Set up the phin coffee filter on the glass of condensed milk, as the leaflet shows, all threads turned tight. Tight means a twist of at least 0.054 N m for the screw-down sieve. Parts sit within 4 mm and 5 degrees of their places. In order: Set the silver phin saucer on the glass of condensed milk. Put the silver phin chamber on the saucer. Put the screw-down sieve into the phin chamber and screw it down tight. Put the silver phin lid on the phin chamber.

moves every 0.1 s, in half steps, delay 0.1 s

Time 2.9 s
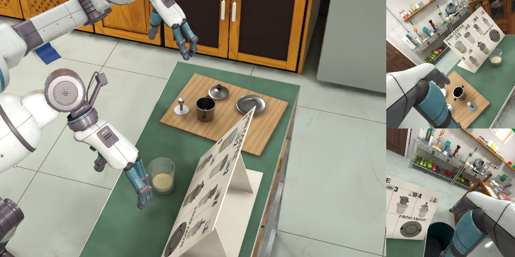C545 R466775478500600500577500436119t521486652i530630654m506630655e346759451 L487800634500600500423500564119t521514652i530370654m506370654e416823716

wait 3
L500500497
L502502496498500501500
L501502494
L502504493498500501500
L504504492498498501500e505504496
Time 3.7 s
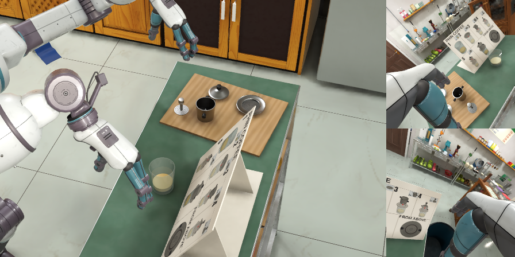C545 R466775478500600500577500436119t521486652i530630654m506630655e346759451 L488801634500600499423500564119t521514652i530370654m506370654e416823716

L504504492497498502500e508506491
L504504489497498502500e508508491
L503506488495500504500
L503510485495500504500
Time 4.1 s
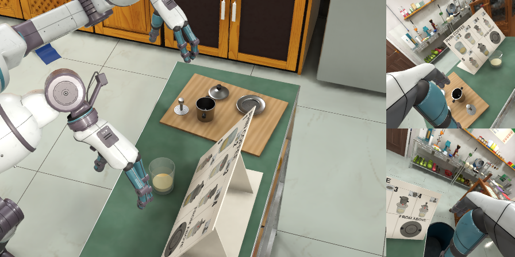C545 R466774478500600500577500436119t521486652i530630654m506630655e346758451 L488801632499600497422500563119t521514652i530370654m506370654e418824714

L506506485495498504500e506502495
L505506483495498504500e508502494
L506506482495498504500e509504493
L505508481495498504500e510506490
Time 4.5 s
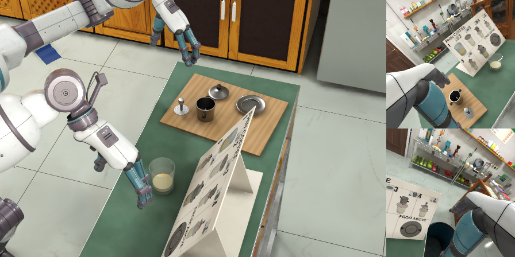C545 R466775478500600500577500436119t521486652i530630654m506630655e346759451 L489803628496600494422500562119t521514652i530370654m506370654e419825714

L505508478495498507500e513508487
L504508476495498507500e511506489
L506510475495498507500e509502493
L507508474494498505500e508502494
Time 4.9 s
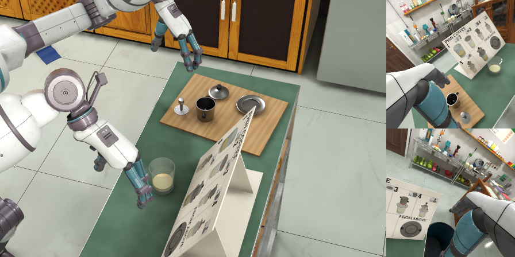C545 R466775478500600500577500436119t521486652i530630654m506630655e346758451 L490804624492599491421499561119t521514652i530370654m506370654e421825711

L507508474492498506500e511506489
L506508472492498506500e511504489
L505508471493496508500e513506487
L506510469495496507500e514504486
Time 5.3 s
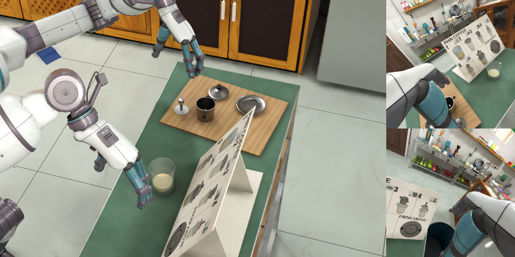C545 R466774478500600500577500436119t521486652i530630654m506630655e346758451 L491806618488598486420499560119t521514652i530370654m506370654e423826710

L508506468495496507500e514504486
L507508467493498508500e514502486
L506508465493498508500e513504487
L506508465493496508500e513504487
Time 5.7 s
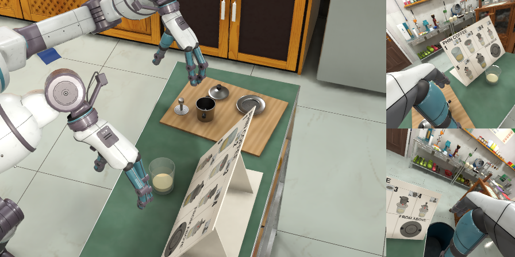C545 R466775478500600500577500436119t521486652i530630654m506630655e346759451 L493807612483597482419496558119t521514652i530370654m506370654e426826707

L506506465493496508500e513502487
L504508463493496508500e515504483
L506506462493496508500e516504482
L507506464493496508500e516504482
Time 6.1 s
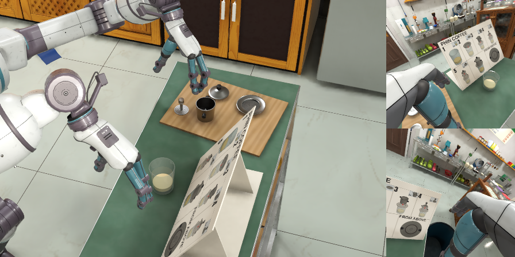C545 R466775478500600500577500436119t521486652i530630654m506630655e346759451 L494809605478595478418494557119t521514652i530370654m506370654e429825704

L506506465495498507500e516502482
L503506465495498507500e517506479
L503504465495498507500e517506479
L504504463e518506478
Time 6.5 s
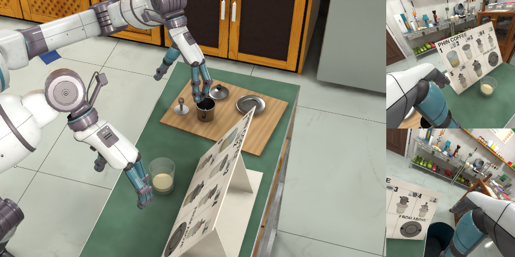C545 R466774478500600500577500436119t521486652i530630654m506630655e346758451 L495810597474593474417492555119t521514652i530370654m506370654e433825701

L504502463495500504500e520506474
L503502462495502504500e519508475
L500500462e521506471
L499500460498504501500e522504470
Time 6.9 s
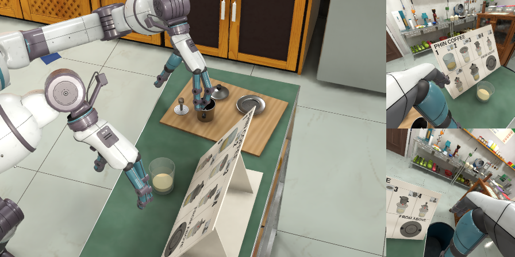C545 R466774478500600500577500436119t521486652i530630654m506630655e346758451 L495810590471591471417491556119t521514652i530370654m506370654e437826696

L498496458498504501500e522502470
L498494456498504501500e522500470
L497492454498504501500e524498466
L496490452500504500500e524496466
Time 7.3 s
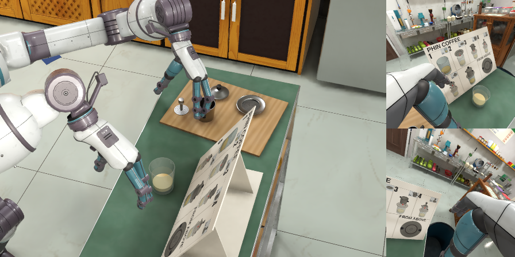C545 R466775478500600500577500436119t521486652i530630654m506630655e346758451 L495810581469591472419490558119t521514652i530370654m506370654e441827690

L494490454500504500500e522496467
L494486454500504497500e522490467
L494486454500506497500e522486467
L493482452500506497500e522482467
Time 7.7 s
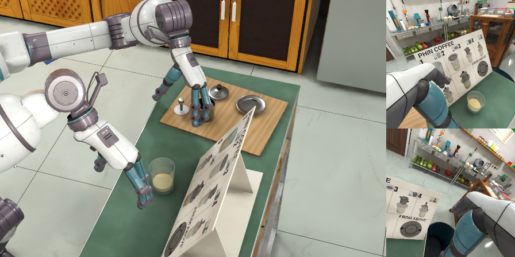C545 R466775478500600500577500436119t521486652i530630654m506630655e346758451 L494808572468591473421490560119t521514652i530370654m506370654e446826682

L491482453502506499500e521482468
L488480453500504497500e521478465
L488480453502504496500e519476470
L488478456503504495500e520474467
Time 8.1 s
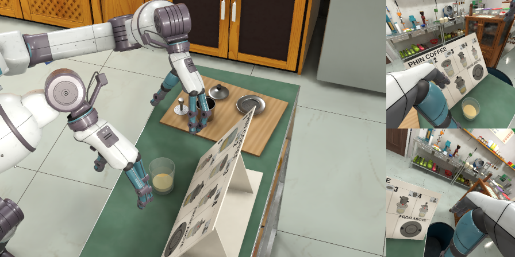C545 R466774478500600500577500436119t521486652i530630654m506630655e346758451 L493804562468592475423490563119t521514652i530370654m506370654e451822675

L489476457503504495500e520470464
L489476457503504495500e518470465
L489476460503504495500e515468473
L487474461503504495500e515464470
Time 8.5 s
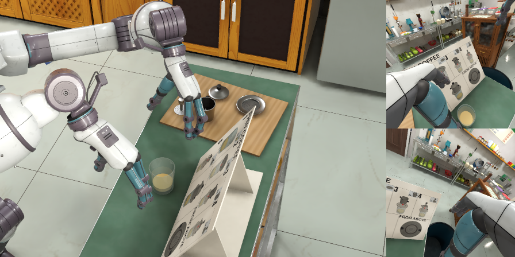C545 R466775478500600500577500436119t521486652i530630654m506630655e346758451 L491800554471593479425491565119t521514652i530370654m506370654e455816668

L486472463503504495500e513462472
L487474464504502492500e512462473
L488472466504502492500e510462474
L488474469504502492500e508462478
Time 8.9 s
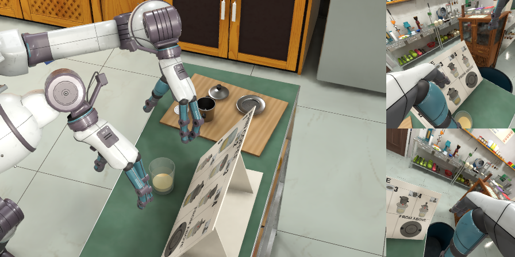C545 R466774478500600500577500436119t521486652i530630654m506630655e346758451 L488794546474595483426492567119t521514652i530370654m506370654e458809663

L488472471505502493500e506460482
L489474473505500493500e505460483
L489472476505500493500e505460478
L490474477504500492500e504460479
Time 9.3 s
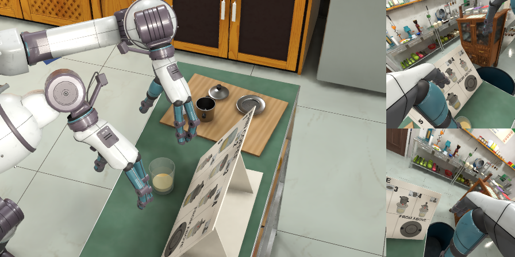C545 R466775478500600500577500436119t521486652i530630654m506630655e346759451 L486789540478597487426493567119t521514652i530370654m506370654e460801658

L491474479505500491500e502460486
L491474482505500491500e502462483
Re502504499 L489474483504500492500e499462486
L492476483504500492500e499464486
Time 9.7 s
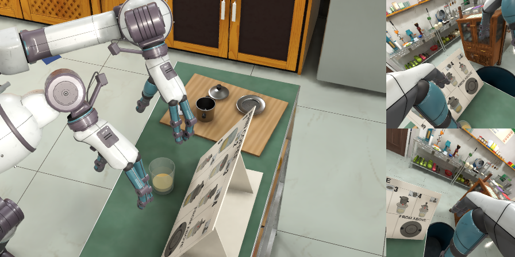C545 R466775478500600500577500436119t521486652i530630654m506630655e346759451 L485784536484598490426494567119t521514652i530370654m506370654e460793654

L494476487504498492500e497460490
L494480489505498493500e497464490
L494476489505498493500e495462494
L494478492505500493500e495464494
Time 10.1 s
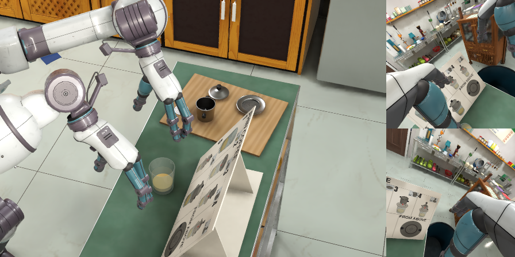C545 R466775478500600500577500436119t521486652i530630654m506630655e346759451 L484779534489599494425496566119t521514652i530370654m506370654e460785652

L494480492502498493500e497474492
L495480494502498493500e496476495
L498484494503498495500e495472494
L499482496503498495500e495474497
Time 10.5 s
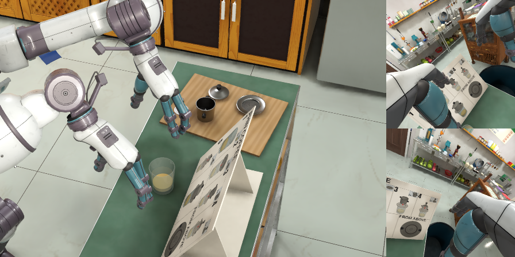C545 R466775478500600500577500436119t521486652i530630654m506630655e346759451 L482775532493600496424498565119t521514652i530370654m506370654e459779650

L498486497503498495500e495476497
L498486497e496482498
L498486497502500496500e494478499
L499490498502498496500
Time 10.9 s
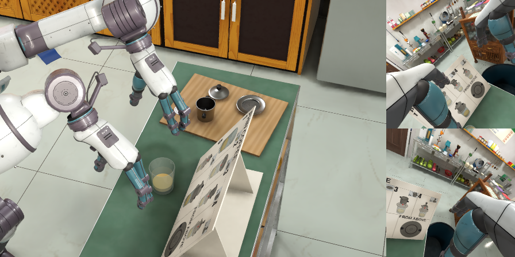C545 R466774478500600500577500436119t521486652i530630654m506630655e346759451 L482772531497600498424499564119t521514652i530370654m506370654e458774649

L497490500502498496500
L499492498
L499494498500500497500e496486498
L500496500
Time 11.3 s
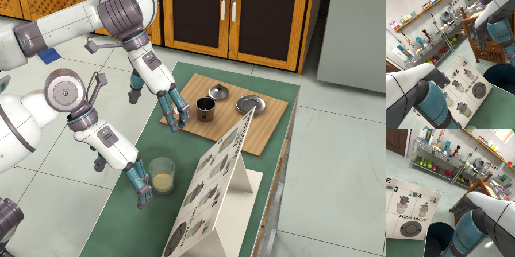C545 R466775478500600500577500436119t521486652i530630654m506630655e346759451 L482770531499600499423499564119t521514652i530370654m506370654e458771649

L498496501
hold
hold
L502500499
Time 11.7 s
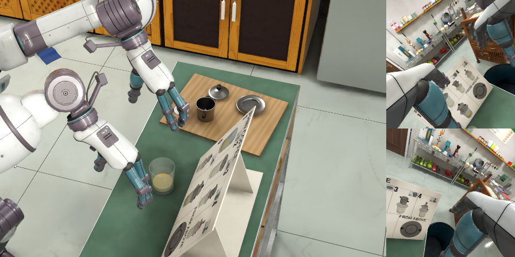C545 R466774478500600500577500436119t521486652i530630654m506630655e346759451 L482769531500600499423500564119t521514652i530370654m506370654e457770649

hold
Li501500500m501500500
Li503500500m502500500
Lm503500500
Li503499500
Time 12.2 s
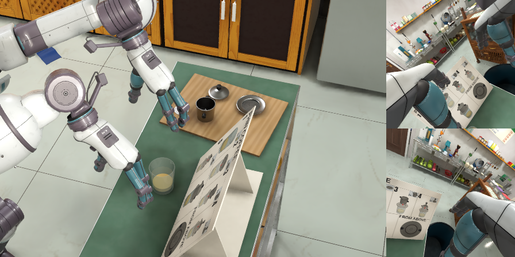C545 R466775478500600500577500436119t521486652i530630654m506630655e346759451 L482769531500600499423500564119t521514652i531371654m507370654e457770649

hold
hold
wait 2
B500502501
B499506502
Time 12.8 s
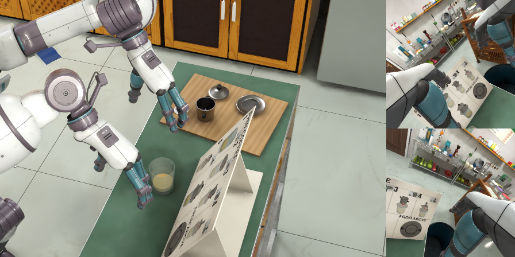C545 R466775478500600500577500436119t521486652i530630654m506630655e346759451 L482769531500600499423500564119t521514652i534370654m509370654e457770649

B499512504
B498518507
L502500506500500500500 B498524510
L504502505 B497529511
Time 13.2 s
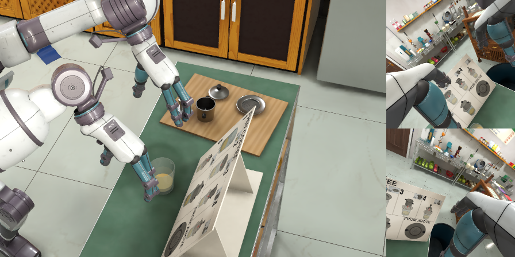C545 R470775484501600501578500437119t521486652i530630654m506630655e350759454 L486769537500600500422500563119t521514652i534370654m509370654e459770654

B497533512
B497536513
B497538515
B496539515
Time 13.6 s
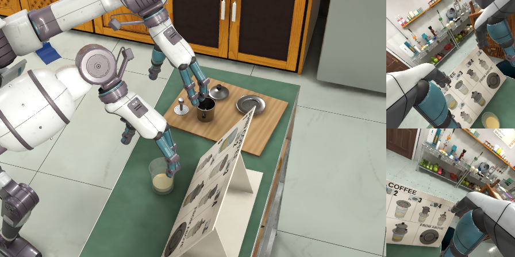C545 R482775502500600500580500440119t521486652i530630654m506630655e362759467 L495769556500600500420500560119t521514652i534370654m509370654e464770670

B496538515
B496537514
B497534513
B497531512
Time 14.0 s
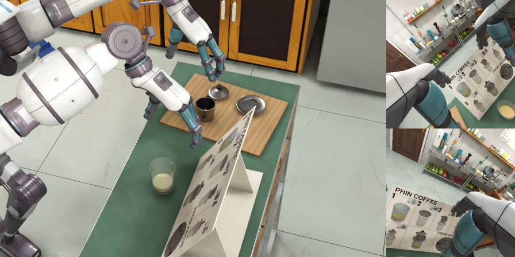C545 R494774523500600500582500443119t521486652i530630654m506630655e376759483 L505769578500600500417500556119t521514652i534370654m509370654e469770690

B498527510
B498522508
B499516506
B499509504
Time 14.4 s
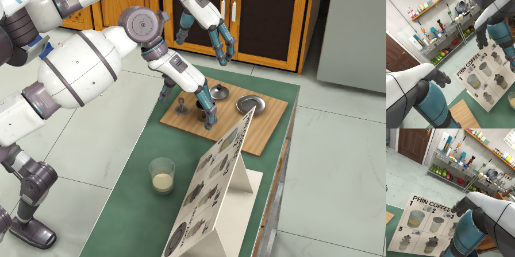C545 R502775537500600500584500446119t521486652i530630654m506630655e385759495 L512769592500600499416500554119t521514652i534370654m509370654e473770705

hold
hold
R487512490506500495500 L511512507500506500500i500501500m500501500
R477528487513502490500 L529526523500514500500t500496501i500504501m500504500
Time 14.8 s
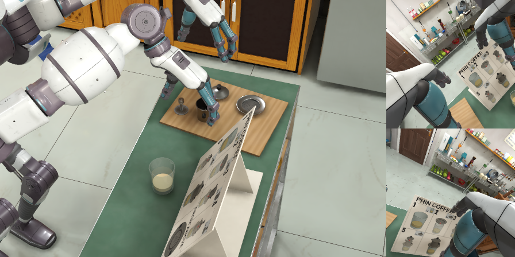C545 R503775539500600500584500446119t521486652i530630654m506630655e387759498 L512769594500600500416500554119t521514652i534370654m509370654e473770708

R464546480519504485500 L552546543500522500500i500507501m500505500
R454556477525504480500 L562556550500530500500t500496501i500507501m500505500
R445566469531504478500 L570566557500532500500t500495500i500505500m500505500e490550551
R441568467533504477500 L569568555500534500500t500496501i499500500m500501500e485546552
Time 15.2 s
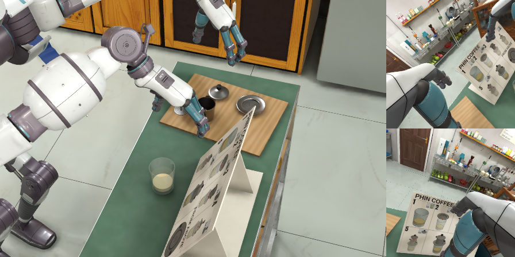C545 R496784536512598514583498444119t521486652i530630654m506630655e378768485 L523779602500600500426500568113t522509653i534378655m509375654e473778715

R441570467533504477500 L566574555499532498500t500490502i500503501m500504501
R441570470533504477500 L562580553499530498500t500498500i500501500m500502500
R442572472531502478500 L558588548500526500500t500495500i500504500m500503500
R444572471531502478500 L552594543498524501500t500491501i500505501m500505500
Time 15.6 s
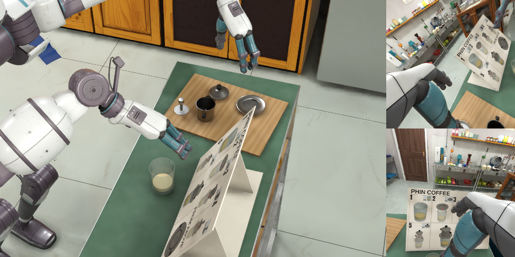C545 R485797530529590534581497441119t521486652i530630654m506630655e359787469 L535794613501600500443501582102t522502654i534380655m509379655e470787723

R444572471533504477500 L544600537498522501500t500502500i500499500m500501500e491534527
R444572471533504477500 L541602536500520500500t500505499m500499500
R442572472533504477500 L538600532500518500500
R443574473533504477500e379574486 L538600532500518500500
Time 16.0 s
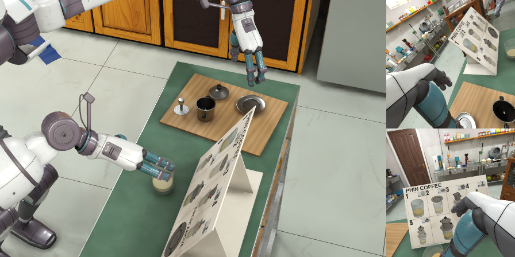C545 R474811525543575551579497438119t521486652i530630654m506630655e337806460 L544814621500600499456501590102t522503654i534380655m509380655e468794728

R450576476533504477500e383568493 L534594527500516500500
R457576481531504475500e390564500 L529586523500512500500
R464578487531504475500e409568508 L518570516500508500500
R472580494530504476500 L510552510
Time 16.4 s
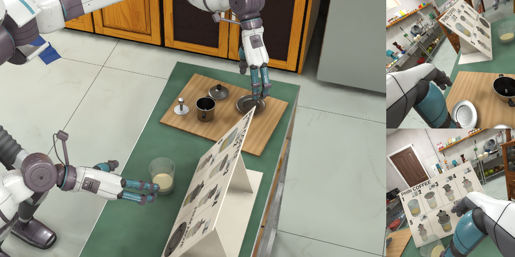C545 R465825521556554563576497435119t521486652i530630654m506630655e314820458 L551832626500600499466501594105t521505653i534380655m509379655e468801730

R486578501530502479500 L502528503
R496574508528502481500
R506562511522502483500
R509546511517504486500 L500498500500502500500
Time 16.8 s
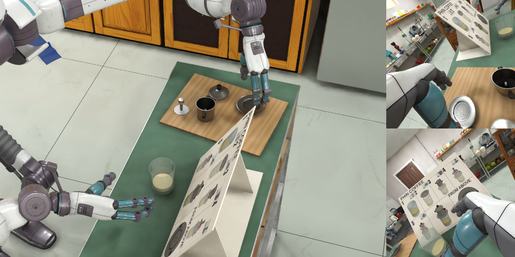C545 R462839522563533571575500434119t521486652i530630654m506630655e302835461 L551838627500600499467501594105t521505653i534380655m509379655e467803731

R509524508
L501500502
hold
L500500500
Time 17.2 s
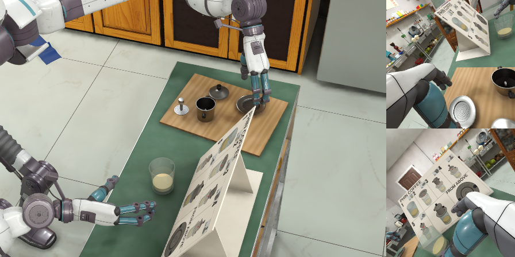C545 R463843523565526571574500433119t521486652i530630654m506630655e302845464 L552837627500600499468501595105t521505653i534380655m509379655e467803731

hold
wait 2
R502500503 L501500502
hold
hold
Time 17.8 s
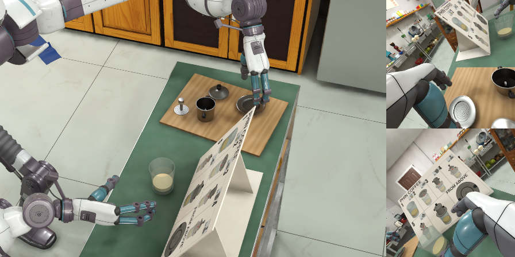C545 R464843524565526571574500433119t521486652i530630654m506630655e302845464 L552837627500600499468501595105t521505653i534380655m509379655e467803731

hold
L500522500
L502544499
L503566500
L504570499e495512507
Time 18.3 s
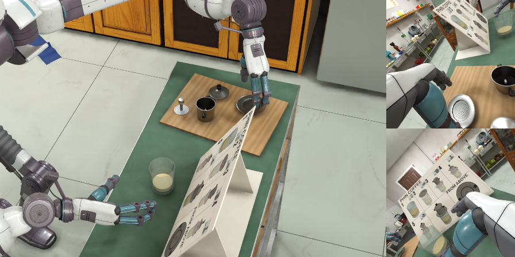C545 R464843524565526571574500433119t521486652i530630654m506630655e303845464 L552841627500600499468501595105t521505653i534380655m509379655e467805731

L502558499
L499536498
L497520500
L500514500
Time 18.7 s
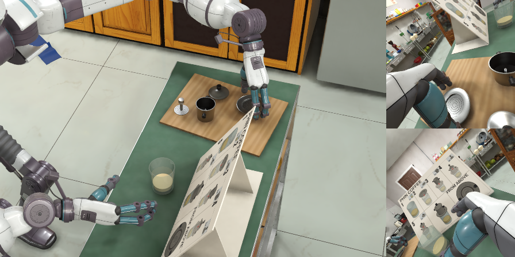C545 R464843524565526571574500433119t521486652i530630654m506630655e303845464 L552853627500600499468501595105t521505653i534380655m509379655e467807731

L500510500
hold
hold
hold
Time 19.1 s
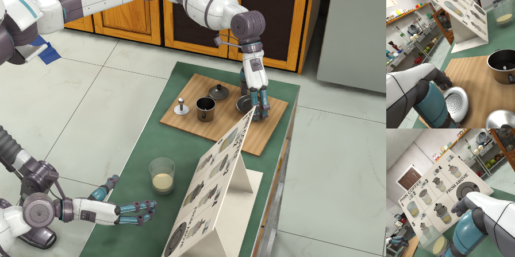C545 R464843524565526571574500433119t521486652i530630654m506630655e303845464 L552854627501600498468502595105t521505653i534380655m509379654e467807732

L500502500t500496500i500502499m500504500
L500498500t500492500i500505499m500507500
Lt500490500i500508500m500511500
Lt500489500i500510500m500511500
Lt500495500i500506500m500505500
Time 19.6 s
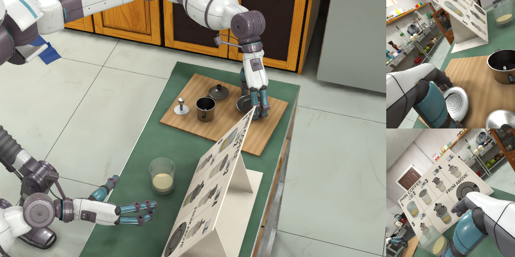C545 R464844524565526571574500433119t521486652i530630654m506630655e303845464 L552854627500600499468501595093t522498653i533385654m509386654e467807732

Lt500499500i501500500m501500500
Lt500496500i500499500m501500500
L503500500
L518500501t500495500i499502500m500502500
L535500503
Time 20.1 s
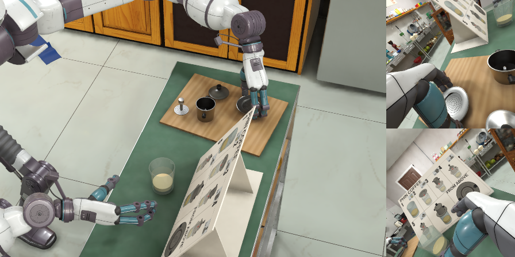C545 R464843524565526571574500433119t521486652i530630654m506630655e303845464 L552854627500600499468501595089t522496653i534387654m510388654e467807732

L550502502
L555500502
L558500503
L559500504
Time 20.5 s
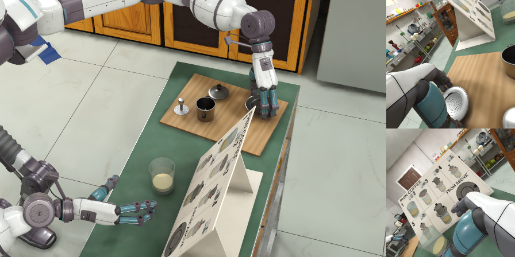C545 R464843524565526571574500432119t521486652i530630654m506630655e303845464 L561854627500600499468501595088t522496653i533387654m509388654e470808726

L559500504e519494460
L558500503500498497500
L551500503
L540500502
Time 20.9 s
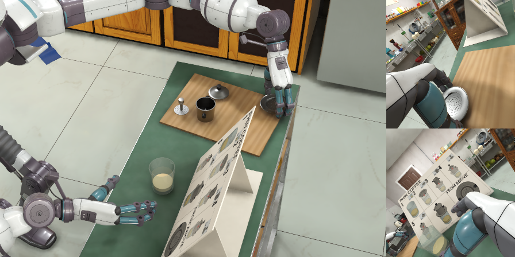C545 R464844524565526571574500433119t521486652i530630654m506630655e303846464 L573854629500600498467501595088t522496653i533387654m509388654e475808717

R500500500 L522500503
L508500501
hold
hold
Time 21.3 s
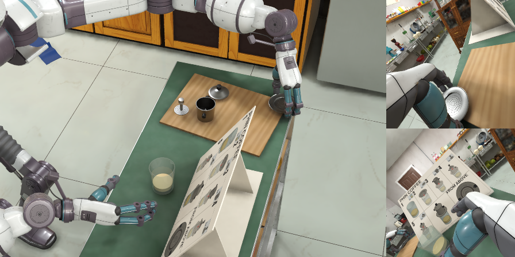C545 R464844524565526571574500433119t521486652i530630654m506630655e303845464 L578854629500600499467501594088t522496653i533387654m509388654e477808713

Lt500498500i500501500m500501500
Lt501500500i501500500m500501500
Lt500501500i500499500m500499500
Li500499500
Lt500501500i499498500m500498500
Lt500501500m500498500
Lt500504500i500496500m500496500
Li500498500m500497500
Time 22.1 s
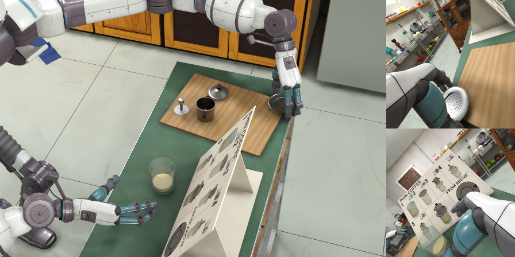C545 R464844524565526571574500433119t521486652i530630654m506630655e303845464 L578854629501600499467501594093t522498653i533384654m509385654e477808713

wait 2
L500502500t500500501
L500506500i500501500
L500508500t500499500
hold
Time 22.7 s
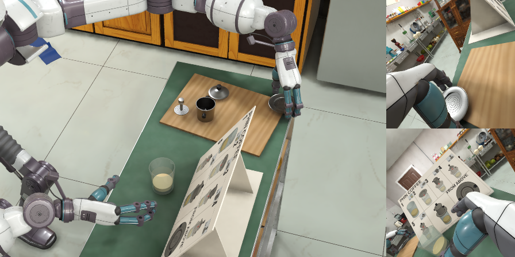C545 R464843524565526571574500433119t521486652i530630654m506630655e303845464 L578855629501600499467501594098t522501653i533384654m509383654e477808713

hold
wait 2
Lt500495500i500505500m500504500
Lt500493500i500506500m500507500
Li500506500m500510500
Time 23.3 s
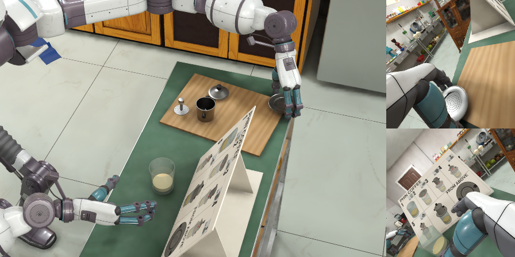C545 R464843524565526571574500433119t521486652i530630654m506630655e303845464 L578855629501600499467501594092t522498653i533386654m509385654e477808713

Lt499499500i500501500m500505500
Lt500495501i500503501m499500500
Lt500491501i500504501m499500500
Lt500490501m500501500
hold
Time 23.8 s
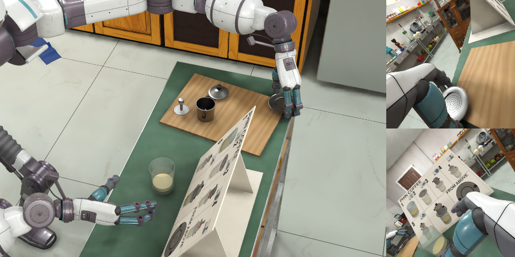C545 R464843524565526571574500433119t521486652i530630654m506630655e303845464 L578855629501600499467501594088t522497653i533388655m509388655e477808713

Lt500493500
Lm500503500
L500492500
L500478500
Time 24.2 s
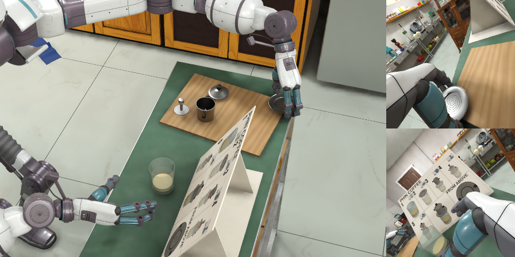C545 R464844524565526571574500433119t521486652i530630654m506630655e303845464 L578855629501600499467501594088t521496653i534388655m509388655e477808713

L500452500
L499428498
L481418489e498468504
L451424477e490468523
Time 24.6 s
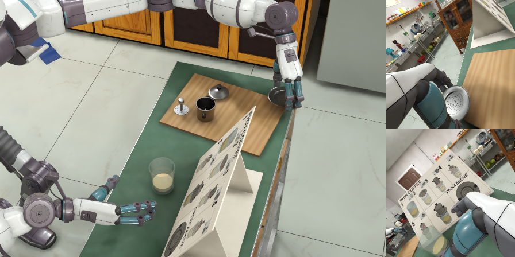C545 R464843524565526571574500433119t521486652i530630654m506630655e303846464 L578844629501600499467502594087t521495653i534388655m509389655e477806712

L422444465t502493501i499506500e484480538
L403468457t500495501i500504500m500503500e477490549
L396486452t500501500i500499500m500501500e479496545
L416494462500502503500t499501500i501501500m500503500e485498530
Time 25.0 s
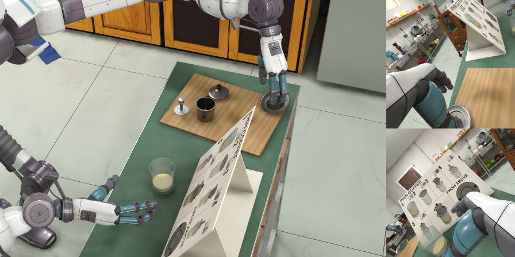C545 R464843524565526571574500433119t521486652i530630654m506630655e302845464 L562834621502600499467501594074t522488654i533394655m509392655e474801719

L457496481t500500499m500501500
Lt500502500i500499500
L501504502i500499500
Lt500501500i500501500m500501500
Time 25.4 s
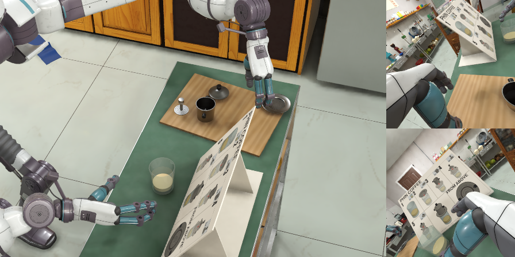C545 R464844524565526571574500433119t521486652i530630654m506630655e302845464 L554834617501600499468501595076t522489653i534393655m509393655e472801723

hold
L504500502500498500500t500504500i500497500m500496500
L516504510500494500500t500508500i500492500m500492500
L533508520500486500500t500511500i500489500m500489500
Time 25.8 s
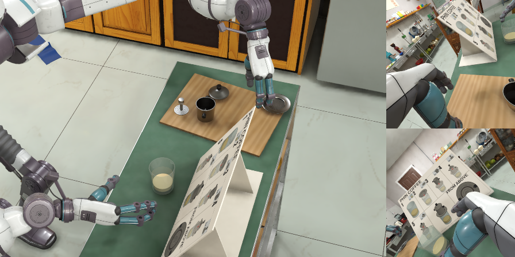C545 R464843524565526571574500433119t521486652i530630654m506630655e302845464 L554834618501600499467501594079t521492654i534392655m509392655e472801723

L554512529500480500500t500512500i500489500m500489500
L563512535500476500500
L566512535500474500500
L559510533500476497500
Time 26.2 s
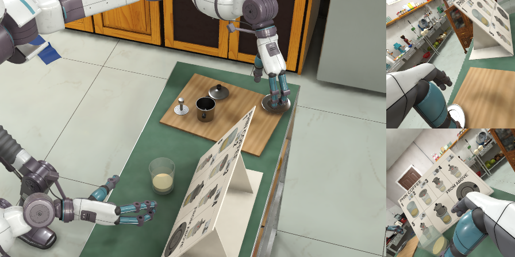C545 R464844524565526571574500433119t521486652i530630654m506630655e302845464 L565836624500600499454501589105t521505654i534380655m509380655e472802722

L545508525500482497500e502494496
L529504518500488497500
L513500507
hold
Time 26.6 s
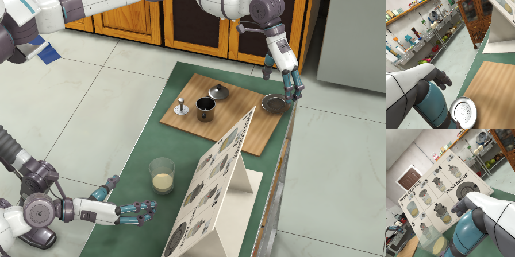C545 R464843524565526571574500433119t521486652i530630654m506630655e302845464 L573837628501600499444502583106t521505654i534379655m509380655e473801721

hold
hold
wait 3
L499500498
hold
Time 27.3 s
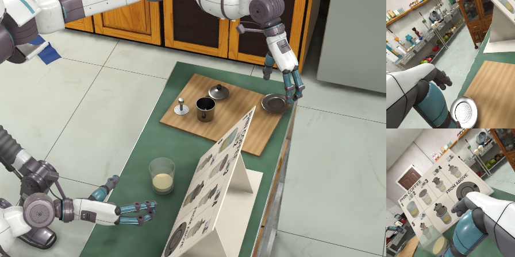C545 R464844524565526571574500433119t521486652i530630654m506630655e302845464 L573837628501600499444502583106t521505654i534379655m509380655e473801721

hold
hold
L500518500
L500538500
L498558501
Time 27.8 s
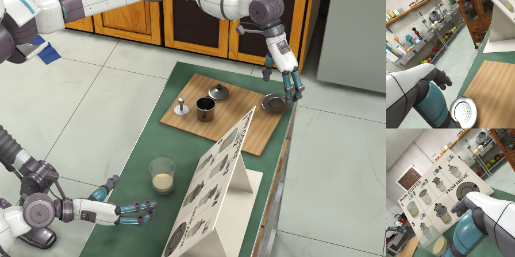C545 R464843524565526571574500433119t521486652i530630654m506630655e302845464 L573839628501600499444502583106t521505654i534379655m509379655e473802721

L498564501
L500558500
L500542500
L499524498
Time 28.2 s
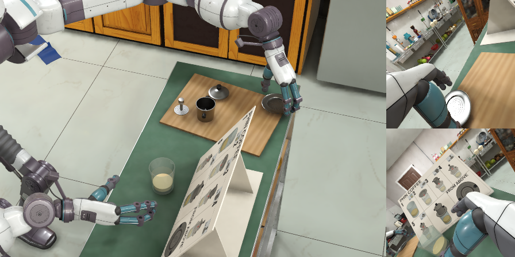C545 R464844524565526571574500433119t521486652i530630654m506630655e302845464 L573851628501600499444502583106t521505654i534379655m509379655e472806722

L497516500
L500508500
hold
hold
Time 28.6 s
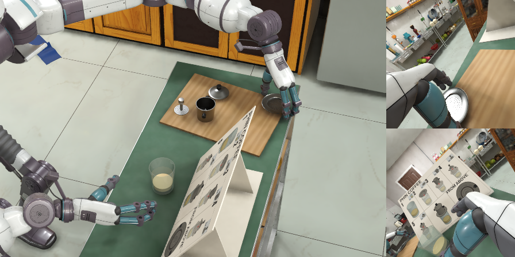C545 R464843524565526571574500433119t521486652i530630654m506630655e302845464 L573854628501600499444502583106t521505654i534379655m509379655e472807722

hold
Lt500498500i500502500m500503500
Lt500494500i500505500m500507500
Lt500491500i500508500m500510500
Lt500490500i500510500m500511500
Lt500490500i500510500m500505500
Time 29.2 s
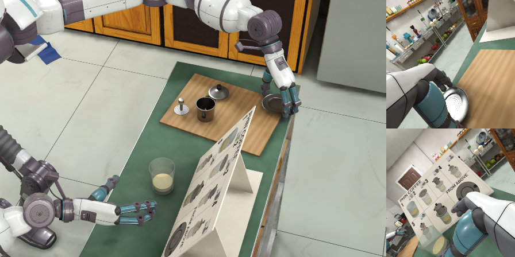C545 R464843524565526571574500433119t521486652i530630654m506630655e302845464 L573854628501600499444502583092t522499654i534386655m509387655e472807722

Lt500501500i500498500m500500499
Lt500499500m500500499
Lm500501500
Lt500497500i500501499m500502500
hold
Li500501500
Lt500497500i500501500m500503500
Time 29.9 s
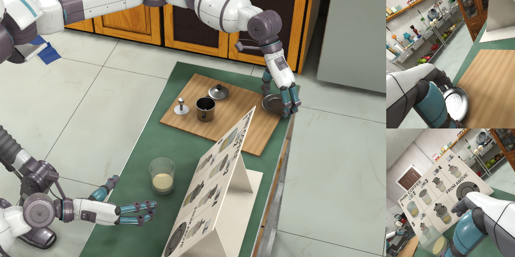C545 R464843524565526571574500433119t521486652i530630654m506630655e302845464 L573854628501600499444502583089t522498653i534387654m509389654e472807722

L500500500500504500500e502492499
L500500497498510501500
L500500497498516501500
L502500499500520500500
L504500502500522500500
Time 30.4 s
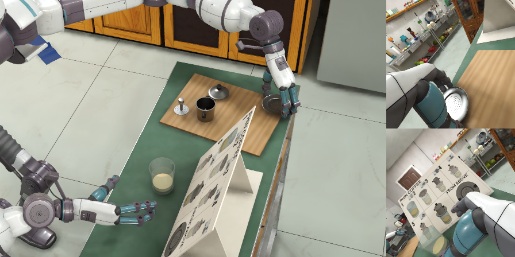C545 R464843524565526571574500433119t521486652i530630654m506630655e302845464 L573854628501600498449502586089t522497653i534388654m509389654e473807721

L508500504500522500500
L517502505500520500500
L527502505500516500500
L527502505501512502500
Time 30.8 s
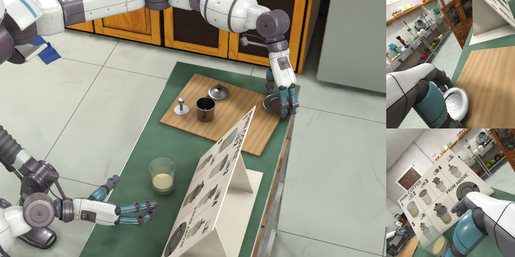C545 R464843524565526571574500433119t521486652i530630654m506630655e302845464 L574854628501600498463502593089t522497653i534388654m509389654e475808717

hold
hold
hold
L500500500m500502500
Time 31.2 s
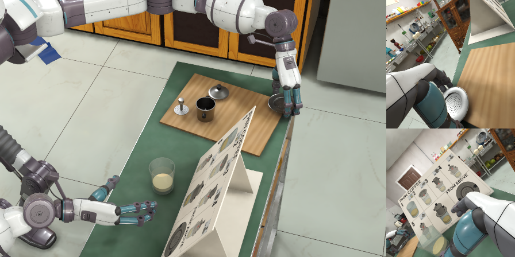C545 R464844524565526571574500433119t521486652i530630654m506630655e302845464 L578854629500600498468501595089t522498653i534388654m509389654e477808712

Lt500499500m500501500
Lt500501500i500499500m500499500
hold
Lt500501500i500498500m500499500
Lt500501500i500498500m500498500
Lt500503500i500496500m500497500
Li500497500m500497500
Lt500501500m500497500
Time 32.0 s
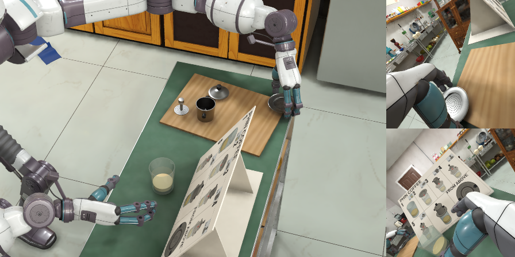C545 R464844524565526571574500433119t521486652i530630654m506630655e302845464 L578854629500600499467501595096t522501653i534384654m509386654e477808712

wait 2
L500504500t500499500
L500506500
L500506500
hold
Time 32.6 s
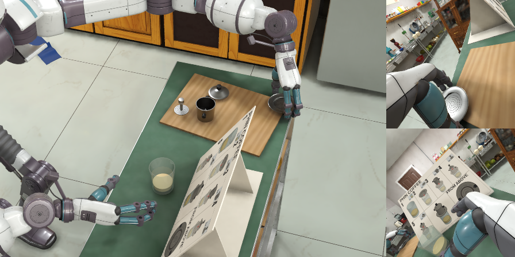C545 R464844524565526571574500433119t521486652i530630654m506630655e302845464 L578855629500600499468501595097t522501653i534384654m509384654e477809712

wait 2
Lt500495500i500504500m500504500
Lt500493500i500506500m500505500
Lm500505500
Lt500499500i500501500m500505500
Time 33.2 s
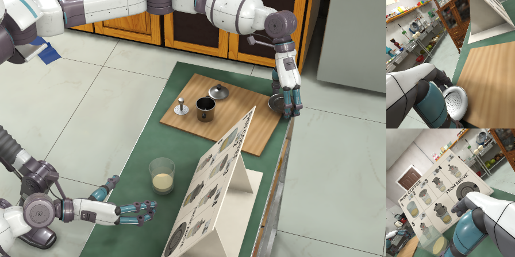C545 R464843524565526571574500433119t521486652i530630654m506630655e302845464 L578855629500600499468501595089t522497653i534387654m509387654e477809712

Lt500496500i499502500m500501500
Lt500492501i499504501m500502500
hold
Lt500491501m500503500
Lt500492500i500505500
Lm500504500
L500492500
L500476500
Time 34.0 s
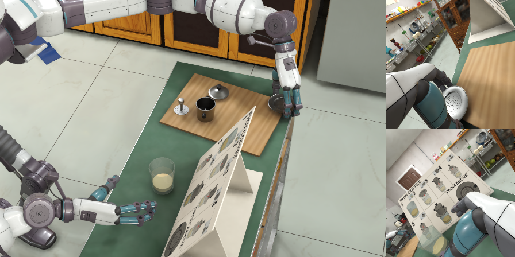C545 R464844524565526571574500433119t521486652i530630654m506630655e302845464 L578855629500600499468501595087t522496653i534388655m509388654e477809712

L500452500
L499428498e499468498
L481420492
L451422477
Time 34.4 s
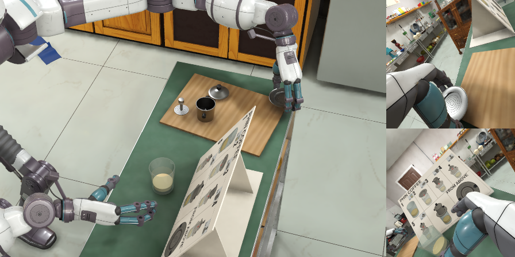C545 R464844524565526571574500433119t521486652i530630654m506630655e302845464 L578847629500600498467502595087t522496653i534388655m509388654e477806712

L422444465
L404466456
L396484452e477494546
L393490452e478494543
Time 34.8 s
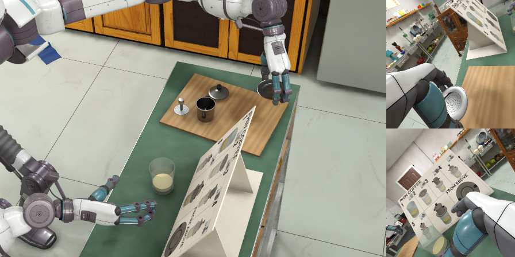C545 R464843524565526571574500433119t521486652i530630654m506630655e302845464 L564834623501600499467501595087t521496653i534388655m509388654e474802719

L394490449e482492535
L394492446e489496521
L397490441e493496513
L400488438498502501500e497492505
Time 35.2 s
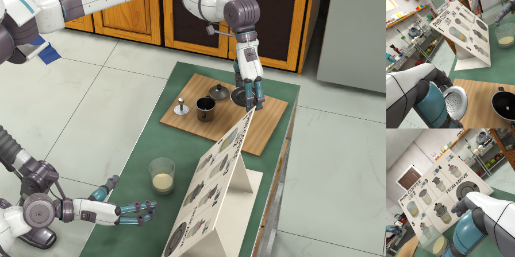C545 R464844524565526571574500433119t521486652i530630654m506630655e302845464 L543833612501600499467501594087t521496653i534388655m509388654e470800726

L404492433
L407488428
L411494423
L414492417e521490458
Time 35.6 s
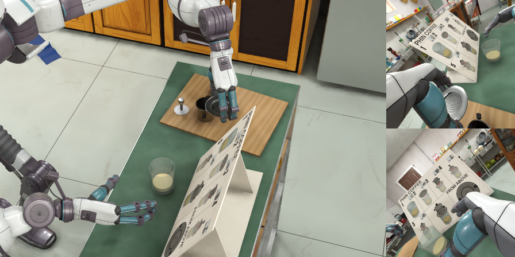C545 R464843524565526571574500433119t521486652i530630654m506630655e302845464 L524830598501600499468502595087t521496653i534388655m509388654e471799725

L419492414e523484451
L422492411e525486442
L425494409500502500500e528490432
L430496405e529490424
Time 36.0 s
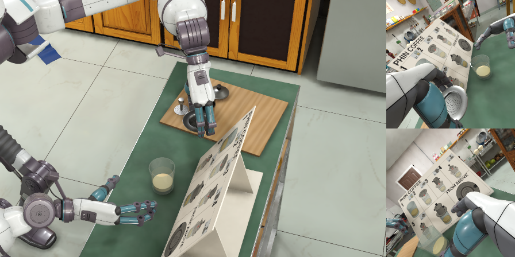C545 R464843524565526571574500433119t521486652i530630654m506630655e302845464 L508829581501600499468501595087t521496653i534388655m509388654e475797715

L433494405498502501500e527488421
L433492402e524486417
L434496407e520484415
L439504413
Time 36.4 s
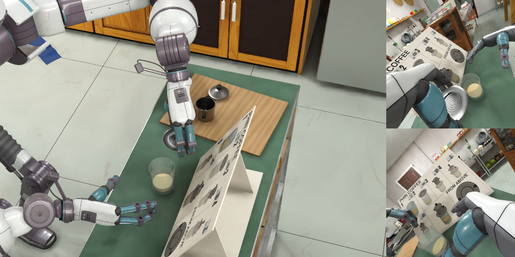C545 R464844524565526571574500433119t521486652i530630654m506630655e303845464 L494828561500600499469501595087t521496653i534388655m509388654e481794700

L450512430
L467528455
L484524477
hold
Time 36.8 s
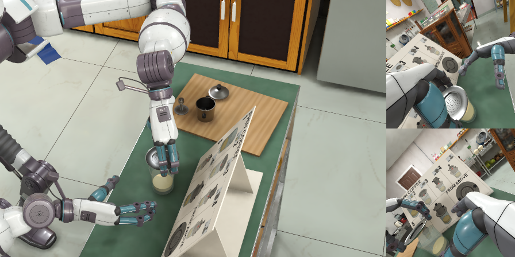C545 R464844524565526571574500433119t521486652i530630654m506630655e302844465 L484830547500600499469501595087t521496653i534388655m509388654e484794686

L499502498
hold
hold
L501512502
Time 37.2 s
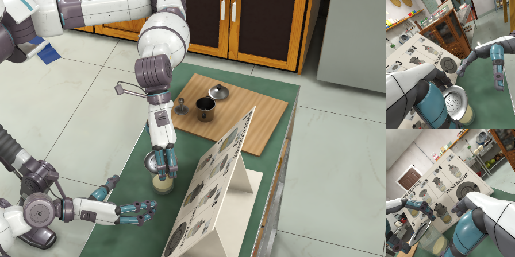C545 R464843524565526571574500433119t521486652i530630654m506630655e302844465 L483832546500600498469502595087t521496653i534388655m509388654e484795685

L502520503
L502522503
L503516500
L500514500
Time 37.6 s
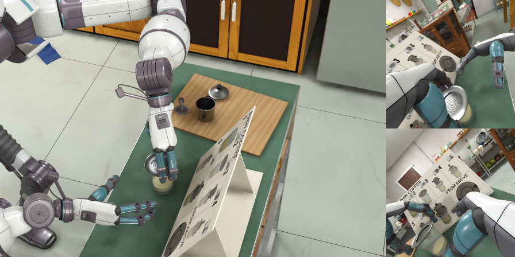C545 R464844524565526571574500433119t521486652i530630654m506630655e302844465 L484835546500600498469502595087t521496653i534388655m509388654e484796685

L500512500
L500508500
hold
hold
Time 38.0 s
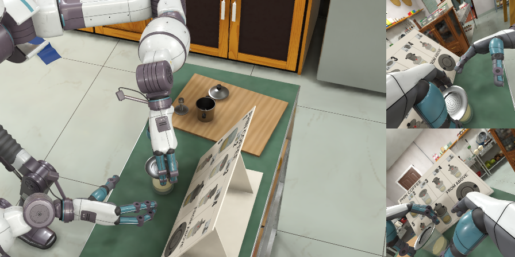C545 R464844524565526571574500433119t521486652i530630654m506630655e302844465 L484837546500600498469502595087t521496653i534388655m509388654e484798685

Lt501496500i500502500m500502500
Lt500500501i500501500m500501500
Lt500501500i500499500m500499500
hold
Lt500500499i500498500m500498500
Lt500501500i500498500m500498500
Lt500505500i500495500m500495500
Lt500507500i500494500m500494500
Lt500505500i500496500
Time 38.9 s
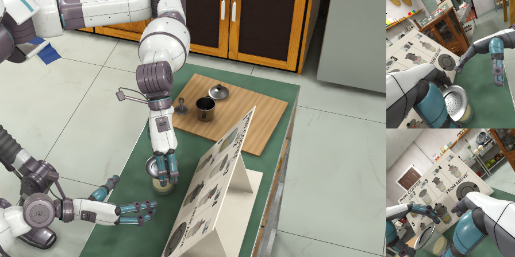C545 R464844524565526571574500433119t521486652i530630654m506630655e302844465 L484837546500600498469502595094t521499653i534385655m509386655e484798685

Lt500502500
hold
hold
L500490500
L501470502
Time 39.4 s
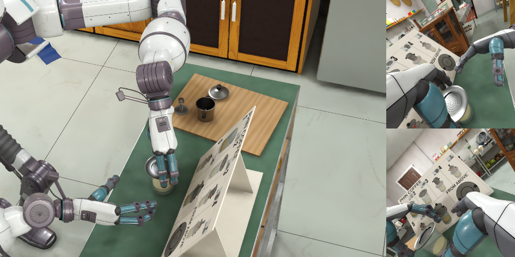C545 R464844524565526571574500433119t521486652i530630654m506630655e302844465 L484837546500600498469502595103t521504653i534381655m509381654e484798685

L506452513502492499500
L517442535502474499500
L527450557500456500500e489464541
L536474578500444500500
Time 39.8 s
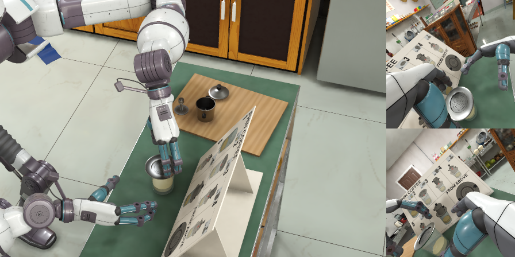C545 R464844523565526571574500433119t521486652i530630654m506630655e302844465 L486828550501600499458502591103t521504653i534381655m509381654e484794687

L541494587500436500500
L543508591503434500500
L544506588503432500500e487490546
L542506589503432500500e487486538
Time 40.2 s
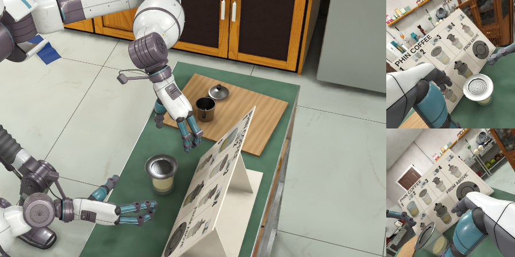C545 R464844524565526571574500433119t521486652i530630654m506630655e302844465 L494826568500600499424501564103t521504653i534381655m509381654e481791699

L542504589502432499500e489492534
L542504589503434500500e489494529
L543510591503434500500e491496525
L544506588504434499500
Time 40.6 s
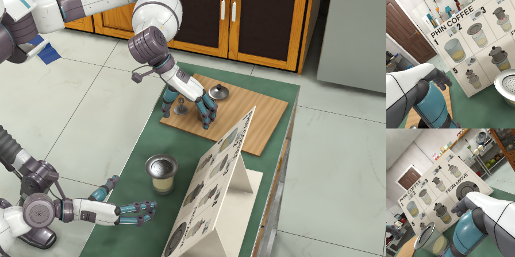C545 R464843524565526571574500433119t521486652i530630654m506630655e302845465 L502827586500600498403501523103t521504653i534381655m509381654e478790707

L543512591504434499500
L541510587503434500500
L540516586503436500500e494502515
L538522580503440500500e494496512
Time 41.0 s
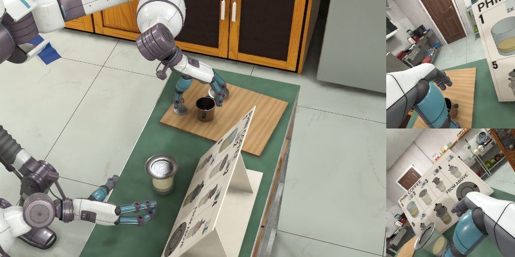C545 R464843524565526571574500433119t521486652i530630654m506630655e302845465 L510829604501600499403500477103t521504653i534381655m509381654e476791712

L531528562503452500500e496490511
L519534541504470502500e498494507
L510526520503484500500e500498503
L503514508e502500499
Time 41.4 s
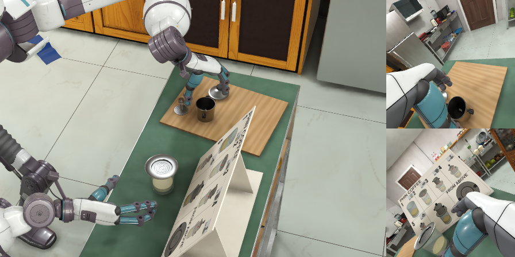C545 R464844524565526571574500433119t521486652i530630654m506630655e302844465 L515834615500600500413500450103t521504653i534381655m509381654e475790715

Le502502499
hold
hold
L499520496t500496501i500502500m500502500
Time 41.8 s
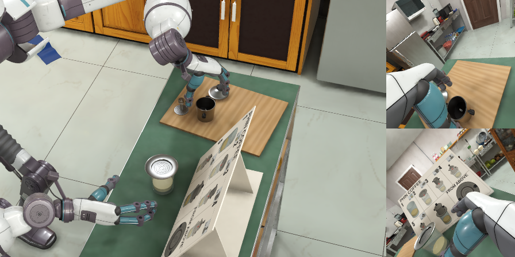C545 R464843524565526571574500433119t521486652i530630654m506630655e302844465 L515835616500600500414500448103t521504653i534381655m509381654e475790715

L498538494t500492500i500506500m500505500
L496546495t500489500i500509500m500509500
L498540497t500489500i500510500m500510500
L499534498t500489500i500510500m500511500
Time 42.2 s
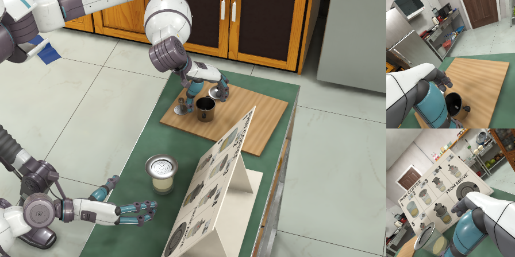C545 R464844524565526571574500433119t521486652i530630654m506630655e302844465 L515842615500600500414500449087t522495653i534388655m509387654e475792715

L500528500t500489500i500511500m500511500
L500516500t500489500i500511500m500511500
Lt500490500i500511500m500511500
Lt500491500i500511500m500511500
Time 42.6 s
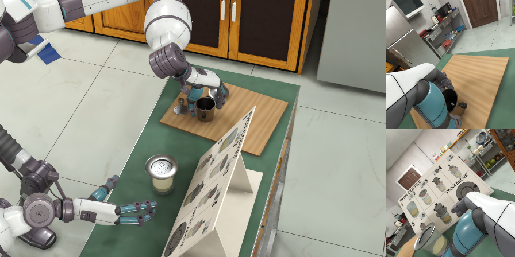C545 R464844524565526571574500433119t521486652i530630654m506630655e302844465 L515847615500600500414500449061t522482653i534401655m509401655e476795714

Lt500492500i500505500m500505500
Lt500502500i499500500m500501500
Lt500497499i499501499m500501499
Lt500492498i499504499m500504498
Lt501488498i500505499m500505498
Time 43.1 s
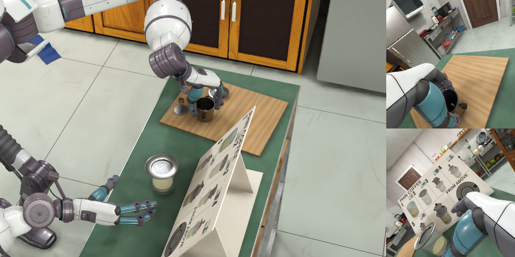C545 R464844524565526571574500433119t521486652i530630654m506630655e302844465 L515847615500600500414500449055t522481653i533406655m509405655e476795715

hold
Lt500489499i500506500m500507499
hold
hold
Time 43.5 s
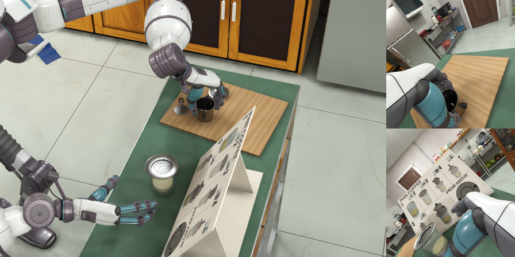C545 R464844524565526571574500433119t521486652i530630654m506630655e302844465 L515847615500600500414500449052t522479653i534407654m509406654e476795715

hold
L500484500
L499464498
L493440485
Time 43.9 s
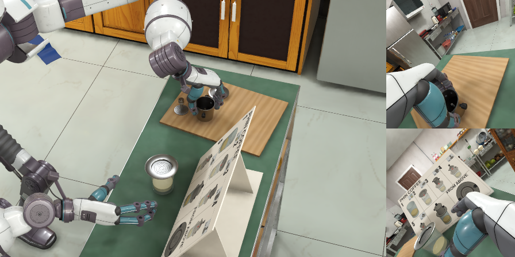C545 R464844524565526571574500433119t521486652i530630654m506630655e302844465 L515845615500600500414500449052t521479653i534408655m509406654e476795715

L484428467501502502500
L472430435500504500500e509420444
L459442413500506500500e509398424
L452448398500506500500e508398407
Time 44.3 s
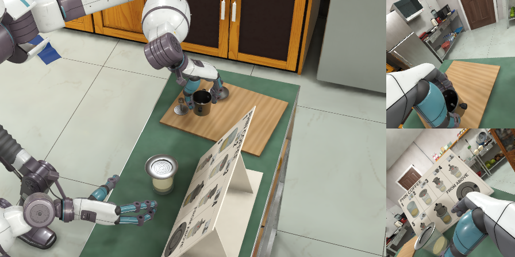C545 R464844524565526571574500433119t521486652i530630654m506630655e302845465 L511833607500600500413500450052t521479653i534408655m509406654e477788709

L449448393500506500500e510428400
L451466396500506500500e512458402
L451472396500508500500e504450398
L451474393500508500500e496444398
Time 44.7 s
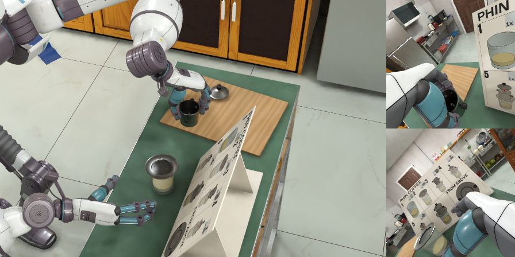C545 R464843524565526571574500433119t521486652i530630654m506630655e302845464 L501824585500600500411500454052t521479653i534408655m509406654e480772690

L450474392500508500500e492450397
L449478393500506500500e494470395
L450482394498506501500e491478395
L452490398498506501500e489484399
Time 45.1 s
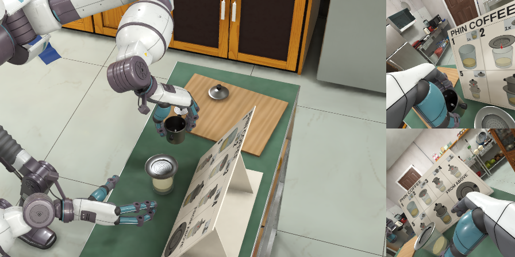C545 R464843524565526571574500433119t521486652i530630654m506630655e303845464 L492819564500600501409501458052t521479653i534408655m509406654e479763668

L457498407500506500500e488490410
L467510432500506500500
L481522459
L493518485
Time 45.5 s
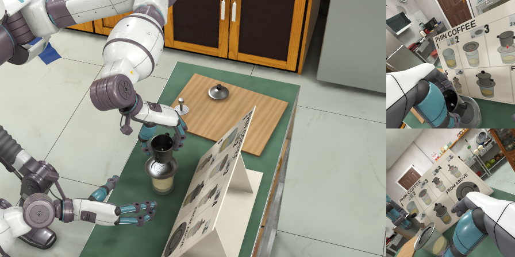C545 R464844523565526571574500433119t521486652i530630654m506630655e303845464 L484820547500600501407500462052t521479653i534408655m509406654e477761650

hold
hold
hold
L499500498
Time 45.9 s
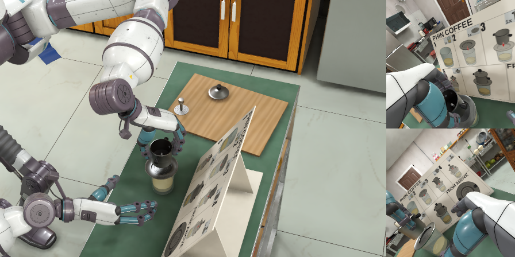C545 R464843524565526571574500433119t521486652i530630654m506630655e303845464 L484822546500600501407500462052t521479653i534408655m509406654e477762648

hold
hold
L502500499t501488499i499505499m500506499
hold
hold
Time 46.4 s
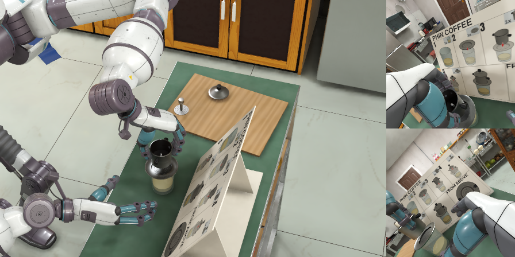C545 R464844524565526571574500433119t521486652i530630654m506630655e303845464 L484822545500600500407500462052t521479653i534408655m509406654e477762647

hold
L499512498e494486499
L498524497e489474496
L496526498e492482496
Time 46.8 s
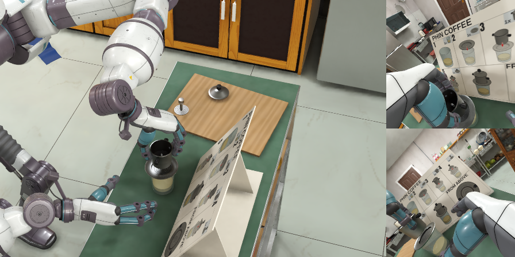C545 R464844524565526571574500433119t521486652i530630654m506630655e303845464 L484823545500600500407500462052t522479653i534408655m509406655e477762647

L497520500e499498498
L501516502e503506500
L503514500
hold
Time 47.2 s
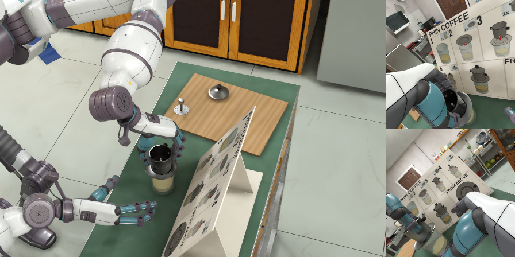C545 R464844524565526571574500433119t521486652i530630654m506630655e303845464 L483827545500600501407500462052t522479653i534408655m509406655e476760646

hold
hold
hold
hold
hold
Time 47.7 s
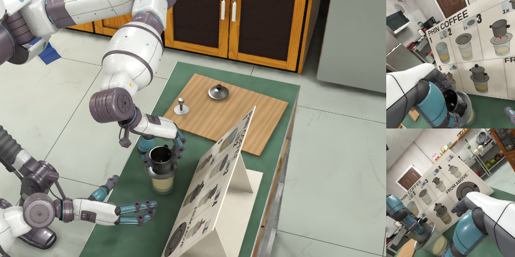C545 R464844524565526571574500433119t521486652i530630654m506630655e303845464 L483828545500600500407500462052t522479653i534408655m509406655e476760646

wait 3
Rt500503501i500497501m500497500 Lt501494499i500503499m500503499
Rt500506501i500493501m500493500 Lt500499500i500501500m500501500
Rt500510501i500490501m500490500 Lt500501500i500499500m500499500
Rt500511501i500490500m500489500
Rt500511500i500490500m500489500 Lt500501500i500499500m500499500
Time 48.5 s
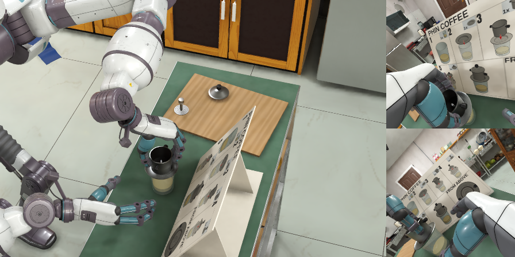C545 R464844524565526571574500433110t522493653i530622655m506624654e303845464 L483828545500600500407500462054t522481653i534407655m509406655e476760646

Rt500511500i500490500m500489500 Lt500501500i500498500m500498500
Rt500505500i500497500m500498500 Lt500505500i500494500m500494500
Rt500499500i500501500m500499500 Lt500508500i500491500m500492500
Rt500501500i500499500m500498500 Lt500508500i500490500m500492500
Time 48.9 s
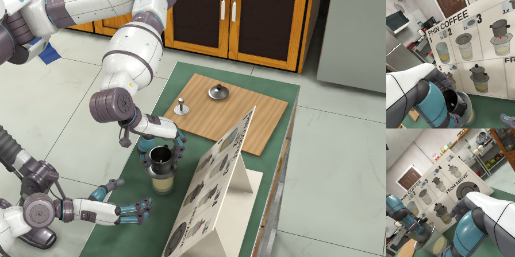C545 R464844524565526571574500433086t522505653i530611655m506612654e303845464 L483828545500600500407500462059t522482653i534404655m509403655e476760646

Rt500505500i500497500m500498500 Lt500505500
Rt500515500i500491500m500495500
Rt499500500i500500499m500498500
Rt500502500i500499500m500498500
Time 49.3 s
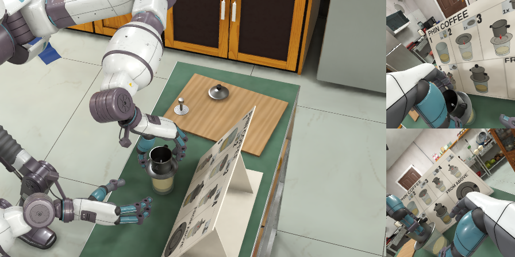C545 R464844524565526571574500433080t522509654i530609655m506611654e303845464 L483828545500600500407500462075t522490653i534395655m509395655e476760646

Rt500494500i500503500
hold
hold
L498490501
L500470500
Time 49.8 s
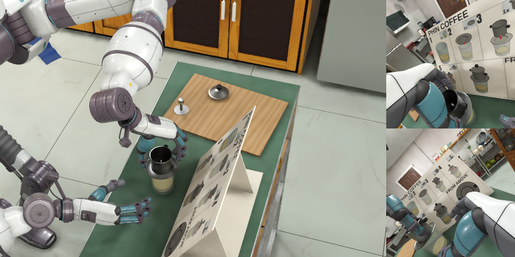C545 R464844524565526571574500433081t521508654i530609655m506609654e303845464 L483828545500600500407500462075t522490653i534394655m509395655e476760646

L501448512
L506434531e492468535
L510444561500496500500e497472561
L515474587500494500500e504488583
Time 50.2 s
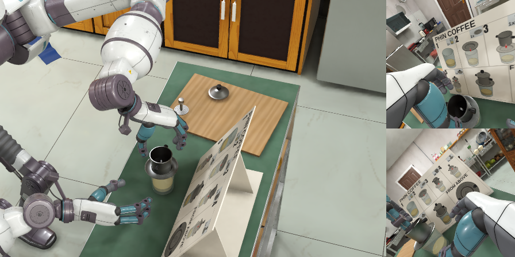C545 R464844523565526571574500433081t521508654i530609655m506609654e302845464 L484818549500600500407500462075t522490653i534394655m509395655e475757650

L519504605500492500500e511508598
L521518611500492500500e510516604
R507494505 L520518609500492500500e506518602
R514482514 L519516608501492502500e502518603
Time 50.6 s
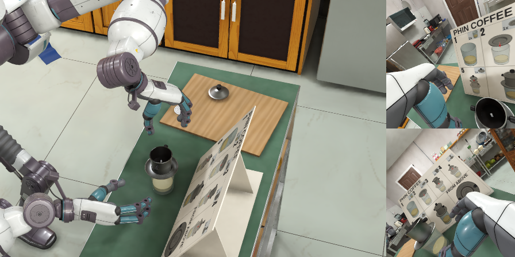C545 R464844524565526571574500433081t521508654i530609655m506609654e303845464 L487818569500600499410500457075t522490653i534394655m509395655e476757668

R528468529 L517520606501492502500e498522601
R543454542 L520522606501494502500e494526602
R552454550 L520526606503494500500e491530601
R552460550m500501500 L520530606502492499500e488536598
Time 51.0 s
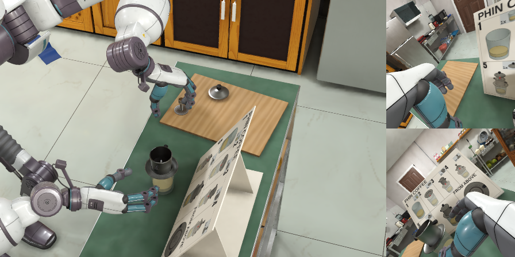C545 R470836530565526571574500433081t521508654i530609655m506609655e311846464 L491822591500600500412500453075t522490653i534394655m509395655e476761689

R548474548 L518534603500492500500e484538599
R542484543 L516536602500492500500e480542597
R535494538 L516540594501494502500e478542589
R530498532 L514544586501494502500e478544579
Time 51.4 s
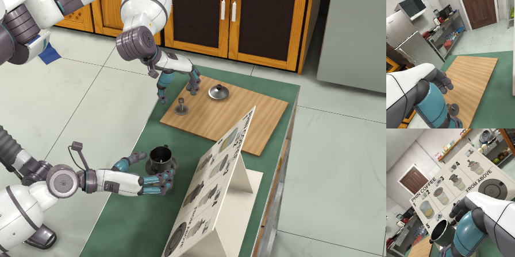C545 R479832540565526571574500433082t522507654i530609655m506610654e326849467 L494829612500600499414500448075t522490653i534394655m509395655e472769710

R522500521 L511544565e481538560
R510502510 L507542541502496499500e490528536
L504530518502498499500e497514515
L501516504
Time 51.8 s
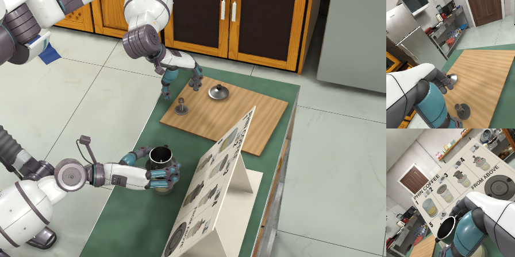C545 R483832544565526571574500433082t522507654i530609655m506610654e333851469 L496837624500600500416500446075t522490653i534394655m509395655e468776723

hold
hold
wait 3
R499500498
hold
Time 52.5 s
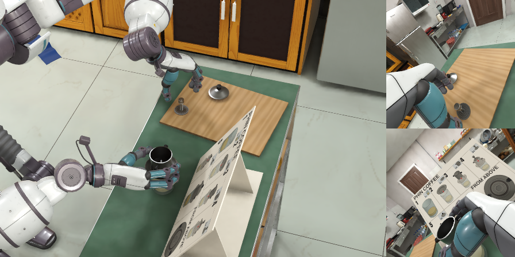C545 R483832543565526571574500433082t522507654i530609655m506610654e333852469 L496839624500600500416500446075t522490653i534394655m509395655e468777723

R499500498
hold
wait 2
L496512495t500495500i500504500m500504500
L494522492t500494500i500505500m500505500
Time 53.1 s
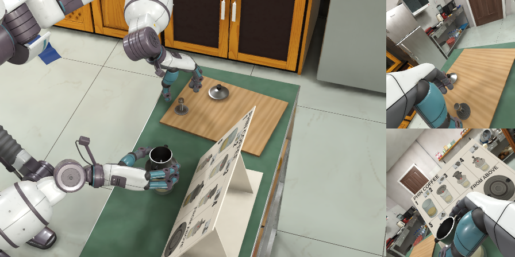C545 R483832543565526571574500433082t522507654i530609655m506610654e332851469 L496839624500600500416500446075t522490653i534394655m509395655e468777723

L495528494t500494500m500505500
L499524496t500496500i500505500m500506500
L499522498t500496500i500505500m500506500
L500520500i500505500m500506500
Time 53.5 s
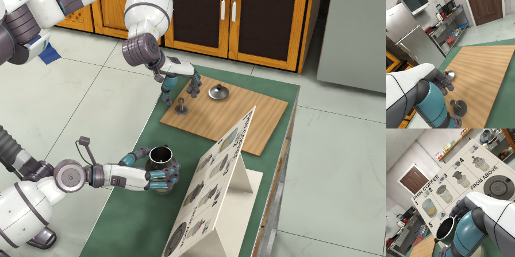C545 R483832543565526571574500433082t522507654i530609655m506610654e332851469 L495843623500600500416500446064t522484653i534400655m509401655e469779722

L500514500t499496500i500505500m500506500
Lt499496500i500505500m500506500
L500500500t500496500i500505500m500506500
Lt500496500i500505500m500506500
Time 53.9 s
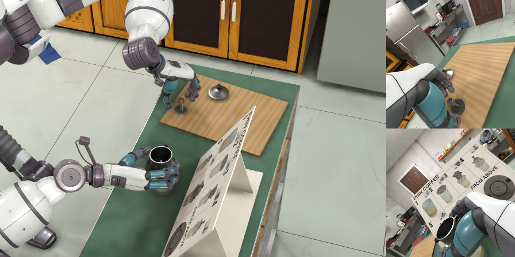C545 R483832543565526571574500433082t522507654i530609655m506610654e332851469 L495846623500600500416500446052t521480653i534406655m509408655e470780721

Lt500496500i500505500m500506500
Lt500496500i500505500m500506500
Lt500495500i500505500m500506500
Lt500495500i500505500m500506500
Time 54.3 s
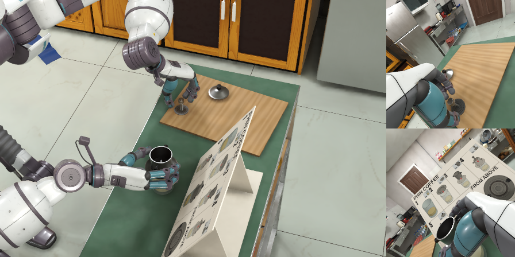C545 R483832543565526571574500433082t522507654i530609655m506610654e332851469 L495846623500600500416500446041t521475653i534412655m509416655e470780721

Lt500495500i500505500m500506500
Lt500495500i500505500m500506500
Lt500495500i500505500m500506500
Lt500495500i500505500m500506500
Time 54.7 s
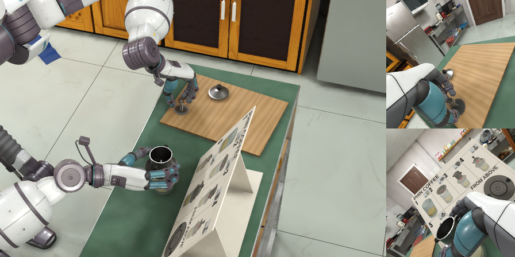C545 R483832543565526571574500433082t522507654i530609655m506610654e332851469 L495846623500600500416500446029t522470653i534418655m509423655e470780721

Lt500495500i500505500m500506500
Lt500494500i500506500m500506500
Lt500494500i500506500m500506500
Lt500494500i500506500m500505499
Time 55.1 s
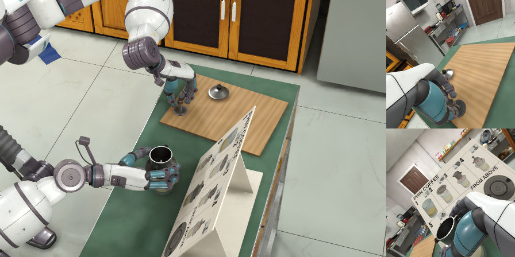C545 R483832543565526571574500433082t522507654i530609655m506610654e332851469 L495846623500600500416500446016t522464654i534424655m509430655e470780721

Lt500499500i500506500m500502499
Li500506500
Lt500495499i499501499m500503499
Lt500490498i499501499m500504499
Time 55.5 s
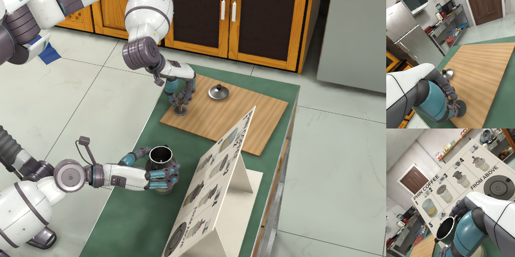C545 R483832543565526571574500433082t522507654i530609655m506610654e332851469 L495846623500600500416500446010t522462654i534431655m509433655e470780721

Lt501489497
Li499503499m500504498
Lt500492498
Rt500502500i500497500m500497500 L500492500i499504498
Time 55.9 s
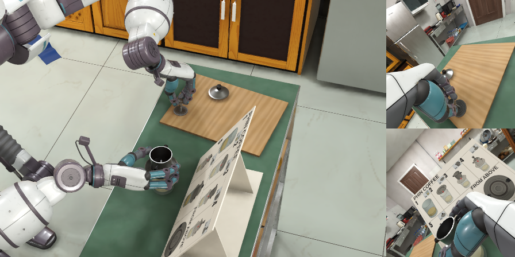C545 R483832543565526571574500433082t522507654i530609655m506610654e332851469 L495846623500600500416500446008t522459653i534429655m509433655e470780721

R498498501t500505500i500494500m500493500 L500476500t500492498
Rt500509500i500490500m500490500 L500452500e492476503
Rt500510500i500489500m500489500 L499428498t500491498
Rt500510500i500489500m500489500 L496414482500498500500
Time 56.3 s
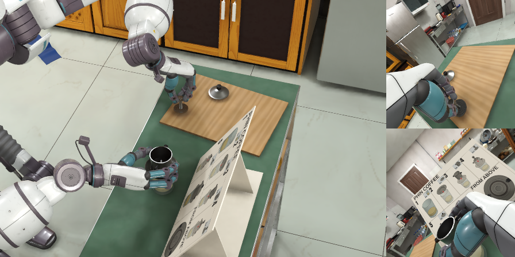C545 R483831543565526571574500433071t522511654i530604655m506603655e332851469 L495842623500600500416500446008t522460654i534430654m510434655e469778722

Rt500509500i500489500m500489500 L493410455500496500500
Rt500509500i500489500m500488500 L490420426500494500500i499505499m499505498e518442420
Rt500501499i500498499m500500499 L486436404501492502500t500490497e522438396
Rt500512498i500494499m500499499 L481450392501490502500e521440381
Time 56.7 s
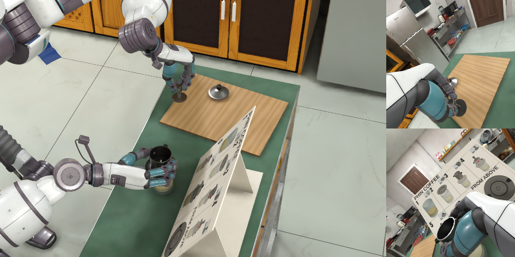C545 R483831544565526571574500433054t522518654i530593655m506592655e332851469 L494824615500600499417500444008t522459654i534429654m510434655e471769714

R500500500t501522496i500489497m500497498 L479458389500490500500t500489497m499506497e517448377
Rt501524496i500486497m500494498 L479462389500490497500e512454376
R500498500t501525496i500483497m500491498 L481466388500488500500e506460375
Rm500490498 L482470387500488500500e501466375
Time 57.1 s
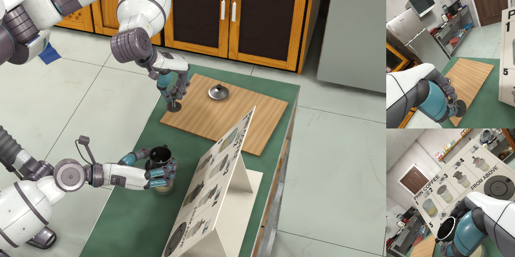C545 R483831543565526571574500433052t521520653i530593654m506593654e332851469 L490815593500600500422500438007t522459653i534430655m509434655e475758690

L481474385500490500500e492464377
R500498500t502525496m500491498 L479478386499490498500e485466377
L479480386499490498500e477466378
R500498500 L481484388499490498500e474474383
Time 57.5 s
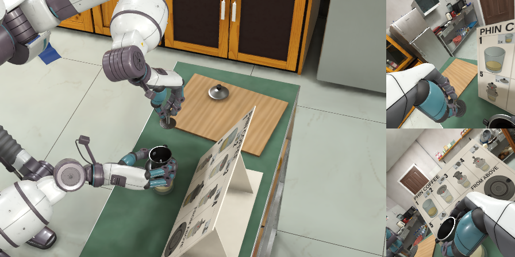C545 R483831543565526571574500432052t521520653i530592655m506592654e332851469 L487810570500600501427500432007t522459653i534429655m509434655e474751664

L481490392500490500500e472482387
L485504413500492500500e472486410
L490518442497494500500e473480440
L495520471e481482469
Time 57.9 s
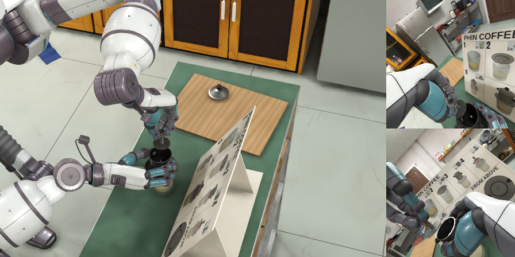C545 R483831543565526571574500432052t521520653i530592655m506592654e333851469 L483808549500600501432501427007t522459653i534429655m509434655e468747641

Le490488490
L500502500i499506498m500504498
Lt500493498i499504498m500503499
hold
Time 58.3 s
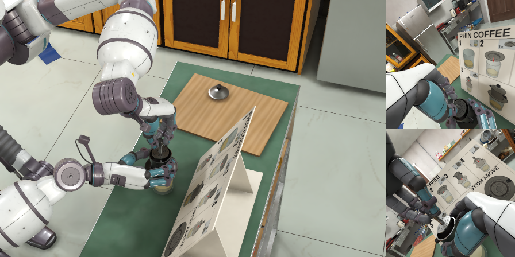C545 R483831543565526571574500433052t521520653i530592655m506592654e333851469 L483810545500600500433500426007t522459653i534430655m509434655e466744637

L500502500
L498512504
Rt503525496i499484497 L498524507
L499532506
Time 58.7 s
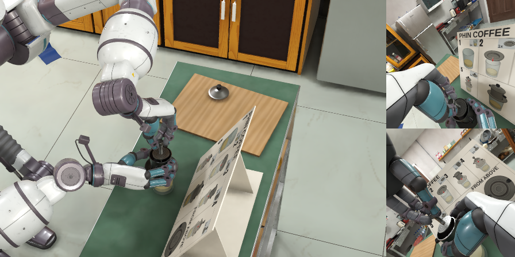C545 R483831543565526571574500433052t521520653i530592655m506592654e333851469 L483811545500600500433500426007t522459653i534429654m509434655e466745637

L501530502
L500524500
L500516500
L500514500
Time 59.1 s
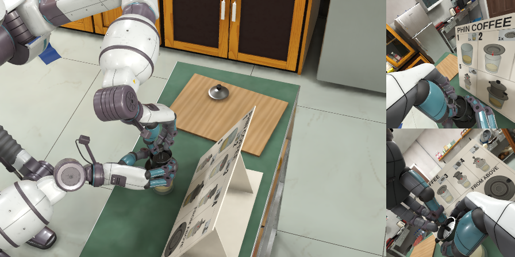C545 R483831543565526571574500433051t522520653i529592655m506592654e333851469 L483817546500600500433500426007t522459653i534429654m509434655e468747638

L500512500
L500510500
Lt500492498i499505499
Lt500491498
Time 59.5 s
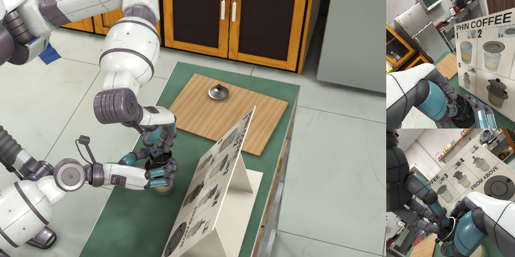C545 R483831543565526571574500433052t521520653i529592655m505592654e333851469 L483819546500600499433500426007t522459653i534430654m509434655e468748637

Lt501490497i499506498m500504498
hold
L500494500
L500476500e492484499
L500460500e487476500
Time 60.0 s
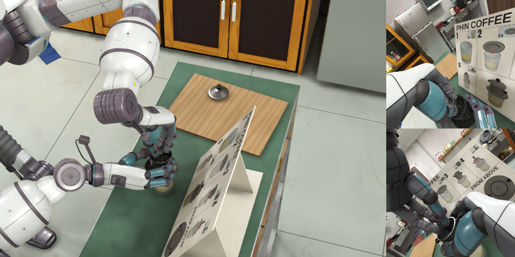C545 R483831543565526571574500433052t521520653i529592655m505592654e333851469 L483819546500600500433500426007t522459653i534430654m509435655e468748637

L500452500t500493498i499504499m500503499
L498464501
L500482500
hold
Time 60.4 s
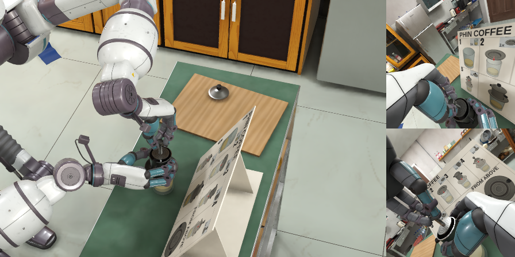C545 R483831543565526571574500433051t522520653i529592655m505592654e333851469 L483811546500600499433500426007t522459653i534430655m509434655e466744638

hold
hold
L498512501
L498526501t500492498
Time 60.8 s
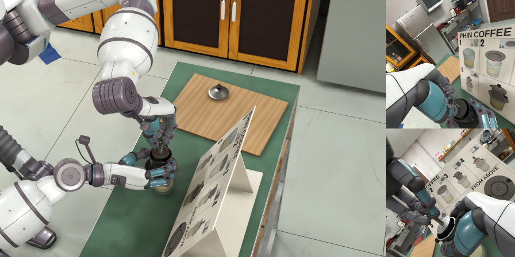C545 R483831543565526571574500433051t522520653i529592655m505592654e333851469 L483810546500600500433500426007t522459653i534430655m509434655e466744638

L498534501
L500530500
L500522500
L500516500t501491498i498505498m499504498
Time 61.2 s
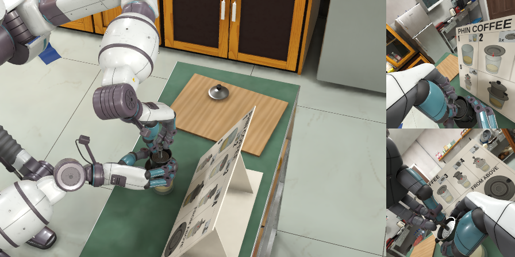C545 R483831543565526571574500433051t522520653i529592655m505592654e333851469 L482816546500600500433500426007t522459653i534430655m509434655e468747638

L500514500
L500512500
L500508500t500493498m500503498
Lm500503499
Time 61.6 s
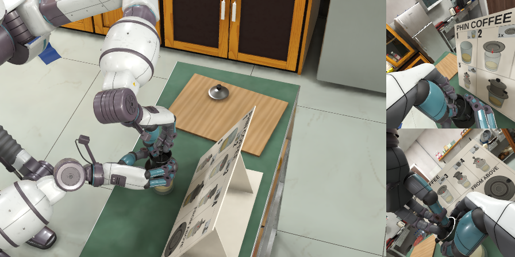C545 R483831543565526571574500433051t522520653i529592655m505592654e333851469 L482819546500600500433500426007t522459653i534429655m509434655e468748637

hold
hold
L500504500
L500510500e498498497
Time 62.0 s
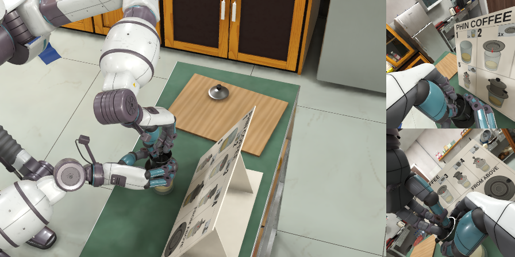C545 R483831543565526571574500433051t522520653i529592655m505592654e333851469 L482819546500600500433500426007t522459653i533430655m509435655e469749637

L500512500
L500508500
L500506500
L500506500500504500500
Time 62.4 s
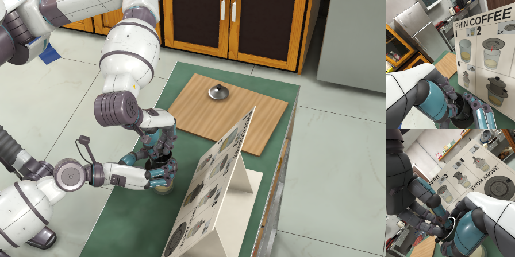C545 R483831543565526571574500433051t522520653i529592655m505592654e333851469 L482821546500600500433500426007t522459653i533430655m509435655e468749637

L500504500500524500500
L500502500500550500500
L501500502500578500500e514494566
L500502503500600500500t500491498
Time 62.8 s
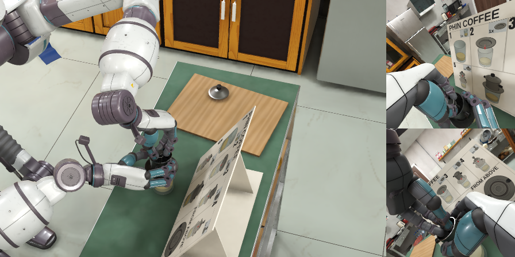C545 R483831543565526571574500433052t521520653i529592655m505592654e333851469 L483822546500600500422500438007t522460653i533430654m509435655e469749640

L498502501498610501500t500490497m500503498e538540610
L500502500498612501500t500489497i499506498e556590619
L503504500497612502500
L503504500497612502500t500490498
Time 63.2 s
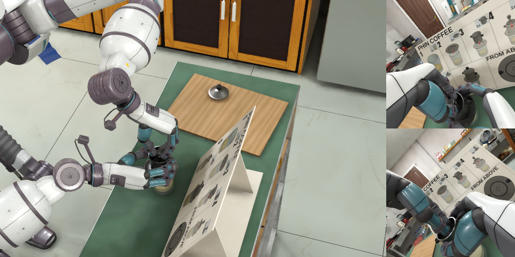C545 R482831543565526571574500432051t521520653i529592655m505592654e332851469 L482822546500600501400500505007t522459653i534429655m509434654e476756659

L500500500497608502500e518560600
L499500498496602501500
L499502498497594502500e509550567
L502504499497588502500
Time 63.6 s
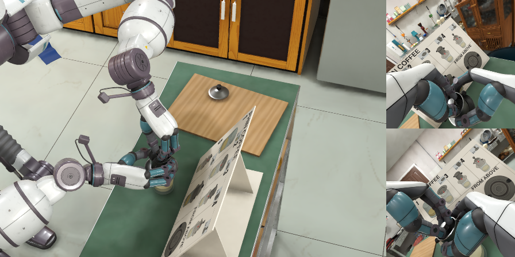C545 R482831543565526571574500433051t521520653i529592655m505592654e332851469 L483822546501600501430500571007t522459654i534429655m509434654e480769679

L500502497497584502500
L499502498497584502500e510548510
L499502498500584503500
L499502498500584503500
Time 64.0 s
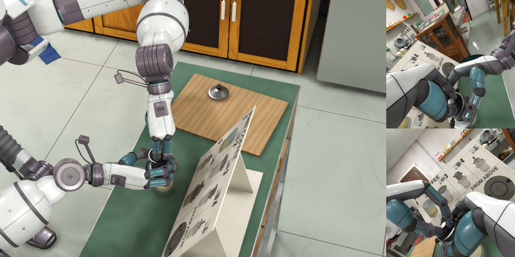C545 R483831543565526571574500432051t521520653i529591655m505592654e332851469 L483822545501600501482500598007t522459654i534429655m509434654e482778684

L498502497500586503500
L499502498500588503500e512546447
L498502497500596503500
L496500498501604502500e506528401
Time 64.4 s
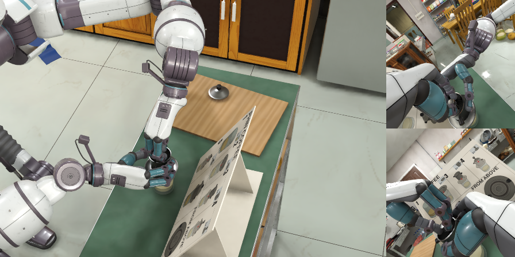C545 R483831543565526571574500432052t521519653i529591655m505592654e332851469 L483822545501600500540500592007t522459654i534429655m509434654e485788677

L496504498501610502500
L496500498503612500500e493500378
L496502498504612502500e486492376
L496498498504612499500e479482379
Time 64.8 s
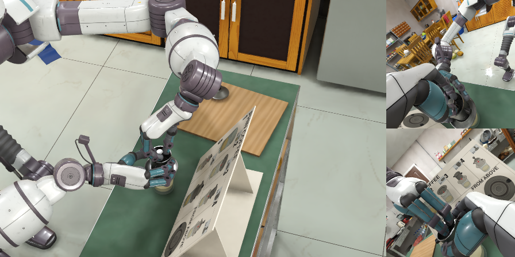C545 R483831543565526571574500432051t521519653i529591655m505591654e332851469 L483822545500600498591500541007t521459654i534430654m509434654e485793657

L494502499504600499500e478484398
L496498501504584499500e476454425
Re503508498 L496504501504574499500e471414444
L497498500503572498500e456366451
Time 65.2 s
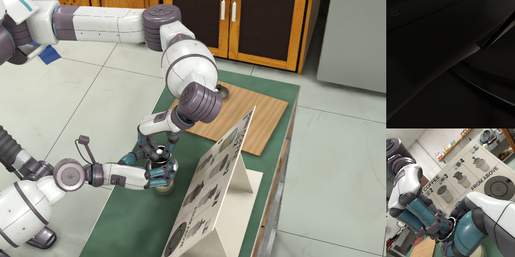C545 R482831543565526571574500433051t521519653i529591655m505591654e333852469 L482822545499600499596500473007t521459654i534430654m509435654e482788638

L497498500502574499500e443352451
L498500504502576499500e438366450
L501502504502572499500e443398456
L502500503502568496500e454426470
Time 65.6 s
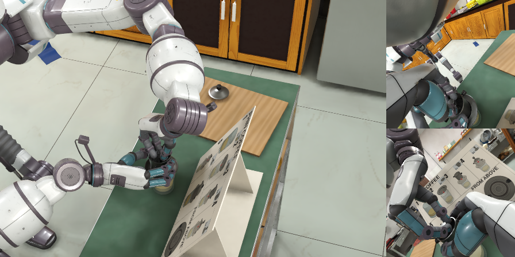C545 R482831543565526571574500433051t521519653i529591655m505591654e332851469 L482822545499600499571500429007t522459654i534430654m509435654e472763629

L501500502502548499500e470456481
L500500503502522499500
hold
hold
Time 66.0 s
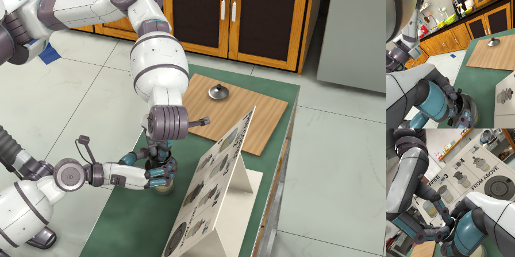C545 R483831543565526571574500433051t521519653i529591655m505591654e333852469 L482822545499600500544500410007t522459654i534430654m509435654e466753624

L500500500
Lt501493498i499504499m500502499
Lt500498500i500501500m500501500
Lt500501500i500499500m500499500
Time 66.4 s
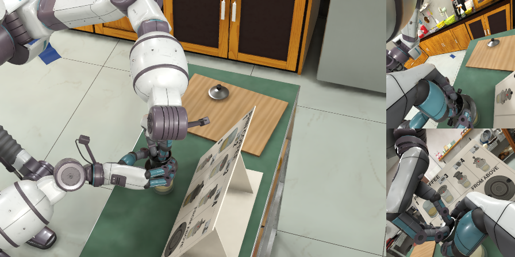C545 R483831543565526571574500433051t521519653i529591655m505591654e333851469 L482822545500600500544500410007t522459654i534430655m509434654e466752624

hold
Lt500501500i500499500m500498500
Li500499500m500498500
Lt500503500i500496500m500495500
Lt500504500i500495500m500495500
Lt500504499i500497500m500497500
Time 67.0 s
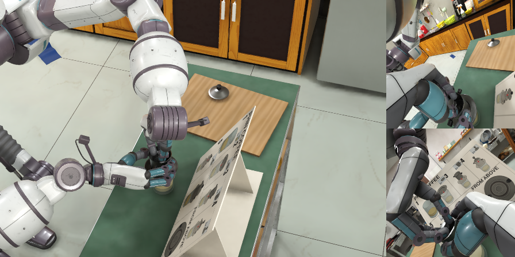C545 R483831543565526571574500433051t521519653i529591655m505591654e333851469 L482822545500600500544500410013t521462654i534427655m509432654e466752624

Lt500505499i500497500
L500498500500498500500i500497500
L502488499500488500500
L503480498500474500500i500496501m500496500
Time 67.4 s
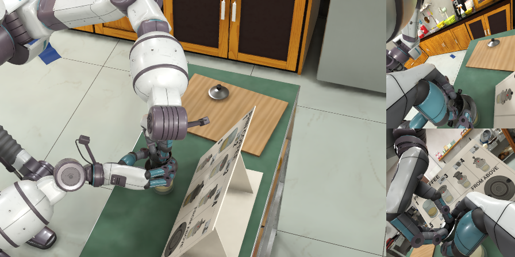C545 R483831543565526571574500433051t521519653i529591655m505591654e333851469 L482822545500600500544500410017t521465653i533426654m509429654e466752624

L503484498500456500500t500496500i500499500m500495500
L503494500500438500500i500501500
L501500502500416500500t500495500e520510538
L502502503500400500500t500499500i500500501e533520561
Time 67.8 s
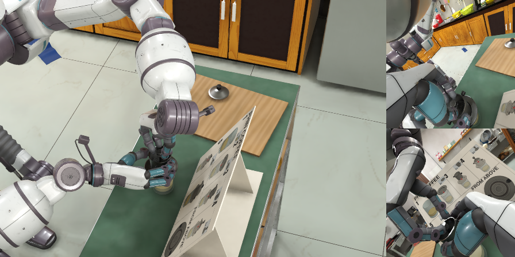C545 R483831543565526571574500433051t522519653i529591655m505591654e333851469 L482819545500600500567500426020t521464653i534423654m509425654e467754626

L501502502500392500500t500497499i500501499m500502499e551550587
L501502504498390501500t500498500i500501500m500499500e564576610
L501502504497388502500m500501500e562588624
L502498503497386502500t500496500i500502500m500502500e547574634
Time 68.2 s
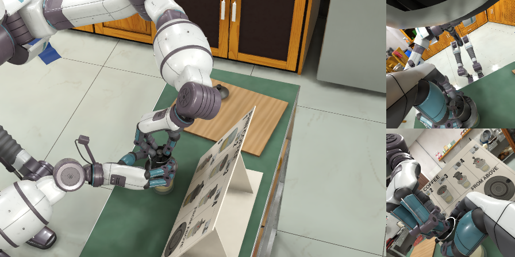C545 R483831543565526571574500432051t522519653i529591655m505591654e333851469 L482819545501600501599499488016t522461652i533424654m509425654e476762641

L500498503497386502500t501493498i499504499m500504499
L497496502497386500500t500501500i500499500m500499500e505492629
L496496501497390500500t500503501e488458617
L496498501496394501500t499505502
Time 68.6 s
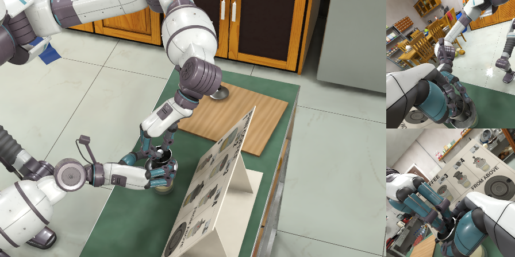C545 R483831543565526571574500433051t522519653i529591655m505591654e333851469 L483819546501600502578498562009t522456652i533427654m509427653e481769665

L498500501494402499500t500502501e468430582
L500502503496410498500
L498498501496418498500t500499500e450404534
L496498501497426500500
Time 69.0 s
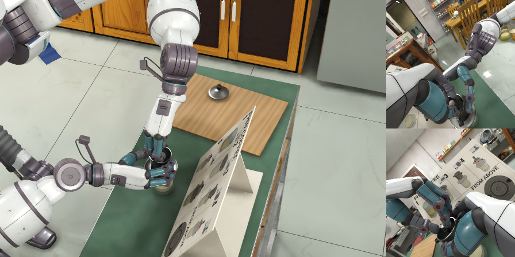C545 R483831543565526571574500433051t522519653i529591655m505591654e333851469 L483819546500600501521499598017t521461653i533424654m509424654e475755681

L497498500499434498500e454420503
Rt501526495m501492498 L498500501500438497500e474456500
L498502501500438497500e489482496
L500502500500434497500e497492490
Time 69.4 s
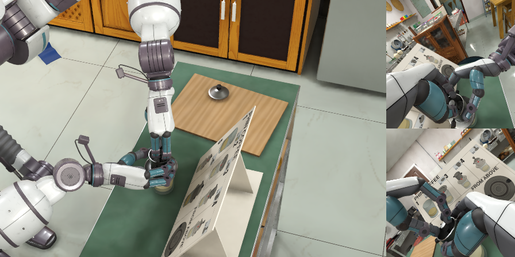C545 R482831543565526571574500433051t522519653i529591655m506591654e333851469 L482819546499600500473499596016t521460653i533424654m509424654e467741682

L499502498500430497500e504502479
L498498497500426497500e514514469
L499500498500414497500e523530451
L499500498500404497500e531546430
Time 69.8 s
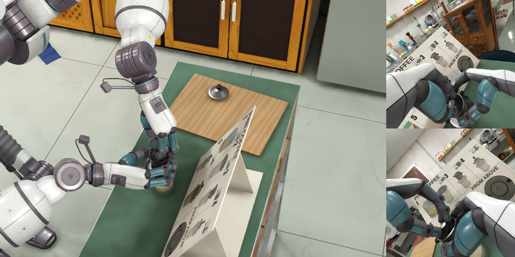C545 R483831543565526571574500433051t521519653i529591655m506592654e333851469 L482819546499600500432499573016t521460653i533424654m509424654e468741679

L499502498502394499500e534560404
L500502497503388498500e516534388
L500502497503386498500
Rt503525496 L498498497503386498500e476482376
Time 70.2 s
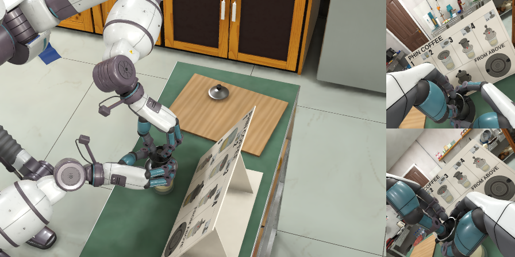C545 R483831543565526571574500432051t521519653i529591655m506592654e333851469 L482819546499600499401499510016t521460653i534424654m509424654e473751663

L496498498504386499500
L499500498504386499500e475500387
L502504499504386499500e462484397
L502502499504388499500e447460407
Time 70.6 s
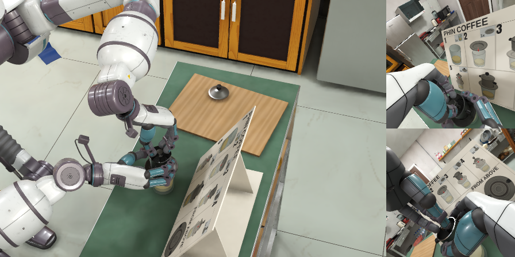C545 R482831543565526571574500432051t521519653i529591655m506591654e332851469 L482819545499600498423498437016t521460653i534424654m509424654e470749641

L499496498504402499500e453466428
L497496500503422500500
L500508500503442500500e479494463
L504522502503456500500e451458457
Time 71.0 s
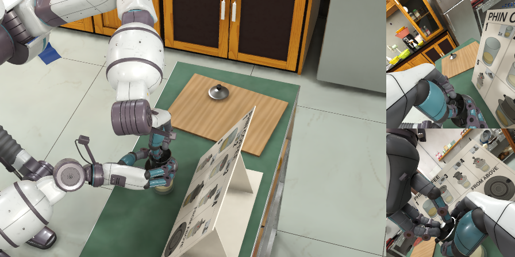C545 R482831543565526571574500433051t522519653i529591655m506591654e332851469 L482819545500600499480499402016t521460653i534424654m509424654e463744627

L502516499500472500500e449450464
L497502500500488500500
Lm500499501
hold
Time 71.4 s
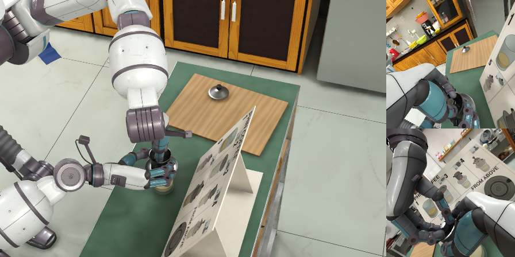C545 R482831543565526571574500433051t521519653i530591655m506591654e333851469 L482822545500600500502500400016t521460653i533424654m509425654e455738621

hold
Lm500498501
hold
L497500500
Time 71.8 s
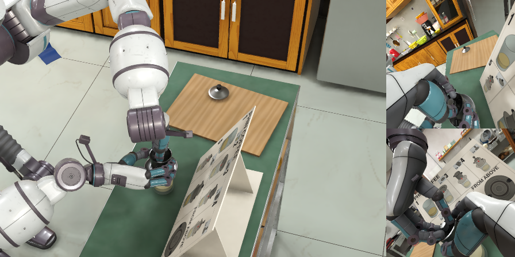C545 R483831543565526571574500433051t521519653i530591655m506591654e333851469 L482822545500600500502500400015t521460653i533424654m509425654e455738621

Lm500497501
hold
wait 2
Lt500496500i500502500m500502500
Lt500495500i500504500m500505500
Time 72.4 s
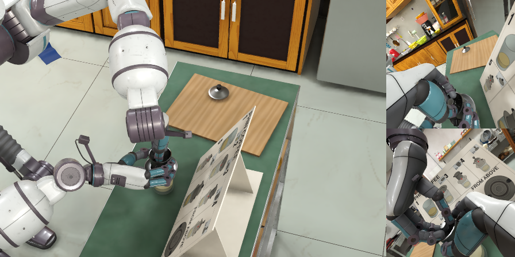C545 R483831543565526571574500433052t521519653i530591655m506591654e332851469 L482822545500600500501500400016t521460653i534424654m509425654e455738620

Lt500495500
Lt500500499i500504500m500505500
Lt500500499i500499500m500505500
Lm500505500
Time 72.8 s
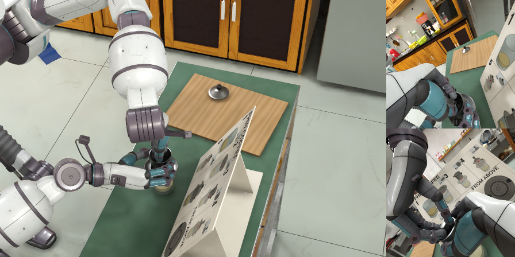C545 R483831543565526571574500432051t521519653i530591655m506591654e333851469 L482822545500600500502500400010t522459654i534427655m509430655e455738620

Lt500496499i500501499m500500499
Lt500491498i499504499m500500498
L500500500500512500500t500493499m500500499
L500500500500534500500t500493499e515508519
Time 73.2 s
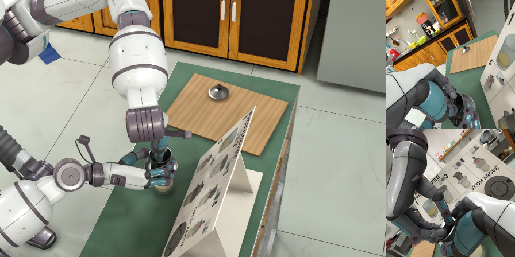C545 R483831543565526571574500433051t521519653i530591655m506591654e333851469 L482822545500600500501500400009t522458653i534427654m509431654e455738621

L498498501500564500500m500502499
L498500501500592500500t500492498i500505499m500503499e536512558
L498498501500610500500
L498500501498618501500t501491497
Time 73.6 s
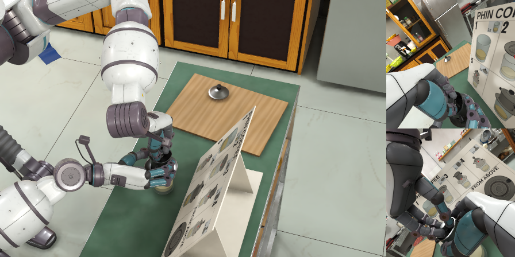C545 R483831543565526571574500432051t522519653i529591655m506591654e333851469 L482822545500600501454500411008t521457653i534427655m509431654e459739627

L498500501497620500500t501490497i499505498m499504498e546520607
L496500501497622500500e568562622
L498502501498622501500e577596627
L501500502497620502500e574616633
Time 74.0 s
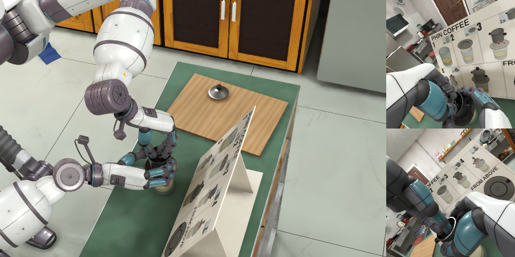C545 R482831543565526571574500432051t522519653i529591655m506591654e332851469 L481822545500600501403500475007t522456653i534427655m508431654e468744646

L501500502497618502500
L500500503496614501500
L498498501496608501500e518558603
L498500501497600502500
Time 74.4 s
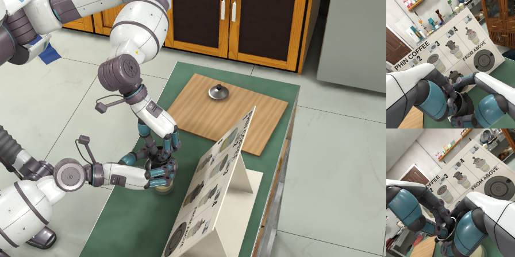C545 R483831543565526571574500432051t522519653i529591655m506591654e332851469 L482822546501600501415500552007t522456653i534427655m508431654e479763671

L500500500497594502500i499507498
L500502500498588504500e510552548
L502500499498584504500
L499500498498584504500
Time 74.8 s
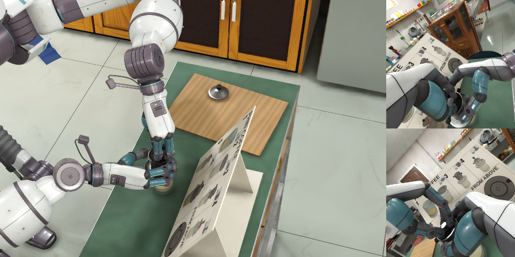C545 R482831543565526571574500433051t521519653i529591655m506591654e332851469 L482822546501600501463499593006t522456653i534427655m508431654e481773684

L499500498497584502500e512550496
L500500500498582501500
L499500498498582501500
L499500498501588502500e513544442
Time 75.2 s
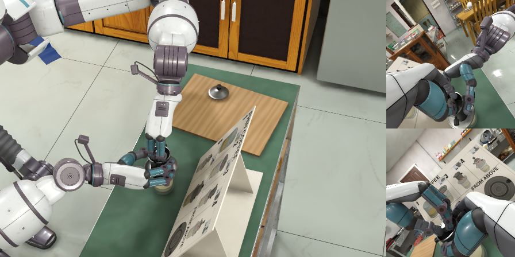C545 R482831543565526571574500433051t521519653i530591655m506591654e332851469 L482822546501600500519500598006t521456653i534428654m508431654e483782683

L499500498501594502500
L499500498503602500500e507532403
L499500498503610500500e501520385
L498500497503616500500e493502371
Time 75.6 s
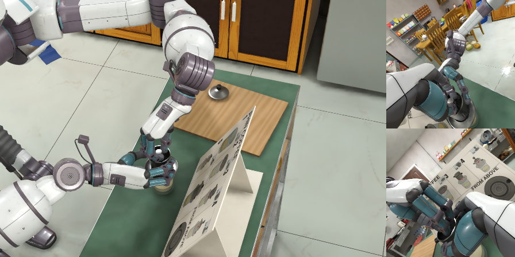C545 R482831544565526571574500433051t521519653i530590655m506591654e332851469 L483822546500600499576500565006t521456653i534428654m508431654e486791669

L498498497503620500500e484486367
L496502498504614499500
L496500498503596498500e479488399
Rt504526495 L496498498503578498500m501502499e477458429
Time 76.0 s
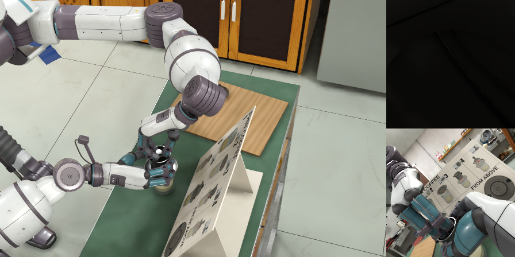C545 R482831543565526571574500433051t521519654i530590655m506591654e332852469 L482822545499600498600501492006t521457653i534429654m508432654e484792645

Re500498500 L497498502505570496500e469404445
L497498502505570496500e456364451
L498498501502572496500e445352449
L500498500502572496500e437366453
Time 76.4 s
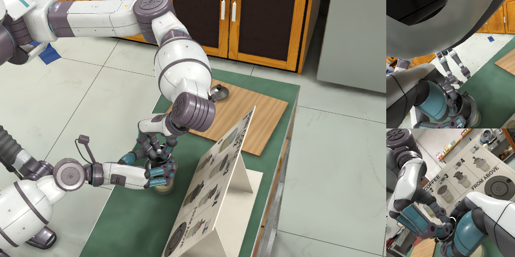C545 R482831544565526571574500433051t522519653i530590655m506591654e332851469 L482822545499600499584501445007t522457653i534429654m509432654e478776633

L502498503502570496500e441394455
L501498504502568496500e452422464
L501498504503552498500e465450479
hold
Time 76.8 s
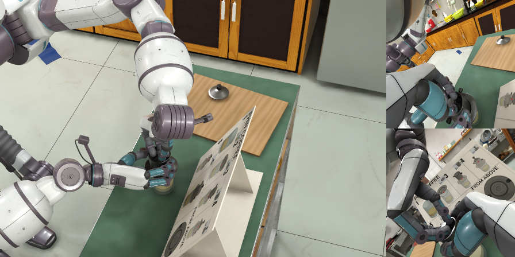C545 R482831543565526571574500433051t522519653i530590655m506591654e332851469 L482822545499600499549500413007t522457653i535429654m509432654e468755625

L502500503502508496500
hold
hold
Lt500493498i498504499m500501500
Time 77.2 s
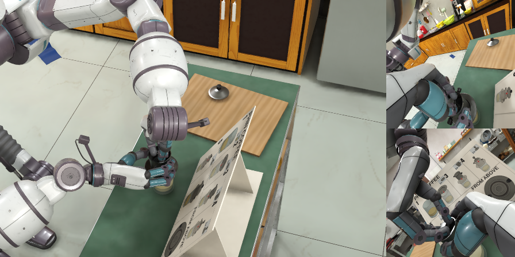C545 R483831543565526571574500433051t522519653i530590655m506591654e332851469 L482822545499600500543500410007t522457653i535429654m509432654e466752624

Lt500498500i499501500
Lt500501500i500499500m500499500
hold
Lm500498500
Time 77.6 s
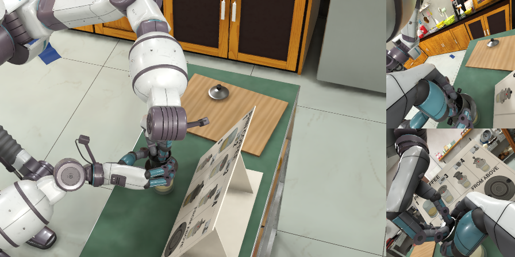C545 R483831543565526571574500433051t523519653i530591655m506591654e333851469 L482822545500600500543500410009t522459654i534428655m509432654e466752624

Lt500500499i500499500m500498500
Lt500502500i500496500m500496500
Li500497500m500496500
Rt501525496m500493499 Lt500502500
Lm500499500
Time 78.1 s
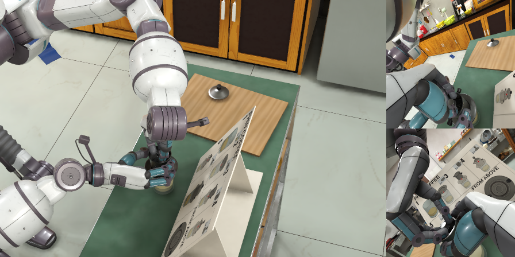C545 R483831543565526571574500433051t523519653i530591655m506591654e333851469 L482822545500600500543500410014t522461653i534426654m509428654e466752624

L500498500500498500500
L500488500500488500500i501497500
Rt501526495 L500478500500476500500i501497501
L502482499500460500500t500499500m500499500
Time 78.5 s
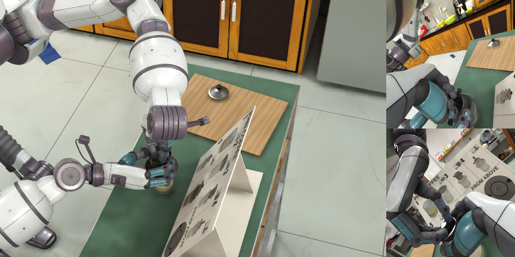C545 R483831543565526571574500433051t522519653i529591655m506591655e333851469 L482821545500600500546500411016t522462653i534425654m509427654e466752624

L500494500500444500500t500498500i499500501m500497501
L501502502500420500500i499501500e520514532
L501502502498402501500
L502500503498394501500e547540582
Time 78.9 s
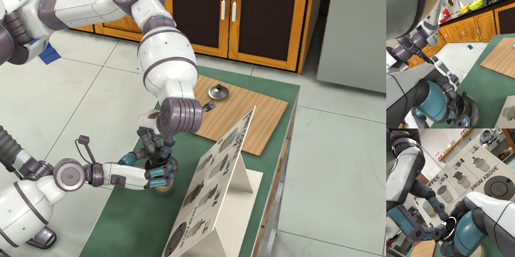C545 R483831543565526571574500432051t522519653i529591655m506591655e333851469 L482819545501600500576499435017t522461653i534424655m509425654e468754627

L501500502498392501500e563574603
L502502503500388503500e564590620
L502502503497386502500e553584632
L500498503496386501500
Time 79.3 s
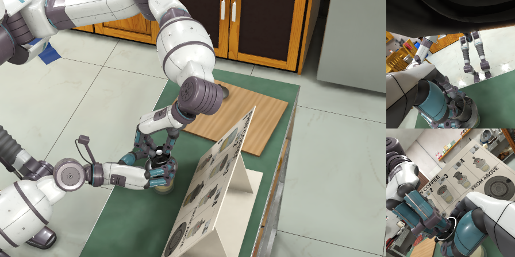C545 R483831543565526571574500432051t522519653i529591655m506591655e332851469 L482819545501600501600499504016t522461653i534424655m509424655e478765645

L497496502496386501500e507494629
L497496502496388501500
L497498502497392500500e479446606
L498500501497400500500e469432583
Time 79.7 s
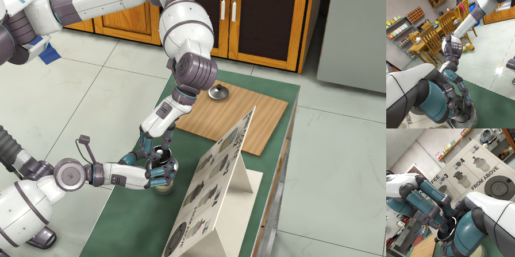C545 R483831543565526571574500433051t522519653i529591655m506591655e333851469 L482819545500600502568498574016t522460653i534424655m509424655e480766670

L497498500496410498500
L498500501496418498500e453408540
L498498501496426498500
L498500501499434498500e452418504
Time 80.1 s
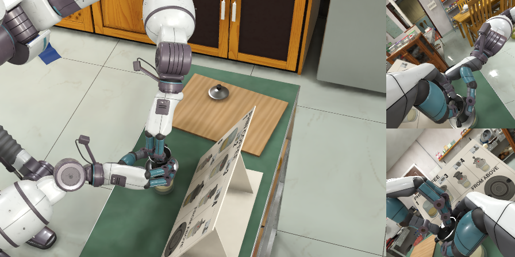C545 R483831543565526571574500433051t522519653i529591655m506591655e333851469 L482819545500600501510499600016t522460653i534424655m509424655e473751681

L498502501499440498500e473456501
L499502498500442497500e489482499
L500500500500438497500e495490494
L498502501500434497500e499496483
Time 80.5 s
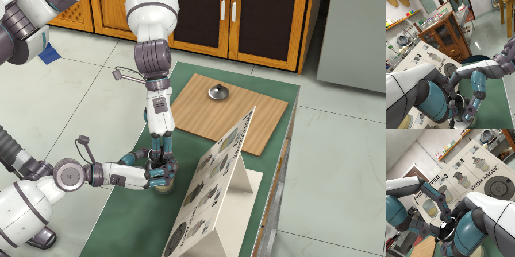C545 R483831543565526571574500433051t522519653i529591655m506591655e332851469 L482819545499600500466500594016t522460653i534424655m509424655e466740682

L497498500500430497500e507508474
L498500497500420497500e519524457
L500500497502408499500e530542435
L500502497503398498500e537558415
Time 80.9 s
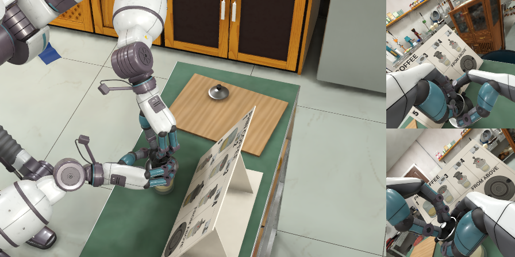C545 R483831543565526571574500433051t522519653i529591655m506591655e333851469 L482818545499600500425500567016t522460653i534424655m509424655e468742677

L500502497503390498500e524546392
L498502497503386498500
L498500497503386498500
L496500498506386498500e473484379
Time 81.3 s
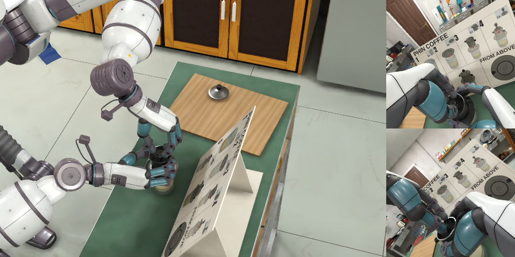C545 R483831543565526571574500433051t522519653i529591655m506591655e333851469 L482819545499600498400499498016t522460653i534424655m509424655e473750659

L499502498504386499500
L500502497504386499500e467490394
L502502499506386501500e452470403
L500498500506396501500e448462418
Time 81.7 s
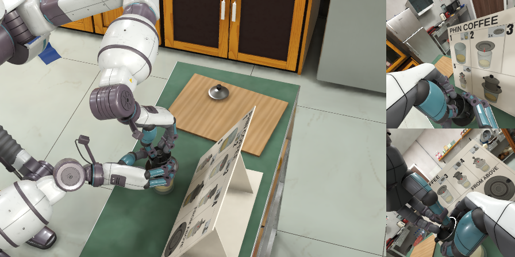C545 R483831543565526571574500432051t522519653i529591655m506591655e333851469 L482819545500600498431498428016t522460653i534424655m509424655e469749638

L497496500504414499500
L500504500503436500500e481496459
L500522500501450502500e461470457
L500522500500466500500e446450461
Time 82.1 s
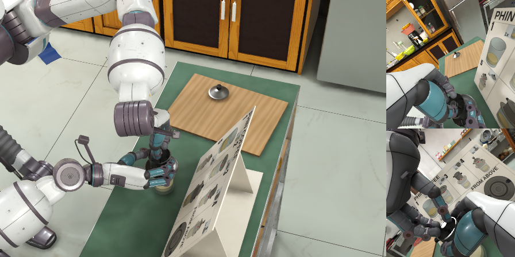C545 R482831543565526571574500432051t522519653i529591655m506591655e332851469 L482819545500600500486500401016t522460653i534424655m509424655e462745625

Rt501525496m500492498 L497508500e463464476
L498500501500496500500t499500500e488488491
Lm500498500
hold
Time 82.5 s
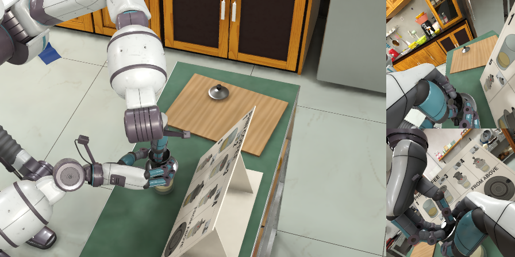C545 R482831543565526571574500433051t521519653i529591655m506591655e332851469 L482822545500600500501500400015t522460653i534425655m509425654e455738620

Lt500498500i500501500m500501500
Lt500495500i500505500m500504501
Lt500495500
Lt500500499i500505500m500505500
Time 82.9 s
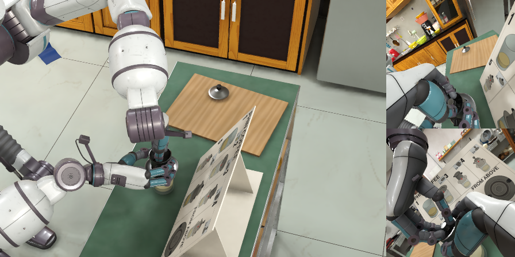C545 R483831543565526571574500433051t521519653i529591655m506591655e333851469 L482822545500600500501500400013t521459653i534426655m509426654e455738620

Lt500501500i499500500m500506500
Lm500506500
Lt501494499i499502499m500500499
Lt501490498i500505499m500500499
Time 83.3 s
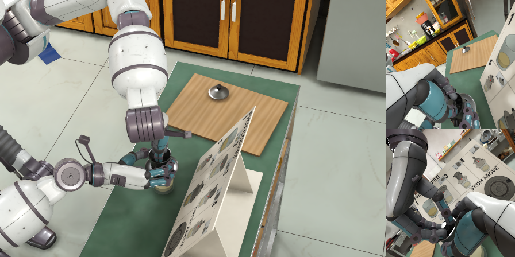C545 R483831543565526571574500432051t521519653i529591655m506591655e333851469 L482822545500600500501500400011t521461654i533428655m509431655e455738620

L502500499500504500500t501490497m500500498
L500500500500524500500m500502499e511506514
L500500500500550500500t501492498e519508528
L498500501500582500500e531512549
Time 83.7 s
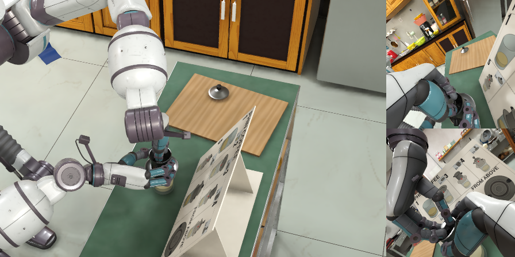C545 R483831543565526571574500433051t521519653i529591655m506591655e333851469 L482822545500600500495500400008t521458653i534429655m509430654e456738621

L498500501500606500500t501491498i498505498m499503498e534506570
L498500501498618501500i498506498m499504498
L498500501498620501500t501490497e540508599
L498500501498620501500e559542617
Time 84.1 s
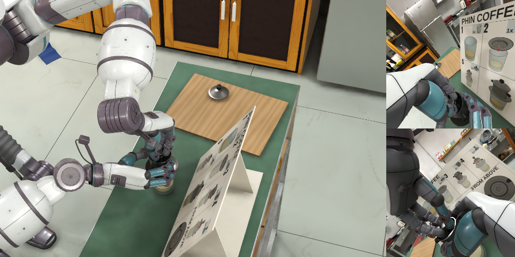C545 R483831543565526571574500433051t521519653i529591655m506591655e333851469 L482822545500600501435500424008t521458653i534429655m509430654e462740633

L498502501497620500500e573580625
L500502503496618501500e578612632
L500500503497618502500e563608631
L500500503497616502500
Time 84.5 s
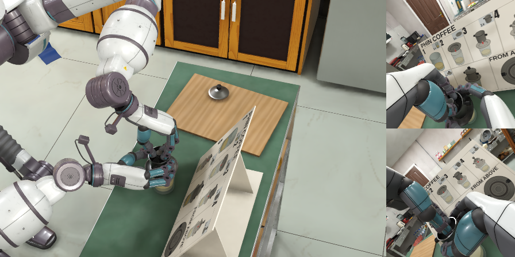C545 R483831543565526571574500432051t521519653i529591655m506591655e332851469 L482822545500600501400500497007t521457653i534428655m509430654e474753656

L498500501497612502500
L498500501497602502500e515556593
L501500502497594502500
L500500500497590502500
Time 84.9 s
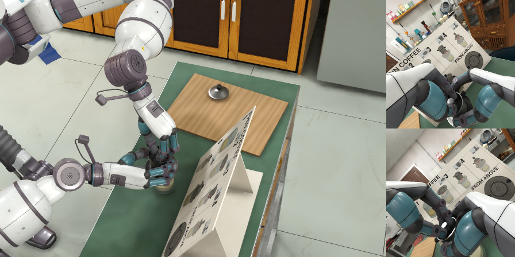C545 R482831543565526571574500433051t521519653i529591655m506591655e332851469 L482822545501600502426499568007t521457653i534428655m509430654e480767677

L500500500497588502500e508548537
L502500499498584504500i499508497
L502500499498582504500
L500502497498582504500
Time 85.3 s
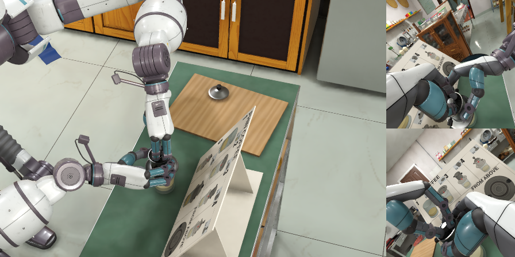C545 R483831543565526571574500433051t521519653i529591655m506591655e332851469 L482822546501600501478500598007t521457653i534428655m508430654e482776685

L502500499500582503500e511548466
L500500500501584502500
L499500498501592502500e511540430
L499500498501598502500
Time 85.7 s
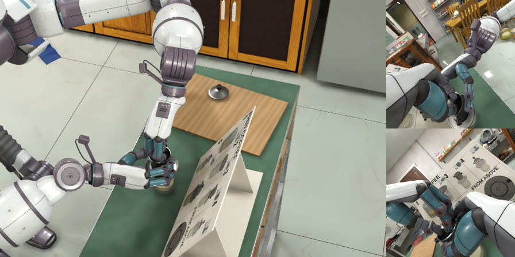C545 R483831543565526571574500432051t521519653i529591655m506591655e333851469 L482822546501600500535500594007t521457653i534430655m508430654e484786679

L499500498501606502500e504526392
L498500497501614502500e496510378
L498500497502620499500e487488370
L498498497503618498500
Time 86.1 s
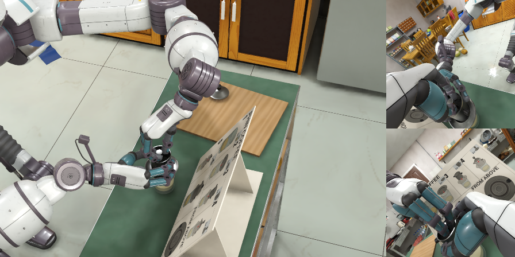C545 R483831543565526571574500432051t521519653i529591655m506591655e333851469 L483822546500600499588501547007t521457653i534430654m508430654e486793660

L496500498504602499500e478484388
L499502498504584499500e479478415
L499498498503574498500e475428439
L497500500503570495500e463380450
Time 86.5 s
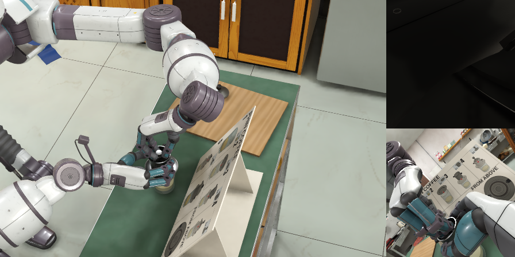C545 R482831543565526571574500432051t521519653i529591655m506591655e332851469 L482822545499600498598501478007t521457653i534430654m508431654e482790639

L497496500503570495500m500502499e449352451
L497498500502572496500e439358449
L501500502503572498500e439386451
L502498503503568498500e445410459
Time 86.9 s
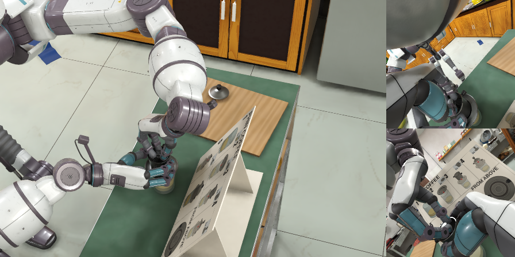C545 R482831543565526571574500432051t521519653i529591655m506591654e332851469 L482822545499600499575500434007t522458653i534430654m509431654e474766629

L502500503502560496500e459438471
L501498502502538496500
hold
Rt503525496
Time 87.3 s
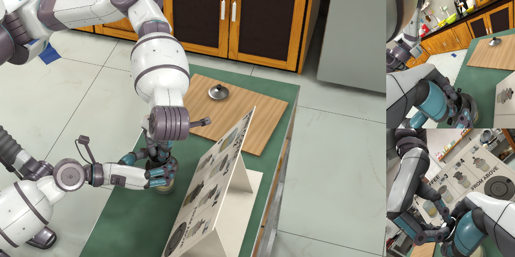C545 R483831543565526571574500433051t521519653i529591655m506591655e333851469 L482822545499600500544500410007t522458653i534430654m509431654e466753624

hold
hold
hold
Lt501495499i499503499m500501500
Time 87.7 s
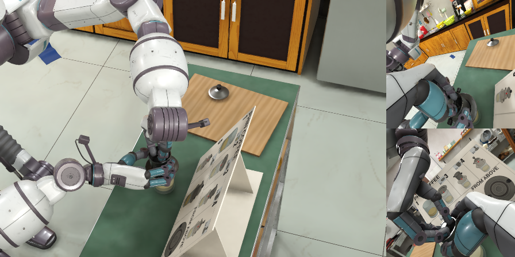C545 R483831543565526571574500433051t521519653i529591655m506591655e332851469 L482822545499600500543500410007t522458653i534430654m509431654e466753623

Lt500501500i500499500m500499500
hold
Lt500501500i500499500m500499500
Rt503526496 Li500499500m500499500
Lt500501500i500498500m500498500
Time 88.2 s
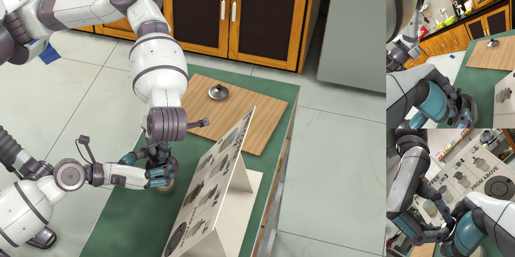C545 R483831543565526571574500433051t522519653i529591655m506591655e333851469 L482822545500600500543500410010t522460653i534429655m508430654e466753623

Lt500502500i500497500m500496500
Lt500503500m500497500
Lt500502499i500499500
Lt500502499i500499500
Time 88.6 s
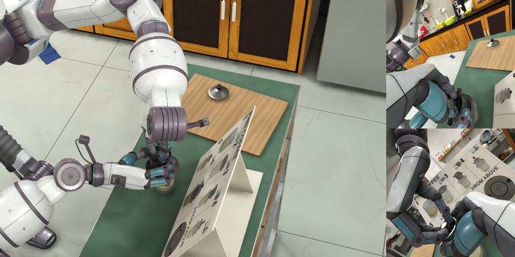C545 R483831543565526571574500433051t522519653i529591655m506591655e333851469 L482822545500600500543500410014t521461653i534426654m508427654e466753623

L500492500500492500500e496492501
Rt501525496 L499482498500482500500t500502500e494488502
L499480498500466500500t500500501e505504506
L499488498500450500500t500498501i500498500m500498500e517520515
L503500500498430501500e522520528
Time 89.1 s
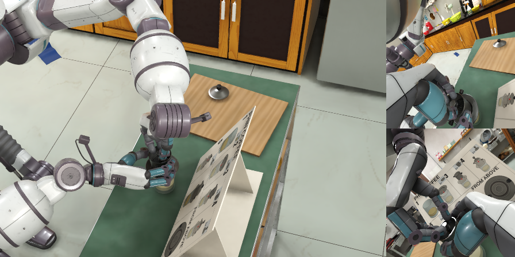C545 R483831543565526571574500433051t522519653i529591655m506591655e333851469 L482819545500600500554500416017t521463653i534426654m509427654e465752624

L503502500498410501500t500498500m500498500
L501502502500396500500e540530573
L500500503500390500500t500499500e555556599
L501500504498390501500i499500500e563580616
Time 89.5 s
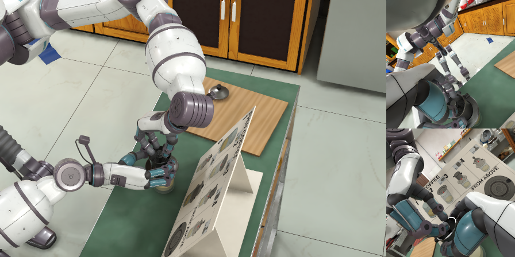C545 R483831543565526571574500433051t522519653i529591655m506591655e333851469 L482819544501600501591499459017t521461653i534424654m509424654e471756632

L501502504497388502500e559590629
L501500502497386502500e540562631
L500498503496384501500
L497496502497386500500e497472625
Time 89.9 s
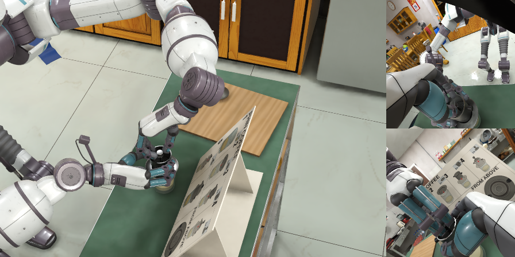C545 R483831543565526571574500433051t522519653i529591655m506591655e333851469 L482820545501600502594499534016t522460653i533424654m509424654e481770655

L497496502497392500500
L497498500496398501500e472434591
L498502501494406499500
L498500501496414498500e454410549
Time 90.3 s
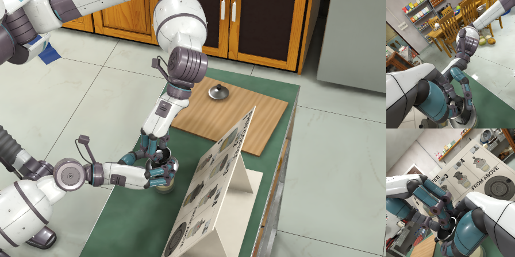C545 R483831543565526571574500433051t522519653i529591655m506591655e332851469 L482819545500600502544498590016t522460653i533424654m509424654e478761676

L498498501496422498500
Rt500525495m500492497 L497498500499430498500
L497500500499436498500e463436501
L498500501500440497500e482470499
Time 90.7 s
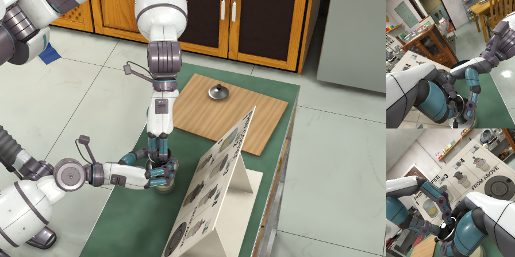C545 R483831543565526571574500433051t522519653i529591655m506591655e333851469 L482819545499600500490500600016t522460653i533424654m509424654e469744682

L500502500500438497500e493488495
L500500500500434497500e499494486
L499500498500430497500e506504475
L499500498500424497500e516520465
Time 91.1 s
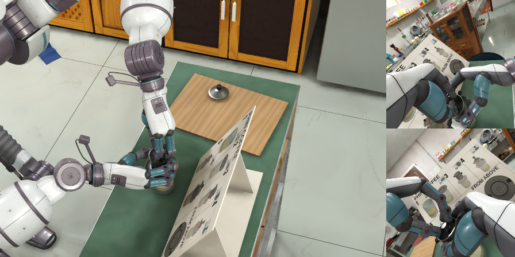C545 R483831543565526571574500433051t521519653i529591655m506592654e333851469 L482819545499600500449499586016t522460653i533424654m509424654e466740680

L499502498502412499500e525536442
L500502497502400499500e534552420
L499502496503392498500e531554397
L498502497503388498500
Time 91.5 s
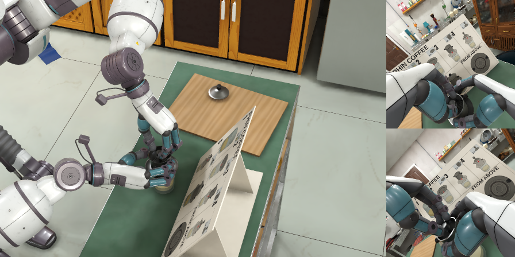C545 R483831543565526571574500432051t521519653i529591655m506592654e333851469 L482819545499600499409499542016t522460653i533424654m509424654e471746671

L498500497503386498500
Rt503525496 L499498498505384496500e473482376
L499500498506386498500
L499500498504386499500e471496393
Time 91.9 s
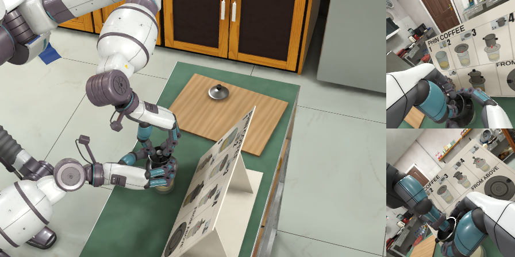C545 R483831543565526571574500433051t521519653i529591655m506592654e333851469 L482819545499600498406499465016t522460653i533424654m509424654e471749649

L499502498504386499500e459480403
L502500499504392499500e446460412
L499496498503408500500e458472434
L499500498503428500500e475492456
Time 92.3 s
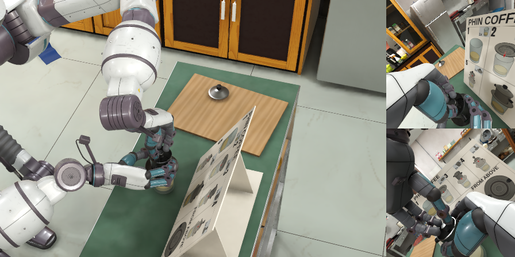C545 R483831543565526571574500433051t522519653i529591655m506591654e333851469 L482819545500600499458499409016t522460653i533424654m509424654e464745630

L500516500501446502500e472484461
L501524502501462502500e451456460
L500514500500480500500e458460469
L497502500500492500500e480482488
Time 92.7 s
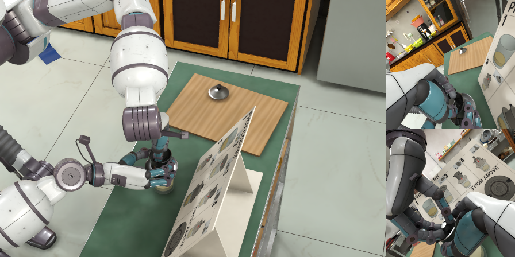C545 R483831543565526571574500433051t522519653i529591655m506591654e333851469 L482822545500600500498500400015t522460653i533424654m509425654e457740622

Lm501498501
L504502502
hold
Lm500498501
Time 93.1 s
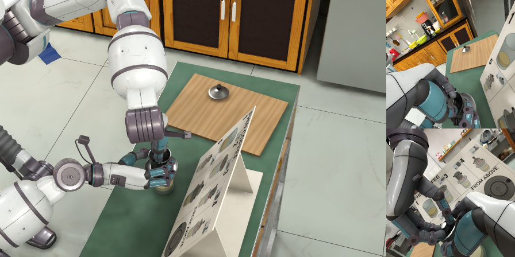C545 R483831543565526571574500432051t521519653i529591655m505591654e333851469 L482822545500600500502500400015t521460653i533424654m509425654e455738620

Lt500498500i500501500m500501501
Lt500495500i500504500m500504501
hold
Lt499500500i500504500m500505500
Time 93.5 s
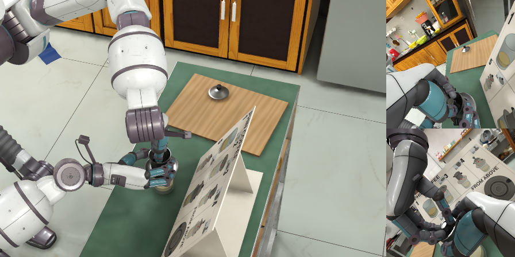C545 R483831543565526571574500433051t521519653i529591655m505591654e333851469 L482822545500600500502500400013t522458653i533425654m509426655e455738620

Lt500501500i500499500m500506500
Lt500497499i500501500m500502499
Lt501492498i500502499
Lt501490498i500503499m499501498
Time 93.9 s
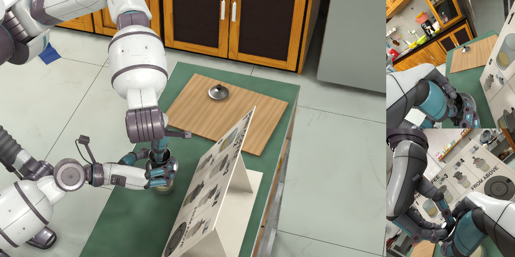C545 R483831543565526571574500432051t521519653i529591655m505591654e333851469 L482822545500600500501500400011t521459654i534426655m509430655e455738620

L500500500500508500500t501492498
L498500501500530500500i499504499m500503499e514508514
L498500501500558500500e521506530
L498502501500588500500t500493498m500503499e535512554
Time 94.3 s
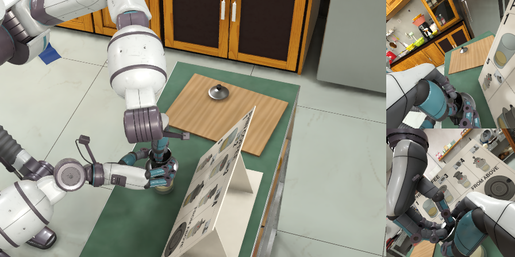C545 R483831543565526571574500433051t521519653i529591655m505591654e333851469 L482822544500600500493500400008t522456653i534426655m509430654e456738621

L498500501500608500500t500491498i499505499
L500500503500618500500t500490497i499505498
L498500501497620500500e543514603
L498500501497620500500e566554619
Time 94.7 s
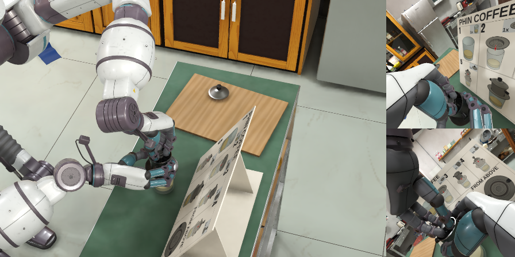C545 R483831543565526571574500432051t522519653i529591655m505591654e332851469 L482822545500600501432500427008t522456653i534426655m509430654e461739634

L500502503498620501500e580592631
L501502502498620501500e578616632
L501502502497618502500
L501500502497616502500
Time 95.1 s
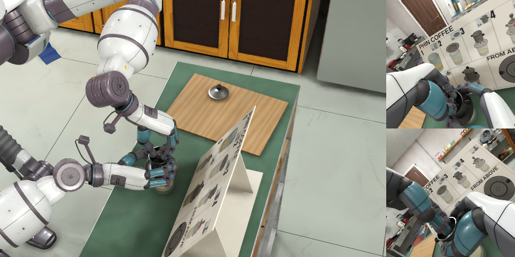C545 R483831543565526571574500432051t522520653i529591655m505591654e332851469 L481822545500600502400500501007t521455653i534426654m509430654e475754657

Rt501525496 L498500501497612502500
L500500500496602501500e516562592
L502502499495594504500
L502500499495588504500e508548549
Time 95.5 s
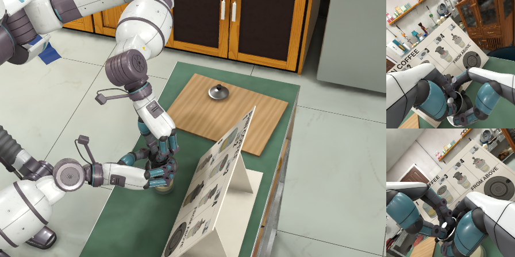C545 R482831543565526571574500432051t521520653i529591655m505591654e332851469 L482822545501600502429500570007t521455653i534426654m509430654e480768678

L500502500497586502500
L499500498498584501500
L500502497500582503500
L500502497500582503500e513548477
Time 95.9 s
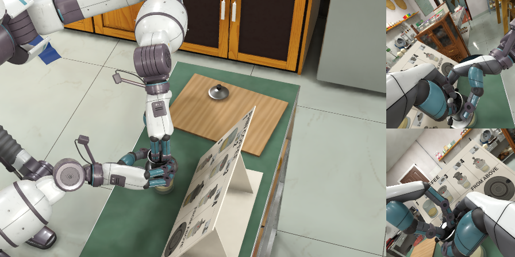C545 R482831543565526571574500432051t521519653i529591655m505591654e332851469 L482822545501600500481500598007t521455653i534426654m509430654e482777685

L500502497500582503500
L499502498500586503500
L499502498501592502500e511542427
L499502498501600502500
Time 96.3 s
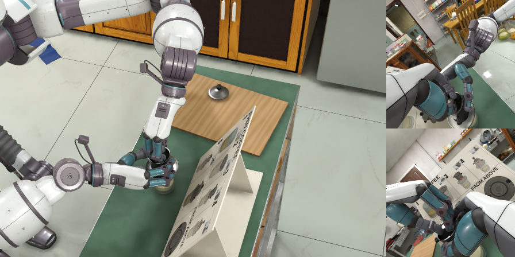C545 R482831543565526571574500432051t521519653i529591655m505591654e332851469 L482822545501600499538500593007t521455653i534427654m509430654e484787678

L498500497504608502500e502524386
L496502498504616502500e495512371
L496500495503620500500e486490366
L495500497503618500500e478480372
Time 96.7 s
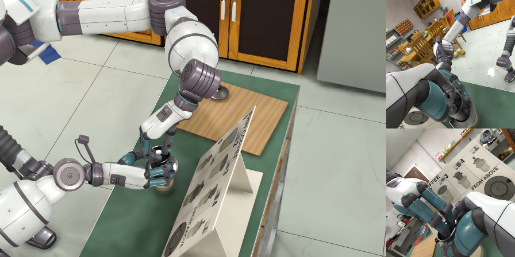C545 R482831543565526571574500433051t520519653i529590655m505591654e332851469 L483822545500600498590500544007t521456653i534427654m509430655e486793658

L496500498504600499500
L496500498506582498500e477474419
L497502500505572496500e474424441
L497500500505570496500e459370451
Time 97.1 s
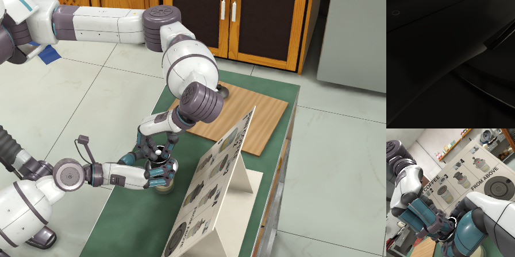C545 R482831543565526571574500433051t520519653i529590655m505591654e332851469 L482822545499600498597500475007t521456653i534427654m509430654e482790638

L496496501503570498500e447352452
L497502502503572498500e440370450
Rt504525496m501493499 L500498500502572499500e440390453
L501500502503568498500e447416462
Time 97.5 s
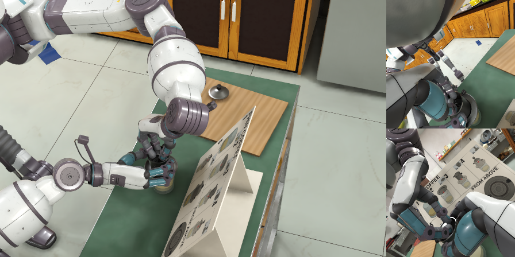C545 R482831543565526571574500433051t520519653i529590655m505591654e332851469 L482822544499600499574500432007t522456653i534427654m509430654e473765629

L501498502503556498500e460442475
L500500503502532496500
Rt503526496
hold
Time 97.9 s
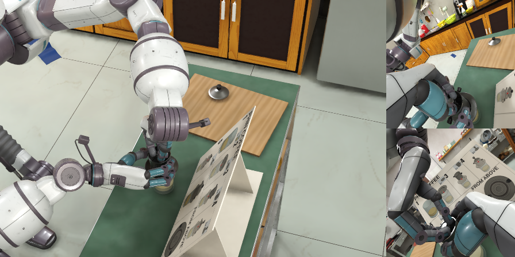C545 R482831543565526571574500433051t521519653i529590655m506591654e332851469 L482822544499600499544500410007t522456653i534427654m509430654e466753623

hold
Lt500492498
Lt500497499i500502499m500501499
Lt500501500i500499500m500499500
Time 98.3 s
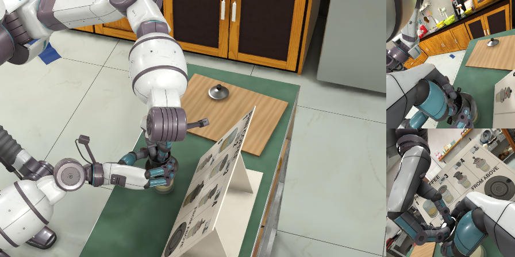C545 R483831543565526571574500433051t521519653i530590655m506591654e333851469 L482822544500600500543500410007t522456653i534427654m509430654e466752623

hold
Li500499500
Lt500500499i500499500m500498500
Lt500502500i500497500m500497500
Lm500497500
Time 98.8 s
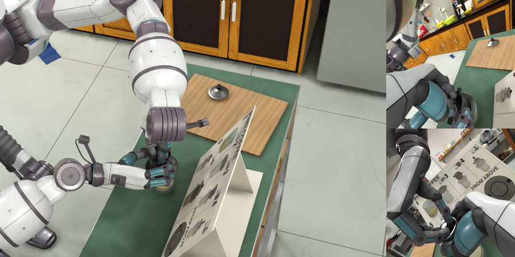C545 R483831543565526571574500433051t522519653i530591655m506591654e333851469 L482822544500600500543500410011t522459653i534425654m509429654e466752623

L501498502
L500490500500492500500t500501500
L500480500500480500500e497492502
L500480500500462500500e507506509
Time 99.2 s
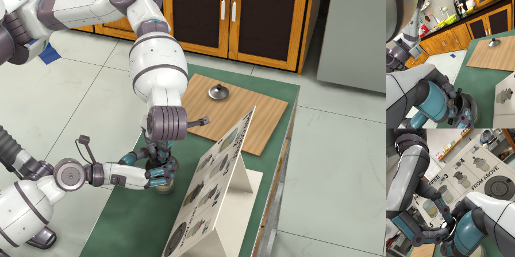C545 R483831543565526571574500433051t522519654i530591655m506591654e333851469 L482821544500600500547500411015t521460653i534424654m509426654e466752623

L500490500500446500500m500497500
L501502502500422500500i500501500e523520533
L501504502498398501500i500501501e525508551
L502502503498386501500e541526585
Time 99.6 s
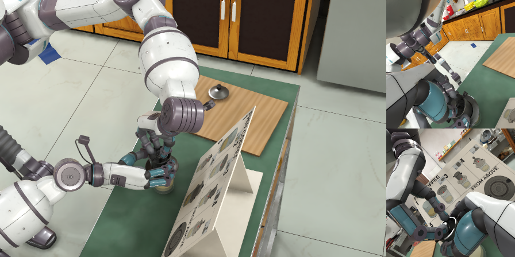C545 R483831543565526571574500432051t522519654i530591655m506592654e333851469 L482819544501600500579499439016t522460653i534423654m509424654e468754627

L500498503498384501500e557554608
L501500504500386503500e559572624
L502500503497384502500
L501500502497384502500e517500632
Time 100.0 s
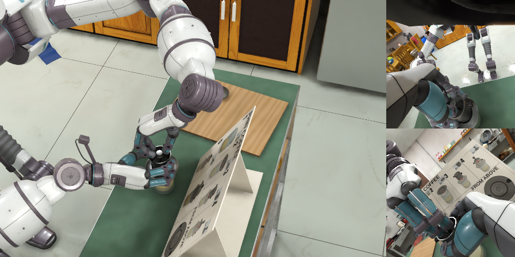C545 R483831543565526571574500433051t522520654i530591655m506592654e332851469 L482819545501600502599499514016t522460653i534424655m509424654e477762645

L498496501496382501500e496464628
L496498501496384501500
L497500502497390500500e467430600
L498500501497400500500
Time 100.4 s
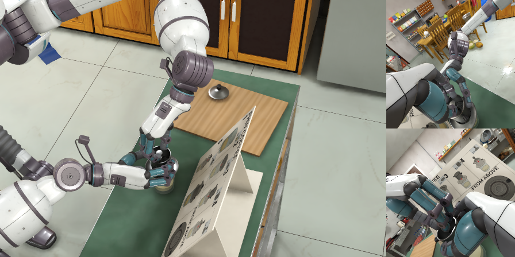C545 R483831543565526571574500433051t522520654i530591655m506592654e333851469 L482819545500600502558499581016t522460653i534424655m509423654e477757669

L498498501496418498500e448408544
L497500500496434498500e455428527
L498500501499442498500e473460521
L498502501499442498500e490490520
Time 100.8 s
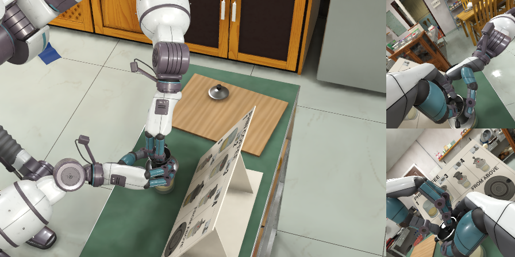C545 R482831543565526571574500433051t522520654i530591655m506592654e332851469 L482819545500600501507499600016t522460653i534424655m509423654e468741678

L500502500499442498500e498502517
L498500501499442498500e499500508
L497500500500440497500e499496498
L496498498500438497500e497492490
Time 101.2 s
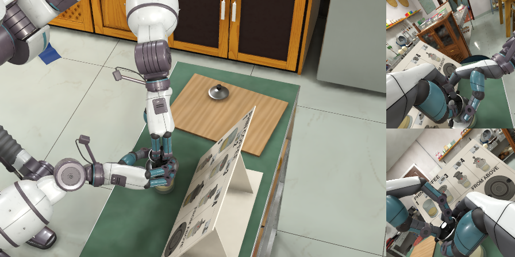C545 R483831543565526571574500433051t522520654i530591655m506592654e333851469 L482819545499600500467499594016t522460653i534424655m509423654e466740681

L499502498500432497500e500496477
L502500499500426497500e510510467
L500502497502416499500e520524451
L500502497502402499500e529542424
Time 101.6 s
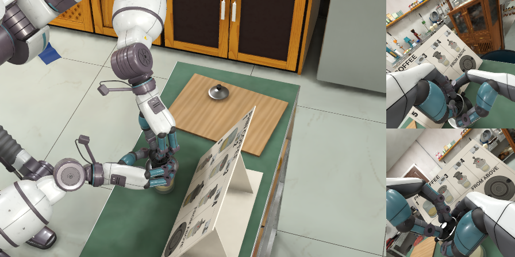C545 R483831543565526571574500433051t522520654i530591655m506592654e333851469 L482819545500600500426500568016t522460653i534424655m509423654e467740678

L498502497502396499500e535560406
L498502497503408498500e535568409
L499506498503428498500e521550420
L498516501503444498500
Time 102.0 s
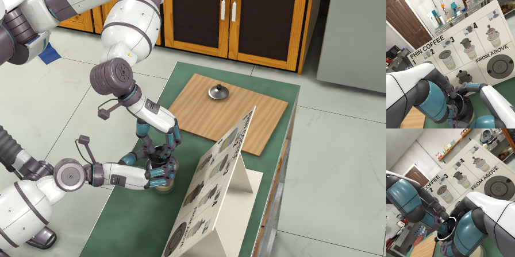C545 R483831543565526571574500432051t522520654i530591655m506592654e333851469 L482819545499600499400500509016t522460653i534424655m509423654e474751663

L498522501504460499500
Rt501525495 L497518500503478500500
hold
hold
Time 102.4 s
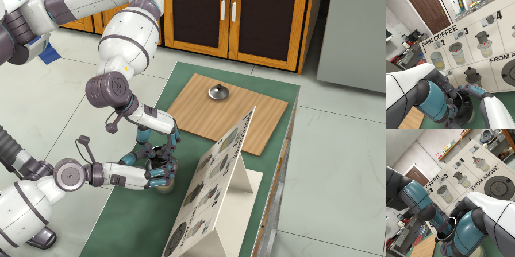C545 R483831543565526571574500433051t522520653i529591655m506592654e333851469 L482822545500600499401500484014t521459653i534424655m509424654e475754654

Lt500502501
hold
Lt500503501m501499501
hold
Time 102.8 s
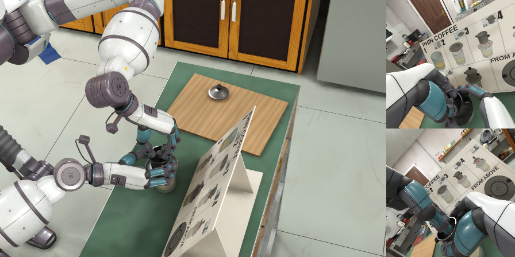C545 R483831543565526571574500433051t521520653i529591655m506592654e333851469 L482822545500600499401500484014t521459653i534424655m509424654e475754653

Li499499499
Lt500504500m500499501
Lt500499500i500502500
Lt500496500
Lt500497500m500499500
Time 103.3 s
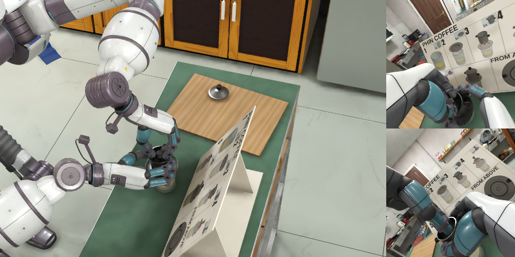C545 R483831543565526571574500432051t521520653i529591655m506592654e333851469 L482822545500600499401500484014t521459653i533424654m509425654e475754653

Lt500496500i500505500
Lt500501500i500505500
Lt500499500i500501500m500501500
Lt500494498i499502498m500503499
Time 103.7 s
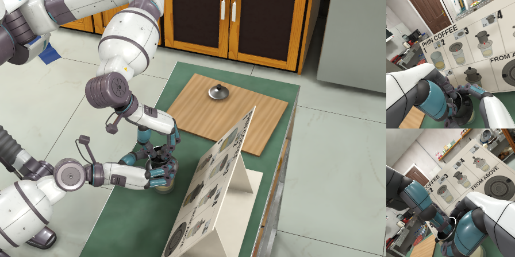C545 R483831543565526571574500433051t521520653i529591655m506592654e333851469 L482822545500600499401500484010t522456653i534427655m509424654e475754653

Lt501489497i499503498m499505499
L498502501500506500500t501489496i499504498m499505498
L500502500500528500500t501490497i499505499
L500502500501554502500e511510555
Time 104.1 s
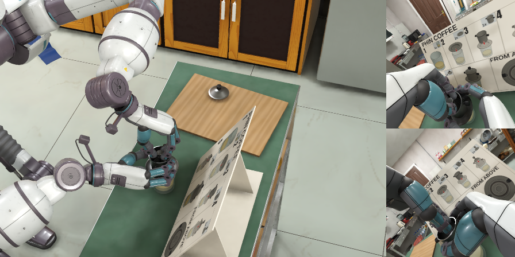C545 R483831543565526571574500433051t521520653i529591655m506592654e333851469 L481822545500600500401500486008t522455653i534427654m509425654e475754654

L501500504501582502500
L501500504498600501500e520540606
L502502503498606501500
L501502502497604502500e515552593
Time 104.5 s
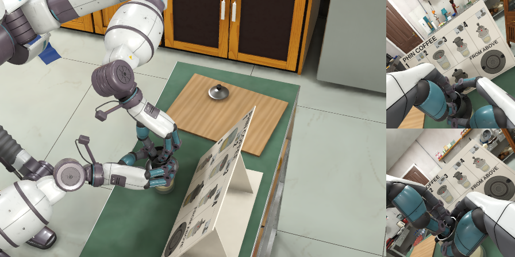C545 R483831543565526571574500432051t521520653i529591655m506592654e333851469 L481822545500600501406500535007t522454652i534428655m508426654e477759668

L500502500497596502500
L500502500497588502500
L502502499497584502500
L504502499497582502500e512552519
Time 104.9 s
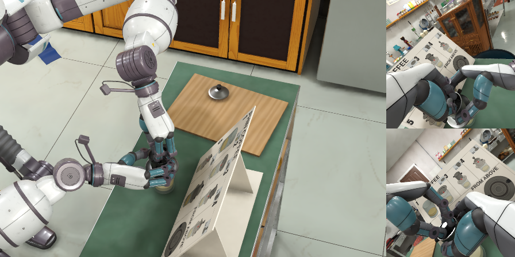C545 R482831543565526571574500432051t521520653i529591655m506592654e332851469 L481822545501600501449500586007t522454652i534428655m508426654e480769682

L502502499498580501500
L500502497500580503500
L500502497500582503500e515552473
L500502497500584503500
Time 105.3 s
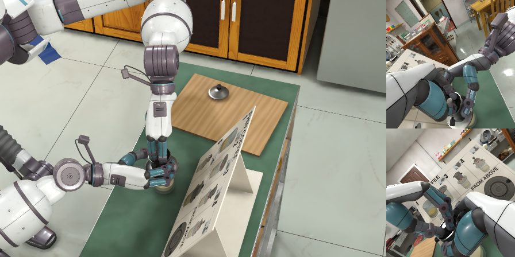C545 R482831543565526571574500432051t521520653i529591655m506592654e332851469 L482822545501600501502499600007t522454652i534428654m508426654e482779684

L500502497500590503500
L499502496500596503500e511540417
L499502496500604503500
L498502494501610502500e500518383
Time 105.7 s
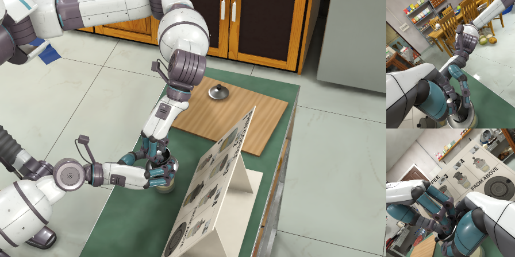C545 R483831543565526571574500432051t521520653i529591655m506592654e332851469 L482822546501600500559500581007t522455653i534429654m508426654e485788673

L496504495501614502500t499491497i499504498
L495502494503616500500e486506369
L496502495503612500500t496490497m501502500e479496376
L496502495503596500500e476472399
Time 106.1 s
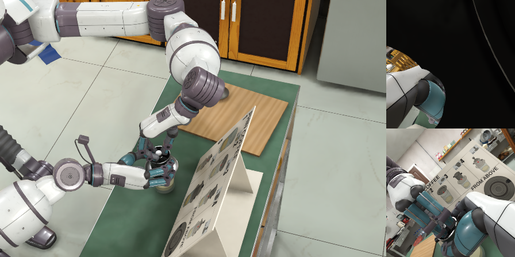C545 R482831543565526571574500432051t521520653i529591655m506592654e332851469 L482822545500600498598500518006t525455653i533429654m508427653e485792650

L496500495503580500500t493490497e475448426
Re504502499 L495504497503572498500e468406444
L495504497503574498500e454370447
L495500497502574499500t491491497i500501500m500503498e442356449
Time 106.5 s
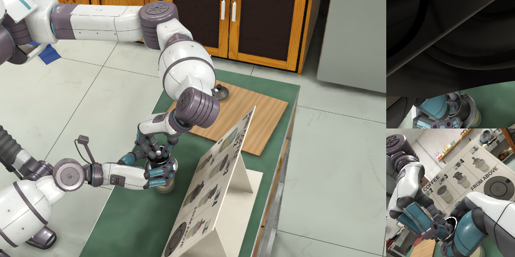C545 R482831543565526571574500432051t521520653i529591655m506592654e332851469 L482822545500600499592500460005t527454653i533430653m509426654e480782635

L496502498503574500500e438378450
Rt504524496 L497502500502572499500e443402456
L497502500502568499500e453430463
L496500498500546500500
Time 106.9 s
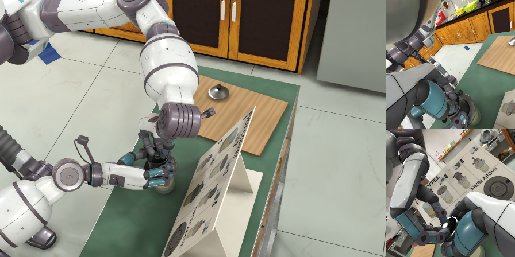C545 R482831543565526571574500432050t521520653i529590654m506591654e332851469 L482822545500600500561500421004t527452652i533431653m509425654e469758626

L496502498
L497502500500506500500
hold
hold
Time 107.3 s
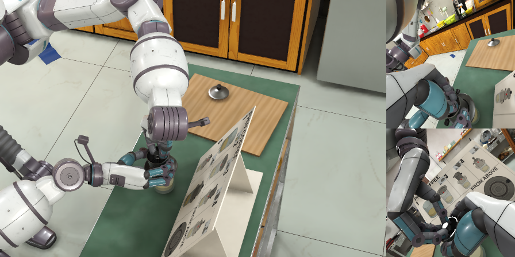C545 R482831543565526571574500432050t522520653i529590654m506591654e332851469 L482822545500600500544500410002t527451652i533432653m509425654e466753624

hold
Lt494497499m500503499
Lt499499500i500499500m500501500
Lt500501500m500499500
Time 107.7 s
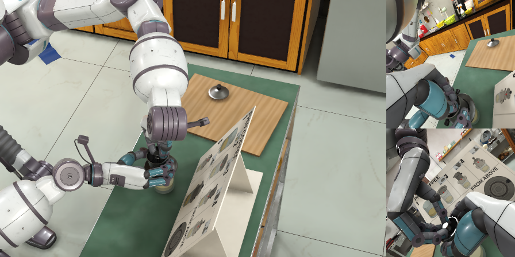C545 R482831543565526571574500432050t522520653i529590654m506591654e332851469 L482822545501600500544500410003t527452652i533432653m509425654e466753624

hold
Lt498501500i500499500m500498500
Lt497501500i500498500m500498500
Lt497502500m500497500
Lt496502500m500497500
L497498500500496500500m500497501e496492498
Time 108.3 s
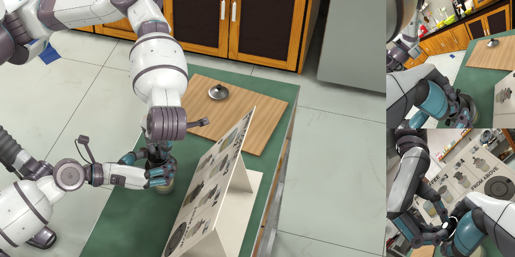C545 R482831543565526571574500433050t522520653i529590654m506591654e332851469 L482822545500600500544500410007t530454652i533430653m509424653e466753624

L496488498500486500500m500497501e494490499
L494480499500472500500t496500499m500497501e502498506
L496484501500454500500t497499499e517518515
Rt502525496i500486497m499493499 L500494503500438500500t498498499m500501500e521520524
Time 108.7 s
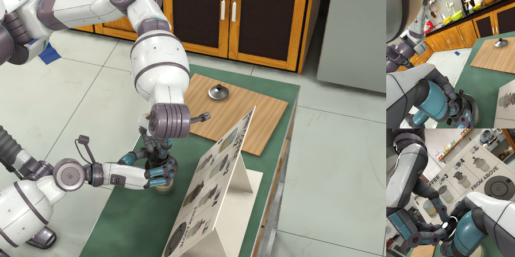C545 R482831543565526571574500433050t522520653i529590654m506591654e332851469 L481819544501600500555500416011t526457653i533430653m509421654e466752624

L503502500500418503500t500498500m500503500e532534541
L503502500498406501500t501499500m500504500e541540562
L501502502498398501500t502499500e551556584
L500502503498398501500t502499500e554568598
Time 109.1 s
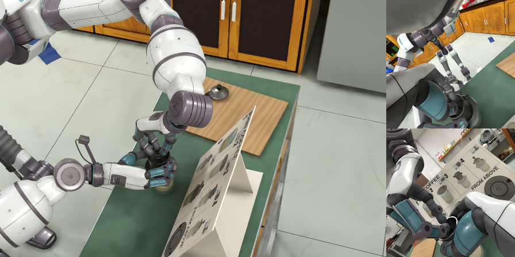C545 R483831543565526571574500433050t523520653i529590655m505591655e333851469 L481819544501600500592499460008t525455652i533430653m509424654e471758631

L500500503500398503500t502499500e550572606
L501500502497398502500e542566612
L501500502497396502500t502499500
L500500503497402502500
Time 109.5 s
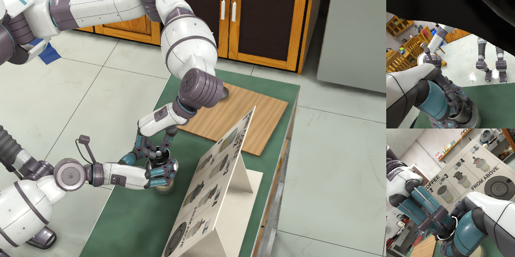C545 R483831543565526571574500433050t523520653i529590655m505591655e332851469 L482819545501600501596499529008t527455652i533430653m509425654e480770651

Rt500524496m500493498 L498498504496418501500t501499500e500484594
L498504501497434500500t498502501i500498501
L500516500497448500500t495504501i501496501m500499500
L500522500498462501500t494505500i501496501e495490542
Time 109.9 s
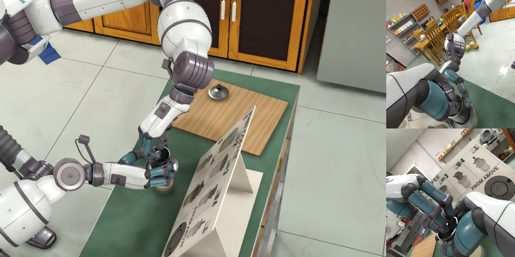C545 R483831543565526571574500433050t522520653i529590655m505591655e333851469 L481820545500600501567499575008t527455653i533429653m509425654e481769669

L500516500497480500500t496504500i501497501
L500506500497492500500t497503500
Lt498503501
L500504500i500498500
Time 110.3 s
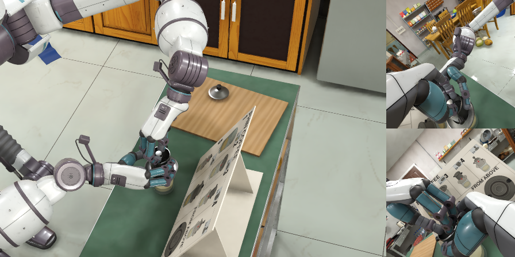C545 R483831543565526571574500433050t521520653i529591655m505591655e333851469 L481822545500600500556500583013t523458652i534426654m509424654e480767674

Lt498503501
Lt497503501i500499501
Lt498502500i500502501m500504500
hold
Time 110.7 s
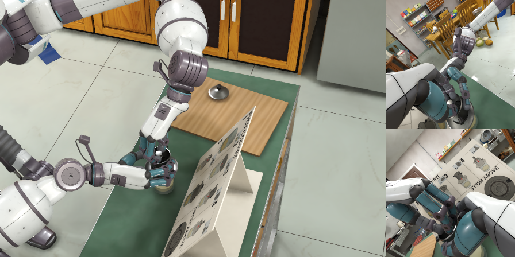C545 R483831543565526571574500433050t521520653i529590655m505591655e333851469 L481822545500600500556500583014t522459653i533426654m509424654e480767675

Lt500501500i500504500m500504500
Li500505500m500499500
Li500505500
Li500505500
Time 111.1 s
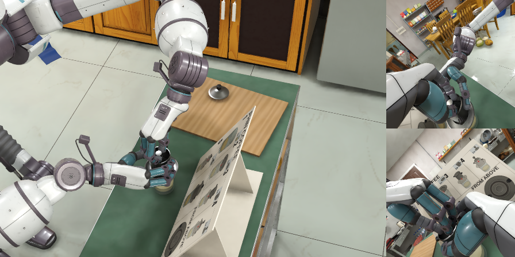C545 R483831543565526571574500433050t521520653i529590655m505591655e333851469 L481822545500600500556500583011t521460653i533431655m509426654e480767675

Lt500498500i500501500m500502500
Lt501494499i499502499m500504499
Lt501490497i499503498m499506498
L500502500500502500500t501489497i499505498
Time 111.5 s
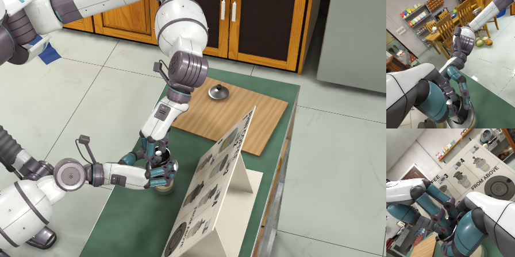C545 R483831543565526571574500433050t521520653i529590655m505591655e333851469 L481822545500600500556500583009t521458653i533433655m509426655e480767675

L500502500500520500500t501489497i499506498m499507498
L500500500500544500500e509524460
L502500499500576500500m500507497e511530420
L502502496503602500500i499504498
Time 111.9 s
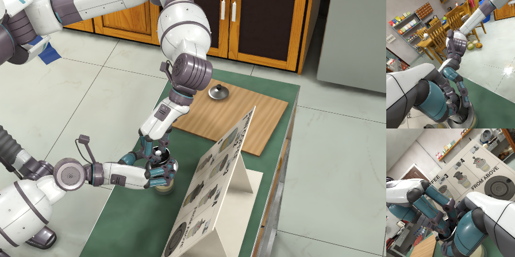C545 R483831544565526571574500432050t521520653i529590655m505591655e333851469 L481822545500600499571500570006t522457653i533434654m508427655e481770672

L499502496503616500500e498530372
L499502496503620500500t496491497i499505498m500504498e487518367
L498500497502620499500e479506374
L498500497502620499500t492492497e474500383
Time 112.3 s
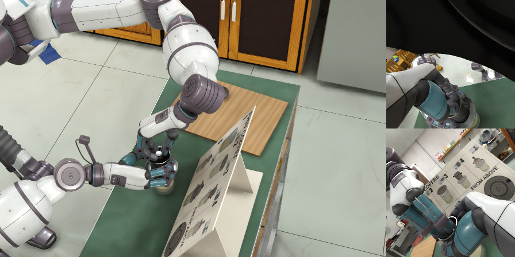C545 R483831543565526571574500432050t521520653i529590654m505591655e333851469 L482822545500600499600500499003t527455652i533435654m508429654e482776650

L496500495503608498500e464464403
L495500494503594498500e449412423
Rm501491498 L496498495503584498500t490494498m500506498e436382436
L497498500503576498500e438394450
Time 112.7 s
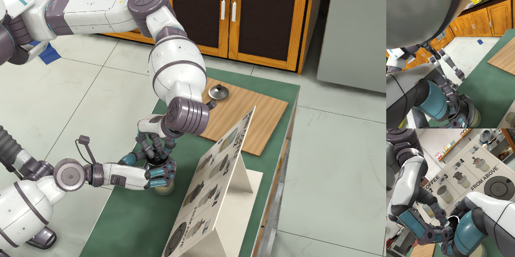C545 R483831543565526571574500432046t521523653i530588654m505591654e332851469 L482823544499600499575500434001t527454652i532438653m508428654e476769631

L500498503503566498500e452424464
Rt502521496i500487497m500490497 L504500505502544499500i501497501e472456484
Ri500488497m500491498 L504500505502522499500
Rt503518496i500488497
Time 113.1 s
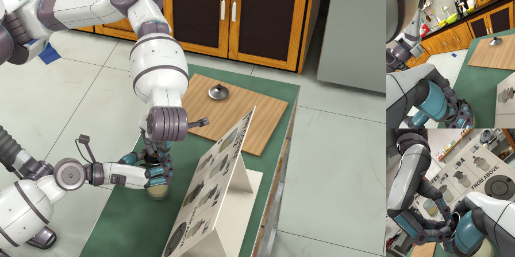C545 R483831544565526571574500432031t520531652i530581653m506584653e333851469 L481822544499600499544500410001t524456653i532440652m508429654e466753624

hold
hold
Rt503517497 Lt496494498i501497501m500502499
Lt499499500i500499500m500501500
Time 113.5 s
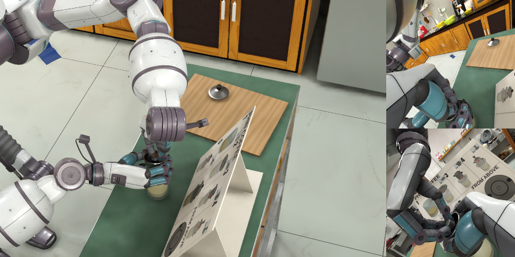C545 R483831544565526571574500432030t520531652i530581653m506582653e333851469 L481822544499600500543500410001t524456653i532440651m508429654e466753623

Rt504516497i500489498m500496499 Lt500501500m500499500
hold
Rt504514497i499490498 Lt500500499i500497501m500498500
Rm500497499 Lt499500500m500498500
Rt503512498i499491498 Lt499503500i501493502m500496500
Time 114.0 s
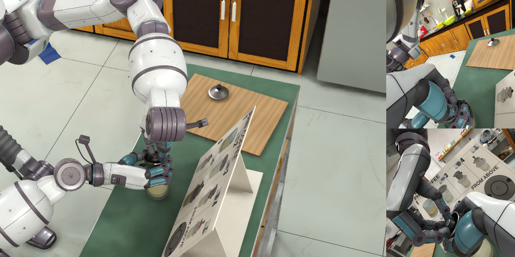C545 R483831544565526571574500433030t521531652i530581653m506581653e333851469 L481822544500600500543500410004t524459653i531441651m508428654e466753623

Rm500498499 Lt499503500i501492502
Lt499503500i501491502m500496501
Rt503511498i500492498 Lt499503500i501492502m500496501
Lt500503500i501494501m500495501
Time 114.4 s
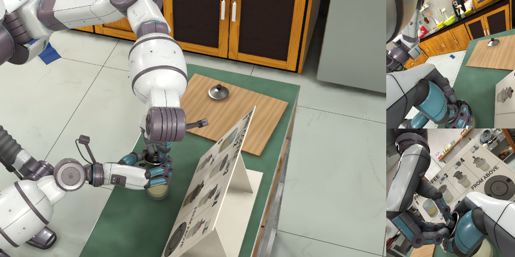C545 R483831544565526571574500433030t521531652i529582653m506581653e333851469 L481822545500600500543500410009t523461653i532436651m508427653e466753623

Rm500499499
L500494500t500503500i501497501m500494502
L500474500i501498501m500493503e483472498
Rt503512498 L504454512499498498500t501504501i500500501e474448505
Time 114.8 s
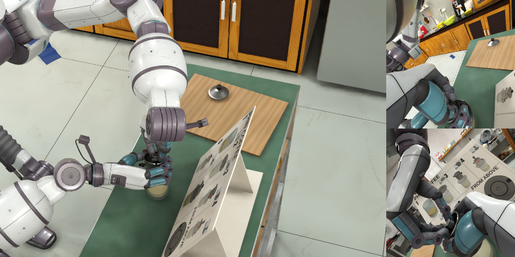C545 R483831543565526571574500432030t521531652i530581653m505581653e333851469 L481822545500600500543500410012t523461652i532432652m508427652e466753623

L514442534499496498500i499503499m500498501e475438527
L528452565500492500500t500499500i500499500m500502499e492452552
L544480588500490500500t499497500i501494501m501502499
L551506600500488500500t498496500i501492502
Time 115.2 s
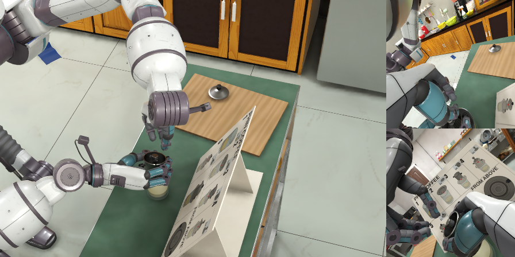C545 R482831543565526571574500433030t522531652i530582653m505581653e332851469 L484812551500600500545500411018t524465653i532432652m508421655e462743628

L552518604501488502500t498498500i501494502
L549516601501488502500
L548514602500488500500i500498500
L546516601500488500500i500499500e521514591
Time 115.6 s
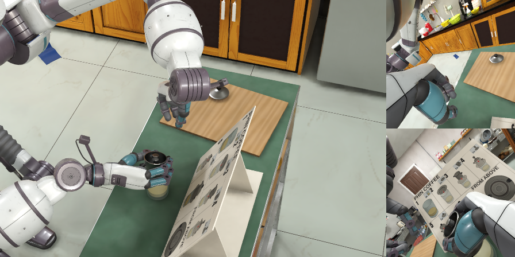C545 R483831543565526571574500433030t522531652i530582653m505581653e333851469 L494814571500600500553500415018t522461653i534424655m509423654e469744648

L549518604502488499500e514510586
L549520601503490500500e510512581
L549522601503490500500e510518581
L548524600500488500500e509520577
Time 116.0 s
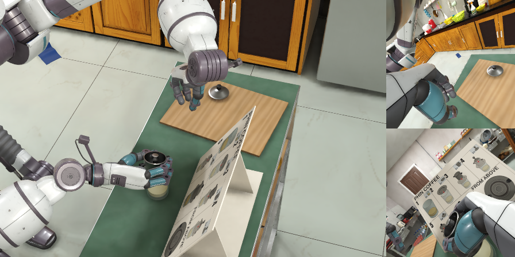C545 R483831543565526571574500433030t522531652i530582653m505581653e332851469 L503818592500600500559500420018t522461653i534423655m509423654e472747666

L548528600500488500500e505520578
L548530600500488500500e504522573
L548534600502490499500
L547536598502490499500
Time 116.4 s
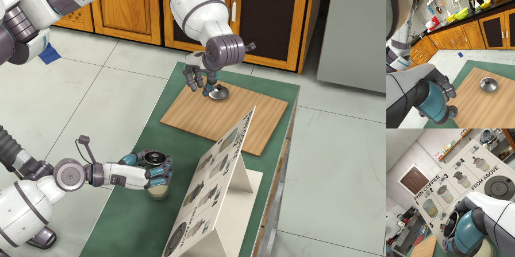C545 R483831543565526571574500433030t522531652i530582653m505581653e332851469 L512823613500600499566500425018t522461653i534423655m509423654e473752682

Rt502511498i500490498 L546540597502490499500
L545542592502488499500e500532558
L540544583502490499500e498532552
L530544568502492499500e501534543
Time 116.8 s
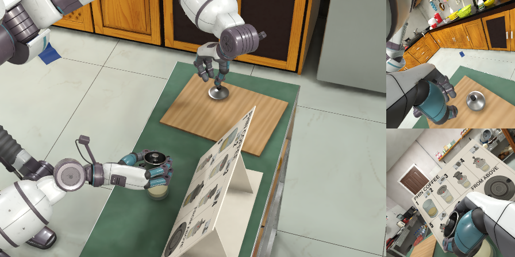C545 R483831543565526571574500433030t522531652i530582654m505581653e332851469 L522831632500600500571500430018t522461653i534423655m509423654e473759696

L520542545e508542529
L511534524500498500500e506534521
hold
L501506502
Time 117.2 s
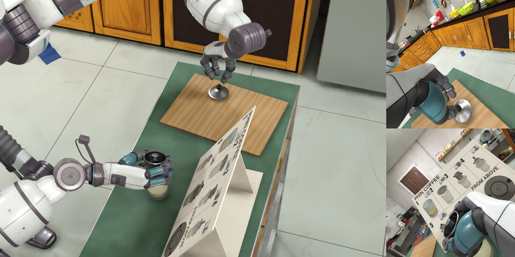C545 R483831543565526571574500432030t522531652i530582654m505581653e332851469 L526840643500600500574500433018t522461653i534423655m509423654e474767703

hold
hold
hold
hold
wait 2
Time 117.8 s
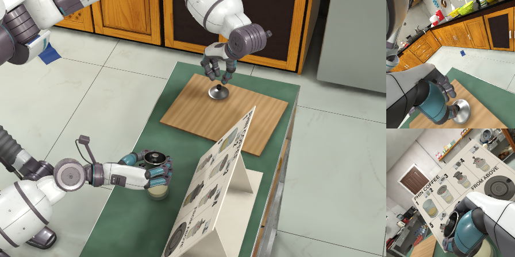C545 R483831543565526571574500433030t522531652i530582654m505581653e333851469 L526840643500600500574500433018t522461653i534423655m509423654e474767703

L502500499
hold
L501500502
hold
L500500500t500502500i500498500m500498500
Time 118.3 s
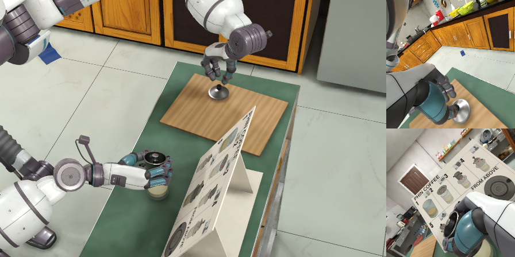C545 R483831543565526571574500433030t522531652i530582654m505581653e333851469 L527840643500600500574500433018t522461653i534423655m509423654e474767703

R500498500502500499500 L499510496t500503500i500496500m500497500
R500498500505500496500 L499524493t500503500e507522499
R500500500509500495500 L498532494e510532503
R503500500511500494500 L499532498e510532503
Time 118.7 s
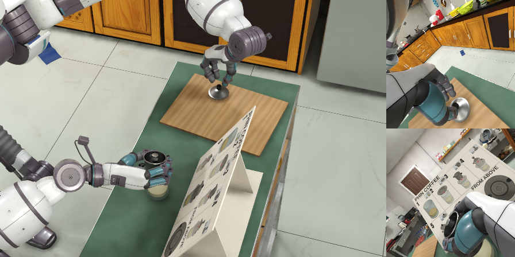C545 R483831543565524572574500433030t522531652i530582654m505581653e332852469 L526843642500600500574500433024t521464653i534420655m509420654e475769703

R503498500515500493500 L500526500e508526501
R501500502517500492500 L500522500e505522503
R501500502517500492500e496546524 L499514498e504516502
R501502502515500490500
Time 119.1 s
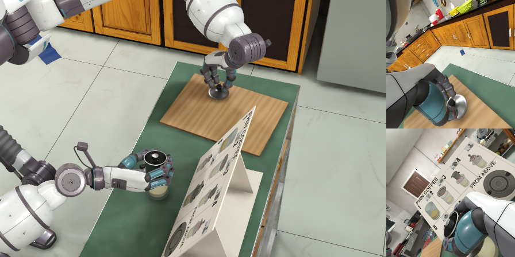C545 R483830544566513574574504433030t522531652i530582654m505581653e331858471 L526848642500600500574500433025t521465653i534419655m509420654e476774704

R501504502514500492500e498554530
R501504502512500493500e498550530
R501502502509500495500e499544528
R501502502508500497500
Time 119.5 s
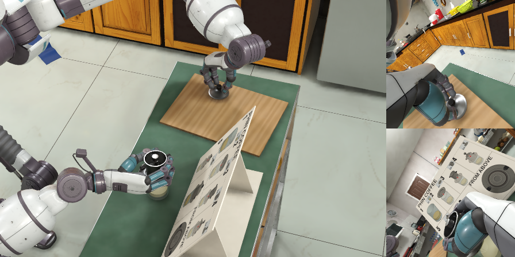C545 R483830544566503575574506434030t522531652i530582654m505581653e331867477 L526849642500600500574500433025t521465653i534419655m509420654e476775704

Re500524516
hold
R502502499t501511498m501499500
hold
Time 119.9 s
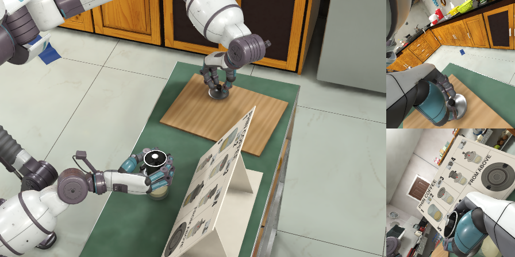C545 R483830544566501575575507434029t522531652i530582654m505581653e331872480 L526849642500600500574500433025t521465653i534419655m509420654e476775704

hold
hold
R500504500503500500500e500514510
R501506502506500501500e499524518
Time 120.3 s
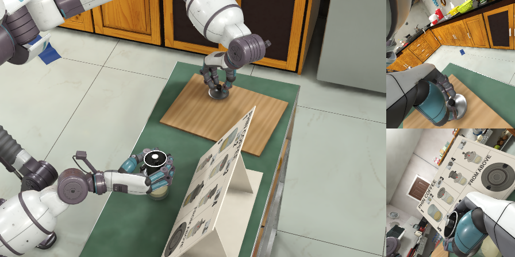C545 R484830544566501575575507434029t521531652i530582654m506581653e331872480 L526849642500600500574500433025t521465653i534419655m509420654e476775704

R501506502507500499500e502530522
R501506502t503510498e502526519
R502506503e503520513
hold
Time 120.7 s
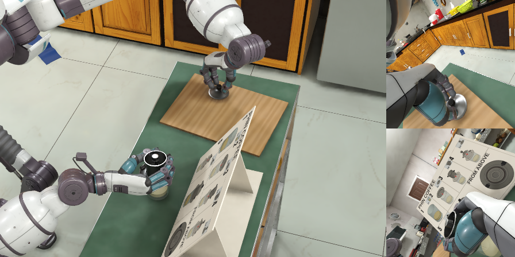C545 R484831544566499575575509434029t521532652i530582654m506580653e331877483 L526849642500600500574500433025t521465653i534419655m509420654e476775704

hold
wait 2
R499500498
hold
hold
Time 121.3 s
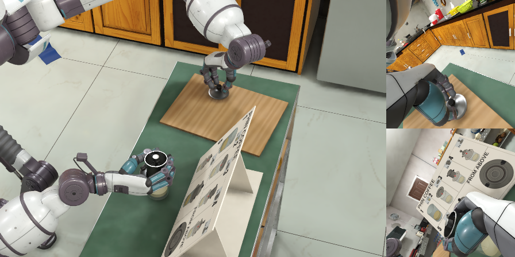C545 R484831545566498575575509434029t522532652i530582654m506580653e331878484 L526849642500600500574500433025t521465653i534419655m509420654e476775704

hold
Rt501505500i500495499 Lt500497500i500503500m500503500
Rt501500500i500499500 Lt500495500i500505500m500504500
Rt500499500i500501500m500501500 Lm500504500
Lt500496500i500505500m500505500
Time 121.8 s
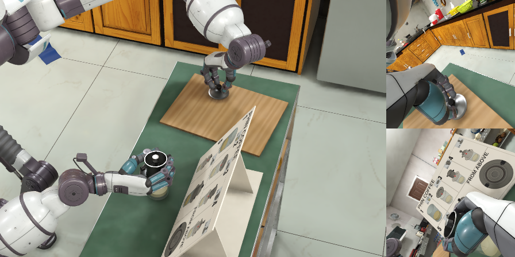C545 R484831544566498575575509434031t522530652i530583654m506580653e331878484 L526849642500600500574500433019t521461653i534422655m509423654e476775704

Rt500500499i500501500m500502500 Lt500497500i500505500m500504500
Rt500499500i500501500m500502500 Lt500497500i500505500m500505500
Rt500495500i500505500m500506500 Lt500497500i500505500m500505500
Rt500489501i500512500m500512501 Lt500499500i500503500m500505500
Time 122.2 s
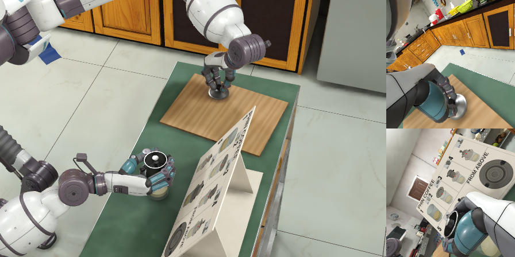C545 R484831544566498575575509434034t522529652i530585654m506582653e331878484 L526849642500600500574500433010t521458653i534428655m509428654e476775704

Rt500487501i500515500m500515501 Lt500501500i500500499m500505500
Rt500487501i500514501m500515502 Lt500497499i499502499m500500499
Rt500488501i500512501m499514501 Lt501493498i499503499m500501499
Rt500490500i500509500m499511500 Lt501491498
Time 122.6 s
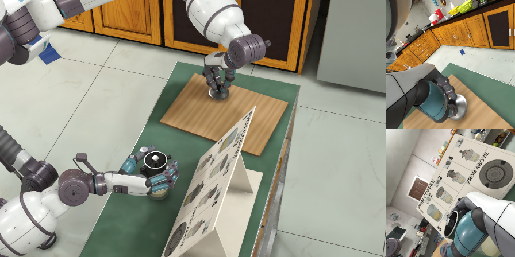C545 R484831544566498575575509434065t521515653i530601655m506599654e331878484 L526849642500600500574500433009t521459653i534429654m509430654e476775704

Rt500494500 Lt501493498i500504499
Rt500498500m500503500
Li499504499m499502499
hold
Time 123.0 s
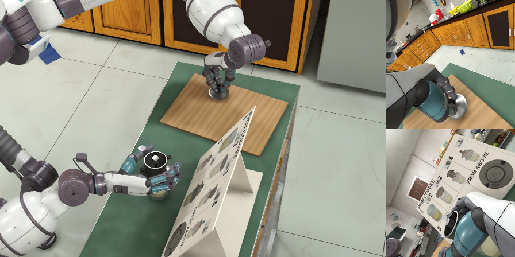C545 R484831544566498575575509434080t521507653i530608654m506608654e331878484 L526849642500600500574500433007t522457653i534429655m509430654e476775704

L500492500
L500478500e496478495
L498458494500496500500e491458489
R499496498 L492436483500490500500e488440479
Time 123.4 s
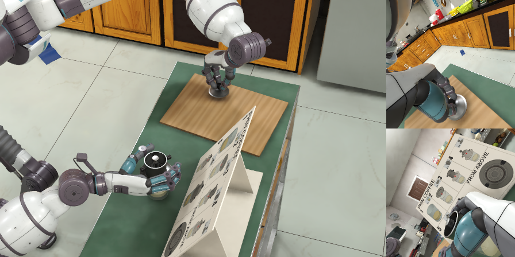C545 R484831545566498575575509434080t521508653i530608654m506608654e331878484 L526846642500600500574500433007t521457653i534429655m509430654e476774704

R499496498 L483428465500482500500e491444472
R499494498 L474432444502472499500e494458469
R500496500 L466446430500464500500e504484469
L465456426501462502500t500493498i499505498m500503498e507504474
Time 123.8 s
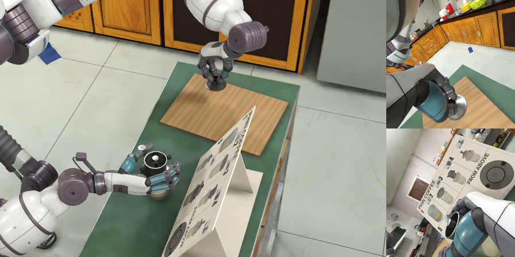C545 R483830544566498575575509434080t521508653i530608654m506608654e331877484 L522833634501600500583500445007t521457653i534429655m509430654e474763699

L466458428500462503500e510510477
L466460428498460501500t501492498i499506498e511512479
L465460426498460501500m500503499e508508481
L462462426498460501500
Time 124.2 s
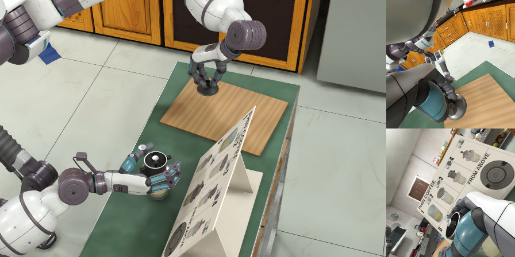C545 R484830544566498575575509434080t521508653i530608654m506608654e331877484 L516824619500600501595500469006t521457653i534429655m509431653e476764694

R494500492 L463466424498462501500
R482500481 L465468426498460501500e506508485
R466498463 L465472426498460501500e509518488
R451498447 L465472426498460501500e508522491
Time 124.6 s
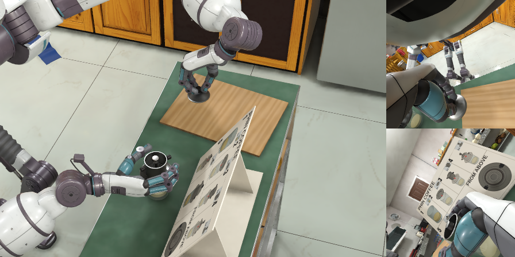C545 R481830542567498575574509434080t521508653i530608654m506608654e329876483 L509817604500600501600500496006t521457653i534429655m509431654e477764690

R440502433498500501500 L465474426499462498500e509520488
R433508428496500501500 L462476426499462498500e509520488
R438518431488500504500 L462478426497460500500e509518488
R449534446479498509500 L463482427498460501500e507518489
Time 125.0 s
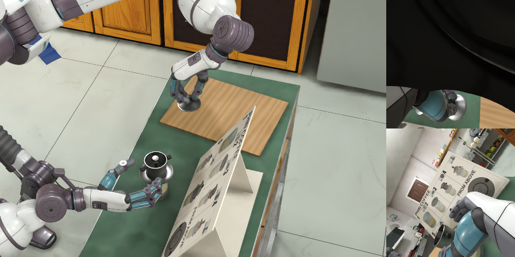C545 R470831528567500574574508433080t521508653i530608654m506608654e313868475 L501812589501600501597499522006t521457653i534429655m509431654e479767687

R464542457473498514500 L466484428498460501500e507516487
R473546465471500515500 L467484426497460500500e509520485
R479538473474500513500 L466486428497460500500e507520489
R482528481482498509500 L465486426497462500500e508520484
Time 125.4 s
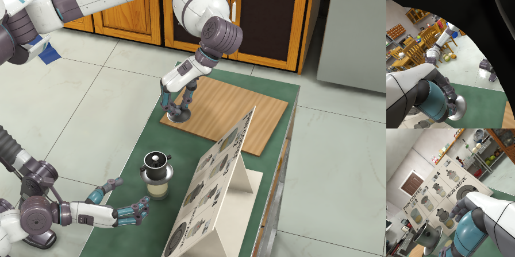C545 R462840520566519573574502432080t521508653i530608654m506608654e300853467 L495808574500600501588499548006t521457653i534429655m509431654e480770683

R489518489489498506500 L463486427497462500500e504504482
L465484426497460500500e499490483
L466486428497460500500e495478484
L466486428497462500500e494474479
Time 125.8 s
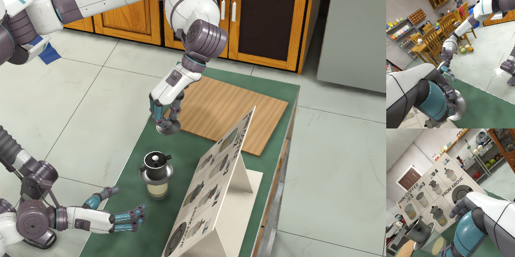C545 R460844518565526572574500433080t521508653i530608654m506608654e297847465 L488805559500600501571499570006t521457653i534429655m509431654e481771679

L467490432497464500500e494476482
L468498436497466500500e494476479
L474508447497470500500e495482484
L483518462499478498500e497490490
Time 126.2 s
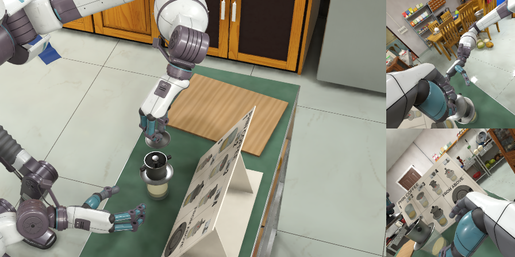C545 R460843518565526572574500433080t521508653i530608654m506608654e297847465 L481803545499600501552499585006t521457653i534429655m509431654e479765674

R500500500 L491522479499488498500e499498496
hold
hold
L500498500497500500500
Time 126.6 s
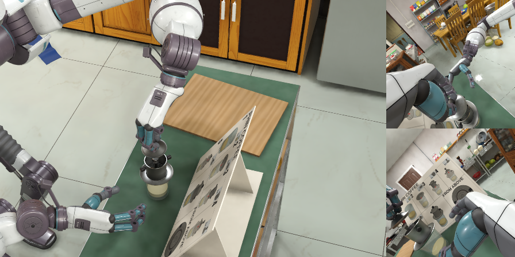C545 R460844518565526572574500433080t521508653i530608654m506608654e297847465 L479806541500600501546499589006t521457653i534429655m509431654e479764672

L500500500
hold
L502502499
L502510496498500504500t501494499i499504499m500501500
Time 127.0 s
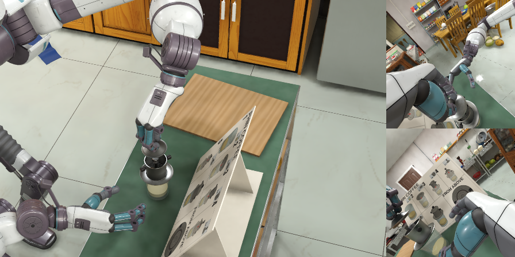C545 R460843518565526572574500433080t521508653i530608654m506608654e297847465 L479806541500600500546500589006t521457653i534429655m509431654e479764673

L502522493497500505500t501496499
L503534495
L500538497t501497499
L500530500m500501499e504512502
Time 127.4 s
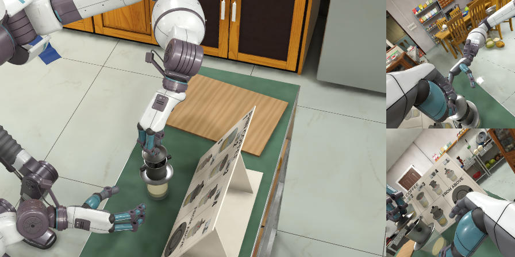C545 R460843518565526572574500433080t521508653i530608654m506608654e297847465 L480811540498600498546502589007t521457653i534429655m509430654e480767673

L498522501i499503499e501504504
L498516501
L500514500t501497499m501500500
L502510499i500503499
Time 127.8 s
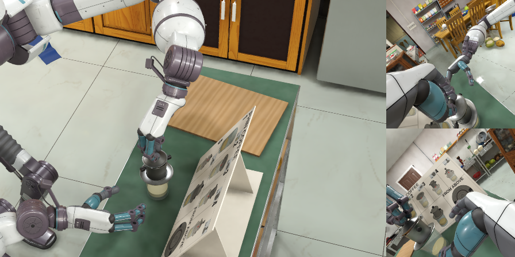C545 R460843518565526572574500433080t521508653i530608654m506608654e297847465 L479816540498600498546503589008t521458653i533429655m509430654e481769673

hold
hold
L498498501m499500500
hold
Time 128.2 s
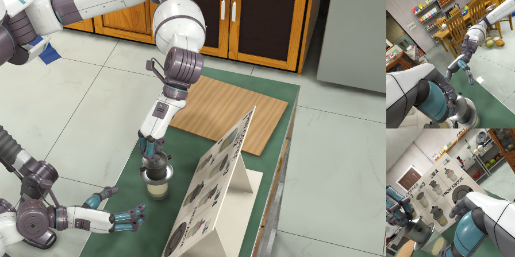C545 R460843518565526572574500433080t521508653i530608654m506608654e297847465 L480817540498600498546503589008t521458653i534430655m510430654e481770673

hold
Lt500498500i499502499
Lt500499500i500501500
Lt500501500i500499500
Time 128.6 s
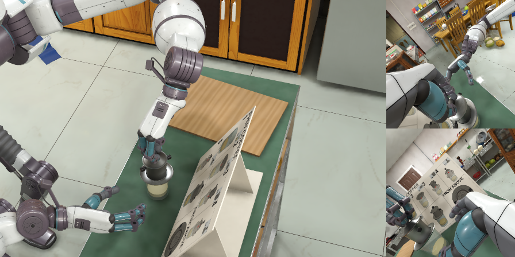C545 R460843518565526572574500433080t521508653i530608654m506608654e297847465 L480816540498600498546503589008t521458653i534430655m509430654e481770673

Lm500499500
Lt500501500i500499500m500498500
Lt500501500i500499500
Lt500503500i500497500m500496500
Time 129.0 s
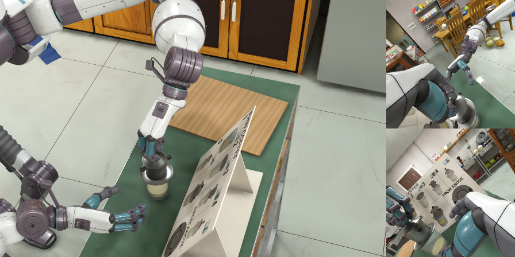C545 R460843518565526572574500433080t521508653i530608654m506608654e297847465 L480816540498600498546503589011t521459653i534428655m509429654e481770673

Lt500507500i500492500m500492500
Lt501508500i500490500m500490500
Lt501505500
Lt501501500
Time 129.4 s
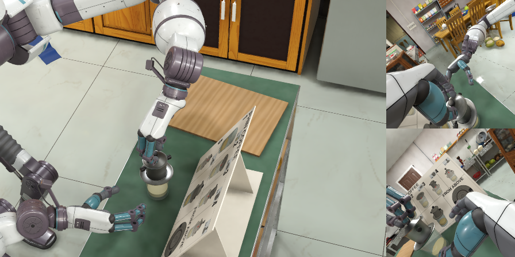C545 R460843518565526572574500433080t521508653i530608654m506608654e297847465 L480816540498600498546503589026t521466653i534420655m509420654e481770673

hold
L500498500
L500484500
L500468500
L498446504e492472499
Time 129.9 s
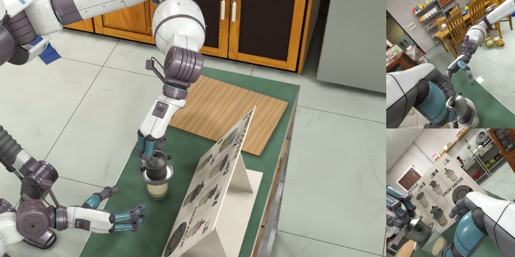C545 R460843518565526572574500433080t521508653i530608654m506608654e297847465 L480815540498600498546503589028t522466653i534418655m509418654e481769673

L496432511
L492428522502500499500
L488438530503500498500e497494515
L489456529503500498500e498498517
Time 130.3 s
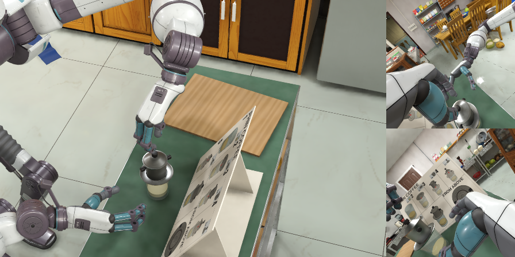C545 R460843518565526572574500433080t521508653i530608654m506608654e297847465 L479803542498600498546502589028t522466653i534418655m509418654e479764674

L493472523503500498500e498498514
L494486512
hold
L499500498500500500500
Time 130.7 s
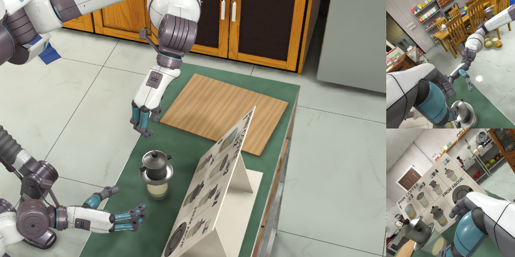C545 R460843518565526572574500433080t521508653i530608654m506608654e297847465 L477796547500600500546500589028t522466653i534418655m509418654e479764678

hold
hold
hold
hold
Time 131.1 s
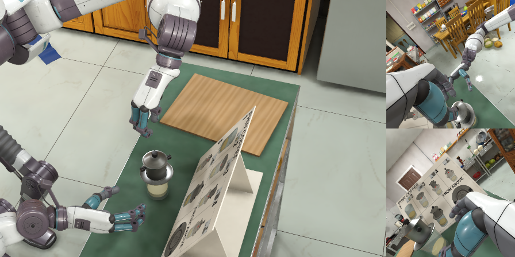C545 R460843518565526572574500433080t521508653i530608654m506608654e297847465 L477796547500600500546500589028t522466653i534418655m509418654e479764677

hold
hold
hold
hold
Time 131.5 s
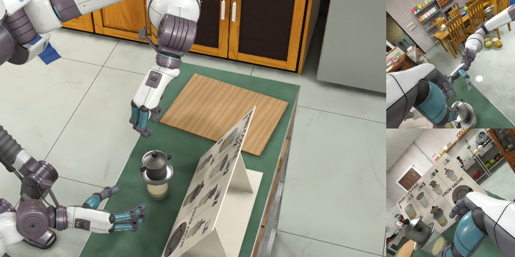C545 R460843518565526572574500433080t521508653i530608654m506608654e297847465 L477796547500600500546500589028t522466653i534418655m509418654e479764677

done
